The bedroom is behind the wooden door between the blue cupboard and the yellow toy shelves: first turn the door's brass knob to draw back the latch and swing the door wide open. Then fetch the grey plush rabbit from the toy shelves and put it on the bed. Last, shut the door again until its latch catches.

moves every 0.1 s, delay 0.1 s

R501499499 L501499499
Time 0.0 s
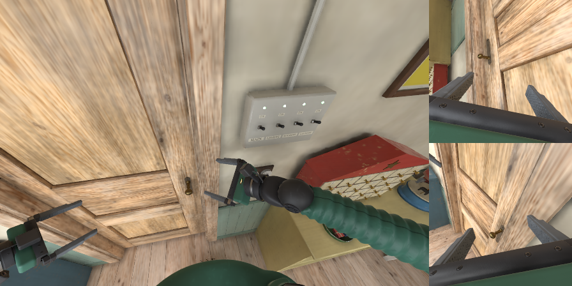C543 R494615321430549553535459584110e604578238 L387636295550547573432469567110e414558232 E492542

L501500499
L501505500498500500500
L501515500495500500500
L502526500491499501500
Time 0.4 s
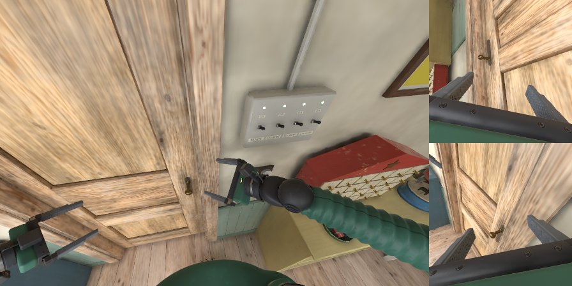C543 R494615321430549553535459584110e603578238 L387639296550549571432471568110e413558232 E492542

L502538498487499501500
L503548496483499502500
L504558494480500504500
L504565490478500507500
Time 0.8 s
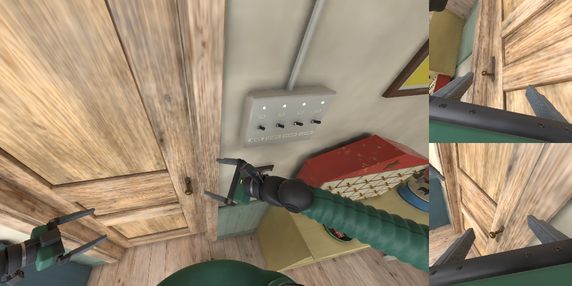C543 R494615321431549553535459584110e604578238 L388659295548565559432485572110e409561237 E492542

L503569485477501509500
L502571481476502512500
L499571478475503516500e492513526
L497569477476505519500e494514529
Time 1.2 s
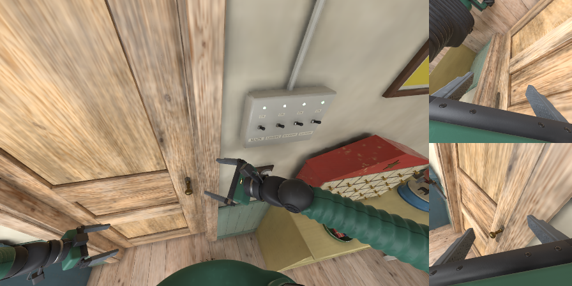C543 R495615321431549553535459584110e604578237 L389689288538587532435500576110e404566246 E492542

L493564478480508522500e496516533
L489558482483510525500e499518537
L486550489487512527500e503519539
L486542500493515527500e507521540
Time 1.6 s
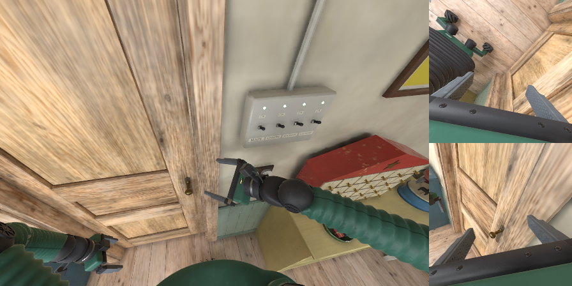C543 R495615321431549553535459584110e604578237 L384715281509599506446500584110e402574260 E492542

L490534511499517526500
L497527522504519524500e515524541
L506520531509520521500e519525541
L517515539514521517500e522526539
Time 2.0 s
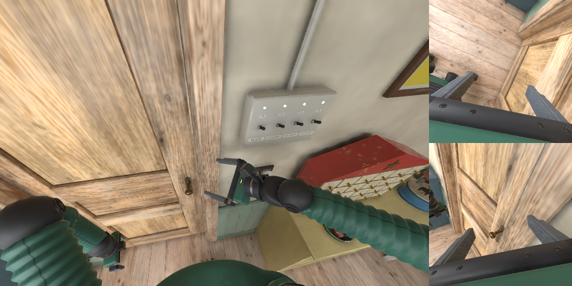C543 R494615321431549553535459584110e604578237 L382727289478597512473482595110e407584276 E492542

L530510543517521512500e524526536
L541505543518520507500e526526532
L550501540519520502500e527525528
L557498534519519498500e527525524
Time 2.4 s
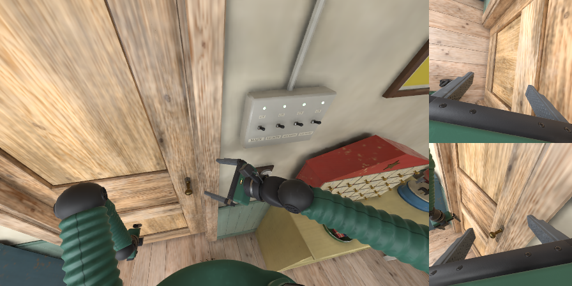C543 R494615321431549553535459584110e603578237 L398731306475587542503458590110e417594290 E492542

L560494527518517495500e525524520
L560492520517515492500e524522518
L557490513515513490500e522520515
L551489507512512490500e520517511
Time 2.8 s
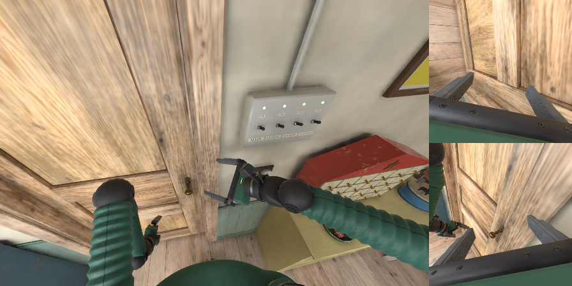C543 R494615321430549553535459584110e603578237 L422728315495576564516437576110e428603297 E492542

L543489503509510491500e517514508
L535491501507507492500e513512506
L526492499506505493500e509510505
L516494499504503495500e506507503
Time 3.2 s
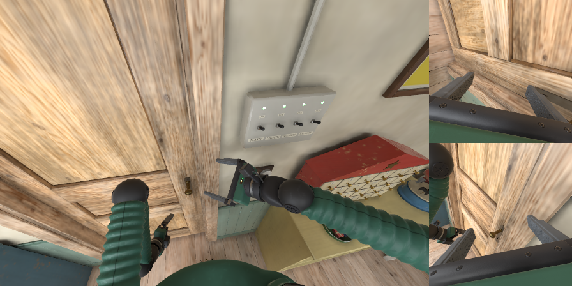C543 R494615321430549553535459584110e603578237 L437725316511569572516427567110e434607300 E492542

L507497499
hold
hold
L499498499500501500500
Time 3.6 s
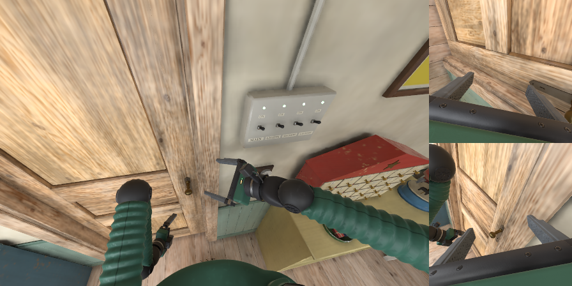C543 R494615321430549553535459584110e603578237 L439724316513567573516426566110e435608300 E492542

hold
B500501499
B499505494
B496512485
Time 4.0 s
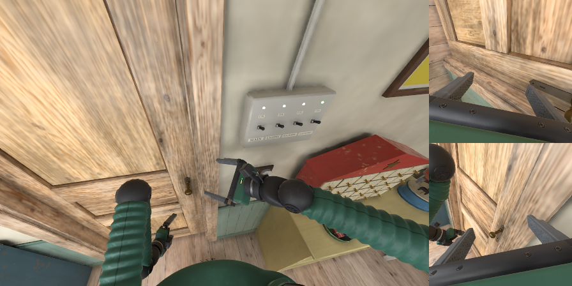C543 R494615321430549553535459584110e602578237 L438724316514568572516426566110e434608300 E492542

B494522475
B492531465
B491538455
B489545447
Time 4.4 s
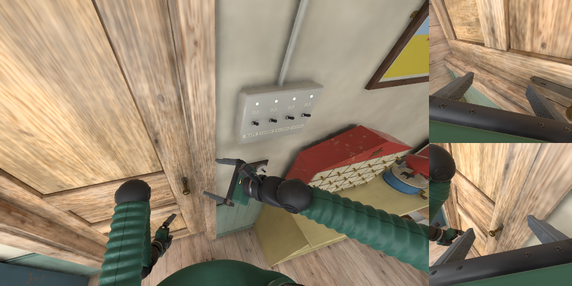C543 R493615321430549553535459584110e600577237 L437724315513568572516426566110e431608300 E492542

B488551440
B487557433
B486561428
B485564424
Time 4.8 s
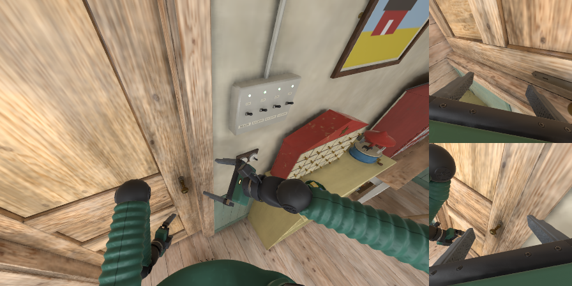C543 R493615321430549553535459584110e601577237 L437724316514568572516426566110e432608300 E492542

B485566421
B486568420
B486568420
B485567422
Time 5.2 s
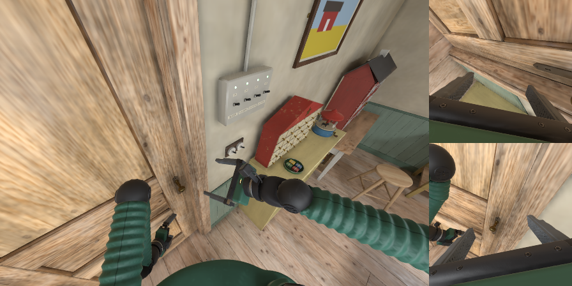C543 R494615321430549553535459584110e602578238 L438724316514567573516426566110e433608301 E492542

B485564425
B486561429
L501499500 B488556433
B489551440
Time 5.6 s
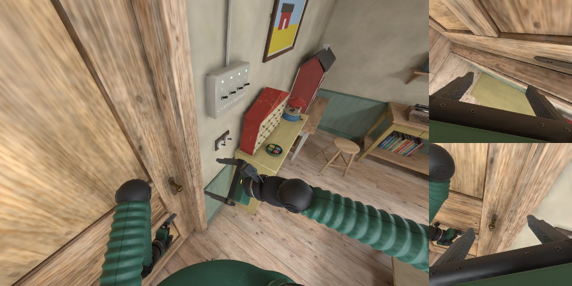C543 R495615322430549553535459584110e604578238 L439724317514567573516426565110e435608301 E492542

B490544448
B491537456
B492529465
B494521475
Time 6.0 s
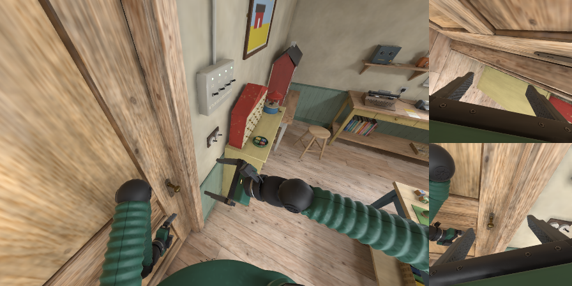C543 R495615321431549553535459584110e605578238 L440724316514567573516426566110e437608301 E492542

B497512486
hold
hold
hold
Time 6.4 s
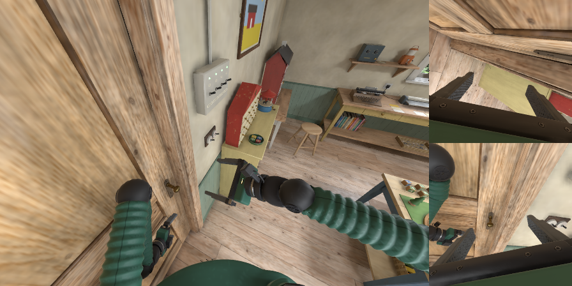C543 R495615321431549553535459584110e605579237 L440724316514568572516426566110e437608300 E492542

hold
hold
hold
hold
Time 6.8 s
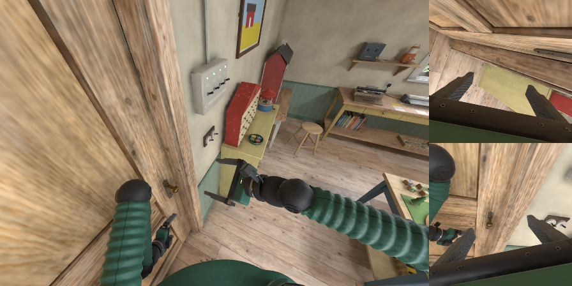C543 R494615321430549553535459584110e603578237 L439724316514568573516426566110e434608300 E492542

hold
hold
hold
hold
R499501498499500500500
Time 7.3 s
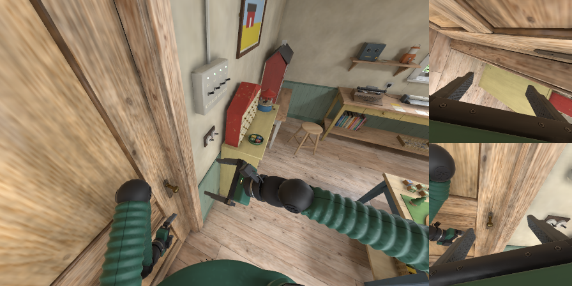C543 R494615321430549553535459584110e603578237 L439724316514568572516426566110e435608300 E492542

R497506496497498500500
R496514493494497499500e500500510
R495520491492496499500e499499512
R492527486489494499500e499500517
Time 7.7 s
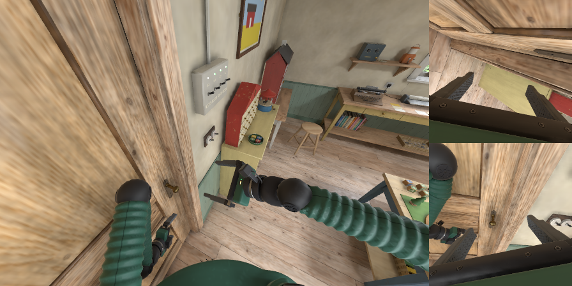C543 R493619320429552548532464587110e603578240 L439724316514568572516426566110e435608300 E492542

R490532481486492499500e499502522
R488536475483490499500e497502526
R487538469481488499500e496502530
R485538463479486500500e494502533
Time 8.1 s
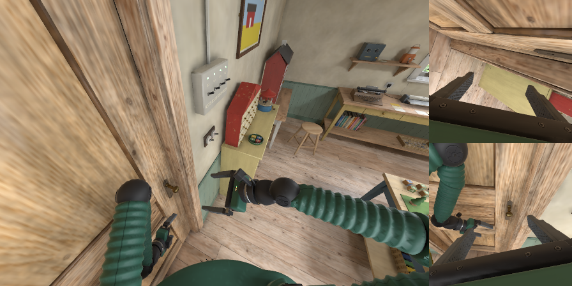C543 R489633312425561527521483596110e603579251 L439724316514568573516426566110e435608300 E492542

R484535457478485501500e491502535
R483531452477484503500e489503537
R483525450476485505500e486503538
R483519451475486507500e482503539
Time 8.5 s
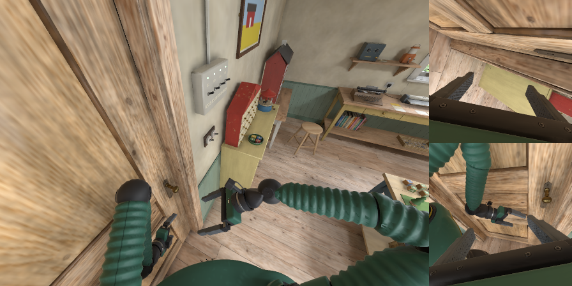C543 R482648294421561490499515599110e599581266 L439724316514568572516426566110e435608300 E492542

R483513455475488509500e478503539
R483507463476492511500e475504537
R482505473478497511500e473503535
R482506485481502511500e470503534
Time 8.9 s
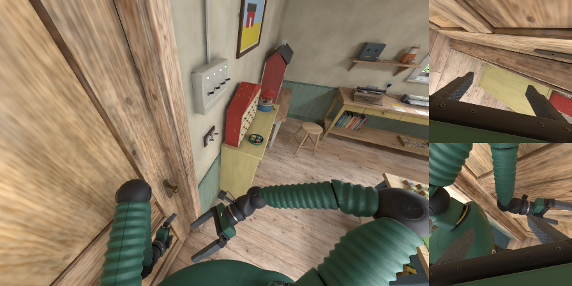C543 R475653277418540460480547586110e589582281 L439724316514568572516426566110e435608300 E492542

R482510497485507509500e467502532
R482514509488512506500e464501528
R482520518490515502500e461500525
R483526525493517498500e458499521
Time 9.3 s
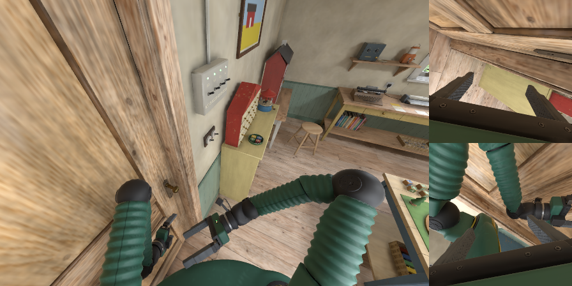C543 R468659277410521463483562576110e575584294 L439724316514568572516426566110e435608300 E492542

R487533532497519495500e457498517
R493539537502521492500e457496513
R501542542507521489500e458496509
R509542545510520486500e460494504
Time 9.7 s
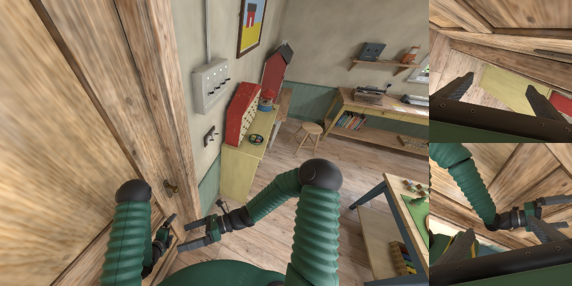C543 R463673291404527487508565576110e557583300 L439724316514568572516426566110e435608300 E492542

R516540547513519485500e462495502
R522536547515518484500e464496499
R527530546516516484500e467496497
R529523544516514484500e470496496
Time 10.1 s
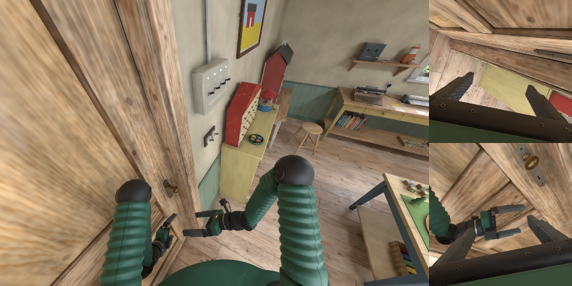C543 R471690311412545517539545580110e543582300 L439724316514568572516426566110e435608300 E492542

R530517541516512484500e473496495
R529511537515511485500e476496494
R526506532514509487500e480497494
R522502526512507490500e483498495
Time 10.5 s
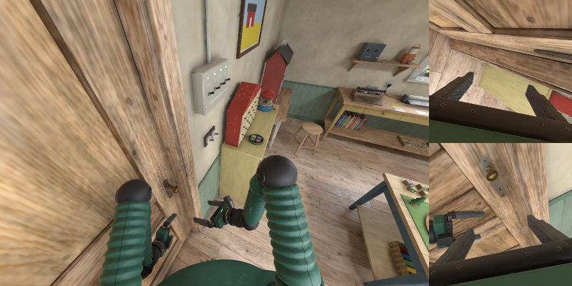C543 R483697327428556541558517579110e533580298 L439724316514568572516426566110e435608300 E492542

R518500520509506492500e487499496
R514499513506505494500e491499497
R508498507
R503499502501501499500
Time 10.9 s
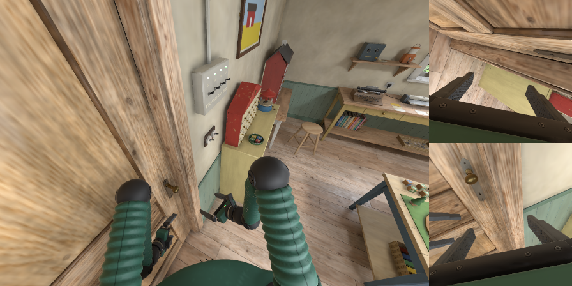C543 R490697335437557553565501576110e529580297 L439724316514568572516426566110e435608300 E492542

R501499500
hold
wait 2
R500498498
R500497497
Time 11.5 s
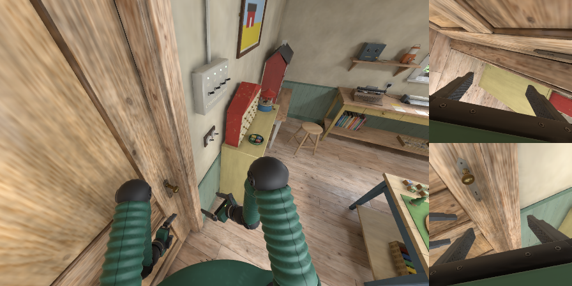C543 R490697336438558553565501576110e529580297 L439724316514568572516426566110e435608300 E492542

hold
hold
hold
L500499499
R500502499 L500502499
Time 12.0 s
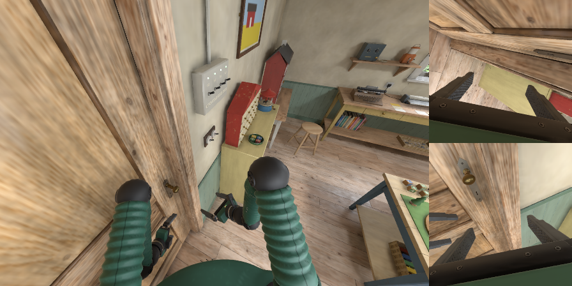C543 R490697335438558553565501576110e529579297 L439724316514568572516426566110e435608300 E492542

R500506499e499508500 L500506499e500507500
R500510499e499512499 L501510499e501511499
R501514499e500515498 L501514499e501514499
R501517499e500519500 L500517500e500518500
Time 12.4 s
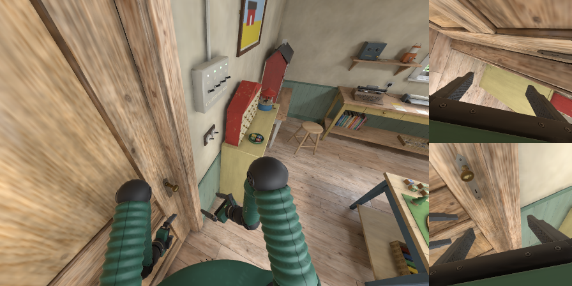C543 R490697335438558553565501576110e529580297 L439724316514568572516426566110e435608300 E492542

R501521499e500523502 L500521500e500522500
R500524500e499526504 L500524499e499526501
R500525500e499527504 L501525499e499527501
R500522499e500524501 L501522499e500523500
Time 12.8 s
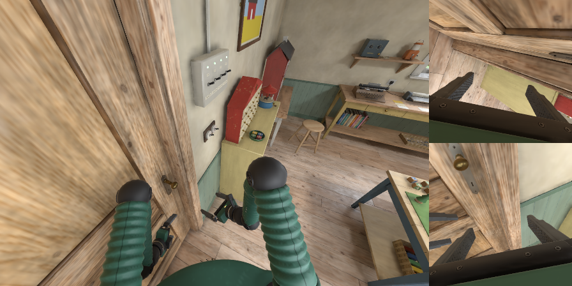C543 R490699335438557553565501576110e529581298 L439726316514567573516426566110e435610300 E492542

R501521498e500522500 L500521499e500522500
R501520498e500522500 L500520499e500521500
R501521499e500522501 L500520499e500522500
R500519500e500521500 L501519499e501520500
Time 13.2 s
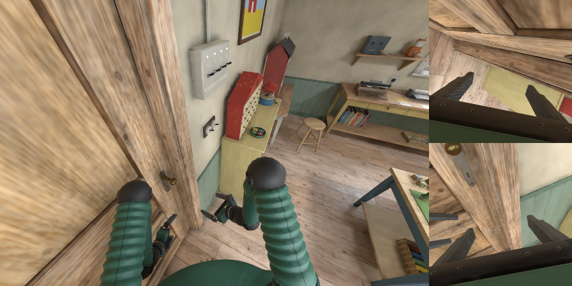C543 R490699335438558553565501576110e529581298 L439726316514567573516426566110e435610300 E492542

R500520499e500521500 L501520499e501521500
R500519499e500521499 L500519499e500520500
R501520499e500522500 L500520499e500521500
R501520499e500521500 L500520499e500521500
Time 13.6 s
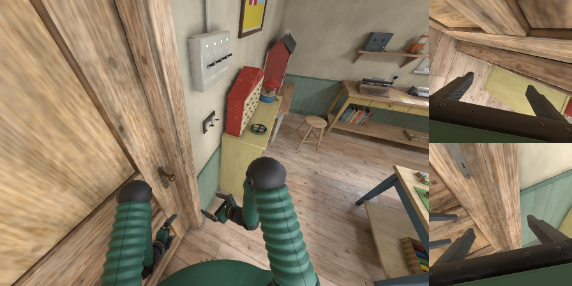C543 R490699335438557553565501576110e529581298 L439726316514567573516426566110e435610300 E492542

R500522499e500523501 L501522499e500523500
R500521499e500522500 L500520500e500521500
R500519499e500521499 L500519500e500520500
R501520499e500522500 L500520499e500521500
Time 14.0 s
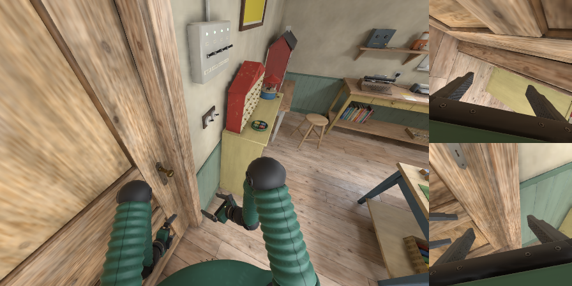C543 R490699335438558553565501576110e529581298 L439726316514567573516426566110e435610300 E492542

R501520499e500522500 L501521499e500522500
R500521499e500523501 L500521499e500522500
R500520499e500521500 L500520500e501521500
R500520499e500522500 L500520499e501522500
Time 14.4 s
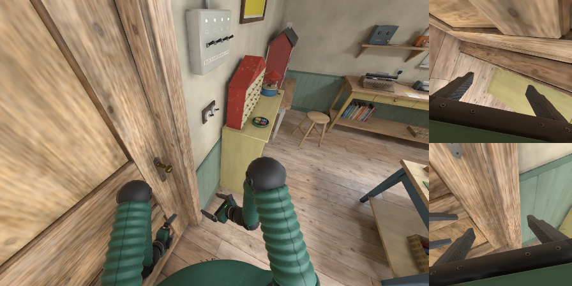C543 R490699335438558553565501576110e529581298 L439726316514568572516426566110e435610300 E492542

R500520500e500522500 L501520499e500522500
R500520499e500521500 L501519499e500520500
R501519499e500521500 L500519500e500520500
R501519499e500521500 L500519500e500520500
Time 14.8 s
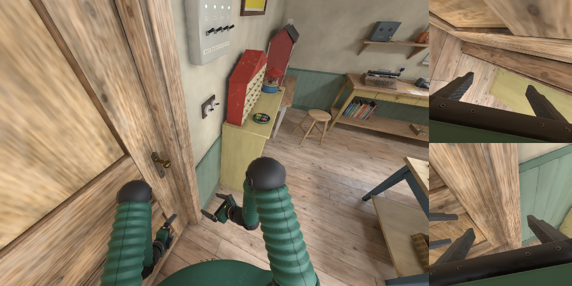C543 R490699335438558553565501576110e529581298 L439726316514567573516426566110e435610300 E492542

R500520499e500522501 L500521499e500522500
R500520500e500521500 L500520499e500521500
R500520500e500521500 L500520499e500521500
R500520499e500521500 L501519499e500521500
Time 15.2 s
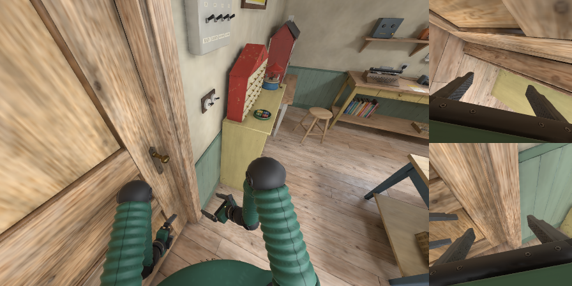C543 R490699335438558553565501576110e529581298 L439726316514568572516426566110e435610300 E492542

R500520499e500522500 L501520499e500521500
R501519499e501521499 L500519500e500520500
R501517499e501519498 L500517500e501518499
R501514499e501515496 L500514499e502514498
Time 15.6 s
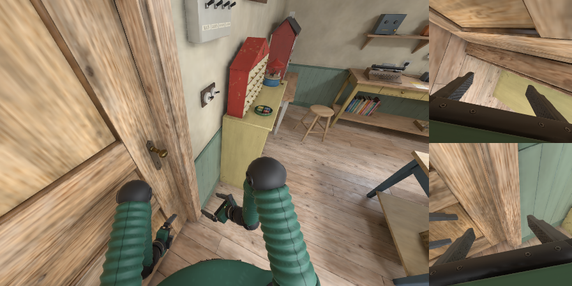C543 R490698335438557553565501576110e529581298 L439725316514567573516426566110e435609300 E492542

R500510499e501511497 L500510499e501511499
R500505500e500507499 L500505499
R500501500e500503501 L500501500
hold
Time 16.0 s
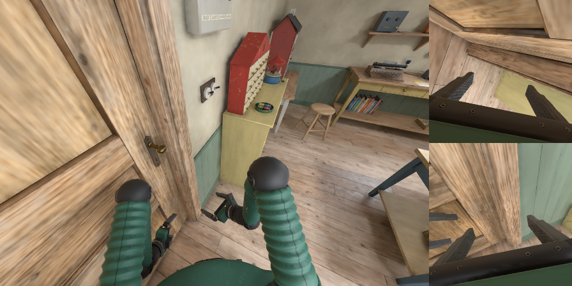C543 R490697335438558553565501576110e529579297 L439724316514567573516426566110e435608300 E492542

hold
hold
Le490499498
Le474497494
L500499499e463496490
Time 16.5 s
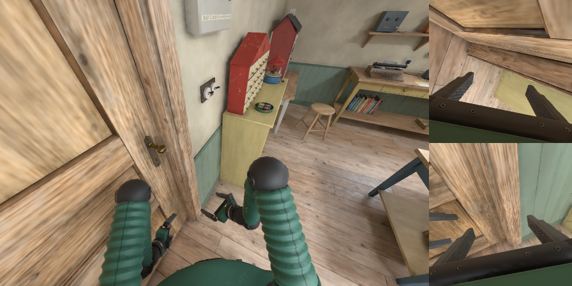C543 R490697335438558553565501576110e529580297 L439724316514567573516426566110e430607299 E492542

Le461496488
Le461499486
L501497502501500500460e465499486
L502488513504500503460e484493491
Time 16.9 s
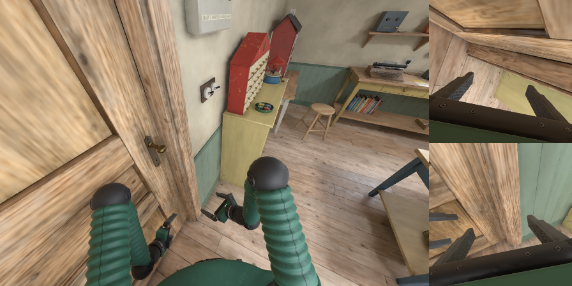C543 R490697335438558553565501576110e529580297 L439724316513567573516426566110e415607294 E492542

L503477525508500506460
L506464537512499508469
L508455543514497509500
L509447545516496510500
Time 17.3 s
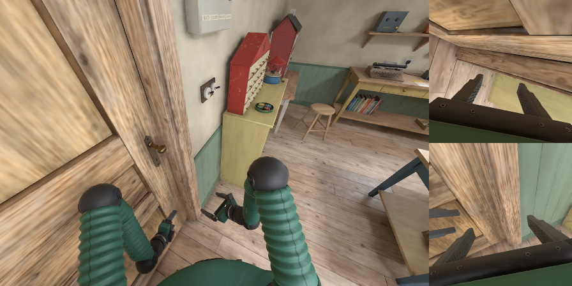C543 R490697335438558553565501576110e529580297 L441714328507559581522420556064e420599293 E492542

L511442542517495509500
L512439537517494508500
L513437532517493507500
L512434527517492505500
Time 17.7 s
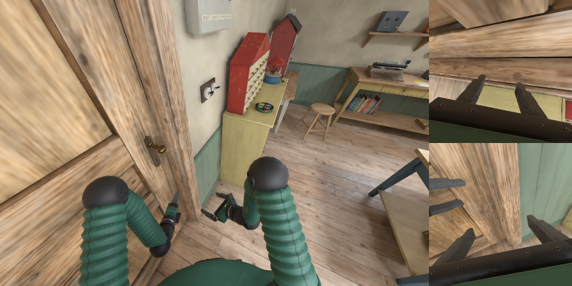C543 R490697335438558553565501576110e529580297 L445690344494539592529412539064e431587290 E492542

L512431522517491504500
L511430516516489502500
L510429510516488501500
L508428503515487499500
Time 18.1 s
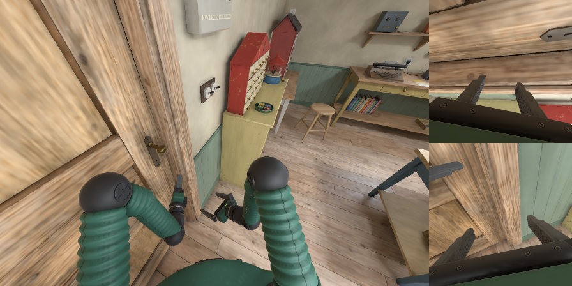C543 R490697335438558553565501576110e529580297 L450662353480517596528407523064e439575282 E492542

L506428497514486497500
L503429490514484494500
L501432483513483492500
L499437477511483490500
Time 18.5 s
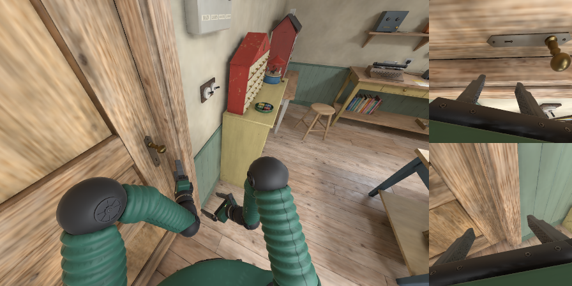C543 R490697335438557553565501576110e529580297 L452633351461501592519402509064e446563268 E492542

L497445472508484488500
L497458474506487489500
L497472479504490491500
L497485488
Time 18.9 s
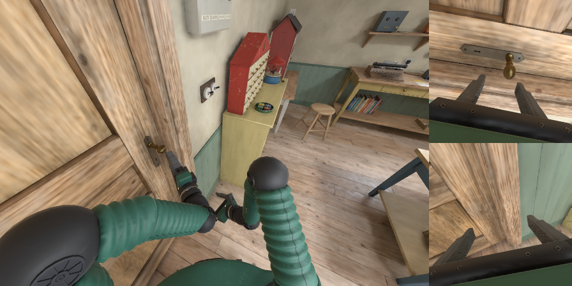C543 R490697336438557553565501576110e529580297 L451613341443499582503400501064e449555252 E492542

L498494495501498498500
hold
hold
hold
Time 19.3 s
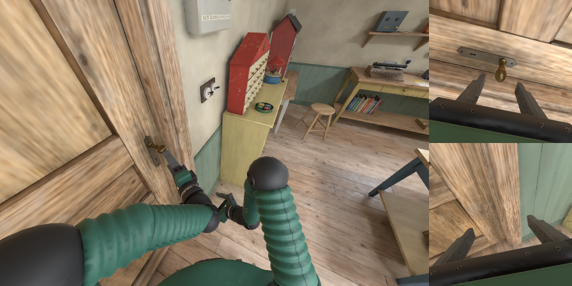C543 R490697335438557553565501576110e529580297 L451611339441500581500400500064e449554250 E492542

hold
hold
L500498499
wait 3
L489498512500500500496
L479498526500500500489
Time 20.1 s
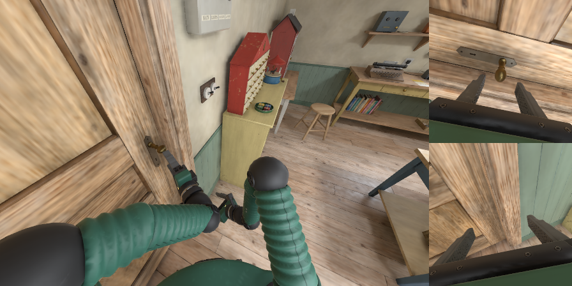C543 R490697335438557553565501576110e529580297 L450611339441500581500400500064e449554250 E492542

L472498535
L472499536500500500496
L477498529
L484498520
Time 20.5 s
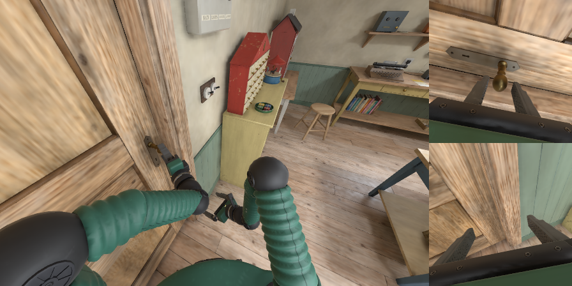C543 R490697335438558553565501576110e529580297 L440611354440500580500400500049e445556256 E492542

L492499510
hold
hold
L500498499500500500460
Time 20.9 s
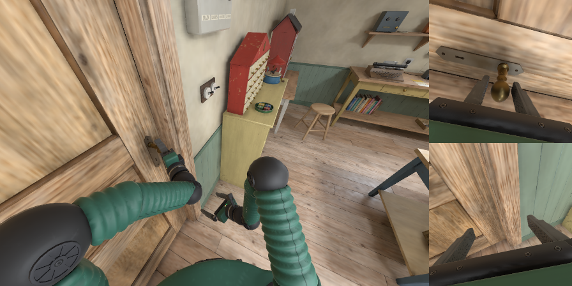C543 R490697335438558553565501576110e529580297 L437611358440500580500400500049e444557257 E492542

L500498499500500500460
L500498499500500500461
hold
L500498499499500501500
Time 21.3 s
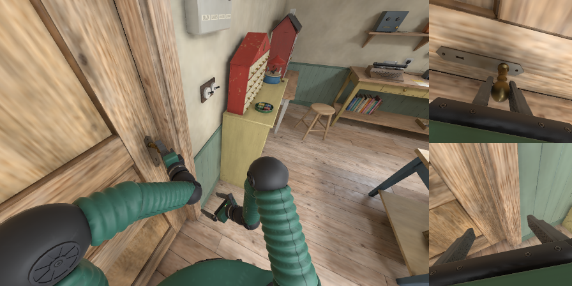C543 R490697335438558553565501576110e529580297 L437611358440500580500400500032e444557257 E492542

L500499499493500504500
L500499498487500507500
L500500498484500508500
L500500498483500508500
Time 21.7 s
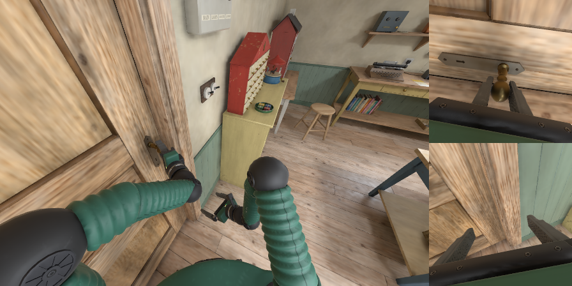C543 R490697335438558553565501576110e529580297 L437611358440508580508402515032e444556253 E492542

L500500498482500508500
L500500498482500508500
L500500498482500508500
L500500497482500508500
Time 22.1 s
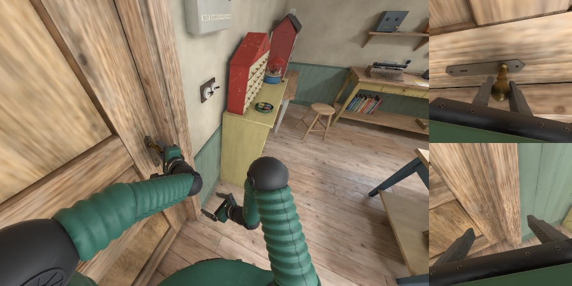C543 R490697335438558553565501576110e529580297 L436612357438519576520410539032e445554250 E492542

L500500497482500508500
L499500498483500507500
L496499500489500504500
L492499503495499501500
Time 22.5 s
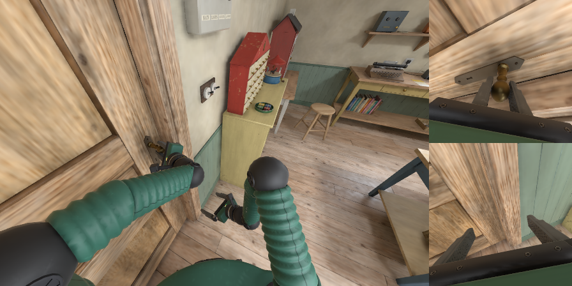C543 R490697335438557553565501576110e529580297 L436613357436528572529423557032e445554250 E492542

L486499508498499499500
L481499511500499497500
L476498514505499494500
L474497515511499492500
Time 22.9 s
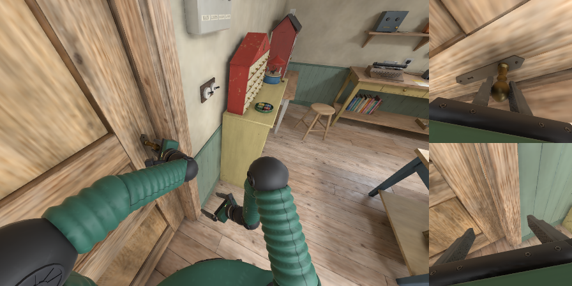C543 R490697335438557553565501576110e529580297 L429613362436530571525421555032e443555251 E492542

L470497517515499490500
L467496518516499490500
L463496519517500491500
L460496520518500492500
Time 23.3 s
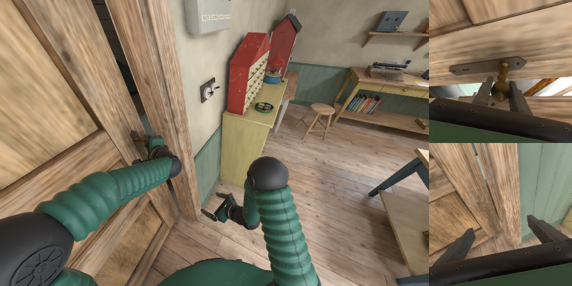C543 R490697335438558553565501576110e529580297 L415612371439521576513408536032e439556255 E492542

L456495520518500492500
L454495519518500493500
L451495518519500494500e472516518
L450495517518499496500e469519519
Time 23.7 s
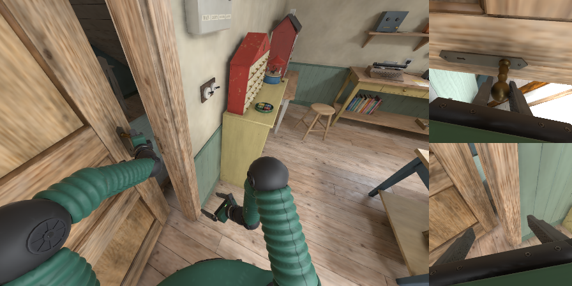C543 R490697335438558553565501576110e529579297 L395611380440507580503401510032e429561261 E492542

L450496515512498498500
L451497513505498499500
L452498511
L452498510500499500500
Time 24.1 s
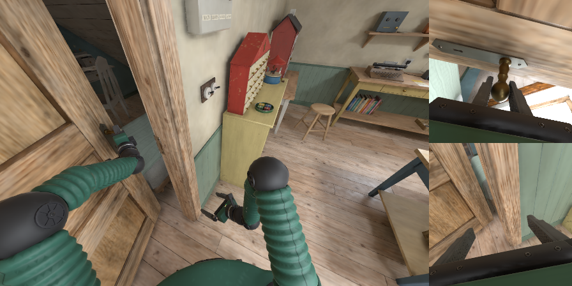C543 R490697335438558553565501576110e529579297 L374611386438500578500400500032e419568267 E492542

L451498508500498500500
L451498507500498500500
L451498505500498500500
L451498504500497500500
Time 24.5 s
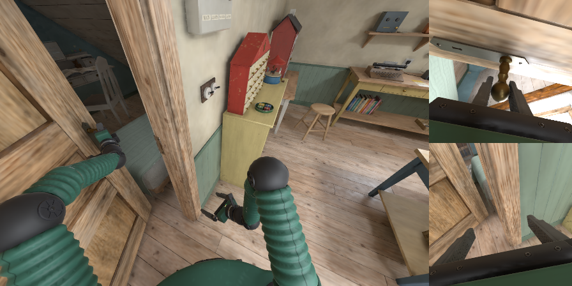C543 R490697335438558553565501576110e529579297 L352611390435500576501400500032e412575270 E492542

L451498502500497500500
L452498501500497500500
L453498499500497500500
L455498498500497500500
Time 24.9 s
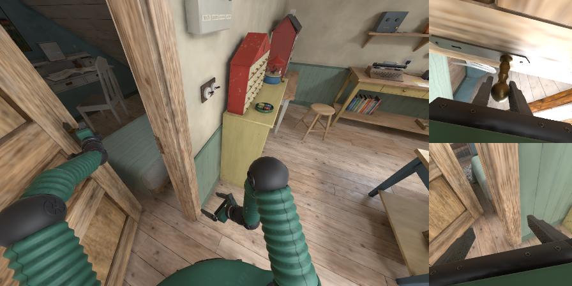C543 R490697336438558553565501576110e530579297 L329611392431500573501400500033e404584274 E492542

L462498497500497500500
L469498496500498500500
L479498497500498500500
L485498497
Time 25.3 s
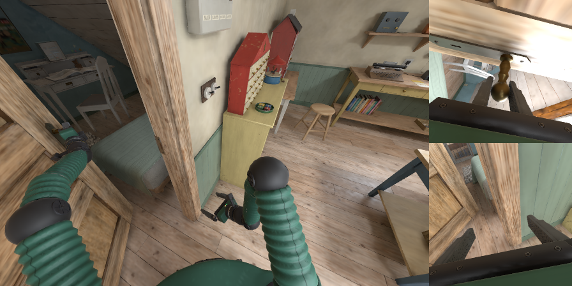C543 R490697335438558553565501576110e530579297 L313611390429500570501400500032e400592276 E492542

L495498498500499500500
hold
hold
hold
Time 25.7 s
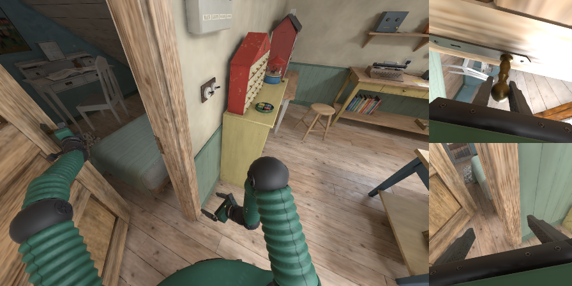C543 R490697335438558553565501576110e530579297 L312611390428500570501400500032e399593276 E492542

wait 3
L501497498
hold
hold
L502497498
L503497498 B500501500
L504497498 B501502501
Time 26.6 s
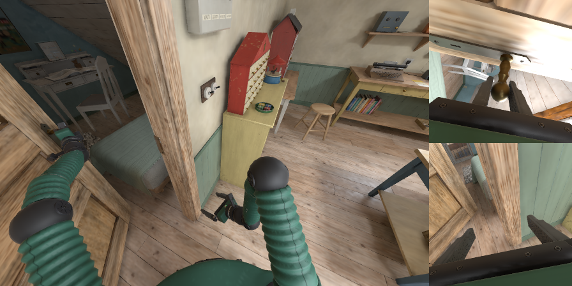C543 R490697335438558553565501576110e530579297 L312611390428500569501400500032e399592276 E492542

L505497498 B502502501
L505497498 B502503501
L507497499 B502504502
L508497499 B503504502
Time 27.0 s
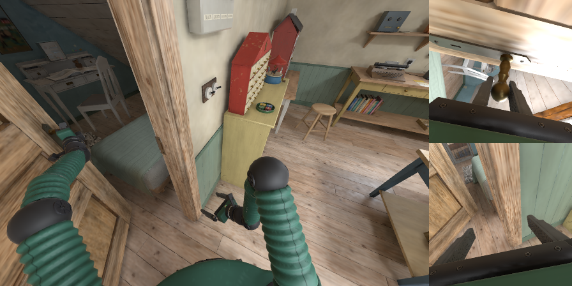C543 R490697335438558553565501576110e529579297 L314611390428500570501400500032e400591276 E492542

L508497498500501500500 B503505502
L510497498 B503506502
L511497498 B504506503
L512497498 B505507503
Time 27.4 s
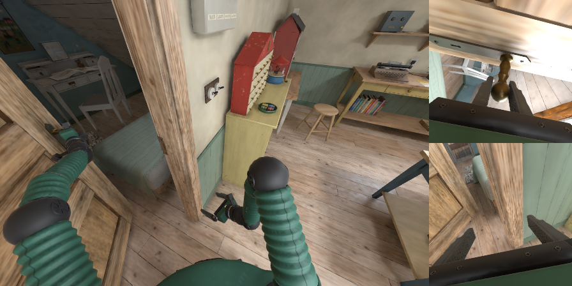C543 R490697335438558553565501576110e530579297 L318611390429500570501400500032e401588275 E492542

L513497498 B505507503
L514497499500501499500 B505508504
L514497499 B506509504
L515497498 B506510504
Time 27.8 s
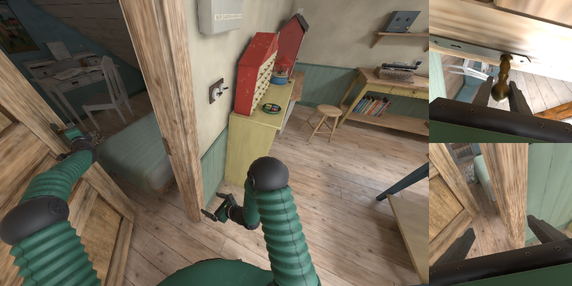C543 R490697335438558553565501576110e529579297 L323611390429500571501400501032e403585274 E492542

L516497499501501500500 B506510504
L517497499 B506510504
L518497498500501499500 B507511505
L520497499 B508512505
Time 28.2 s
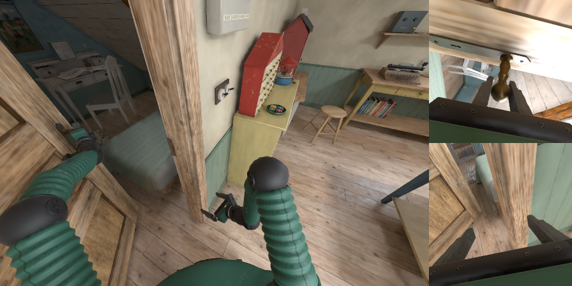C543 R490697335438558553565501576110e529579296 L331611390430500572501400500032e405582273 E492542

L520497498500501499500 B508512505
L520497499 B508512505
L521497499500502499500 B508512506
L522497499 B508513506
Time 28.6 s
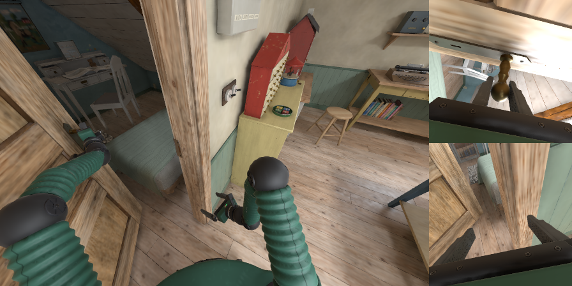C543 R490697335438558553565501576110e529579296 L339611390431500573501400501032e409578272 E492542

L523497498 B508514506
L523497498501501500500 B509514505
L522497498501501500500 B509514506
L523497498500502499500 B509514506
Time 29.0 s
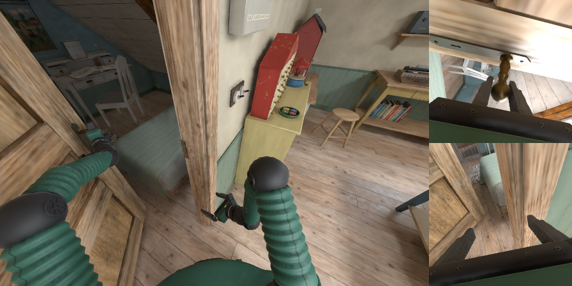C543 R490697335438558553565501576110e529579297 L349611389433500574501400500032e412575271 E492542

L524497498 B509514506
L525497498 B509514506
L525497498500501499500 B509515506
L525497498500502499500 B509515506
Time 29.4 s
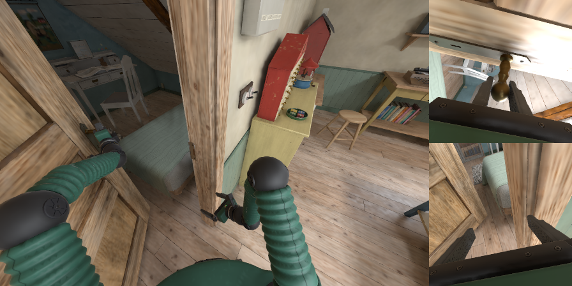C543 R490697335438558553565501576110e529579296 L358611389434500575501400501032e415572270 E492542

L524497498 B510515506
L524497498 B510514507
L525497498500501500500 B509514507
L525497498500502500500e504497499 B509515506
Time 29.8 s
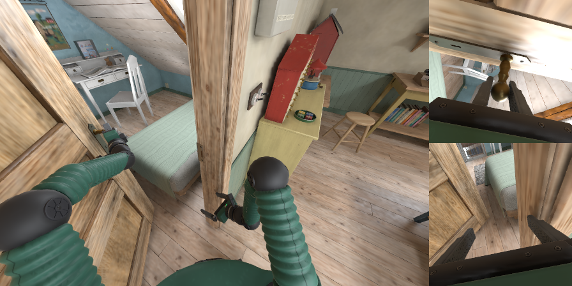C543 R490697335438558553565501576110e529579296 L369611388435500576501400501032e419570269 E492542

L525497497 B509515506
L524497497 B509514506
L523497498500501500500 B509514506
L524497497500502500500 B509514506
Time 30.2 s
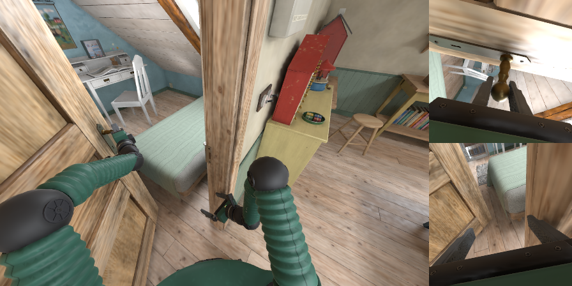C543 R490697335438558553565501576110e529579297 L378611387437500578501400501032e422568268 E492542

L524497498 B509514506
L523497497 B509513506
L522497498500502500500 B508513505
L522497498 B508513505
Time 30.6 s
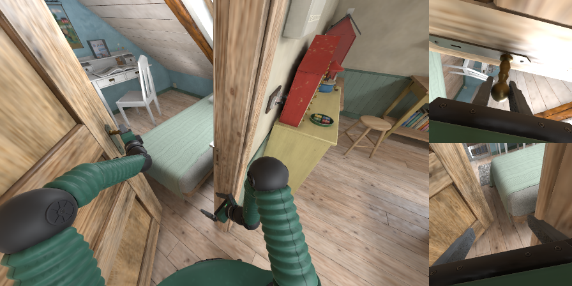C543 R490697335438558553565501576110e529579297 L388611386438500579501400501032e425566267 E492542

L522497498 B508512505
L521497498501501499500 B508512505
L520497498500501499500 B507511505
L519497498500501499500 B507511505
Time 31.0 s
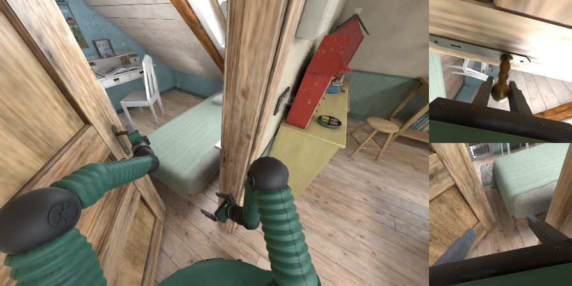C543 R490697335438558553565501576110e529579297 L396611385439500580501400501032e428565267 E492542

L519497498 B507510505
L518497498501502500500 B507510504
L517497498 B506509504
L516497499 B505509504
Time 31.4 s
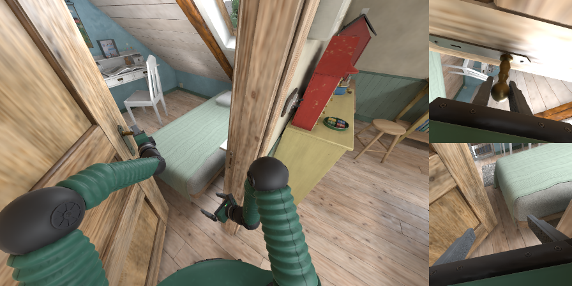C543 R490697335438558553565501576110e529579297 L403611385441500581501400500032e430565267 E492542

L515497499500501499500 B505508503
L514497498 B505508503
L513497499 B505507503
L512497499500501499500 B504506503
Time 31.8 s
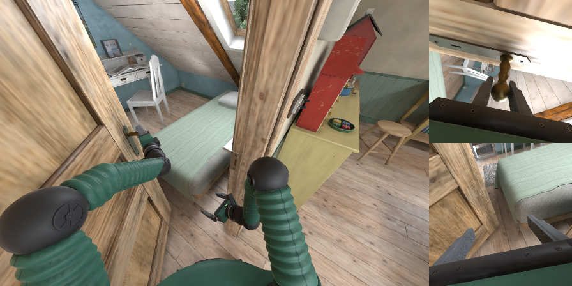C543 R490697335438558553565501576110e529579297 L408611384441500581501400500032e432564267 E492542

L510497499 B504506502
L510497499 B503505502
L509497500 B503504502
L507497500 B502503502
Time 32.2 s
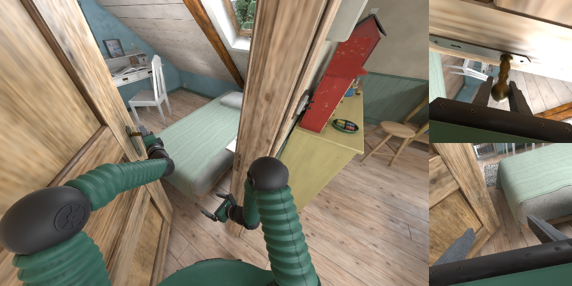C543 R490697335438558553565501576110e529579297 L412611383442500581501400501032e433564267 E492542

L506497500500501499500 B502503501
L505497500
L504497500 B501502501
hold
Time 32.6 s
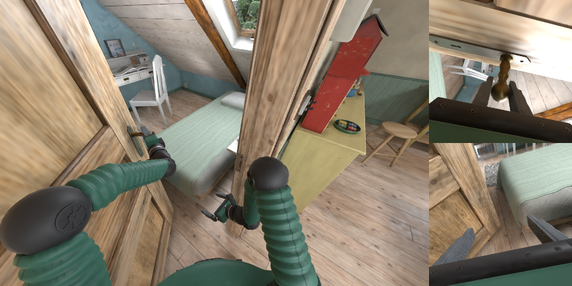C543 R490697335438558553565501576110e529579297 L413611383442500582501400501032e433564267 E492542

hold
hold
hold
L491498499500499500500
L480497499501498500500
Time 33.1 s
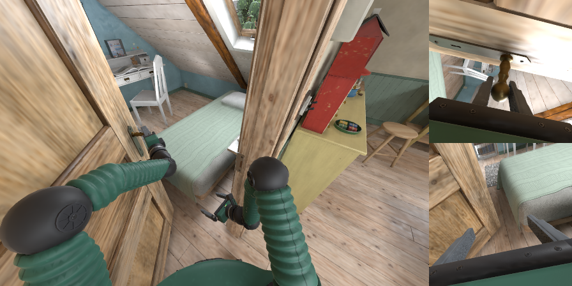C543 R490697335438558553565501576110e529579297 L412611383442500582501400501032e433564267 E492542

L466497499501497499500
L458497499500496499500
L449497498500494499500
L445497496500494500500
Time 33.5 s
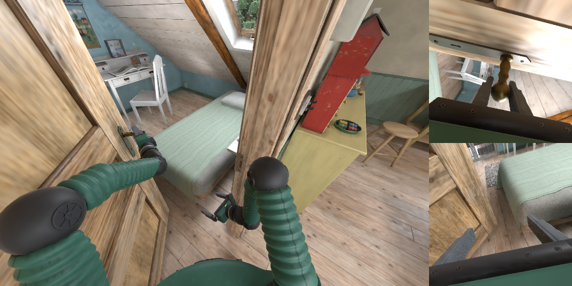C543 R490697335438557553565501576110e529579297 L396611384437500578500400500032e429565267 E492542

L442497495501494500500
L442497493500493500500
L442497491500493500500
L443497489500493500500
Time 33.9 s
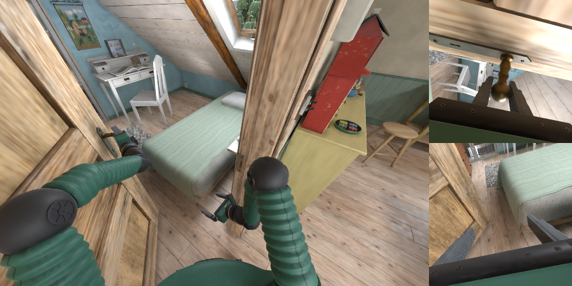C543 R490697335438558553565501576110e529579297 L373611382430500572500400500032e423567268 E492542

L443497487500492500500
L444497486500492500500
L445497484500492500500
L445497482500492500500
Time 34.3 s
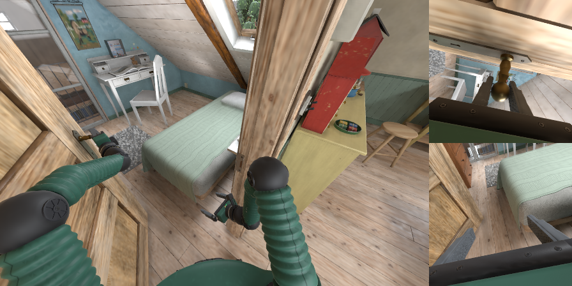C543 R490697335438558553565501576110e529579297 L349611378422500563500400500032e417571269 E492542

L446497481500493500500
L446497479500493500500
L447497477500493500500
L448497476500492500500e481511497
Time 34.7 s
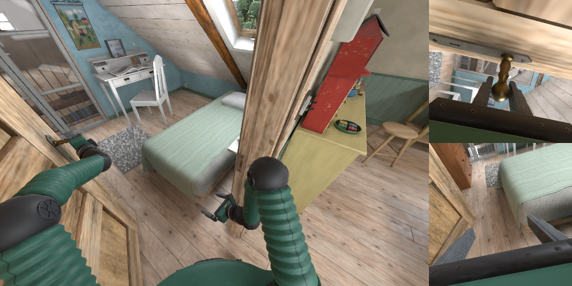C543 R490697335438558553565501576110e529579297 L326611370416500554500400500032e410574269 E492542

L449497474500492500500
L450497473500492500500
L451497471500493500500
L452497470500493500500
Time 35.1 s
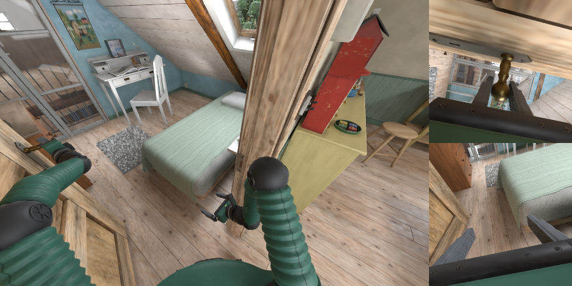C543 R490697335438558553565501576110e529579297 L305611360410500545500400500032e403579268 E492542

L452497468500493500500
L453497467500493500500
L454497466500493500500
L456497465500493500500
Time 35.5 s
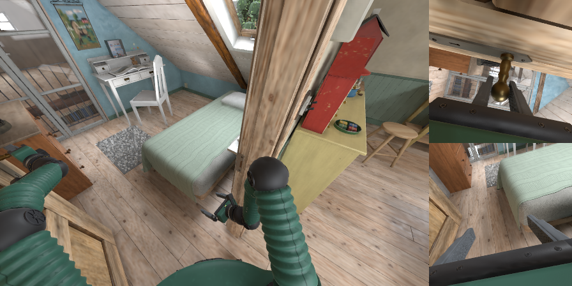C543 R490697335438557553565501576110e529580297 L284611347406500535500400500032e396585267 E492542

L458497464500493500500
L461497464500493500500
L466497467500494500500
L473497472500495500500
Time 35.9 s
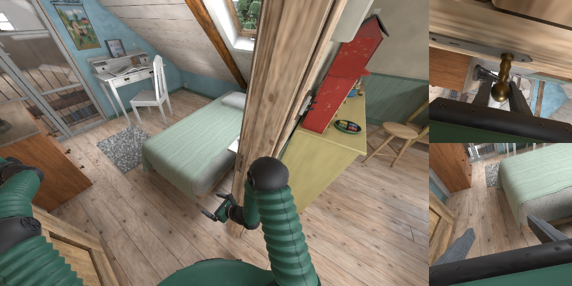C543 R490697335438558553565501576110e530580297 L267611333403500525500400500032e389592265 E492542

L481497479500497500500
L488497485500498500500
L495497492
hold
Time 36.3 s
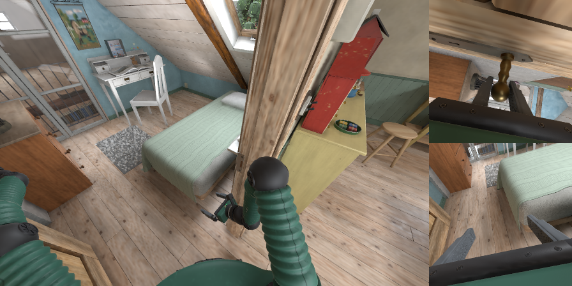C543 R490697335438558553565501576110e530580297 L260611326402500521500400500032e387595264 E492542

hold
hold
hold
hold
hold
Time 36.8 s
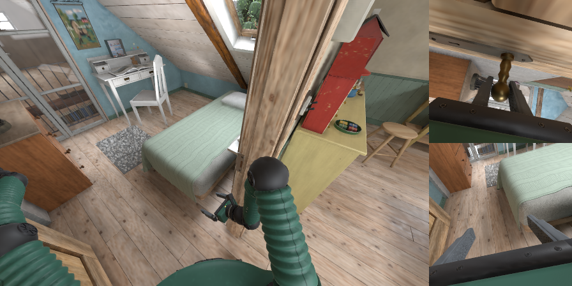C543 R490697335438558553565501576110e530580297 L260611326402500521500400500032e387595263 E492542

L502496498
hold
hold
L502496498500500500528
hold
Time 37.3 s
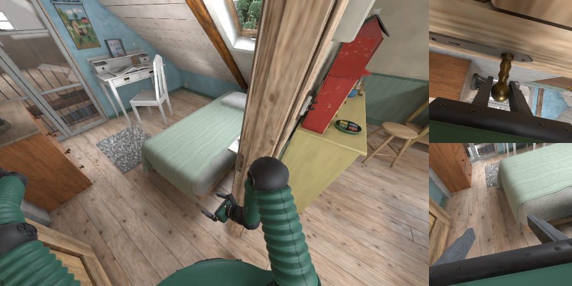C543 R490697335438558553565501576110e530580297 L260610326402500521500400500041e387595263 E492542

L502498499
hold
L503499499
L515499497
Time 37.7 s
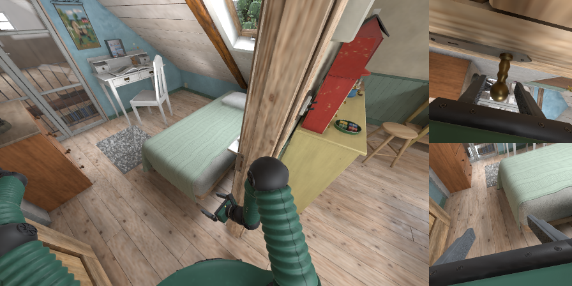C543 R490697335438558553565501576110e530580297 L261610326402500521500400500060e387594263 E492542

L528498495
L539497495
L543497495
L542499498
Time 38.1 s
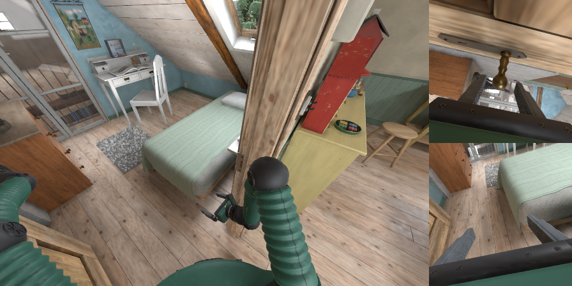C543 R490697335438558553565501576110e530580297 L274610325402500522500400500060e394581260 E492542

L535499500
L521499501
L508498500
hold
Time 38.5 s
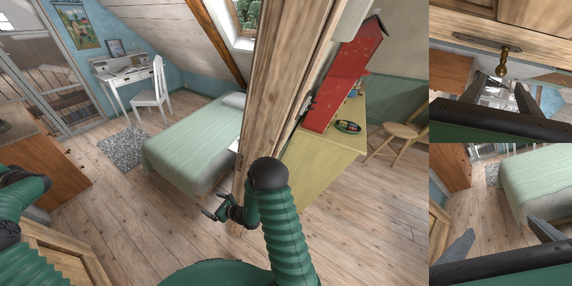C543 R490697335438558553565501576110e530580297 L283610325402500522500400500060e399576259 E492542

L501498499
hold
L503499501
L512506512498503500500
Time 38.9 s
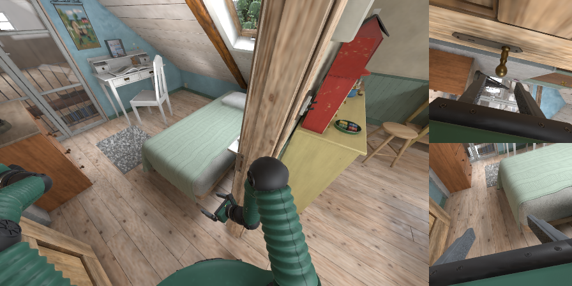C543 R490697335438558553565501576110e530580297 L283611325402500522500400500060e399576259 E492542

L529519531495509500500
L551534552492515500500
L575548568489522500500e515503523
L602562578487529500500e523503529
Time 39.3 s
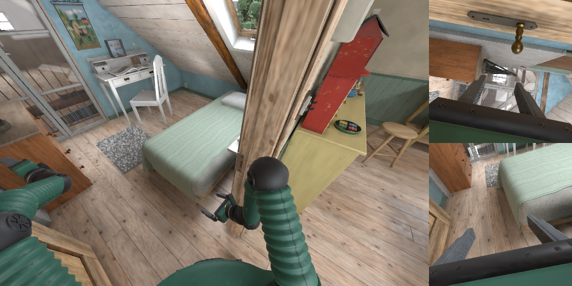C543 R490697335438558553565501576110e530580297 L303624344409503540501401511060e403577264 E492542

L629573578485535499500e528504531
L654582566484540497500e532504530
L673586546484544494500e536503528
L683586518483545491500e539503526
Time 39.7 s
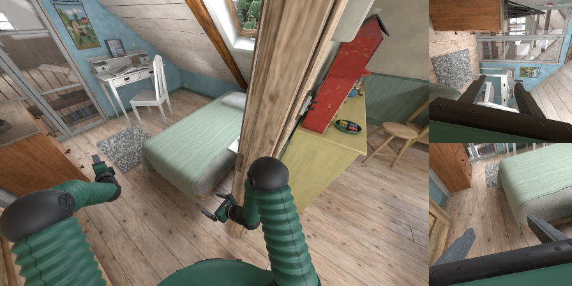C543 R490697335438558553565501576110e530579297 L363657371443519580509405530060e416578276 E492542

L683581488483545488500e540503522
L671571461482542487500e539503517
L649558442482537486500e536502513
L622543434483532487500e531502509
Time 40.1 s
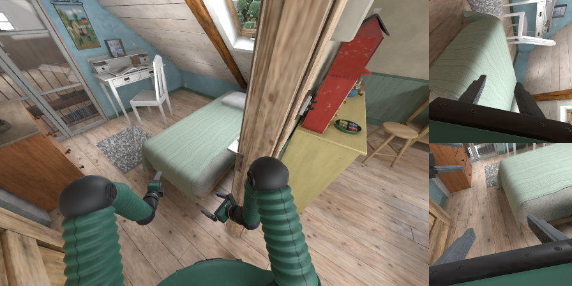C543 R490697335438558553565501576110e529579297 L432687358499546589516412545060e432579284 E492542

L592530437486525489500e525502506
L561519451489517492500e517502503
L533510471493510495500e508501501
L512503488
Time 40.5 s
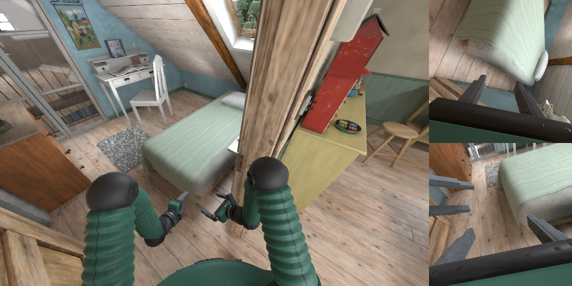C543 R490697335438557553565501576110e529579297 L459696338526557578519418554060e441579286 E492542

hold
L499498500
hold
hold
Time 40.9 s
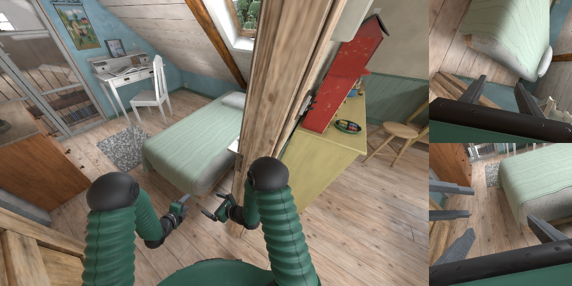C543 R490697335438558553565501576110e529579297 L460697337528558577519418554060e440579286 E492542

hold
L500499500
L499500500
L499500500
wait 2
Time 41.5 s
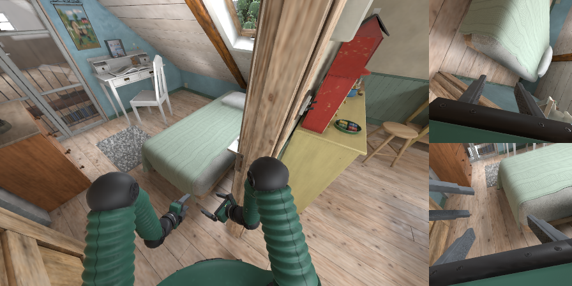C543 R490697335438558553565501576110e529579297 L460697338528558577519418554060e440579286 E492542

hold
B499498500
B494493502
B487486504
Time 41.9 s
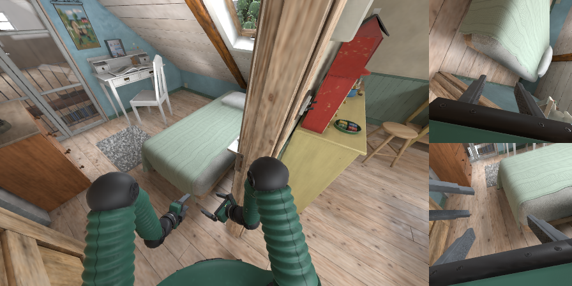C543 R490697335438558553565501576110e530579296 L460697337528558577519418555060e441579285 E492542

B480478506
B474470507
B469464509
B464459511
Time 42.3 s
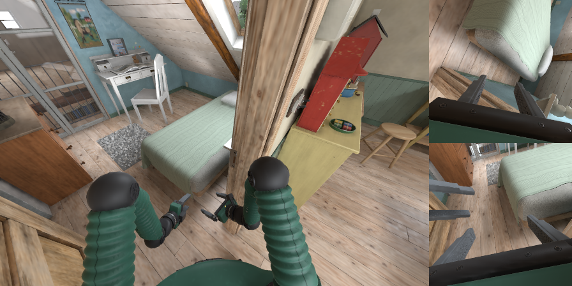C543 R491697335438558553565501576110e531579297 L461697337528558577519418554060e442579286 E492542

B461455512
L500498499 B458452512
B456450512
B455449513
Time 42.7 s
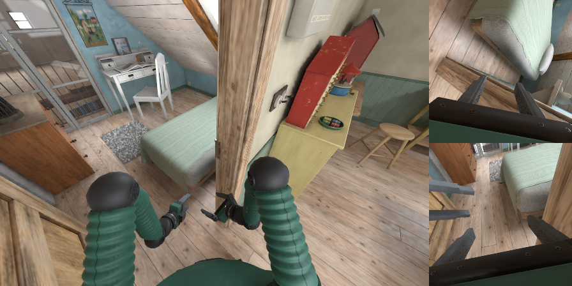C543 R490697335438558553565501576110e530579297 L460697338528558577519418554060e441579286 E492542

B456449513
B458451513
B460454512
B463458511
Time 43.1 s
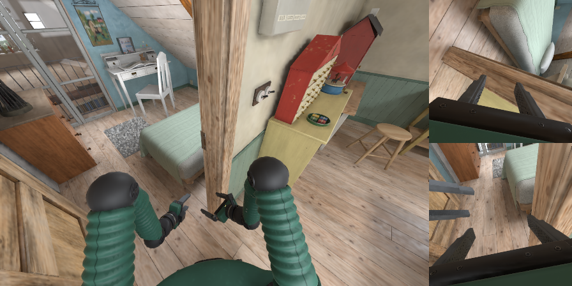C543 R489697335438557553565501576110e529579297 L459697338528558577519418554060e440579286 E492542

B467463509
B473469508
B479475506
B485483504
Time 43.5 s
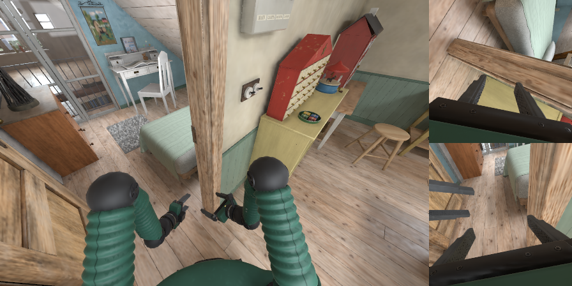C543 R489697336437557553565501576110e528579297 L459697338527558577519418554060e439579286 E492542

B492491502
B497495502
B496492505
B492483509
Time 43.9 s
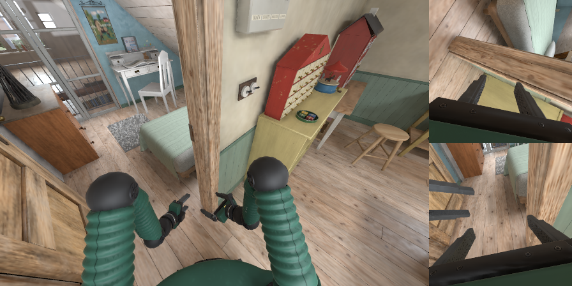C543 R490697335438558553565501576110e530579296 L460697337528558577519418555060e441579285 E492542

B487471514
B483461519
B480454524
B477449527
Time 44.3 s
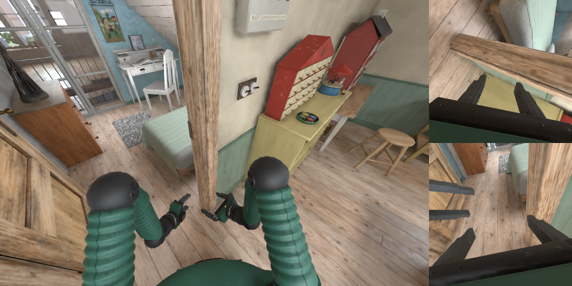C543 R491697335438558553565501576110e531579297 L461697338528558577519418554060e442579286 E492542

B475445529
B474441531
B474439532
B474440531
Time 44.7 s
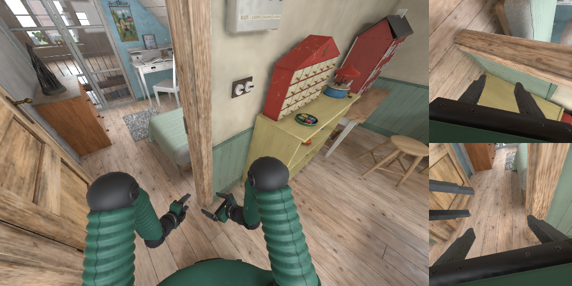C543 R490697335438558553565501576110e530579297 L460697338528558577519418554060e441579286 E492542

B474442530
B475446528
B477451524
B481458521
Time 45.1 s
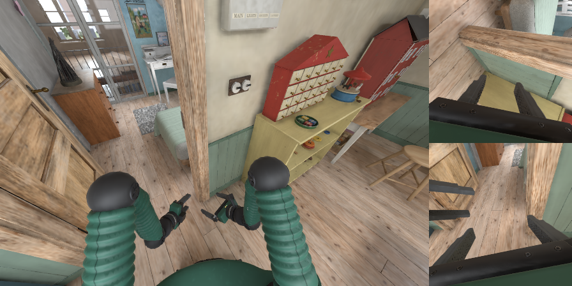C543 R492697334438558553565501576110e532579296 L461697337528558577519418554060e443579285 E492542

B485466518
B489476514
B494487508
B498495503
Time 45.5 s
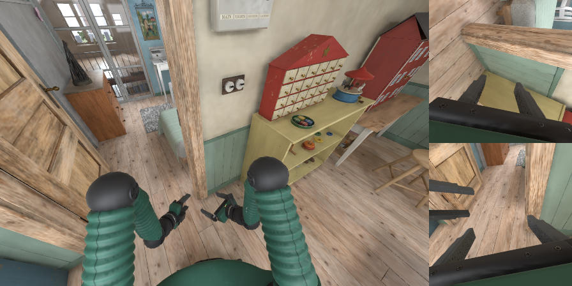C543 R488697335437557553565501576110e527579297 L458697338527558577519418554060e438579286 E492542

B499493503
B498484506
B496473510
B494462514
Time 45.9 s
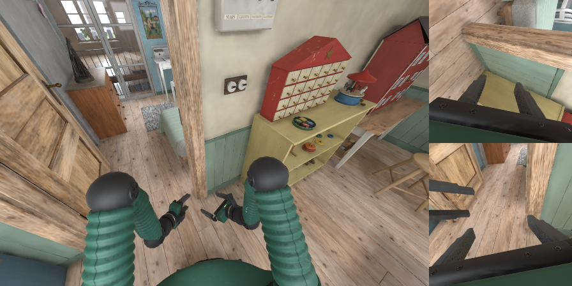C543 R491697335438558553565500576110e532579297 L461697338528557577518418554060e442579286 E492542

B492454518
B491447521
B490442524
B489438526
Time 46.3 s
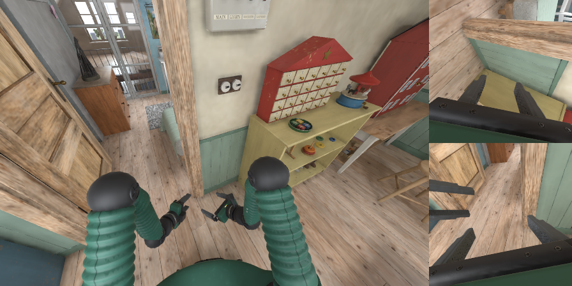C543 R490697335438558553565501576110e529580296 L460697337528558577519418555060e440579285 E492542

B488435528
B489434527
B489435526
B490437525
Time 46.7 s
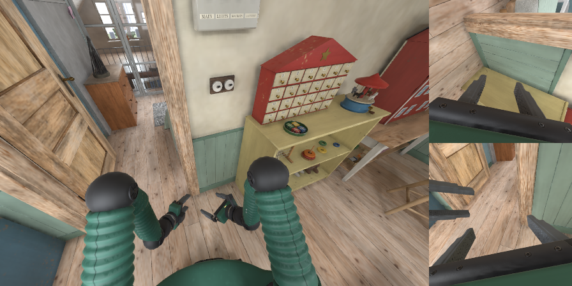C543 R489697334438557553565501576110e527579295 L459697336528558577519418554060e438579284 E492542

B491440523
B492445521
B492452519
B493461516
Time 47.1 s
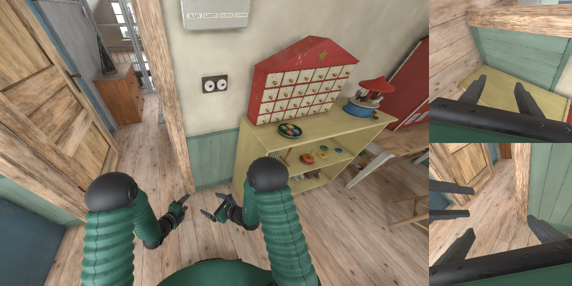C543 R488697334437557553565501576110e526579295 L457697336527558577519418554060e436579284 E492542

B495470512
B496480507
B498489504
B500494502
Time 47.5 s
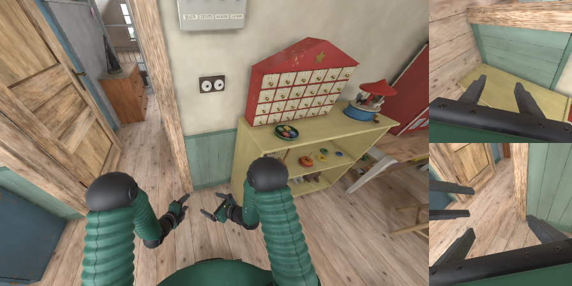C543 R488697335437557553565501576110e527579296 L458697337527558577519418554060e438579286 E492542

B500491502
B500483503
B501473505
B501463507
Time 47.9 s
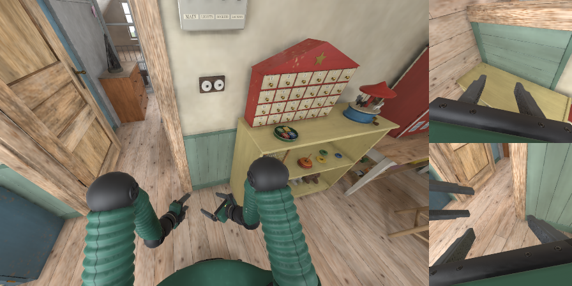C543 R491697336438558553565500576110e531579297 L461697338528557577518418554060e442579286 E492542

B501455508
B501450509
B501445510
B501440511
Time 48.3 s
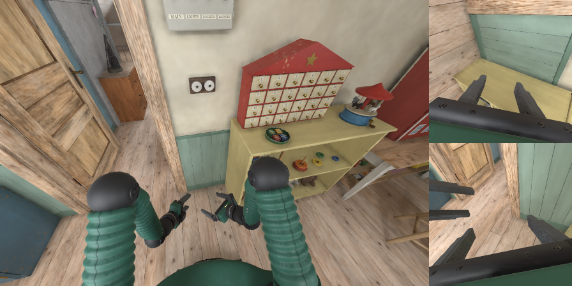C543 R491697335438558553565501576110e530580297 L461697338528558577519418554060e441579286 E492542

B502435512
B502432512
B502431512
B502431512
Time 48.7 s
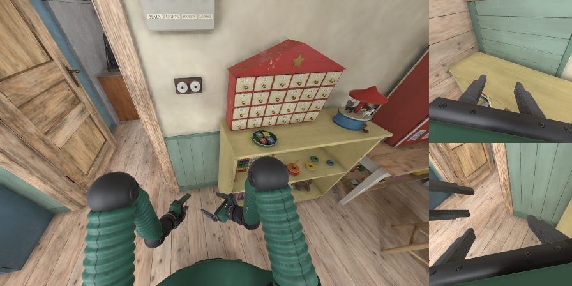C543 R490697335438558553565501576110e530579297 L460697338528558577519418554060e441579286 E492542

B502431513
B501433512
B501437511
B501442511
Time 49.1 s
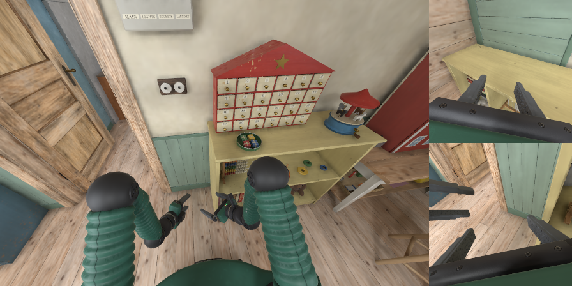C543 R489697335438557553565501576110e528579297 L459697338528558577519418554060e439579286 E492542

B502447510
B501453508
B501461507
B501469506
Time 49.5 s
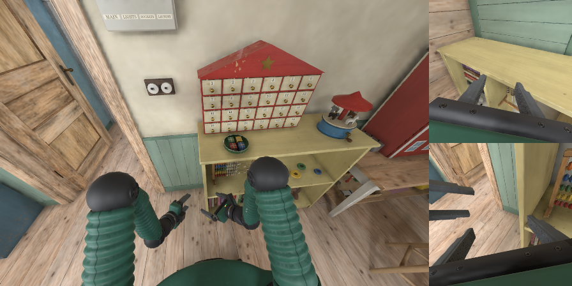C543 R489697335437557553565501576110e527579297 L459697337527558577519418555060e438579286 E492542

B500477504
B500486502
B500494501
B501494500
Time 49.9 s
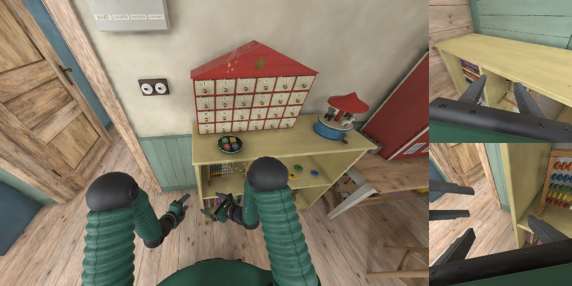C543 R488697335437557553565501576110e527579297 L458697338527558577519418554060e438579286 E492542

B501485500
B501474500
B502463499
B503455499
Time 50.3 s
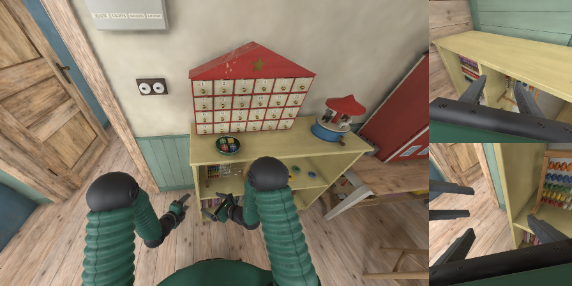C543 R491697336438558553565500576110e532580298 L461697338528557577518418554060e443579286 E492542

B503448499
B503442499
B504437499
B504435499
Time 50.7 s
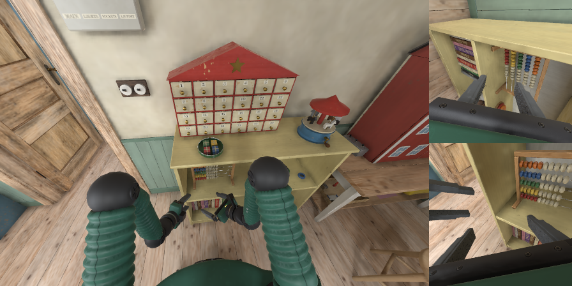C543 R491697336438558553565501576110e531580298 L461697338528557577519418554060e442579286 E492542

B504433499
B504433499
B504435499
B504439499
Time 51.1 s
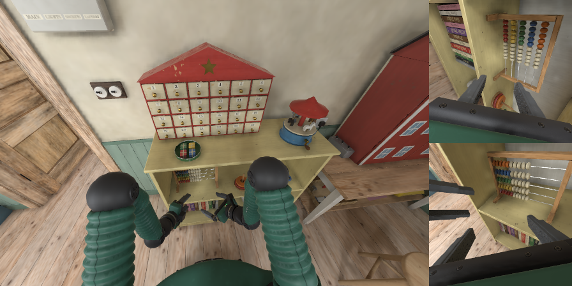C543 R490697335438557553565501576110e529579297 L459697338528558577519418554060e440579286 E492542

B503444499
B503450499
B502458499
B502467499
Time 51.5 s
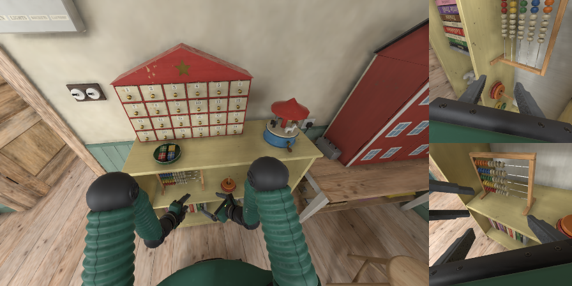C543 R489697335437557553565501576110e528579297 L459697337527558577519418555060e438579286 E492542

B501477499
B501488500
hold
hold
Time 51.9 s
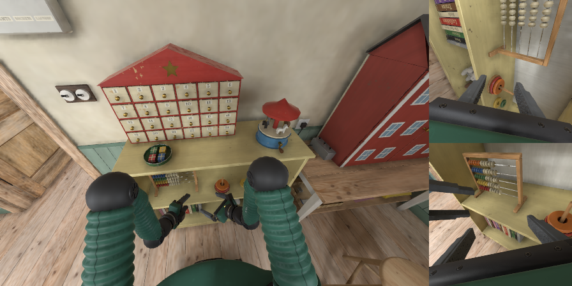C543 R488697335437557553565501576110e527579297 L458697337527558577519418555060e438579286 E492542

hold
hold
hold
hold
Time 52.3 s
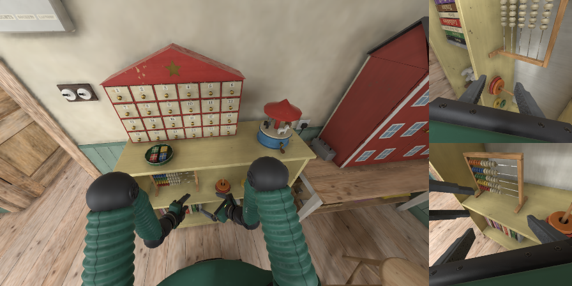C543 R490697335438558553565501576110e529579297 L460697338528558577519418554060e440579286 E492542

hold
hold
R500499499 L500499499
R500501499 L500501499
R500505499e500507500 L500505499e500507500
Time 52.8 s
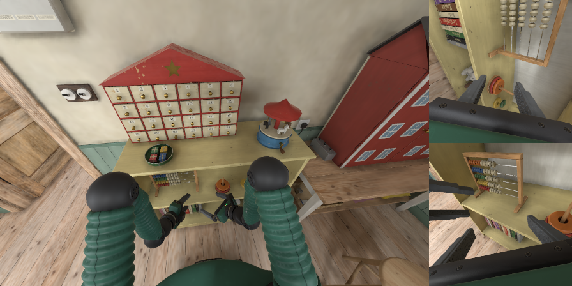C543 R490697335438558553565501576110e529580297 L460697338528558577519418554060e440580286 E492542

R500509500e500511499 L500509500e500510499
R500512500e501514499 L500512500e500514498
R500514499e500516500 L500514500e500516500
R500518499e500520501 L500518499e500520501
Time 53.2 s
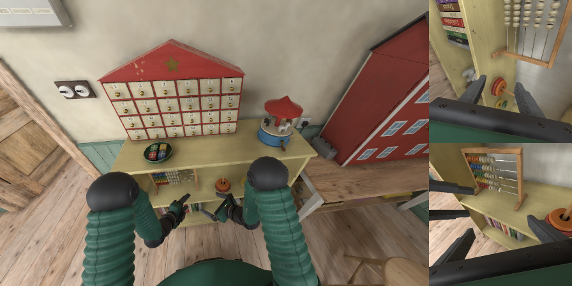C543 R490697335438557553565501576110e529580297 L460697338528558577519418554060e440580286 E492542

R500522499e499523502 L500522499e500523502
R500525500e499526503 L500525499e500526503
R500524500e500526503 L500524500e500526503
R501522499e500524502 L500522500e499524502
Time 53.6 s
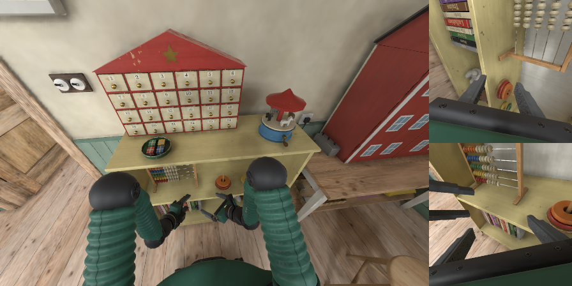C543 R490698335438557553565501576110e529581298 L460699338528558577519418555060e440581287 E492542

R501520499e500522501 L500520499e499522501
R500520499e500521500 L501519499e500521500
R500520499e500521500 L501519499e500521500
R500518499e500520499 L500518499e500520499
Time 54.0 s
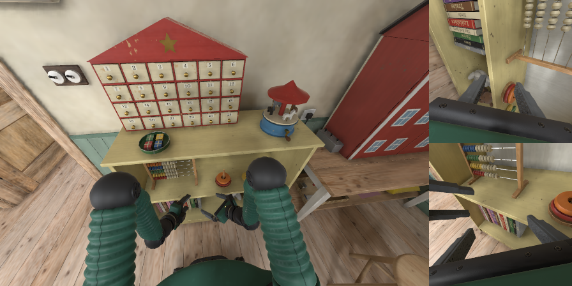C543 R490699335438558553565501576110e529581298 L460699338528558577519418554060e440581287 E492542

R500519499e500521500 L500519499e500521500
R500519500e500521500 L500519500e500521500
R500521500e500522501 L500521500e500522501
R500520500e500521500 L500520500e500522500
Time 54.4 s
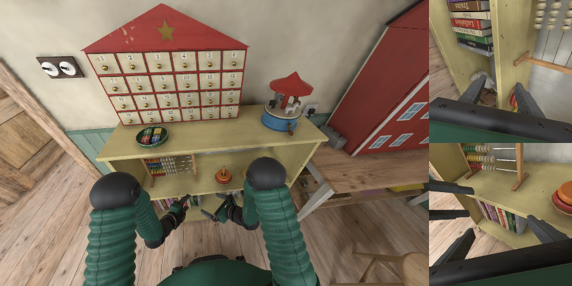C543 R490699335438557553565501576110e529581298 L460699338528558577519418554060e440581287 E492542

R500519499e500521499 L500519499e500521499
R500520499e500522500 L500520499e500522500
R500520499e500522500 L500520499e500522500
R500520500e500521500 L500520500e500521500
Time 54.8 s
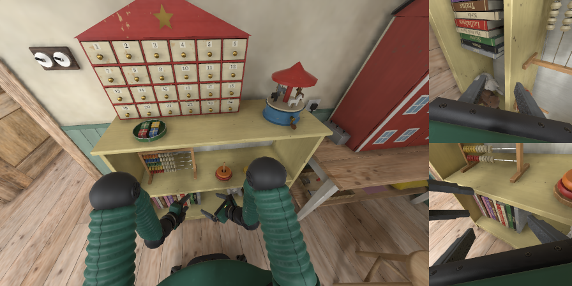C543 R490699335438557553565501576110e529581298 L460699338528558577519418554060e440581287 E492542

R500519500e500521499 L501519500e500521499
R500521499e500523500 L501521500e500523500
R501522499e500524501 L500522499e500524501
R501521499e500523501 L500521499e500523501
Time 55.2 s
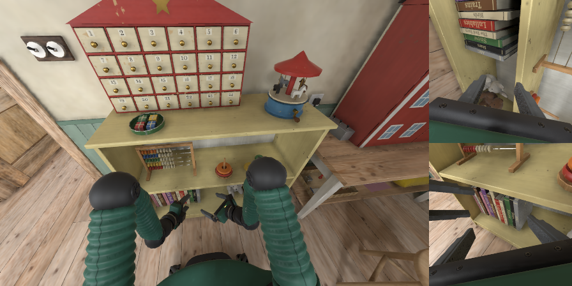C543 R490699335438558553565501576110e529581298 L460699338528558577519418554060e440581287 E492542

R500520500e500522500 L500520499e500521500
R500521500e500523500 L500521500e500523500
R500522500e500524501 L500522500e500524501
R500520499e500522500 L500520500e500522500
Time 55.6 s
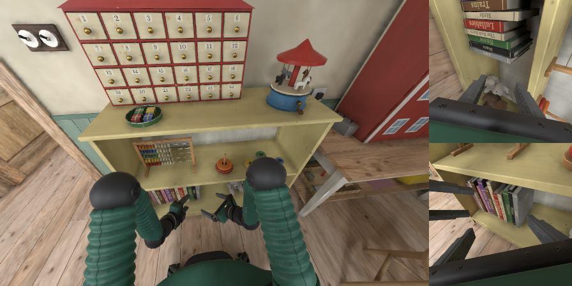C543 R490699335438558553565501576110e529581299 L460699338528558577519418554060e440581287 E492542

R500520499e500522500 L500520499e500522500
R500521499e500522500 L500520499e500522500
R500521500e500523501 L500521500e500523501
R500519500e500520500 L500519500e500521500
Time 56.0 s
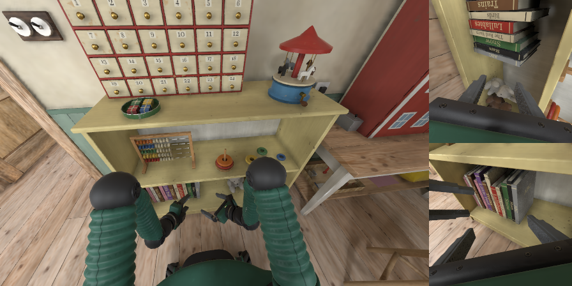C543 R490699335438558553565501576110e529581299 L460699338528558577519418554060e440581287 E492542

R500518500e500520499 L500519499e500520500
R500520499e500521500 L500520499e500521500
R500519499e500521500 L500519500e500521499
R500519500e500521500 L500519500e500521499
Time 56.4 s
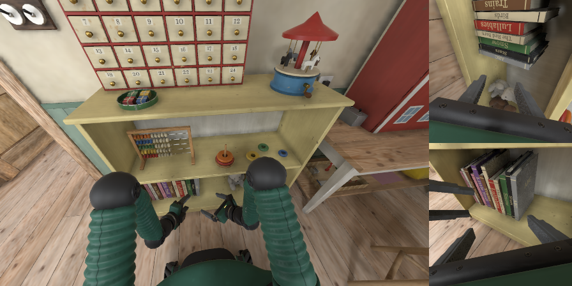C543 R490699335438558553565501576110e529581298 L460699338528558577519418555060e440581287 E492542

R500520500e500522500 L500519500e500521500
R500521500e500522500 L500520499e500522500
R500521499e500522500 L500521500e500522500
R500519499e500521499 L500520500e500522500
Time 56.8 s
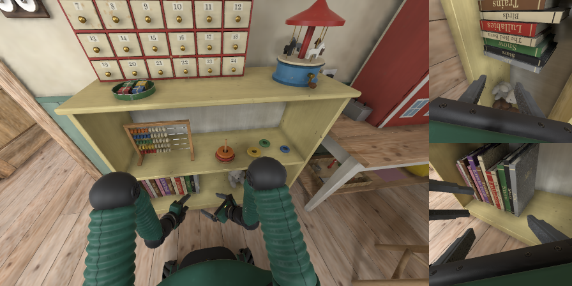C543 R490698335438558553565501576110e529581298 L460698338528558577519418554060e440581287 E492542

R500517500e501519498 L500518500e500519498
R500514500e501516496 L500514499e501516496
R500511500e501513497 L501510499e500512497
R500507500e500509499 L501507500e500508499
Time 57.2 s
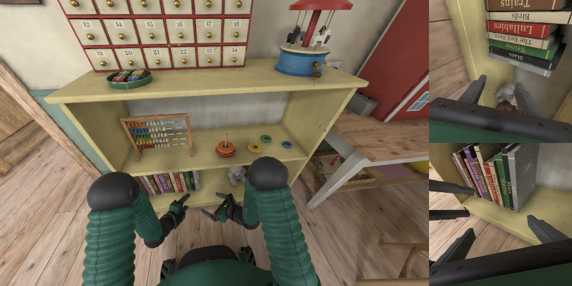C543 R490697335438558553565501576110e529579297 L460697338528558577519418554060e440579286 E492542

R500503500 L500504500
hold
hold
hold
R513501504501503501500
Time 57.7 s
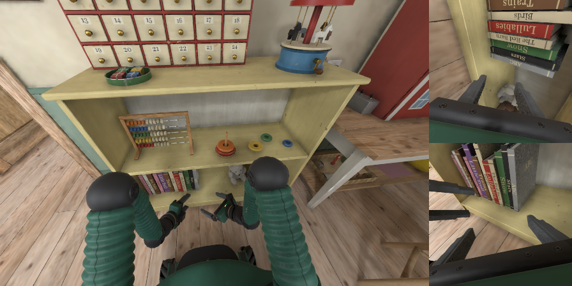C543 R490697335438558553565501576110e529579297 L460697338528558577519418554060e440579286 E492542

R526502508502507501500
R539503512503511502500
R545504515504513502500
R551505518505514503500
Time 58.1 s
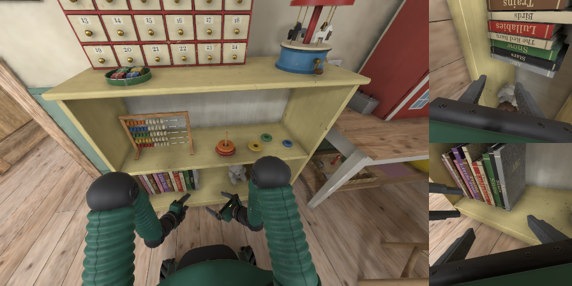C543 R501698339443555561573500568110e535584302 L460697338528558577519418554060e440580286 E492542

R552505520505515503500
R552505522505515503500
R551504524505515503500
R549504527504515502500
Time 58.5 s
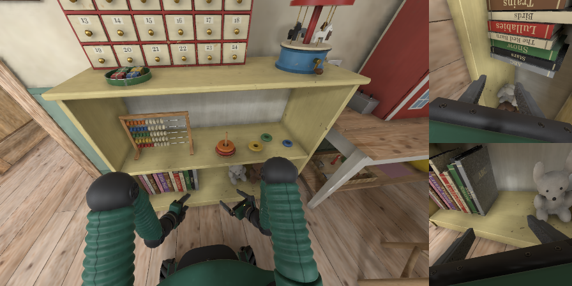C543 R523701348455548575586499552110e546592307 L460697338528558577519418554060e440579286 E492542

R546504530504514502500e516515506
R538503533504512502500e511514505
R529502535504511502500
R515500531502507501500
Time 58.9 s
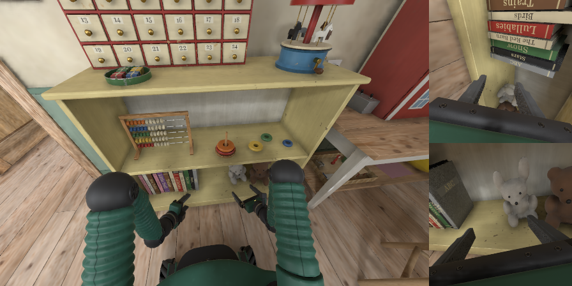C543 R540702360468542585594500535110e551597309 L460697338528558577519418554060e440579286 E492542

R504500524501504500500
R499499513
hold
hold
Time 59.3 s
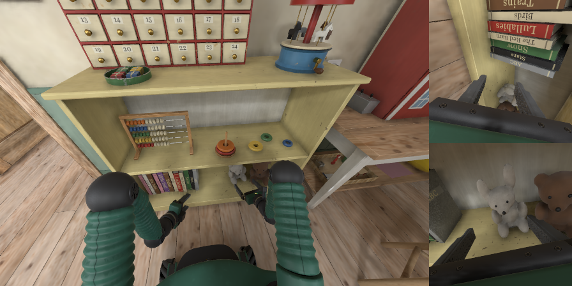C543 R543703369472541587595500530110e551598309 L460697338528558577519418554060e440579286 E492542

R500498500
hold
R498500507
R495503520
R492505533500501500500
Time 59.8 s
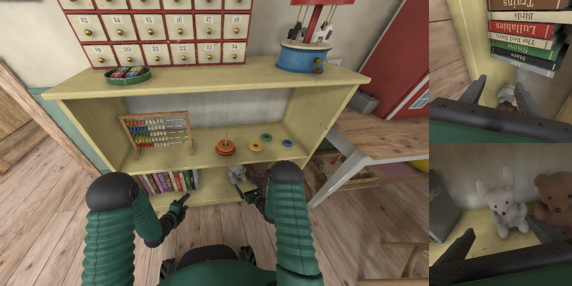C543 R542703371473541587595500530110e550598310 L460697338528558577519418554060e440579286 E492542

R490506542
R489507546500501500500
R488508548
R488507546500501500500
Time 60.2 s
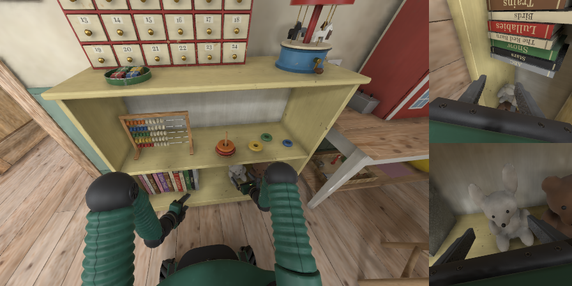C543 R538707389473540587596500529110e548604312 L460697338528558577519418555060e440579286 E492542

R489505542e489518506
R490504535
R492502527
R495501517
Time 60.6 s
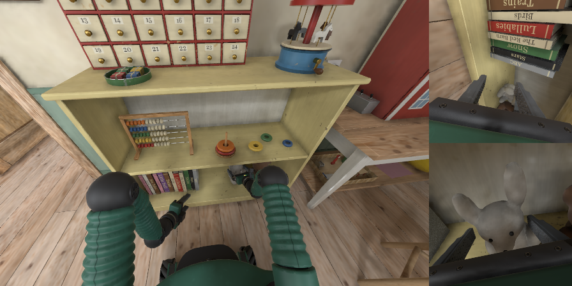C543 R534710405474540588596500529110e545612314 L460697338528558577519418555060e440580286 E492542

R497499507500501500500
hold
hold
R500498500500500500460
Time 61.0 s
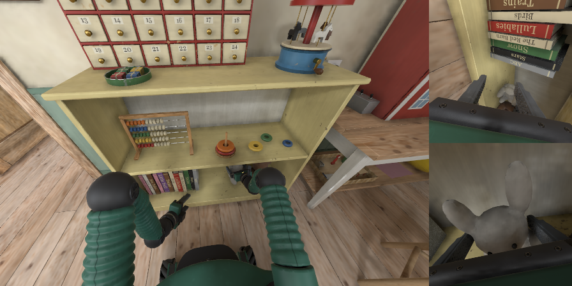C543 R533711408474541588596500528110e544612314 L460697338528558577519418554060e440580286 E492542

R500498500500500500460
R500498500500500500460
R500498500500500499490
R500498500500500499490
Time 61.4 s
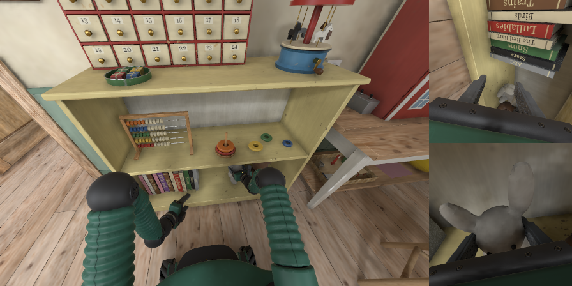C543 R533711408475541588596500528071e544612314 L460697338528558577519418554060e440580286 E492542

R500498499500500500490
R500499499500500500490
R500499500500500500490
R500498500500500500490
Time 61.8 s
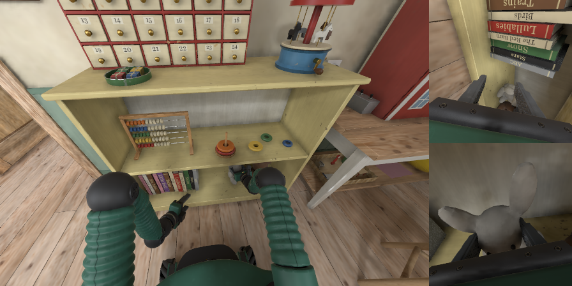C543 R533711408475541588596500528068e544612314 L460697338528558577519418554060e440580286 E492542

R500498500500500500490
R500498499500500500490
R500499499500500500490
R500498500500500500490
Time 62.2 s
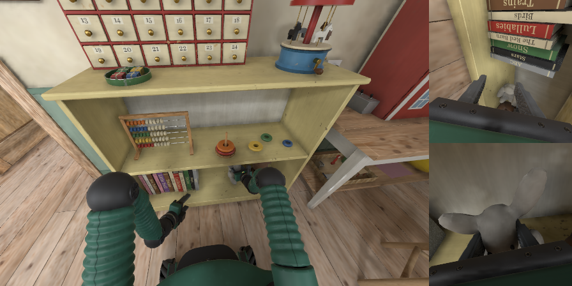C543 R533711408475541588596500528051e544612314 L460697338528558577519418554060e440580286 E492542

hold
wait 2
R500498499500500500495
hold
hold
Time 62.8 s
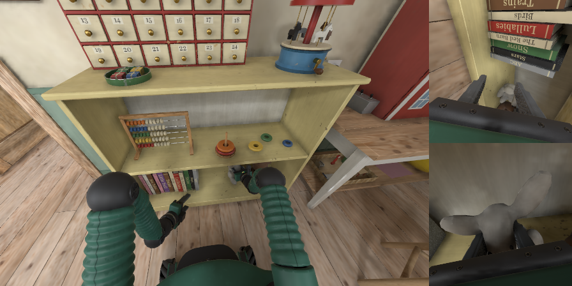C543 R533711408475541588596500528044e544612314 L460697338528558577519418554060e440580286 E492542

hold
hold
R500499500
R500499501
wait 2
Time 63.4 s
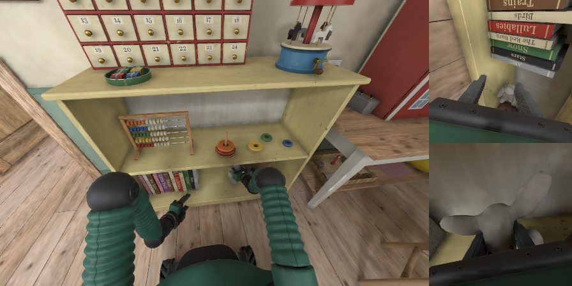C543 R533711408475541588596500528044e544612314 L460697338528558577519418554060e440580286 E492542

hold
R501489493501500500500
R503481485
R507479472
R509482462500499500500
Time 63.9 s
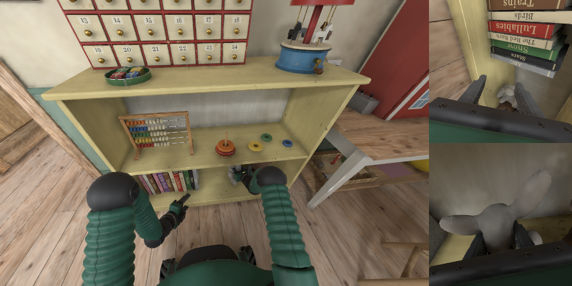C543 R534706404475541588596500528044e545605313 L460697338528558577519418554060e440580286 E492542

R508486454500498500500
R506490450500497500500
R501494447499495500500
R494495447499494499500
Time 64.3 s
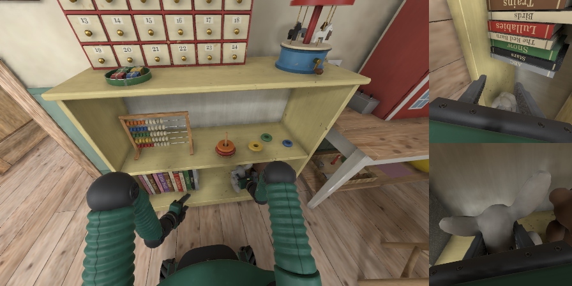C543 R537702385473541587595500530044e547597309 L460697338528558577519418554060e440580286 E492542

R485495448498492499500
R478495451498490499500e493490495
R470495454497488498500
R464495457497487498500
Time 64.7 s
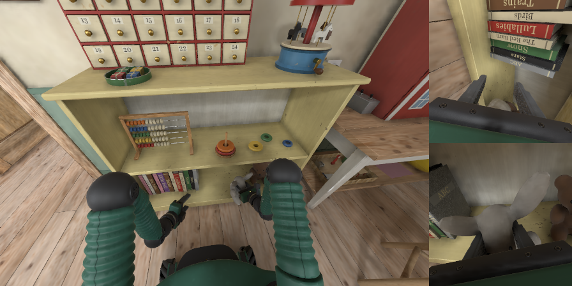C543 R530701364464545582591499541044e545592307 L460697338528558577519418554060e440579286 E492542

R459494461497486498500
R456494464496486498500
R453494467496485498500
R453494470496485497500
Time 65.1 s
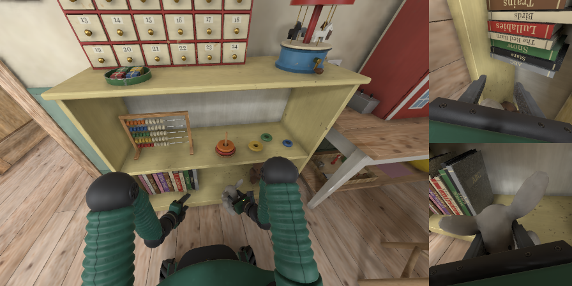C543 R513699348451550571582499557044e538586303 L460697338528558577519418554060e440579286 E492542

R454494473496486497500
R457494476496487498500
R465495481497489499500
R474496487498492499500
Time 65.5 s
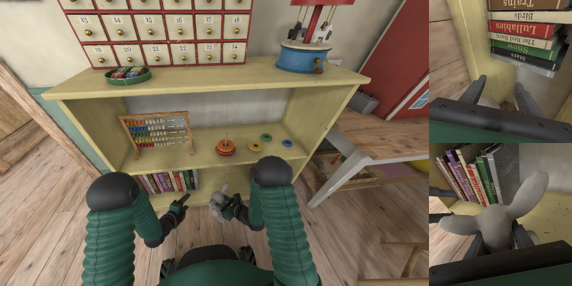C543 R495697338440556558569500572044e531581299 L460697338528558577519418554060e440579286 E492542

R485497493499495499500
hold
hold
hold
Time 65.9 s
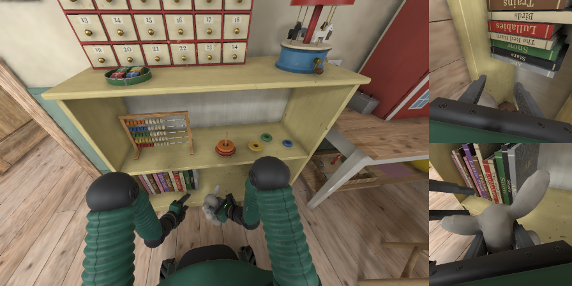C543 R490697336438557553565500576044e530579297 L460697338528558577519418554060e440579286 E492542

hold
hold
hold
hold
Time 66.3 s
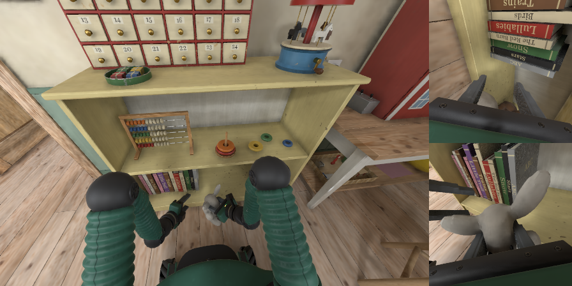C543 R490697336438557553565500576044e530579297 L460697338528558577519418554060e440579286 E492542

hold
B500502500
B500506500
R500498499 B500512500
B500518500
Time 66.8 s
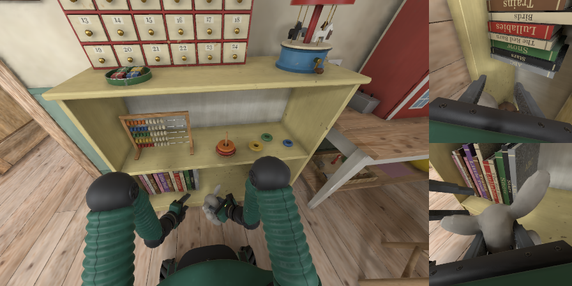C543 R489697336437557553565500576044e529579297 L459697338528558577519418555060e439579286 E492542

B499524500
B499529500
B499534500
B499540501
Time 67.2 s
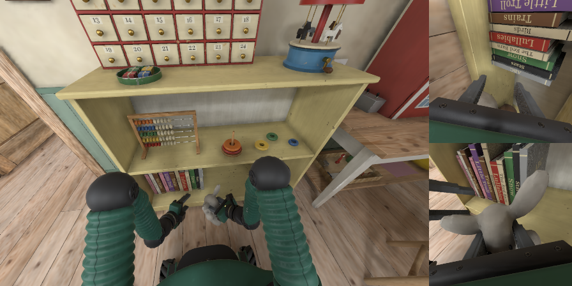C543 R489697335437557553565500576044e527579297 L459697338528558577519418554060e437579286 E492542

B499545501
B499549500
B499552500
B499556501
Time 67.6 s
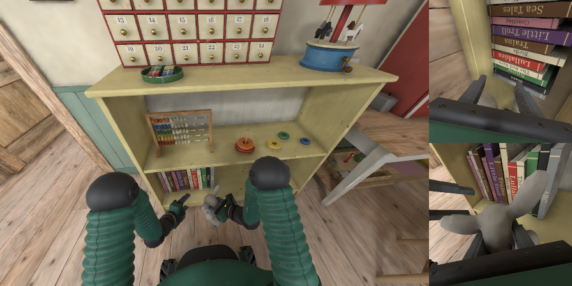C543 R489697335437557553565500576044e527579297 L459697338528558577519418555060e436579285 E492542

B499561501
B499564501
B499566501
B499569501
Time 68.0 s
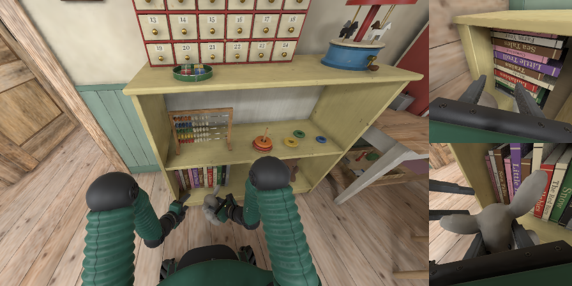C543 R490697335438557553565500576044e526579297 L459697338528558577519418554060e436579285 E492542

B498571500
B498572500
B498573501
B499574501
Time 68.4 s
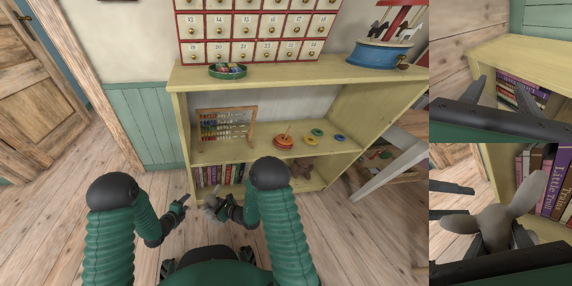C543 R490697336438557553565500576044e526579297 L459697338528558577519418554060e436579285 E492542

B499574501
B499573501
B498572501
B498572500
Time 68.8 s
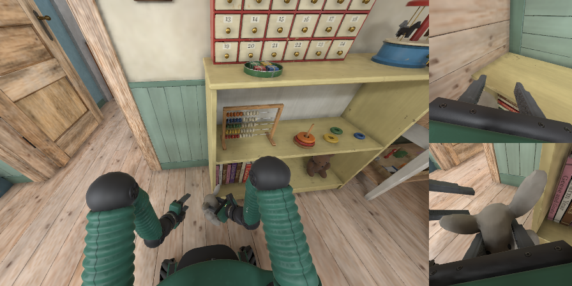C543 R490697335438557553565500576044e526579297 L460697338528558577519418554060e436579285 E492542

B499570500
B499568501
B499565501
B498562501
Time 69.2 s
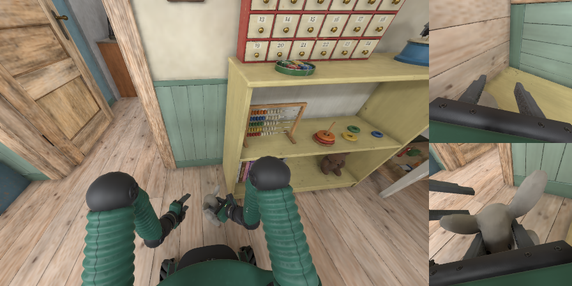C543 R490697335438557553565500576044e527579297 L460697338528558577519418554060e437579285 E492542

B498558501
B499555500
B500551500
B499546501
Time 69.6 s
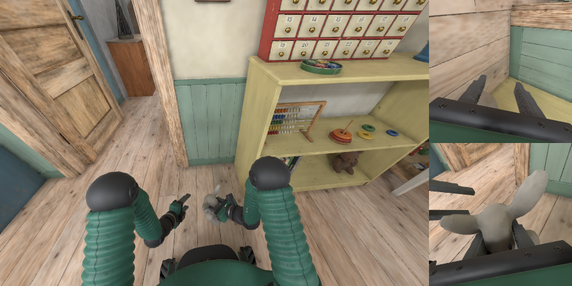C543 R490697336438557553565500576044e528579297 L460697338528558577519418554060e437579286 E492542

B499541501
B499537500
B499532500
B499526500
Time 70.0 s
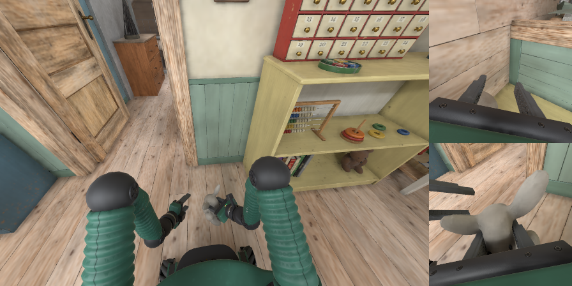C543 R490697335438557553565500576044e529579297 L460697338528558577519418554060e439579286 E492542

B500521500
B500515500
B500509500
B500504500
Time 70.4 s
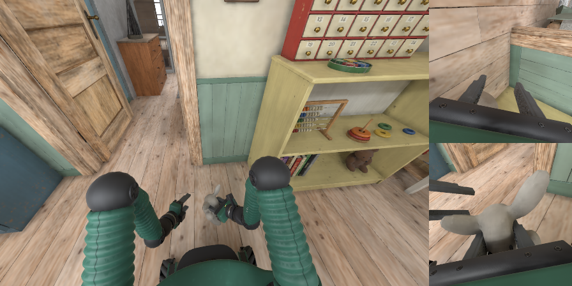C543 R490697336438557553565500576044e531579297 L460697338528558577519418554060e440579286 E492542

B502507500
B505516500
B508529500
B511540500
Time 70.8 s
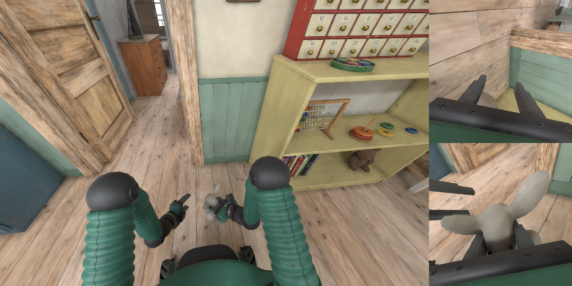C543 R489697335437557553565500576044e527579298 L459697338527558577519418555060e437579286 E492542

B514549500
B517555500
B518559500
B518562500
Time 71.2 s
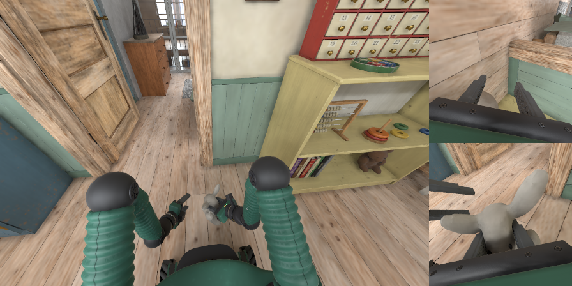C543 R488697334437557553565501576044e524579296 L457697336527558577519419555060e433579285 E492542

B518562500
B517559500
B516553500
B513545500
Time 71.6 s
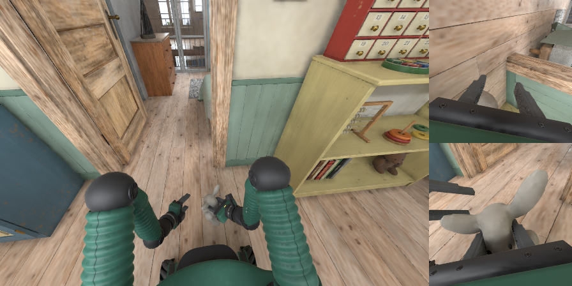C543 R489697334438557553565500576044e526579296 L459697336528558577519418555060e436579285 E492542

B511536500
B508526500
B504515500
B503507500
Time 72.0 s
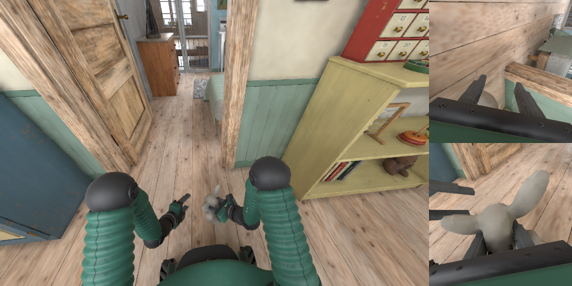C543 R490697334438557553565500576044e530579296 L460697336528558577519418555060e439579284 E492542

B508508500
B518517500
B527527500
B535535499
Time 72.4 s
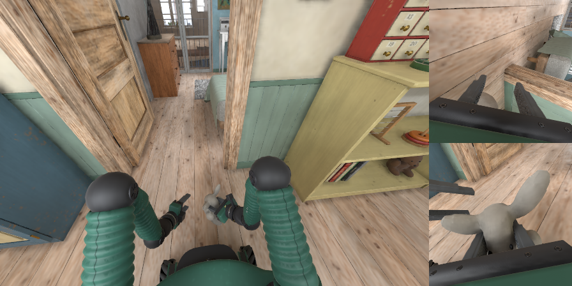C543 R488696334437557553565500576044e526579297 L458697337527558577519418554060e435579286 E492542

B540540499
B543543500
B544543500
B542540500
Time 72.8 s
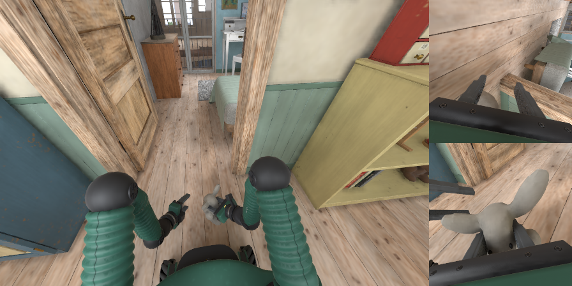C543 R488696334438557553565500576044e526579298 L458697336528558577519418554060e435579287 E492542

B537536500
B530529500
B522522499
B512512499
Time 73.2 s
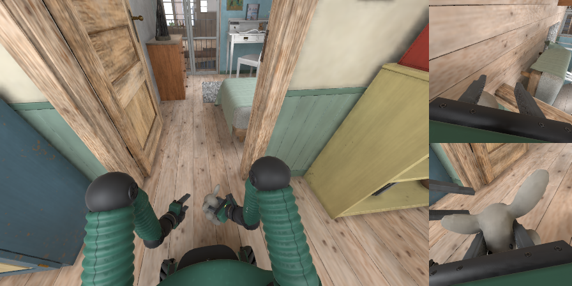C543 R490696335438557553565500576044e530579298 L460697338528557577518418554060e440579287 E492542

B507504500
B512503501
B526506500
B540510500
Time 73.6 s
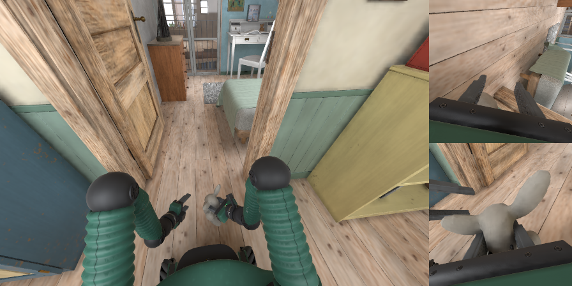C543 R490696336437557554565500576044e529580300 L459697338528558577519418554060e439579288 E492542

B550513500
B555515499
B556515499
B553513500
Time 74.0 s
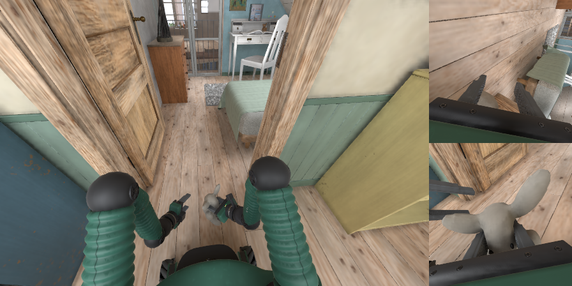C543 R490697335438557553565500576044e529579300 L460697338528558577519418555060e439579289 E492542

B545511500
B534508500
B520505500
hold
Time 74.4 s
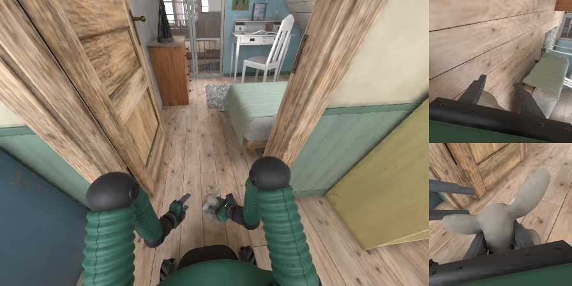C543 R490697335438557553565500576044e530579298 L460697338528558577519418555060e440579286 E492542

hold
hold
hold
hold
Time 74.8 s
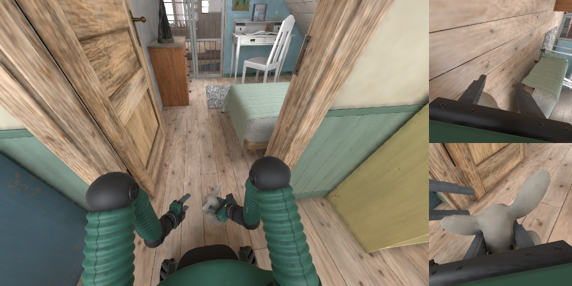C543 R490697335438557553565500576044e530579297 L460697338528558577519418554060e440579286 E492542

hold
hold
R500497500 L500498500
R500495500e500497500 L500495500e500497500
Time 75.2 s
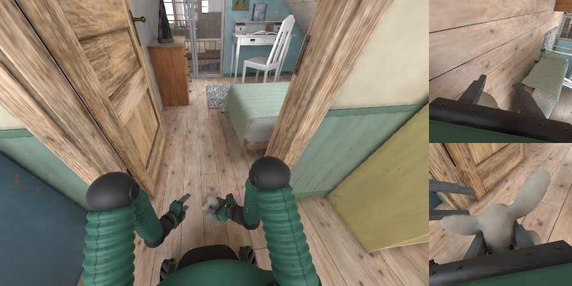C543 R490697335438557553565500576044e530579297 L460697338528558577519418554060e440579286 E492542

R500491499e500493501 L500491499e500493500
R500488499e500490501 L500488499e500490501
R500485500e500487501 L500485500e500487501
R500481500e500483501 L500482500e500483501
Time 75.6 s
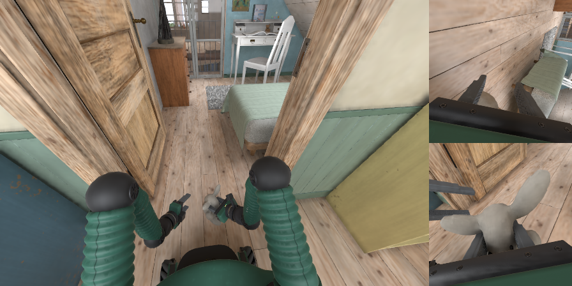C543 R490696335438557553565500576044e530578297 L460697338528558577519418554060e440578286 E492542

R500477500e500479500 L500478500e500480501
R501475499e500477499 L500475499e500477499
R500473499e501474497 L500472500e500474496
R500472500e501474496 L500472500e500474496
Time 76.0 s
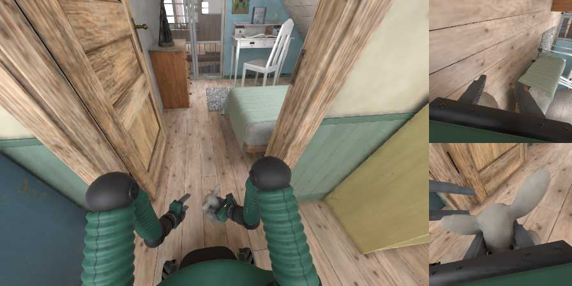C543 R490696335438557553565500576044e530577297 L460696338528558577519418555060e440577285 E492542

R500475500e500477499 L500475500e500477499
R500476500e500478500 L500476500e500478500
R500477500e500479501 L500477500e500479501
R500476500e500478500 L500477500e500479501
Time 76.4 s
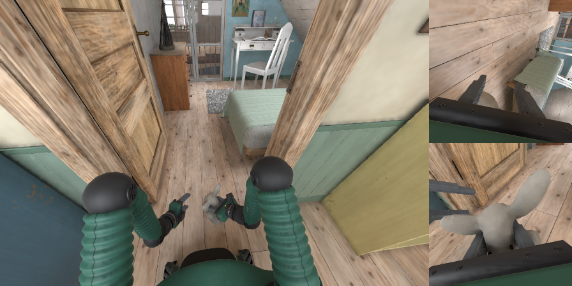C543 R490695335438557553565500576044e531577296 L460695338528558577519418555060e440576284 E492542

R501477499e500479500 L500477499e500479501
R501478499e500480501 L500478499e500480501
R500477499e500479500 L500477500e500479500
R500477500e500479500 L500478500e499479500
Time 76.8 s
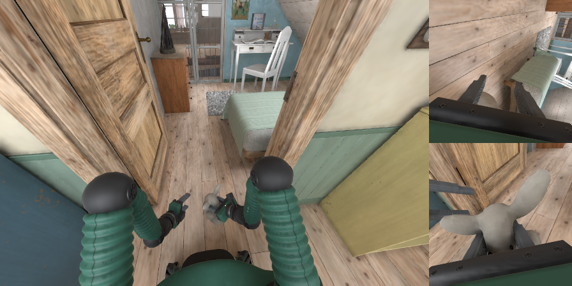C543 R490695335438557553565500576044e531577296 L460695338528558577519418555060e440577285 E492542

R500477500e500479500 L501477500e499480501
R500477500e500479500 L501477499e500479500
R500477499e500479500 L500477500e500479500
R500477499e500479500 L500477500e500479500
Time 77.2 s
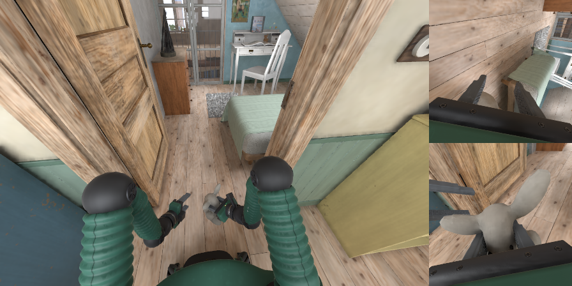C543 R490695335438557553565500576044e531576296 L460695338528558577519418554060e440576284 E492542

R500478500e500479501 L500478500e500480501
R500478500e500480501 L500478499e500480501
R500478499e500480501 L500478499e500480501
R500477499e500479501 L500478499e500480501
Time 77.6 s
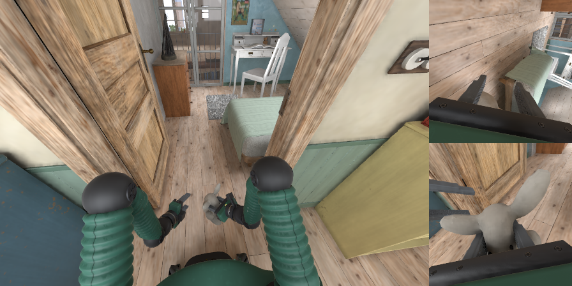C543 R490695335438557553565500576044e530577296 L460695338528558577519418555060e440576284 E492542

R500476499e500478500 L500476500e500478500
R500476500e500478500 L500476500e500478500
R500477500e500479501 L500477500e500480501
R501477500e500479500 L500478499e500479501
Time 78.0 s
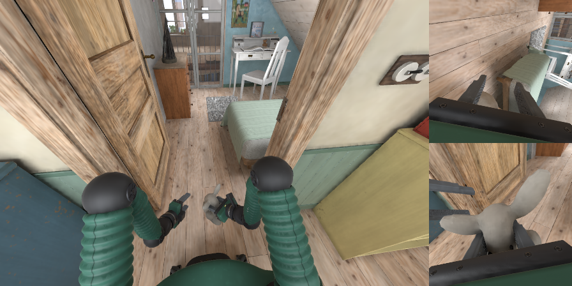C543 R490695335438557553565500576044e530577296 L460695338528558577519418554060e440576284 E492542

R501477499e500479500 L500478499e500479500
R500478499e500480501 L500478499e500480501
R500477499e500479501 L500477500e500479501
R500476500e500478501 L500477500e500479501
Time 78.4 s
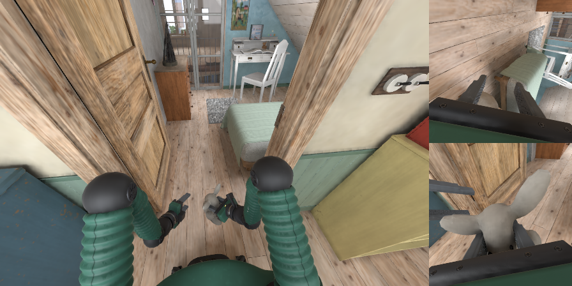C543 R490695335438557553565500576044e530577296 L460695338528558577519418555060e440577285 E492542

R500475499e500477499 L501475499e500477499
R500476499e500478499 L500476499e500478499
R500477499e500479500 L500477500e500479500
R500477500e501479501 L500478500e499479501
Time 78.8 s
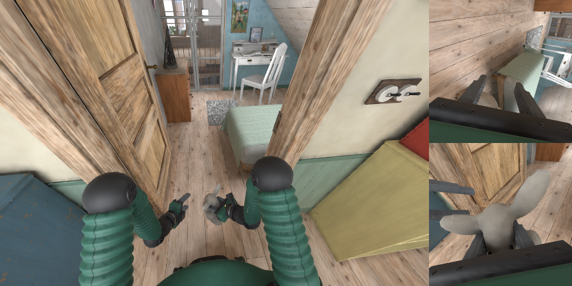C543 R490695335438557553565500576044e530576296 L460695338528558577519418554060e440576284 E492542

R500477500e500479501 L501477499e499479501
R500477499e500479501 L500477499e500479501
R500477499e500479501 L500477499e500479501
R500476499e500478500 L500477500e500479500
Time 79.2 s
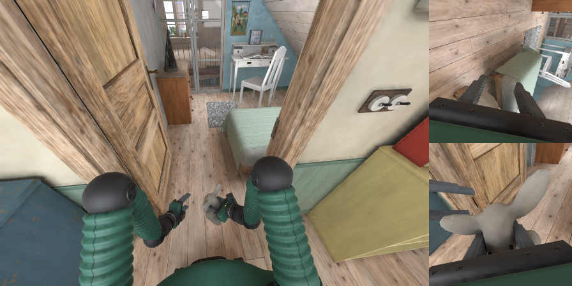C543 R490695335438557553565500576044e531577296 L460695338528558577519418555060e440577285 E492542

R501477500e500479500 L500477500e500479500
R501479499e500481502 L500479499e500481502
R500483499e499485505 L500483499e500485505
R500486500e499488504 L500487499e500488505
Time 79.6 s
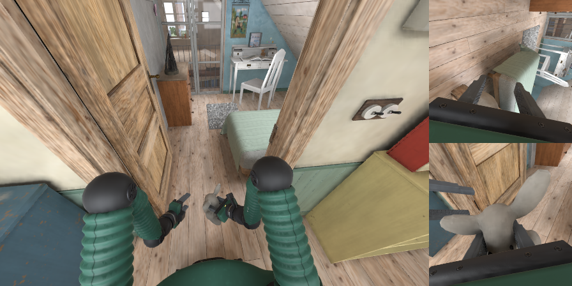C543 R490696335438557553565500576044e530578297 L460696338528558577519418554060e440578285 E492542

R500490500e499492502 L500490499e500492502
R500493499e500495500 L500493499e500495500
hold
hold
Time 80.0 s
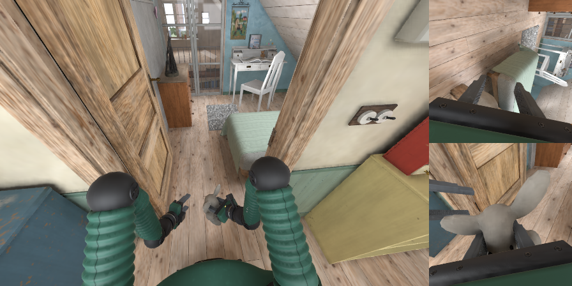C543 R490697335438557553565500576044e530580297 L460697338528558577519418554060e440579286 E492542

hold
hold
B503500500
B513500499
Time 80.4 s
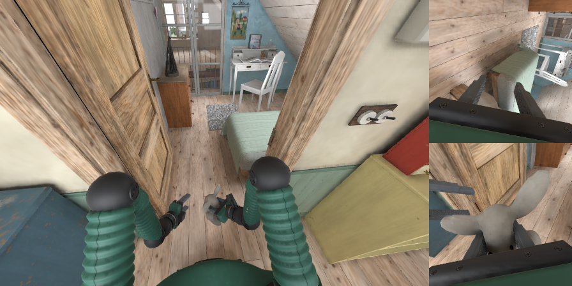C543 R490697335438557553565500576044e530579298 L460697338528558577519418554060e440579286 E492542

B527500499
L500501502 B540501498
B550501497
B557501497
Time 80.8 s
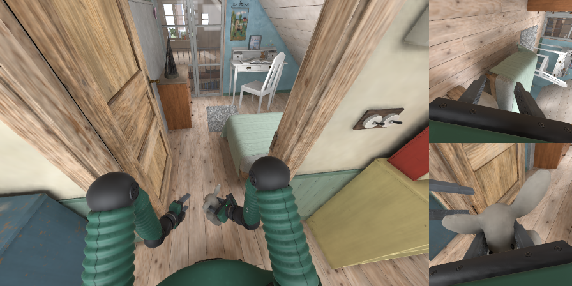C543 R490697336438557553565500576044e530580301 L459697338528558577519418554060e439580290 E492542

B560500497
B560500497
B556501497
B549501498
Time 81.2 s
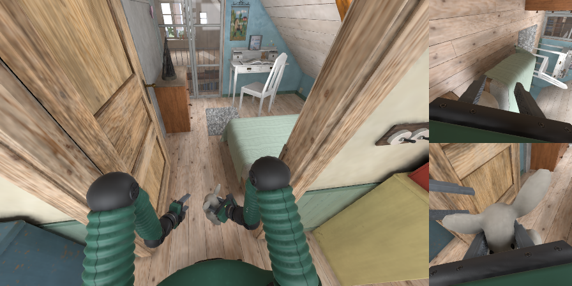C543 R490697335438557553565500576044e530579300 L460697337528558577519418555060e440579288 E492542

B539501498
B526500499
B512500499
B506500500
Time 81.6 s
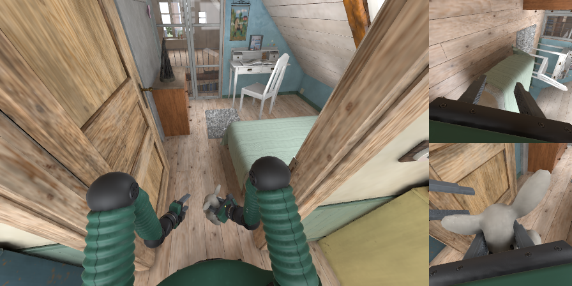C543 R490697334438557553565500576044e531579296 L460697337528558577519418555060e440579285 E492542

B509500500
B518500500
B527500500
B536500500
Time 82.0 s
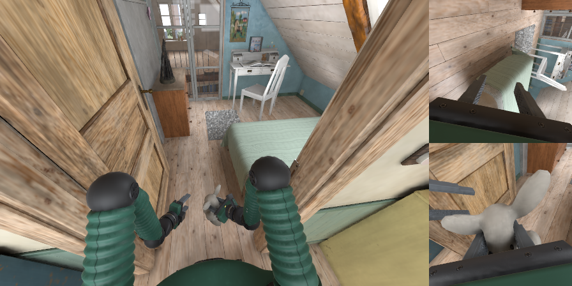C543 R490696336438557554565500576044e530580300 L459697338528557577519418554060e440580288 E492542

B543500499
B549500499
B555500500
B560500500
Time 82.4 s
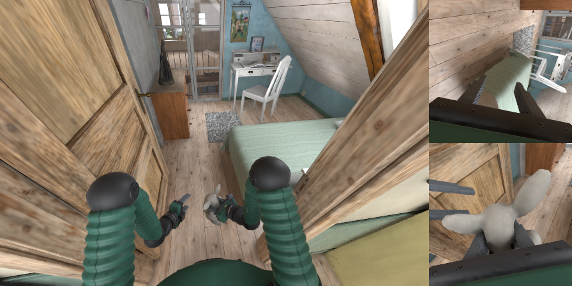C543 R490697336438557553565500576044e530580301 L460697338528558577519418554060e440579289 E492542

B564500499
B567500499
B570500499
B571500500
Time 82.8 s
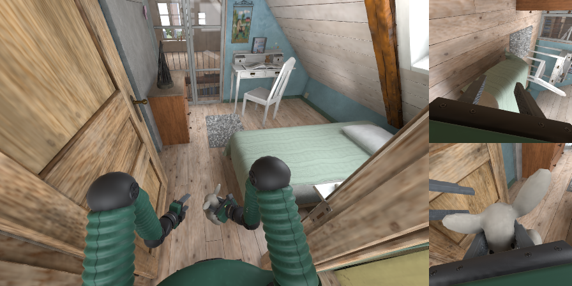C543 R490697335438557553565500576044e530579301 L460697338528558577519418554060e440579290 E492542

B570500500
B568500499
B566500499
B563500499
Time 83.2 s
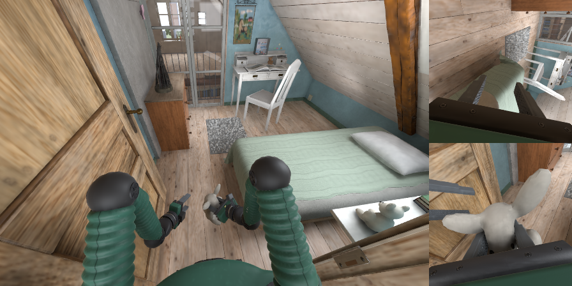C543 R490697335438557553565500576044e530579301 L460697338528558577519418555060e440579289 E492542

B559500500
B554500500
B547500499
B540500499
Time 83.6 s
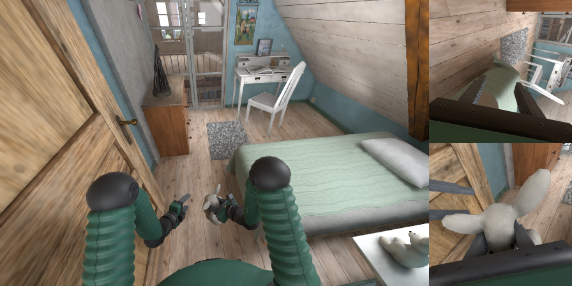C543 R490697335438557553565500576044e530579299 L460697337528558577519418555060e440579288 E492542

B533500500
B525500500
B516500500
B508500500
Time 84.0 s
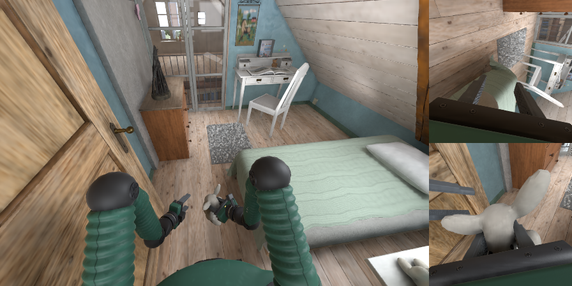C543 R490697335438557553565500576044e530579297 L460697337528558577519418555060e440579285 E492542

hold
hold
hold
hold
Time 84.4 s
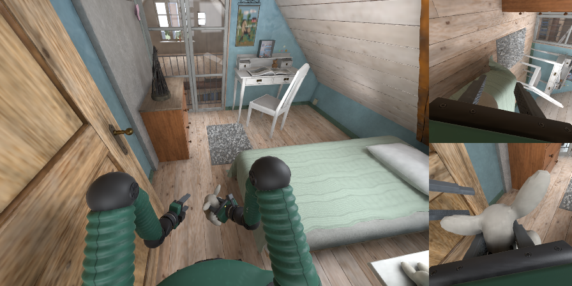C543 R490697335438557553565500576044e530579297 L460697338528558577519418554060e440579286 E492542

R508494510502502500500
R516490520504505501500
R524486529505508501500
R530486535505510501500
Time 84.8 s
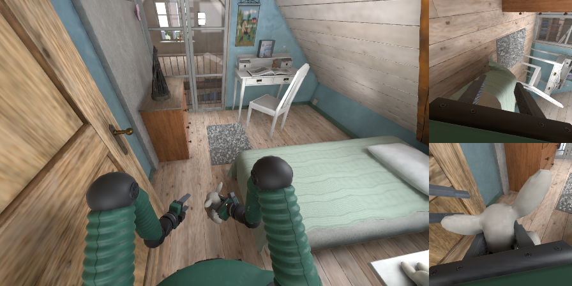C543 R494694341440555558568498573044e533579297 L460697338528558577519418554060e440579286 E492542

R538485540505511501500
R544485542505512501500
R548486541505513501500
R551487539505513500500
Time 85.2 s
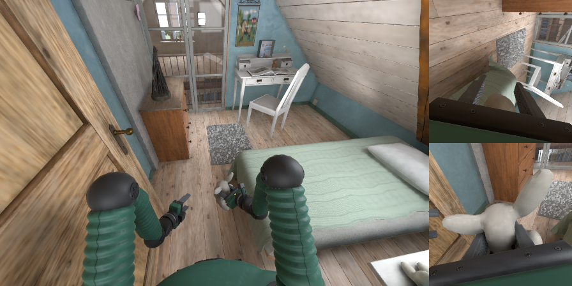C543 R510689357449550570579495561044e540578297 L460697338528558577519418554060e440579286 E492542

R553490537504513500500
R555492535503513500500
R557494531503512501500
R558495528503512500500
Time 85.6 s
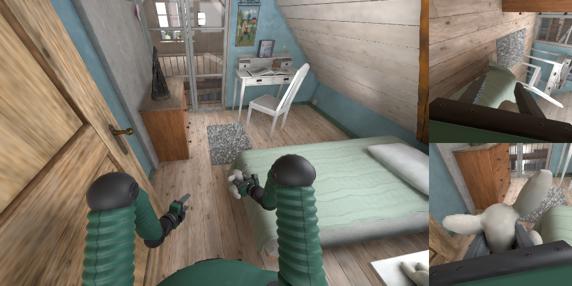C543 R532686373462546580589493546044e548580299 L460697338528558577519418554060e440579286 E492542

R559496525502513500500
R560498522501513500500
R562499519501512501500e517511506
R563501517501512501500
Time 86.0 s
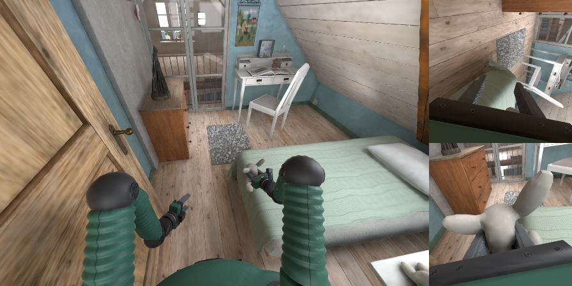C543 R557685383476544587595492530044e555584301 L459697338528558577519418554060e440579286 E492542

R563503514501513501500
R563505510500513501500
R563506507500513501500
R564507505500512500500
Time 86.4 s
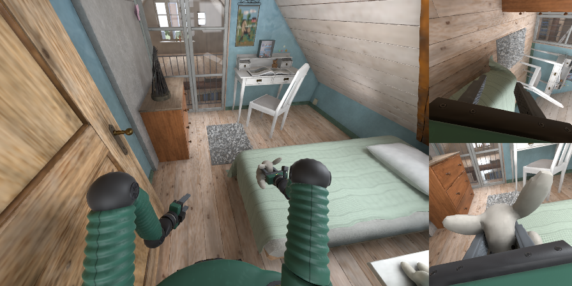C543 R584688388491543590599495513044e564590302 L459697338528558577519418554060e440580286 E492542

R563509502500512501500
R563512499500512501500
R561515495500512501500e520524503
R560518493500512501500
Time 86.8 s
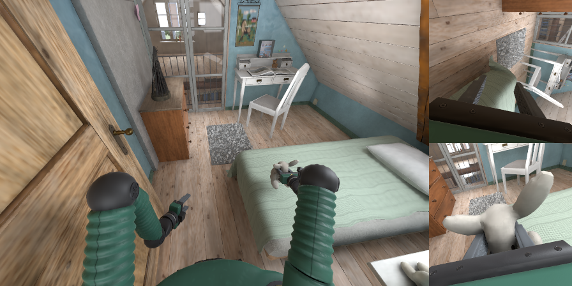C543 R610693389505544590600496496044e574598303 L459697338528558577519418554060e440580286 E492542

R558522491500512502500
R555525489500512502500
R547529487499510501500
R538532487499508501500
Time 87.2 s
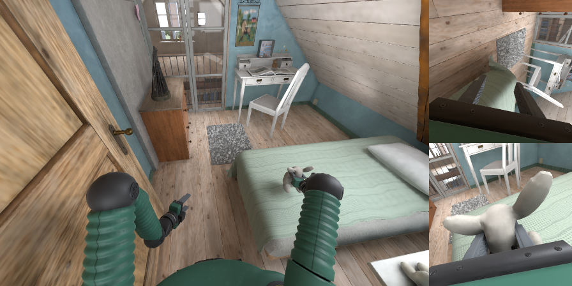C543 R634704385518545588598499480044e583611302 L459697338528558577519418554060e439579286 E492542

R526532488500506501500
R515529490500505500500
R506523494
R501516496
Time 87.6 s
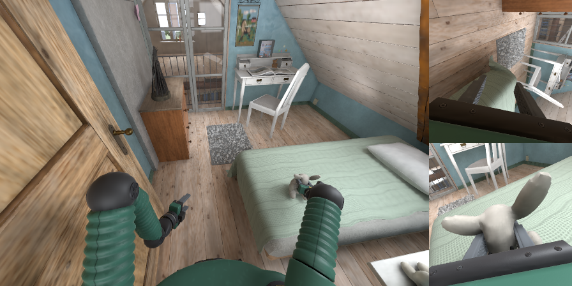C543 R643717381524545586596500473044e588622301 L459697338528558577519418555060e439579286 E492542

R499508497
R499502498
hold
hold
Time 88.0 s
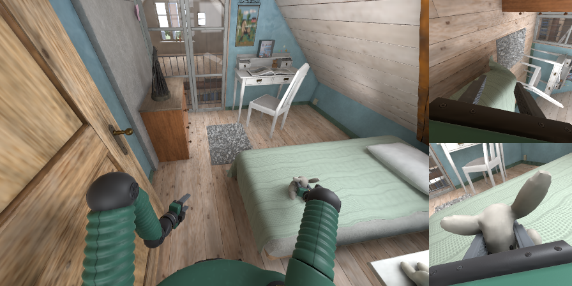C543 R644721381525545586596500473044e588625301 L459697338528558577519418554060e439579286 E492542

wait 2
R499498499500500500540
R499498499500500500540
R499498500500500500540
R500498500500500500540
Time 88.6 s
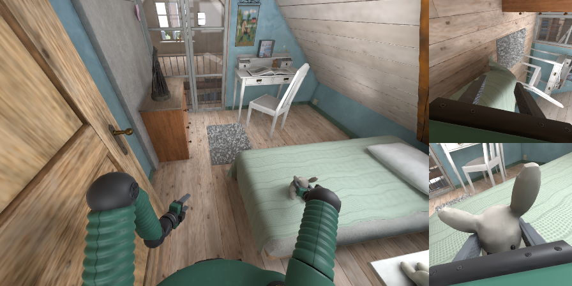C543 R644721381525545586596500473081e588625301 L459697338528558577519418554060e439579286 E492542

R500498499500500500529
hold
hold
hold
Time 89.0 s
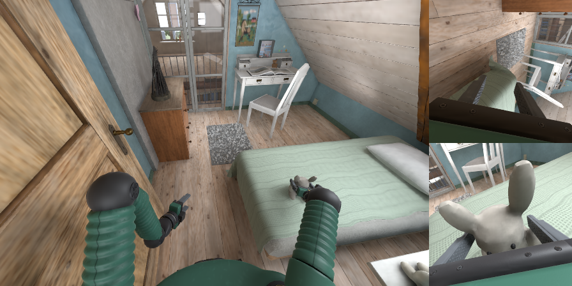C543 R644721381525546586596500473110e589625301 L459697338528558577519418554060e439579286 E492542

R499496498
R496492490e496492502
R493486480
R490479468
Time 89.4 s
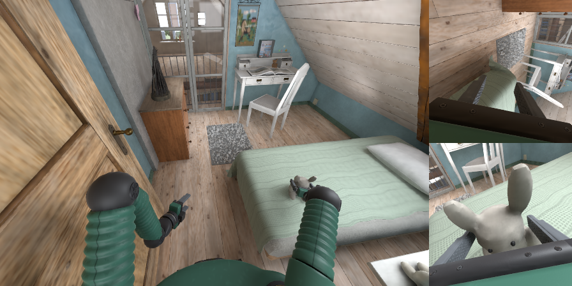C543 R642718377525546585596500472110e587621301 L459697338528558577519418554060e439579286 E492542

R488473459
R486469452
R482468452500499501487
R467470466500495501500e490466494
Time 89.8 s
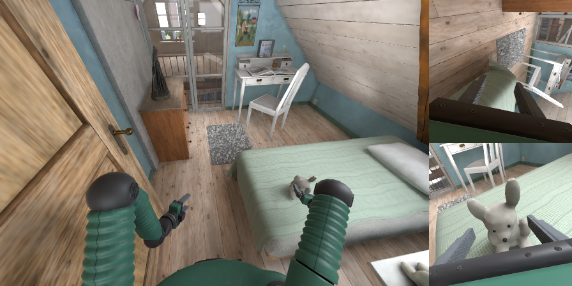C543 R637707359525546585596500472109e587605298 L459697338528558577519418554060e439579286 E492542

R451474484499490500482
R440481501499488500500
R435486509499487500495
R434490512499486501500
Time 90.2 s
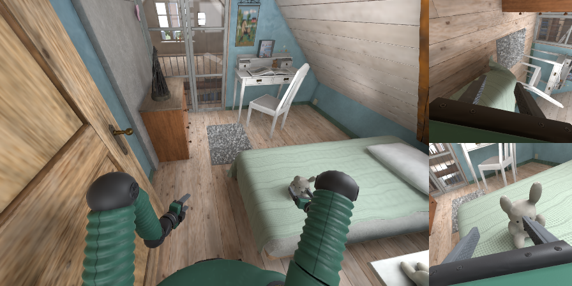C543 R615699357512547587599499486086e578594298 L459697338528558577519418554060e439580286 E492542

R433492512498486501496
R433494510498486501500
R433495509499486500496e474491506
R434495506499486500500e474493505
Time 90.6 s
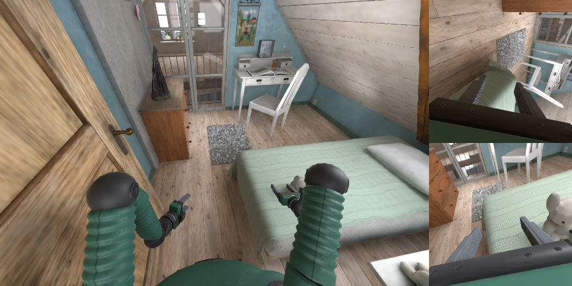C543 R588697361495549587600500505078e568589300 L459697338528558577519418554060e440579286 E492542

R433496503499486500497e475493504
R433496500499485500500e476493502
R434497497498485500497
R434497494498486500500
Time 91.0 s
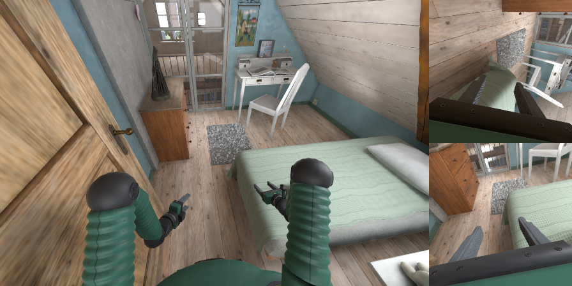C543 R560696362478551583597500526072e558585301 L459697338528558577519418554060e440579286 E492542

R435497490498486500497
R435498487499485500500
R435498485499485500500
R436499480498485500500
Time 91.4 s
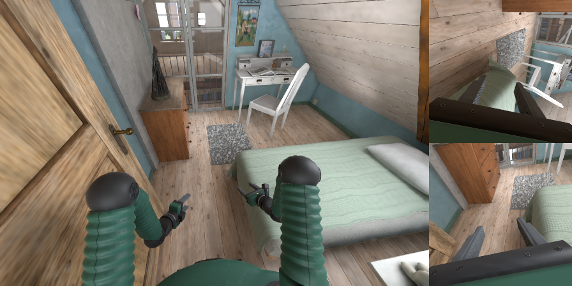C543 R533696358462553576590500545069e549582301 L459697338528558577519418554060e440579286 E492542

R437499477498485499495
R439499473498485499500
R441499471499484499500
R446500469499485499500
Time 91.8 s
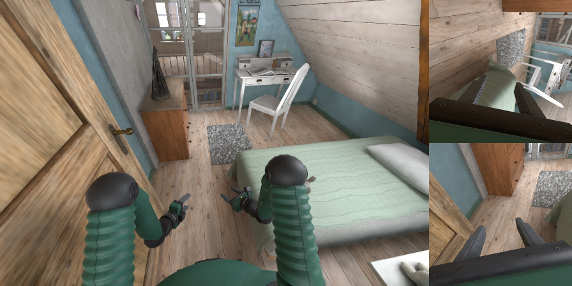C543 R508696347448556565578500563064e539580299 L460697338528558577519418554060e440579286 E492542

R451500469499486499497
R461499473499489499500e480498496
R471499479499491500500e485498497
R485499487499495500500
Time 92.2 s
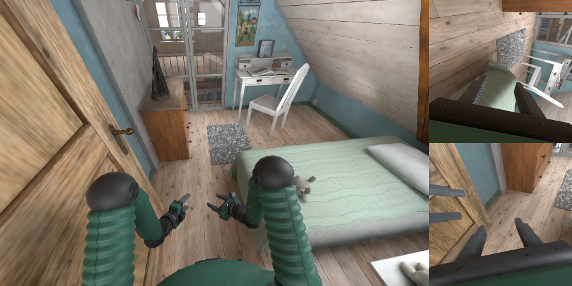C543 R491697337439557555567500575061e531580298 L460697338528558577519418554060e440579286 E492542

R495499495
hold
hold
B498500497
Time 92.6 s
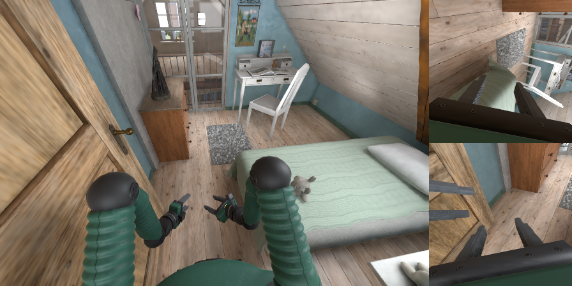C543 R490697336438558553565501576061e531579297 L460697338528558577519418554060e440579286 E492542

B493500489
B485499478
B477499467
B470499456
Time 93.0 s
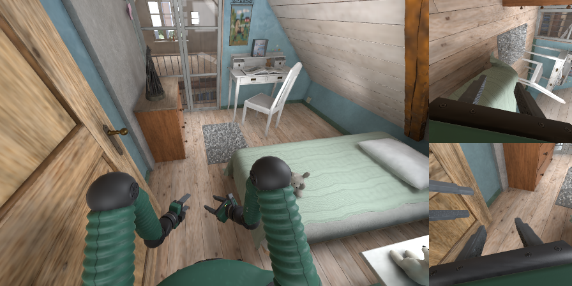C543 R490697335438558553565501576061e531579297 L460697337528558577519418555060e440579285 E492542

B464500446
B458500438
B454500432
B451501427
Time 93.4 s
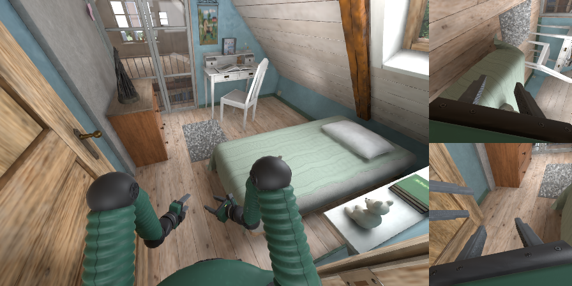C543 R490697335438557553565501576061e531579297 L460697337528558577519418555060e440579285 E492542

B449501423
B447501422
B448500423
B450500425
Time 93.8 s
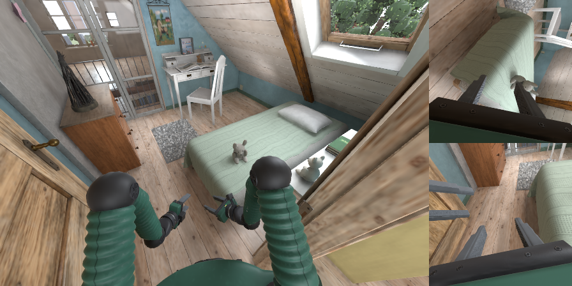C543 R490697336438557553565501576061e530579297 L459697338527558577519418554060e439579286 E492542

B452501429
B456501435
B462500443
B468499452
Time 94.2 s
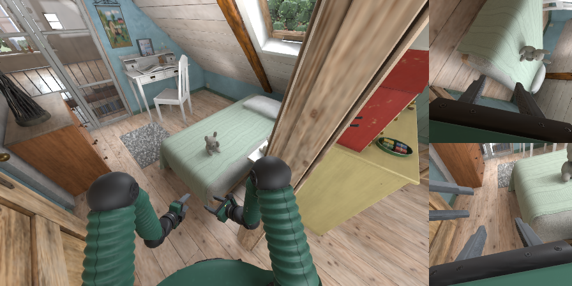C543 R490697336438557553565501576061e530580298 L459697338527558577519418554060e439579287 E492542

B474499461
B482499472
B490500484
hold
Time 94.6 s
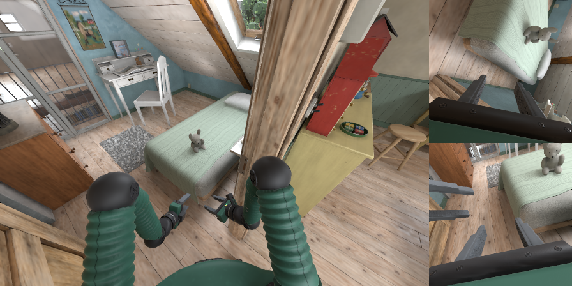C543 R489697336438557553565501576061e530580298 L459697338527558577519418554060e439579287 E492542

hold
hold
hold
hold
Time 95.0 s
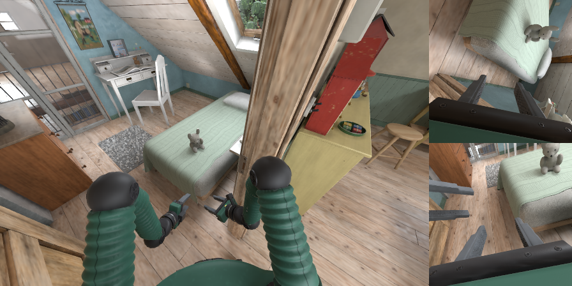C543 R490697336438558553565501576061e531579297 L460697338528558577519418554060e440579286 E492542

E505500
E526498
E557495
E586493
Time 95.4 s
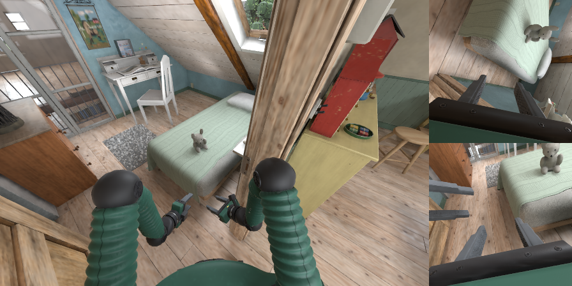C543 R500697336443558559572501569061e537580294 L470697340535558574524418552060e446580291 E498542

E598492
E590493
E562495
hold
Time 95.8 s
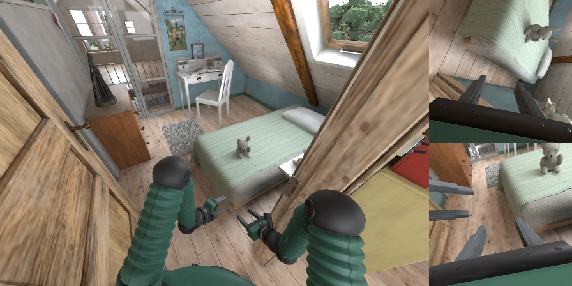C541 R541698326469558576593501537061e560580273 L515698341560558556542418540060e474580304 E519540

hold
hold
hold
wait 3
L497497506501498500500
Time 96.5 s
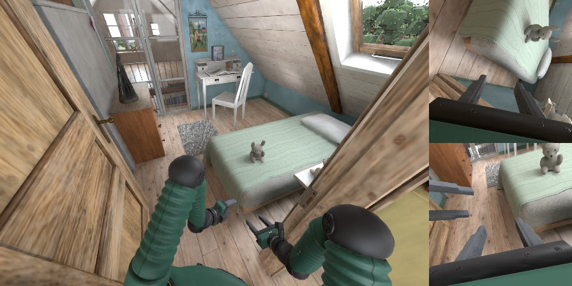C541 R546698324473558577594501533061e562580270 L520698340562558553543418538060e478580305 E522540

L489494526504494501500
L474486557509487502500e487499504
L454476588514479503500e478499507
L428462611518471504500e472498508
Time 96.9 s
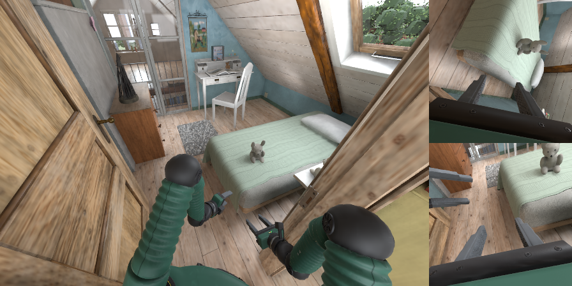C541 R546698324473557577594501533061e562580270 L510693362550552569539415535060e473580307 E522540

L398447621520464504500e467497506
L368431619521458504500e463497505
L343418604521454503500e460497502
L327408579521452501500e459497500
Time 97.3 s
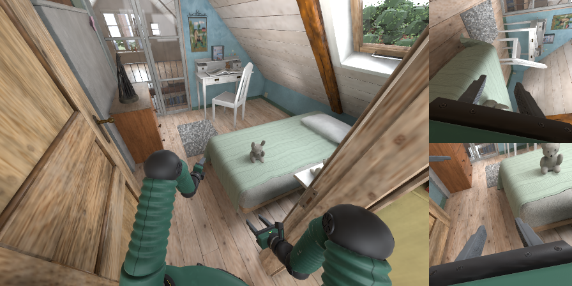C541 R546698323473557577594501533061e562581270 L461668410501530596525408528060e457578308 E522540

L321405549520454498500e459498497
L327406520519457496500e462497494
L344413496517462495500e466497493
L370423481515469495500e471498492
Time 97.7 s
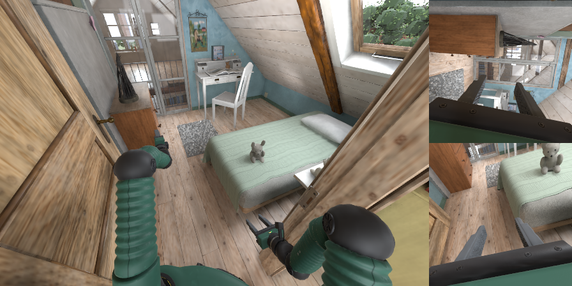C541 R546698323473558577594501533061e563580270 L392632423446508584507401514060e442577306 E522540

L399438475513476496500e477499493
L429454477510483497500e484500495
L460471484506490498500e490500497
L484486492
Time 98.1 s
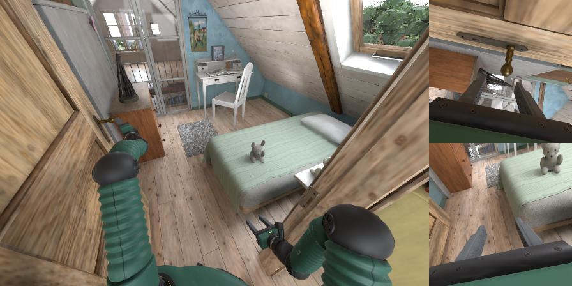C541 R546698323473558577594501533061e563581270 L360613415427501569500400501060e434576303 E522540

hold
hold
hold
hold
L501498499501500500500
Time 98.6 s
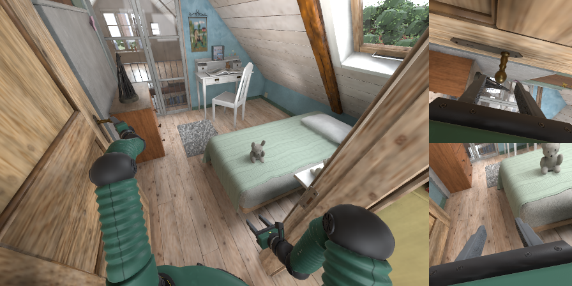C541 R546698323473558577594501533061e563580270 L359612415427500568500400501060e434576303 E522540

L495498504
L484497514
L475498522500499500492
L470498526
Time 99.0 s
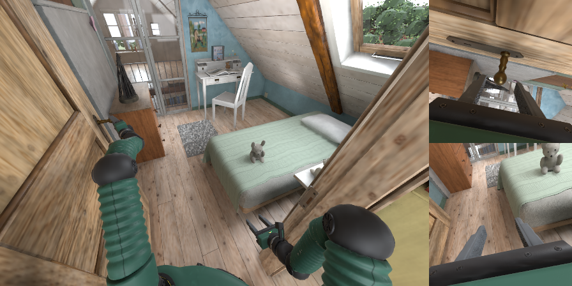C541 R546698323473558577594501533061e563580270 L354612421426500567500400500055e431581307 E522540

L473498524501500500494
L479497518
L488497510
L495496503
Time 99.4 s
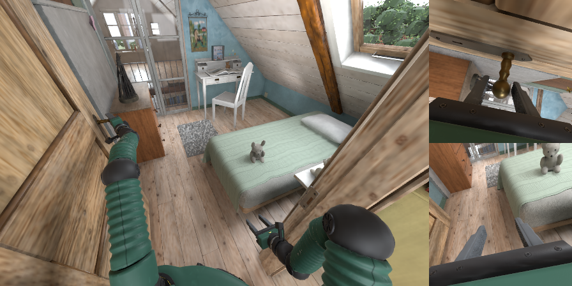C541 R546698323473558577594501533061e563580270 L345612429426500567500400499049e427593313 E522540

hold
hold
L501498498500500500460
L501498499500500500460
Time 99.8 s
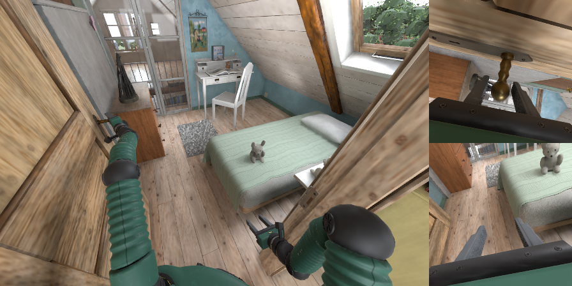C541 R546698323473558577594501533061e563580270 L344612429426500567500400499047e426593313 E522540

L501498499500500501460
L501497498500500501468
hold
hold
L505497500500501500500
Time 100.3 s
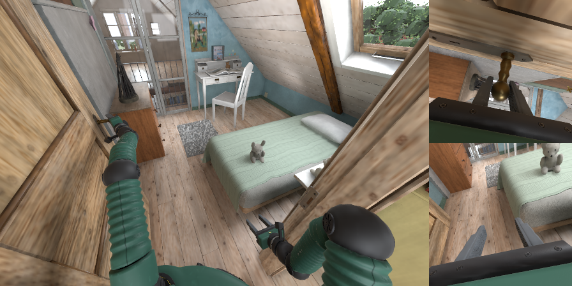C541 R546698323473558577594501533061e563580270 L345612429426500567500400499032e427593313 E522540

L513497502500502500500
L526497505500503500500
L536498507500505500500
L545498508500506500500
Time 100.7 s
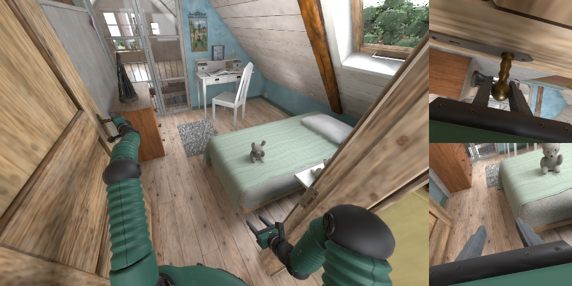C541 R547698323473558577594501533061e563580269 L354612431429500571500400499032e430590312 E522540

L550498508500506500500
L554498507500506500500
L555498506500507500500
L555498504500507500500
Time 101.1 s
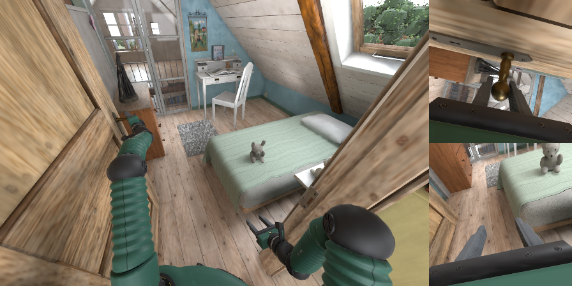C541 R546698323473558577594501533061e563580269 L375612434436499577500400499032e437583310 E522540

L555498502500507500500
L556498501500507500500
L556498499500507499500
L556498497500507499500
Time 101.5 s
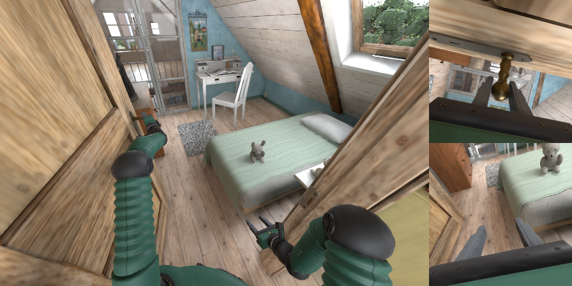C541 R546698323473558577594501533061e563580269 L398612435445499583500400500032e444578307 E522540

L556498496500507499500
L556498494500507499500
L556498492500507499500
L556498491500507499500
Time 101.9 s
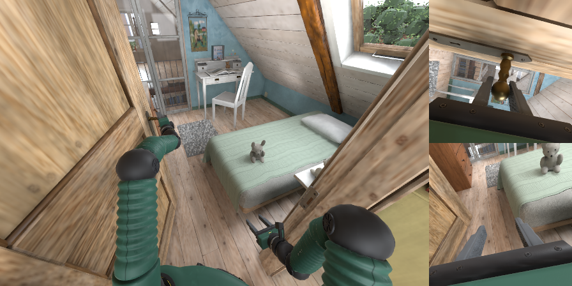C541 R546698323473558577594501533061e563580269 L421612433454499589500400500032e450573303 E522540

L555498489500507499500
L555498487500508499500
L555498486500508499500
L554498484500507499500
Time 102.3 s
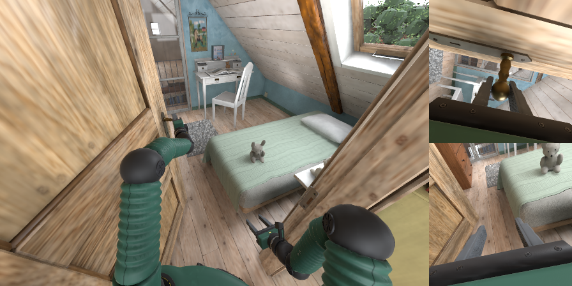C541 R546698323473558577594501533061e562580269 L444612428464499593500400500032e455570299 E522540

L554498483500507499500
L554498481500507499500
L554498479500508499500
L553498478500507499500
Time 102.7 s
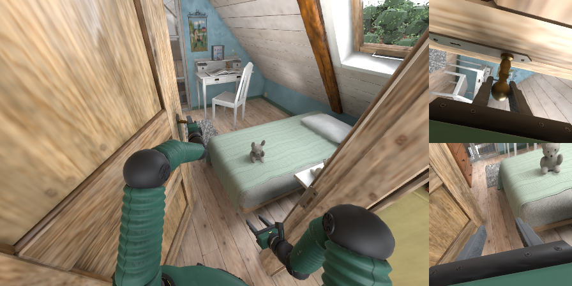C541 R546698323473558577594501533061e562580269 L466612421474500597500400500032e460567295 E522540

L552498476500507499500
L551498475500507499500
L550498473500506499500
L549498472500506499500
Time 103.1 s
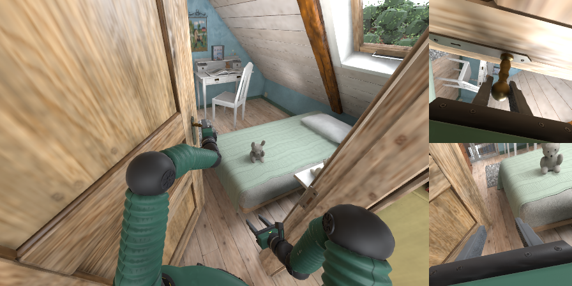C541 R546698323473558577594501533061e562580270 L487612411484500599500400500032e465564291 E522540

L547498471500506499500
L542498473500506499500
L536498476500504499500
L527498480500503499500
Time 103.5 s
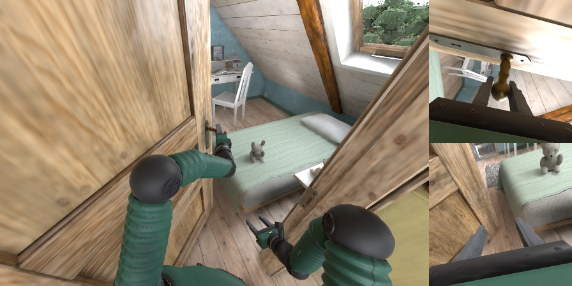C541 R546698323473557577594501533061e562580270 L504612400492500600500400500032e468563287 E522540

L521498485501503499500
L512498491
L505498496
hold
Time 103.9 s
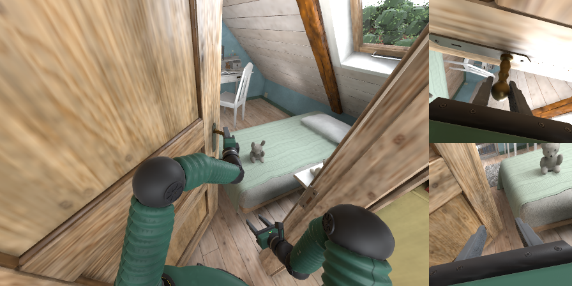C541 R546698324473557577594501533061e562580270 L511612396495500600500400500032e470562286 E522540

hold
B498496500
B494485500
B489470500
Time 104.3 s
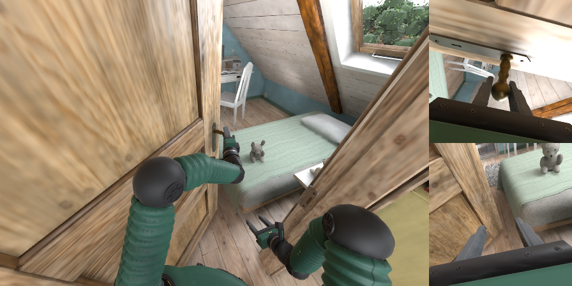C541 R547698323473558577594500533061e564580269 L511612396494500600500400500032e472562285 E522540

B485458500
B483453500
B483457500
B487468501
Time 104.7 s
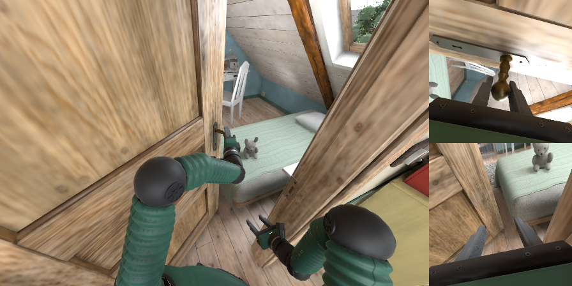C541 R546698323472557577594501533061e562581270 L511612396495499600500400499032e470563287 E522540

B494484501
B496492500
B491485499
L493498504500500499500 B484471500
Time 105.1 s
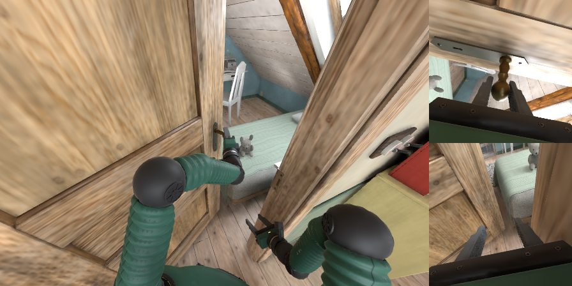C541 R546698323473558577594500533061e563580268 L511612396494499600500400499032e471563285 E522540

B479459500
B477455500
B479459500
B485472500
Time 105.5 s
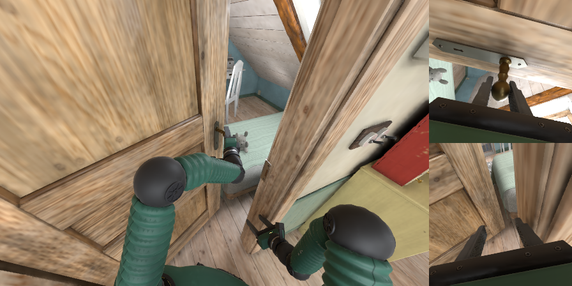C540 R545698324472557577594501533061e561581271 L511612396495500600500400500033e469563287 E522540

B492488500
B494493499
B488484499
B478470500
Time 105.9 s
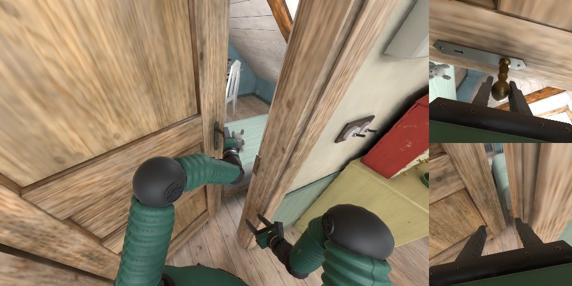C541 R546698322473558577594500533061e563580268 L511612397494499600500400499032e472563284 E522540

B472461501
B471459501
B475465500
B483478500
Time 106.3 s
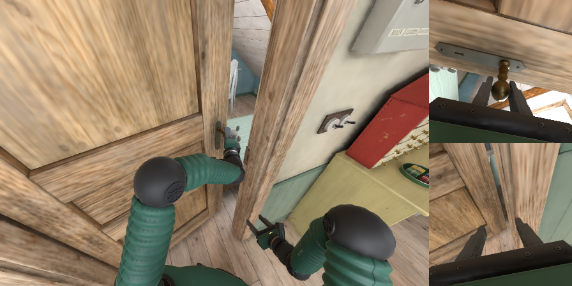C540 R545698324472557577594501533061e561581271 L511612396495500600500400500033e469563287 E522540

B492491500
B492493500
B482484500
B472472500
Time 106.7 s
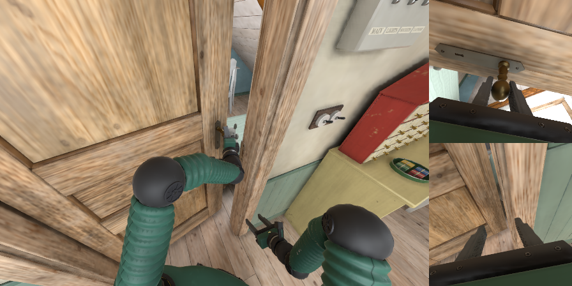C541 R546698322473558577594501533061e563580267 L511612396495499600500400499032e471562283 E522540

B466465501
B466465501
B471472501
B482483500
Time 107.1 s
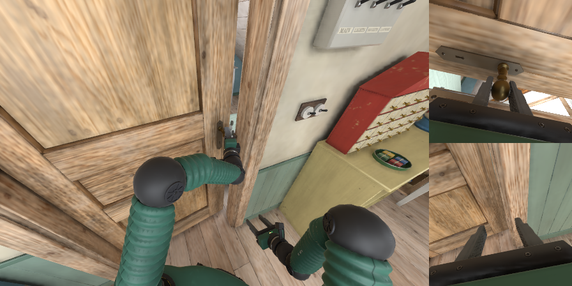C540 R545698324472557577594501533061e560580272 L511612396495500600500400500032e469563288 E522540

hold
hold
hold
hold
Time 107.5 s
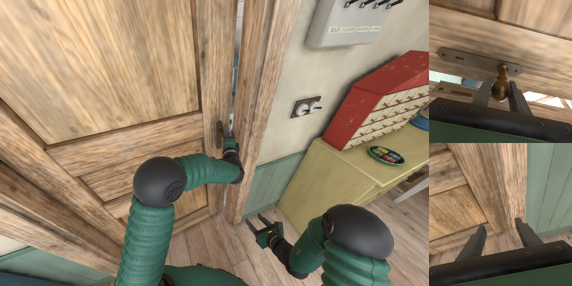C541 R545698323472558577594501533061e561580270 L511612397495499600500400499032e469563286 E522540

hold
hold
hold
hold
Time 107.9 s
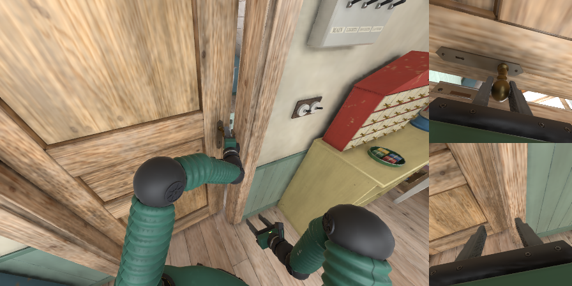C541 R545698323473557577594501533061e562580270 L511612396495499600500400499032e470563286 E522540

L500499496496502507500
L502500493492503514500
L503500490490504517500
L502500489490504517500
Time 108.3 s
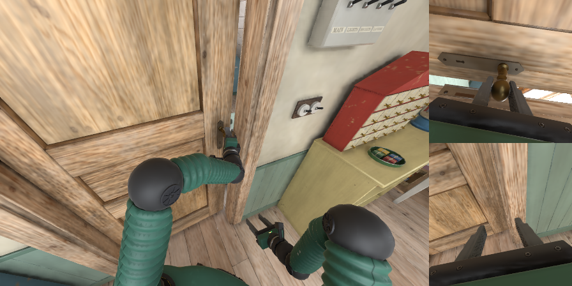C541 R546698323473557577594501533061e562580270 L512612394498507600516402507032e469560282 E522540

L502500490490504517500
L501500490490503517500
L501500490490503516500
L501500490490503516500
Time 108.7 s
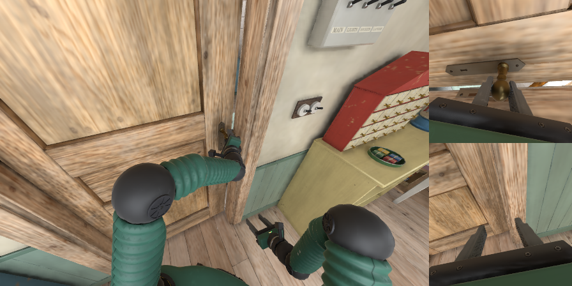C541 R546698323473558577594501533061e562580270 L513613390500519598540410518032e467558276 E522540

L501500490489503517500
L501500490490503516500
L502499487494502510500
L503498484498501504500
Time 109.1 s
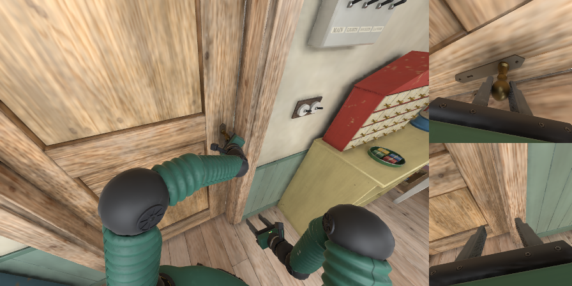C541 R546698323473558577594501533061e562580270 L514614386499530595558423525032e466556272 E522540

L503497483500500502500
L502497486501499501500
L501497489
L500497492
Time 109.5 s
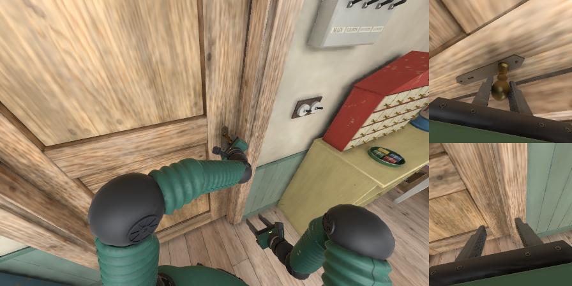C541 R545698323473558577594501533061e562580270 L516614381499529596559423524032e465555270 E522540

L500497493500500501500
L500497494500500499500
L500497496502499493500
L500496498505499487500
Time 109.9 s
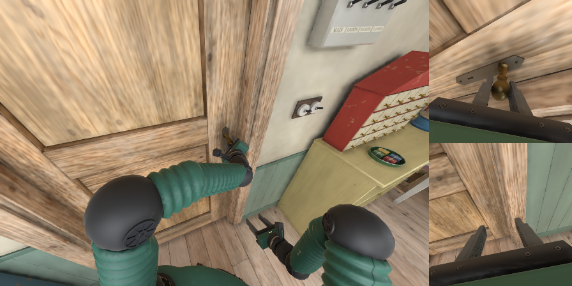C541 R546698323473558577594501533061e562580270 L516614379501527596556420522032e465555269 E522540

L501495498507499483500
L500495498507500482500
L500495498507500482500
L500495498507500483500
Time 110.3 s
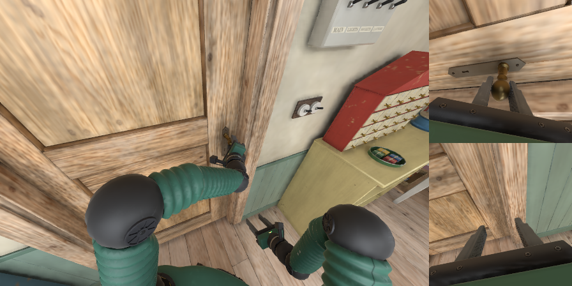C541 R546698323473558577594501533061e562580270 L517613379506517598534407514032e465555270 E522540

L500495497507500483500
L500495497507500482500
L500495497507500482500
L500495498507500484500
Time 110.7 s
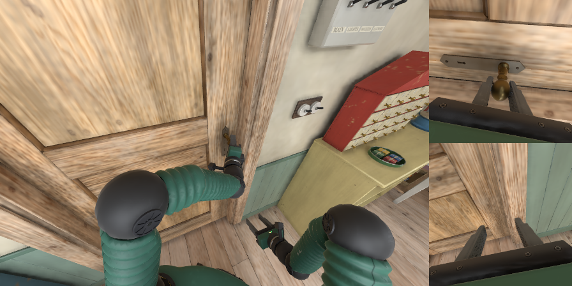C541 R546698323473558577594501533061e562580269 L517612379509505599509400504032e467556273 E522540

L498496502505500490500
L496497506502500496500
L494497510
L493498510
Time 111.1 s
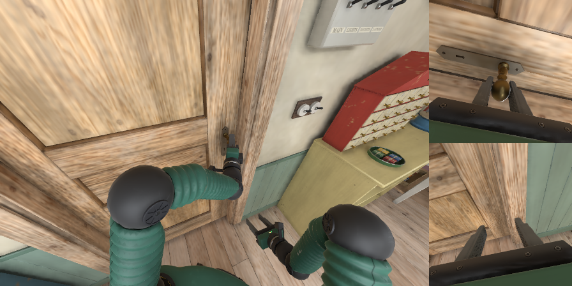C541 R545698323473557577594501533061e562580270 L516612382509500600500400500033e467558276 E522540

L494498506
hold
hold
hold
L494497500500498500500
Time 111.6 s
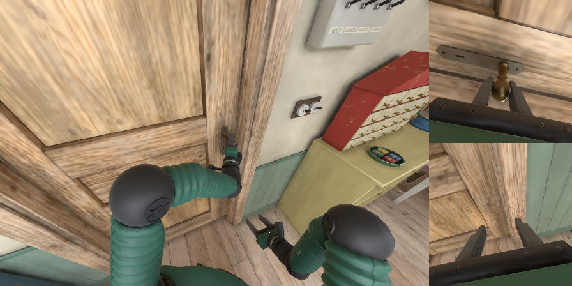C541 R545698324472557577594501533061e561580271 L516612383510500600500400500032e467558277 E522540

L495497495
L496497492
L497497491500499499532
L496497493
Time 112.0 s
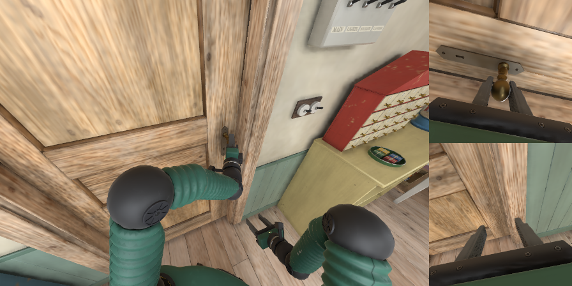C541 R545698323472557577594501533061e561580270 L516611380508500600500400500039e467557275 E522540

hold
hold
hold
hold
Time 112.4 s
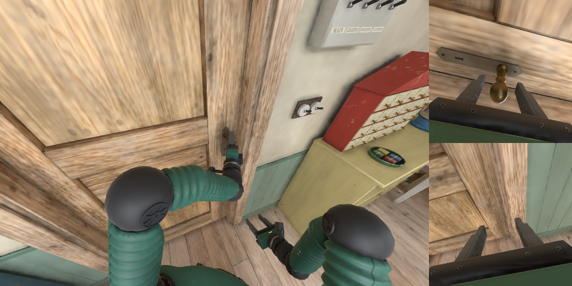C541 R546698324473558577594501533061e562580270 L516611380508500600499400500064e467557275 E522540

Le495501506
hold
L498499491
L498498479
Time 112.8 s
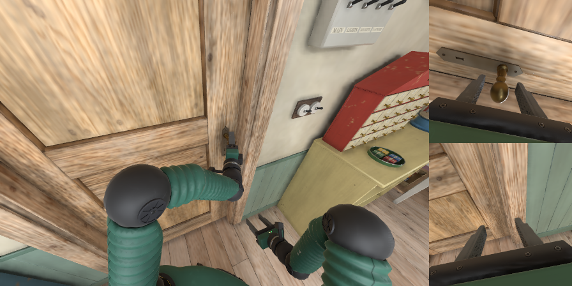C541 R546698323473558577594501533061e562580270 L516612378508500600499400500064e466557275 E522540

L497499466499500501500
L497503458498500501500
L497512455494500500500
L496520457490499500500
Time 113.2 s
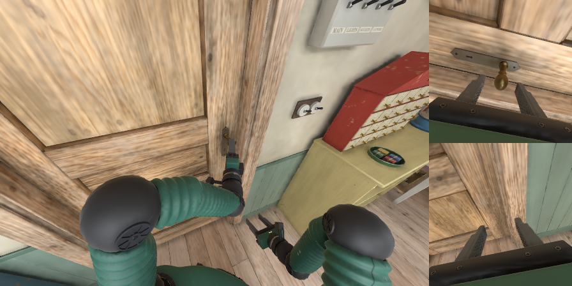C541 R546698324473557577594501533061e562581270 L515614363508504600500400504064e464554266 E522540

L496528463486499501500
L497534471484500502500
L498537479482500502500
L498538484482500501500
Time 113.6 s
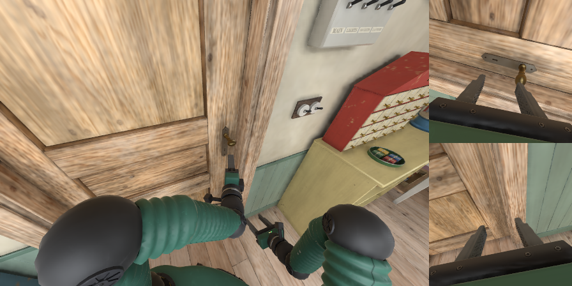C541 R546698324473557577594501533061e562581270 L513627351508525597502403525064e462553259 E522540

L499535487483500501500
L499531489484500501500
L499525492487500501500
L498519494490500501500
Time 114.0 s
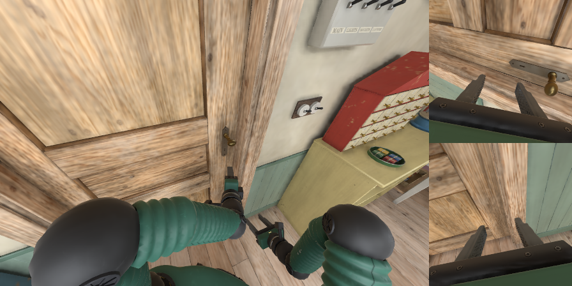C541 R546698324473557577594501533061e562581270 L513641346507545589504411545064e462553259 E522540

L499511496494500501500
hold
hold
hold
L499498500
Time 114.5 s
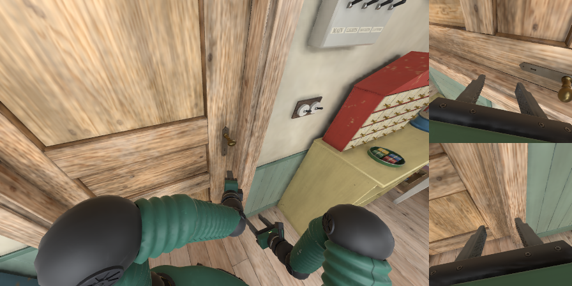C541 R546698324473557577594501533061e562581270 L513644345507550586505413550064e462553260 E522540

hold
hold
hold
hold
hold
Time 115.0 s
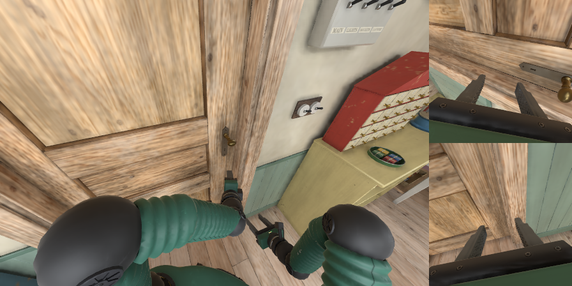C541 R546698324473557577594501533061e562581270 L513644346507550586504413550064e462553260 E522540

hold
hold
hold
hold
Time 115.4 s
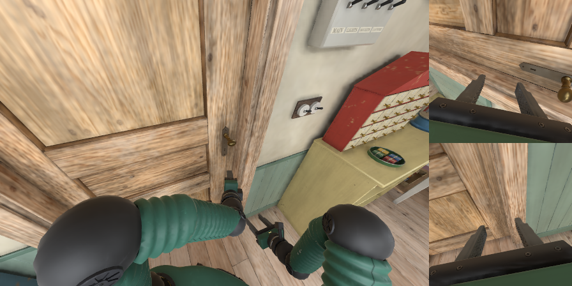C541 R546698324473557577594501533061e562581270 L513644346507550586504413550064e462553260 E522540

done
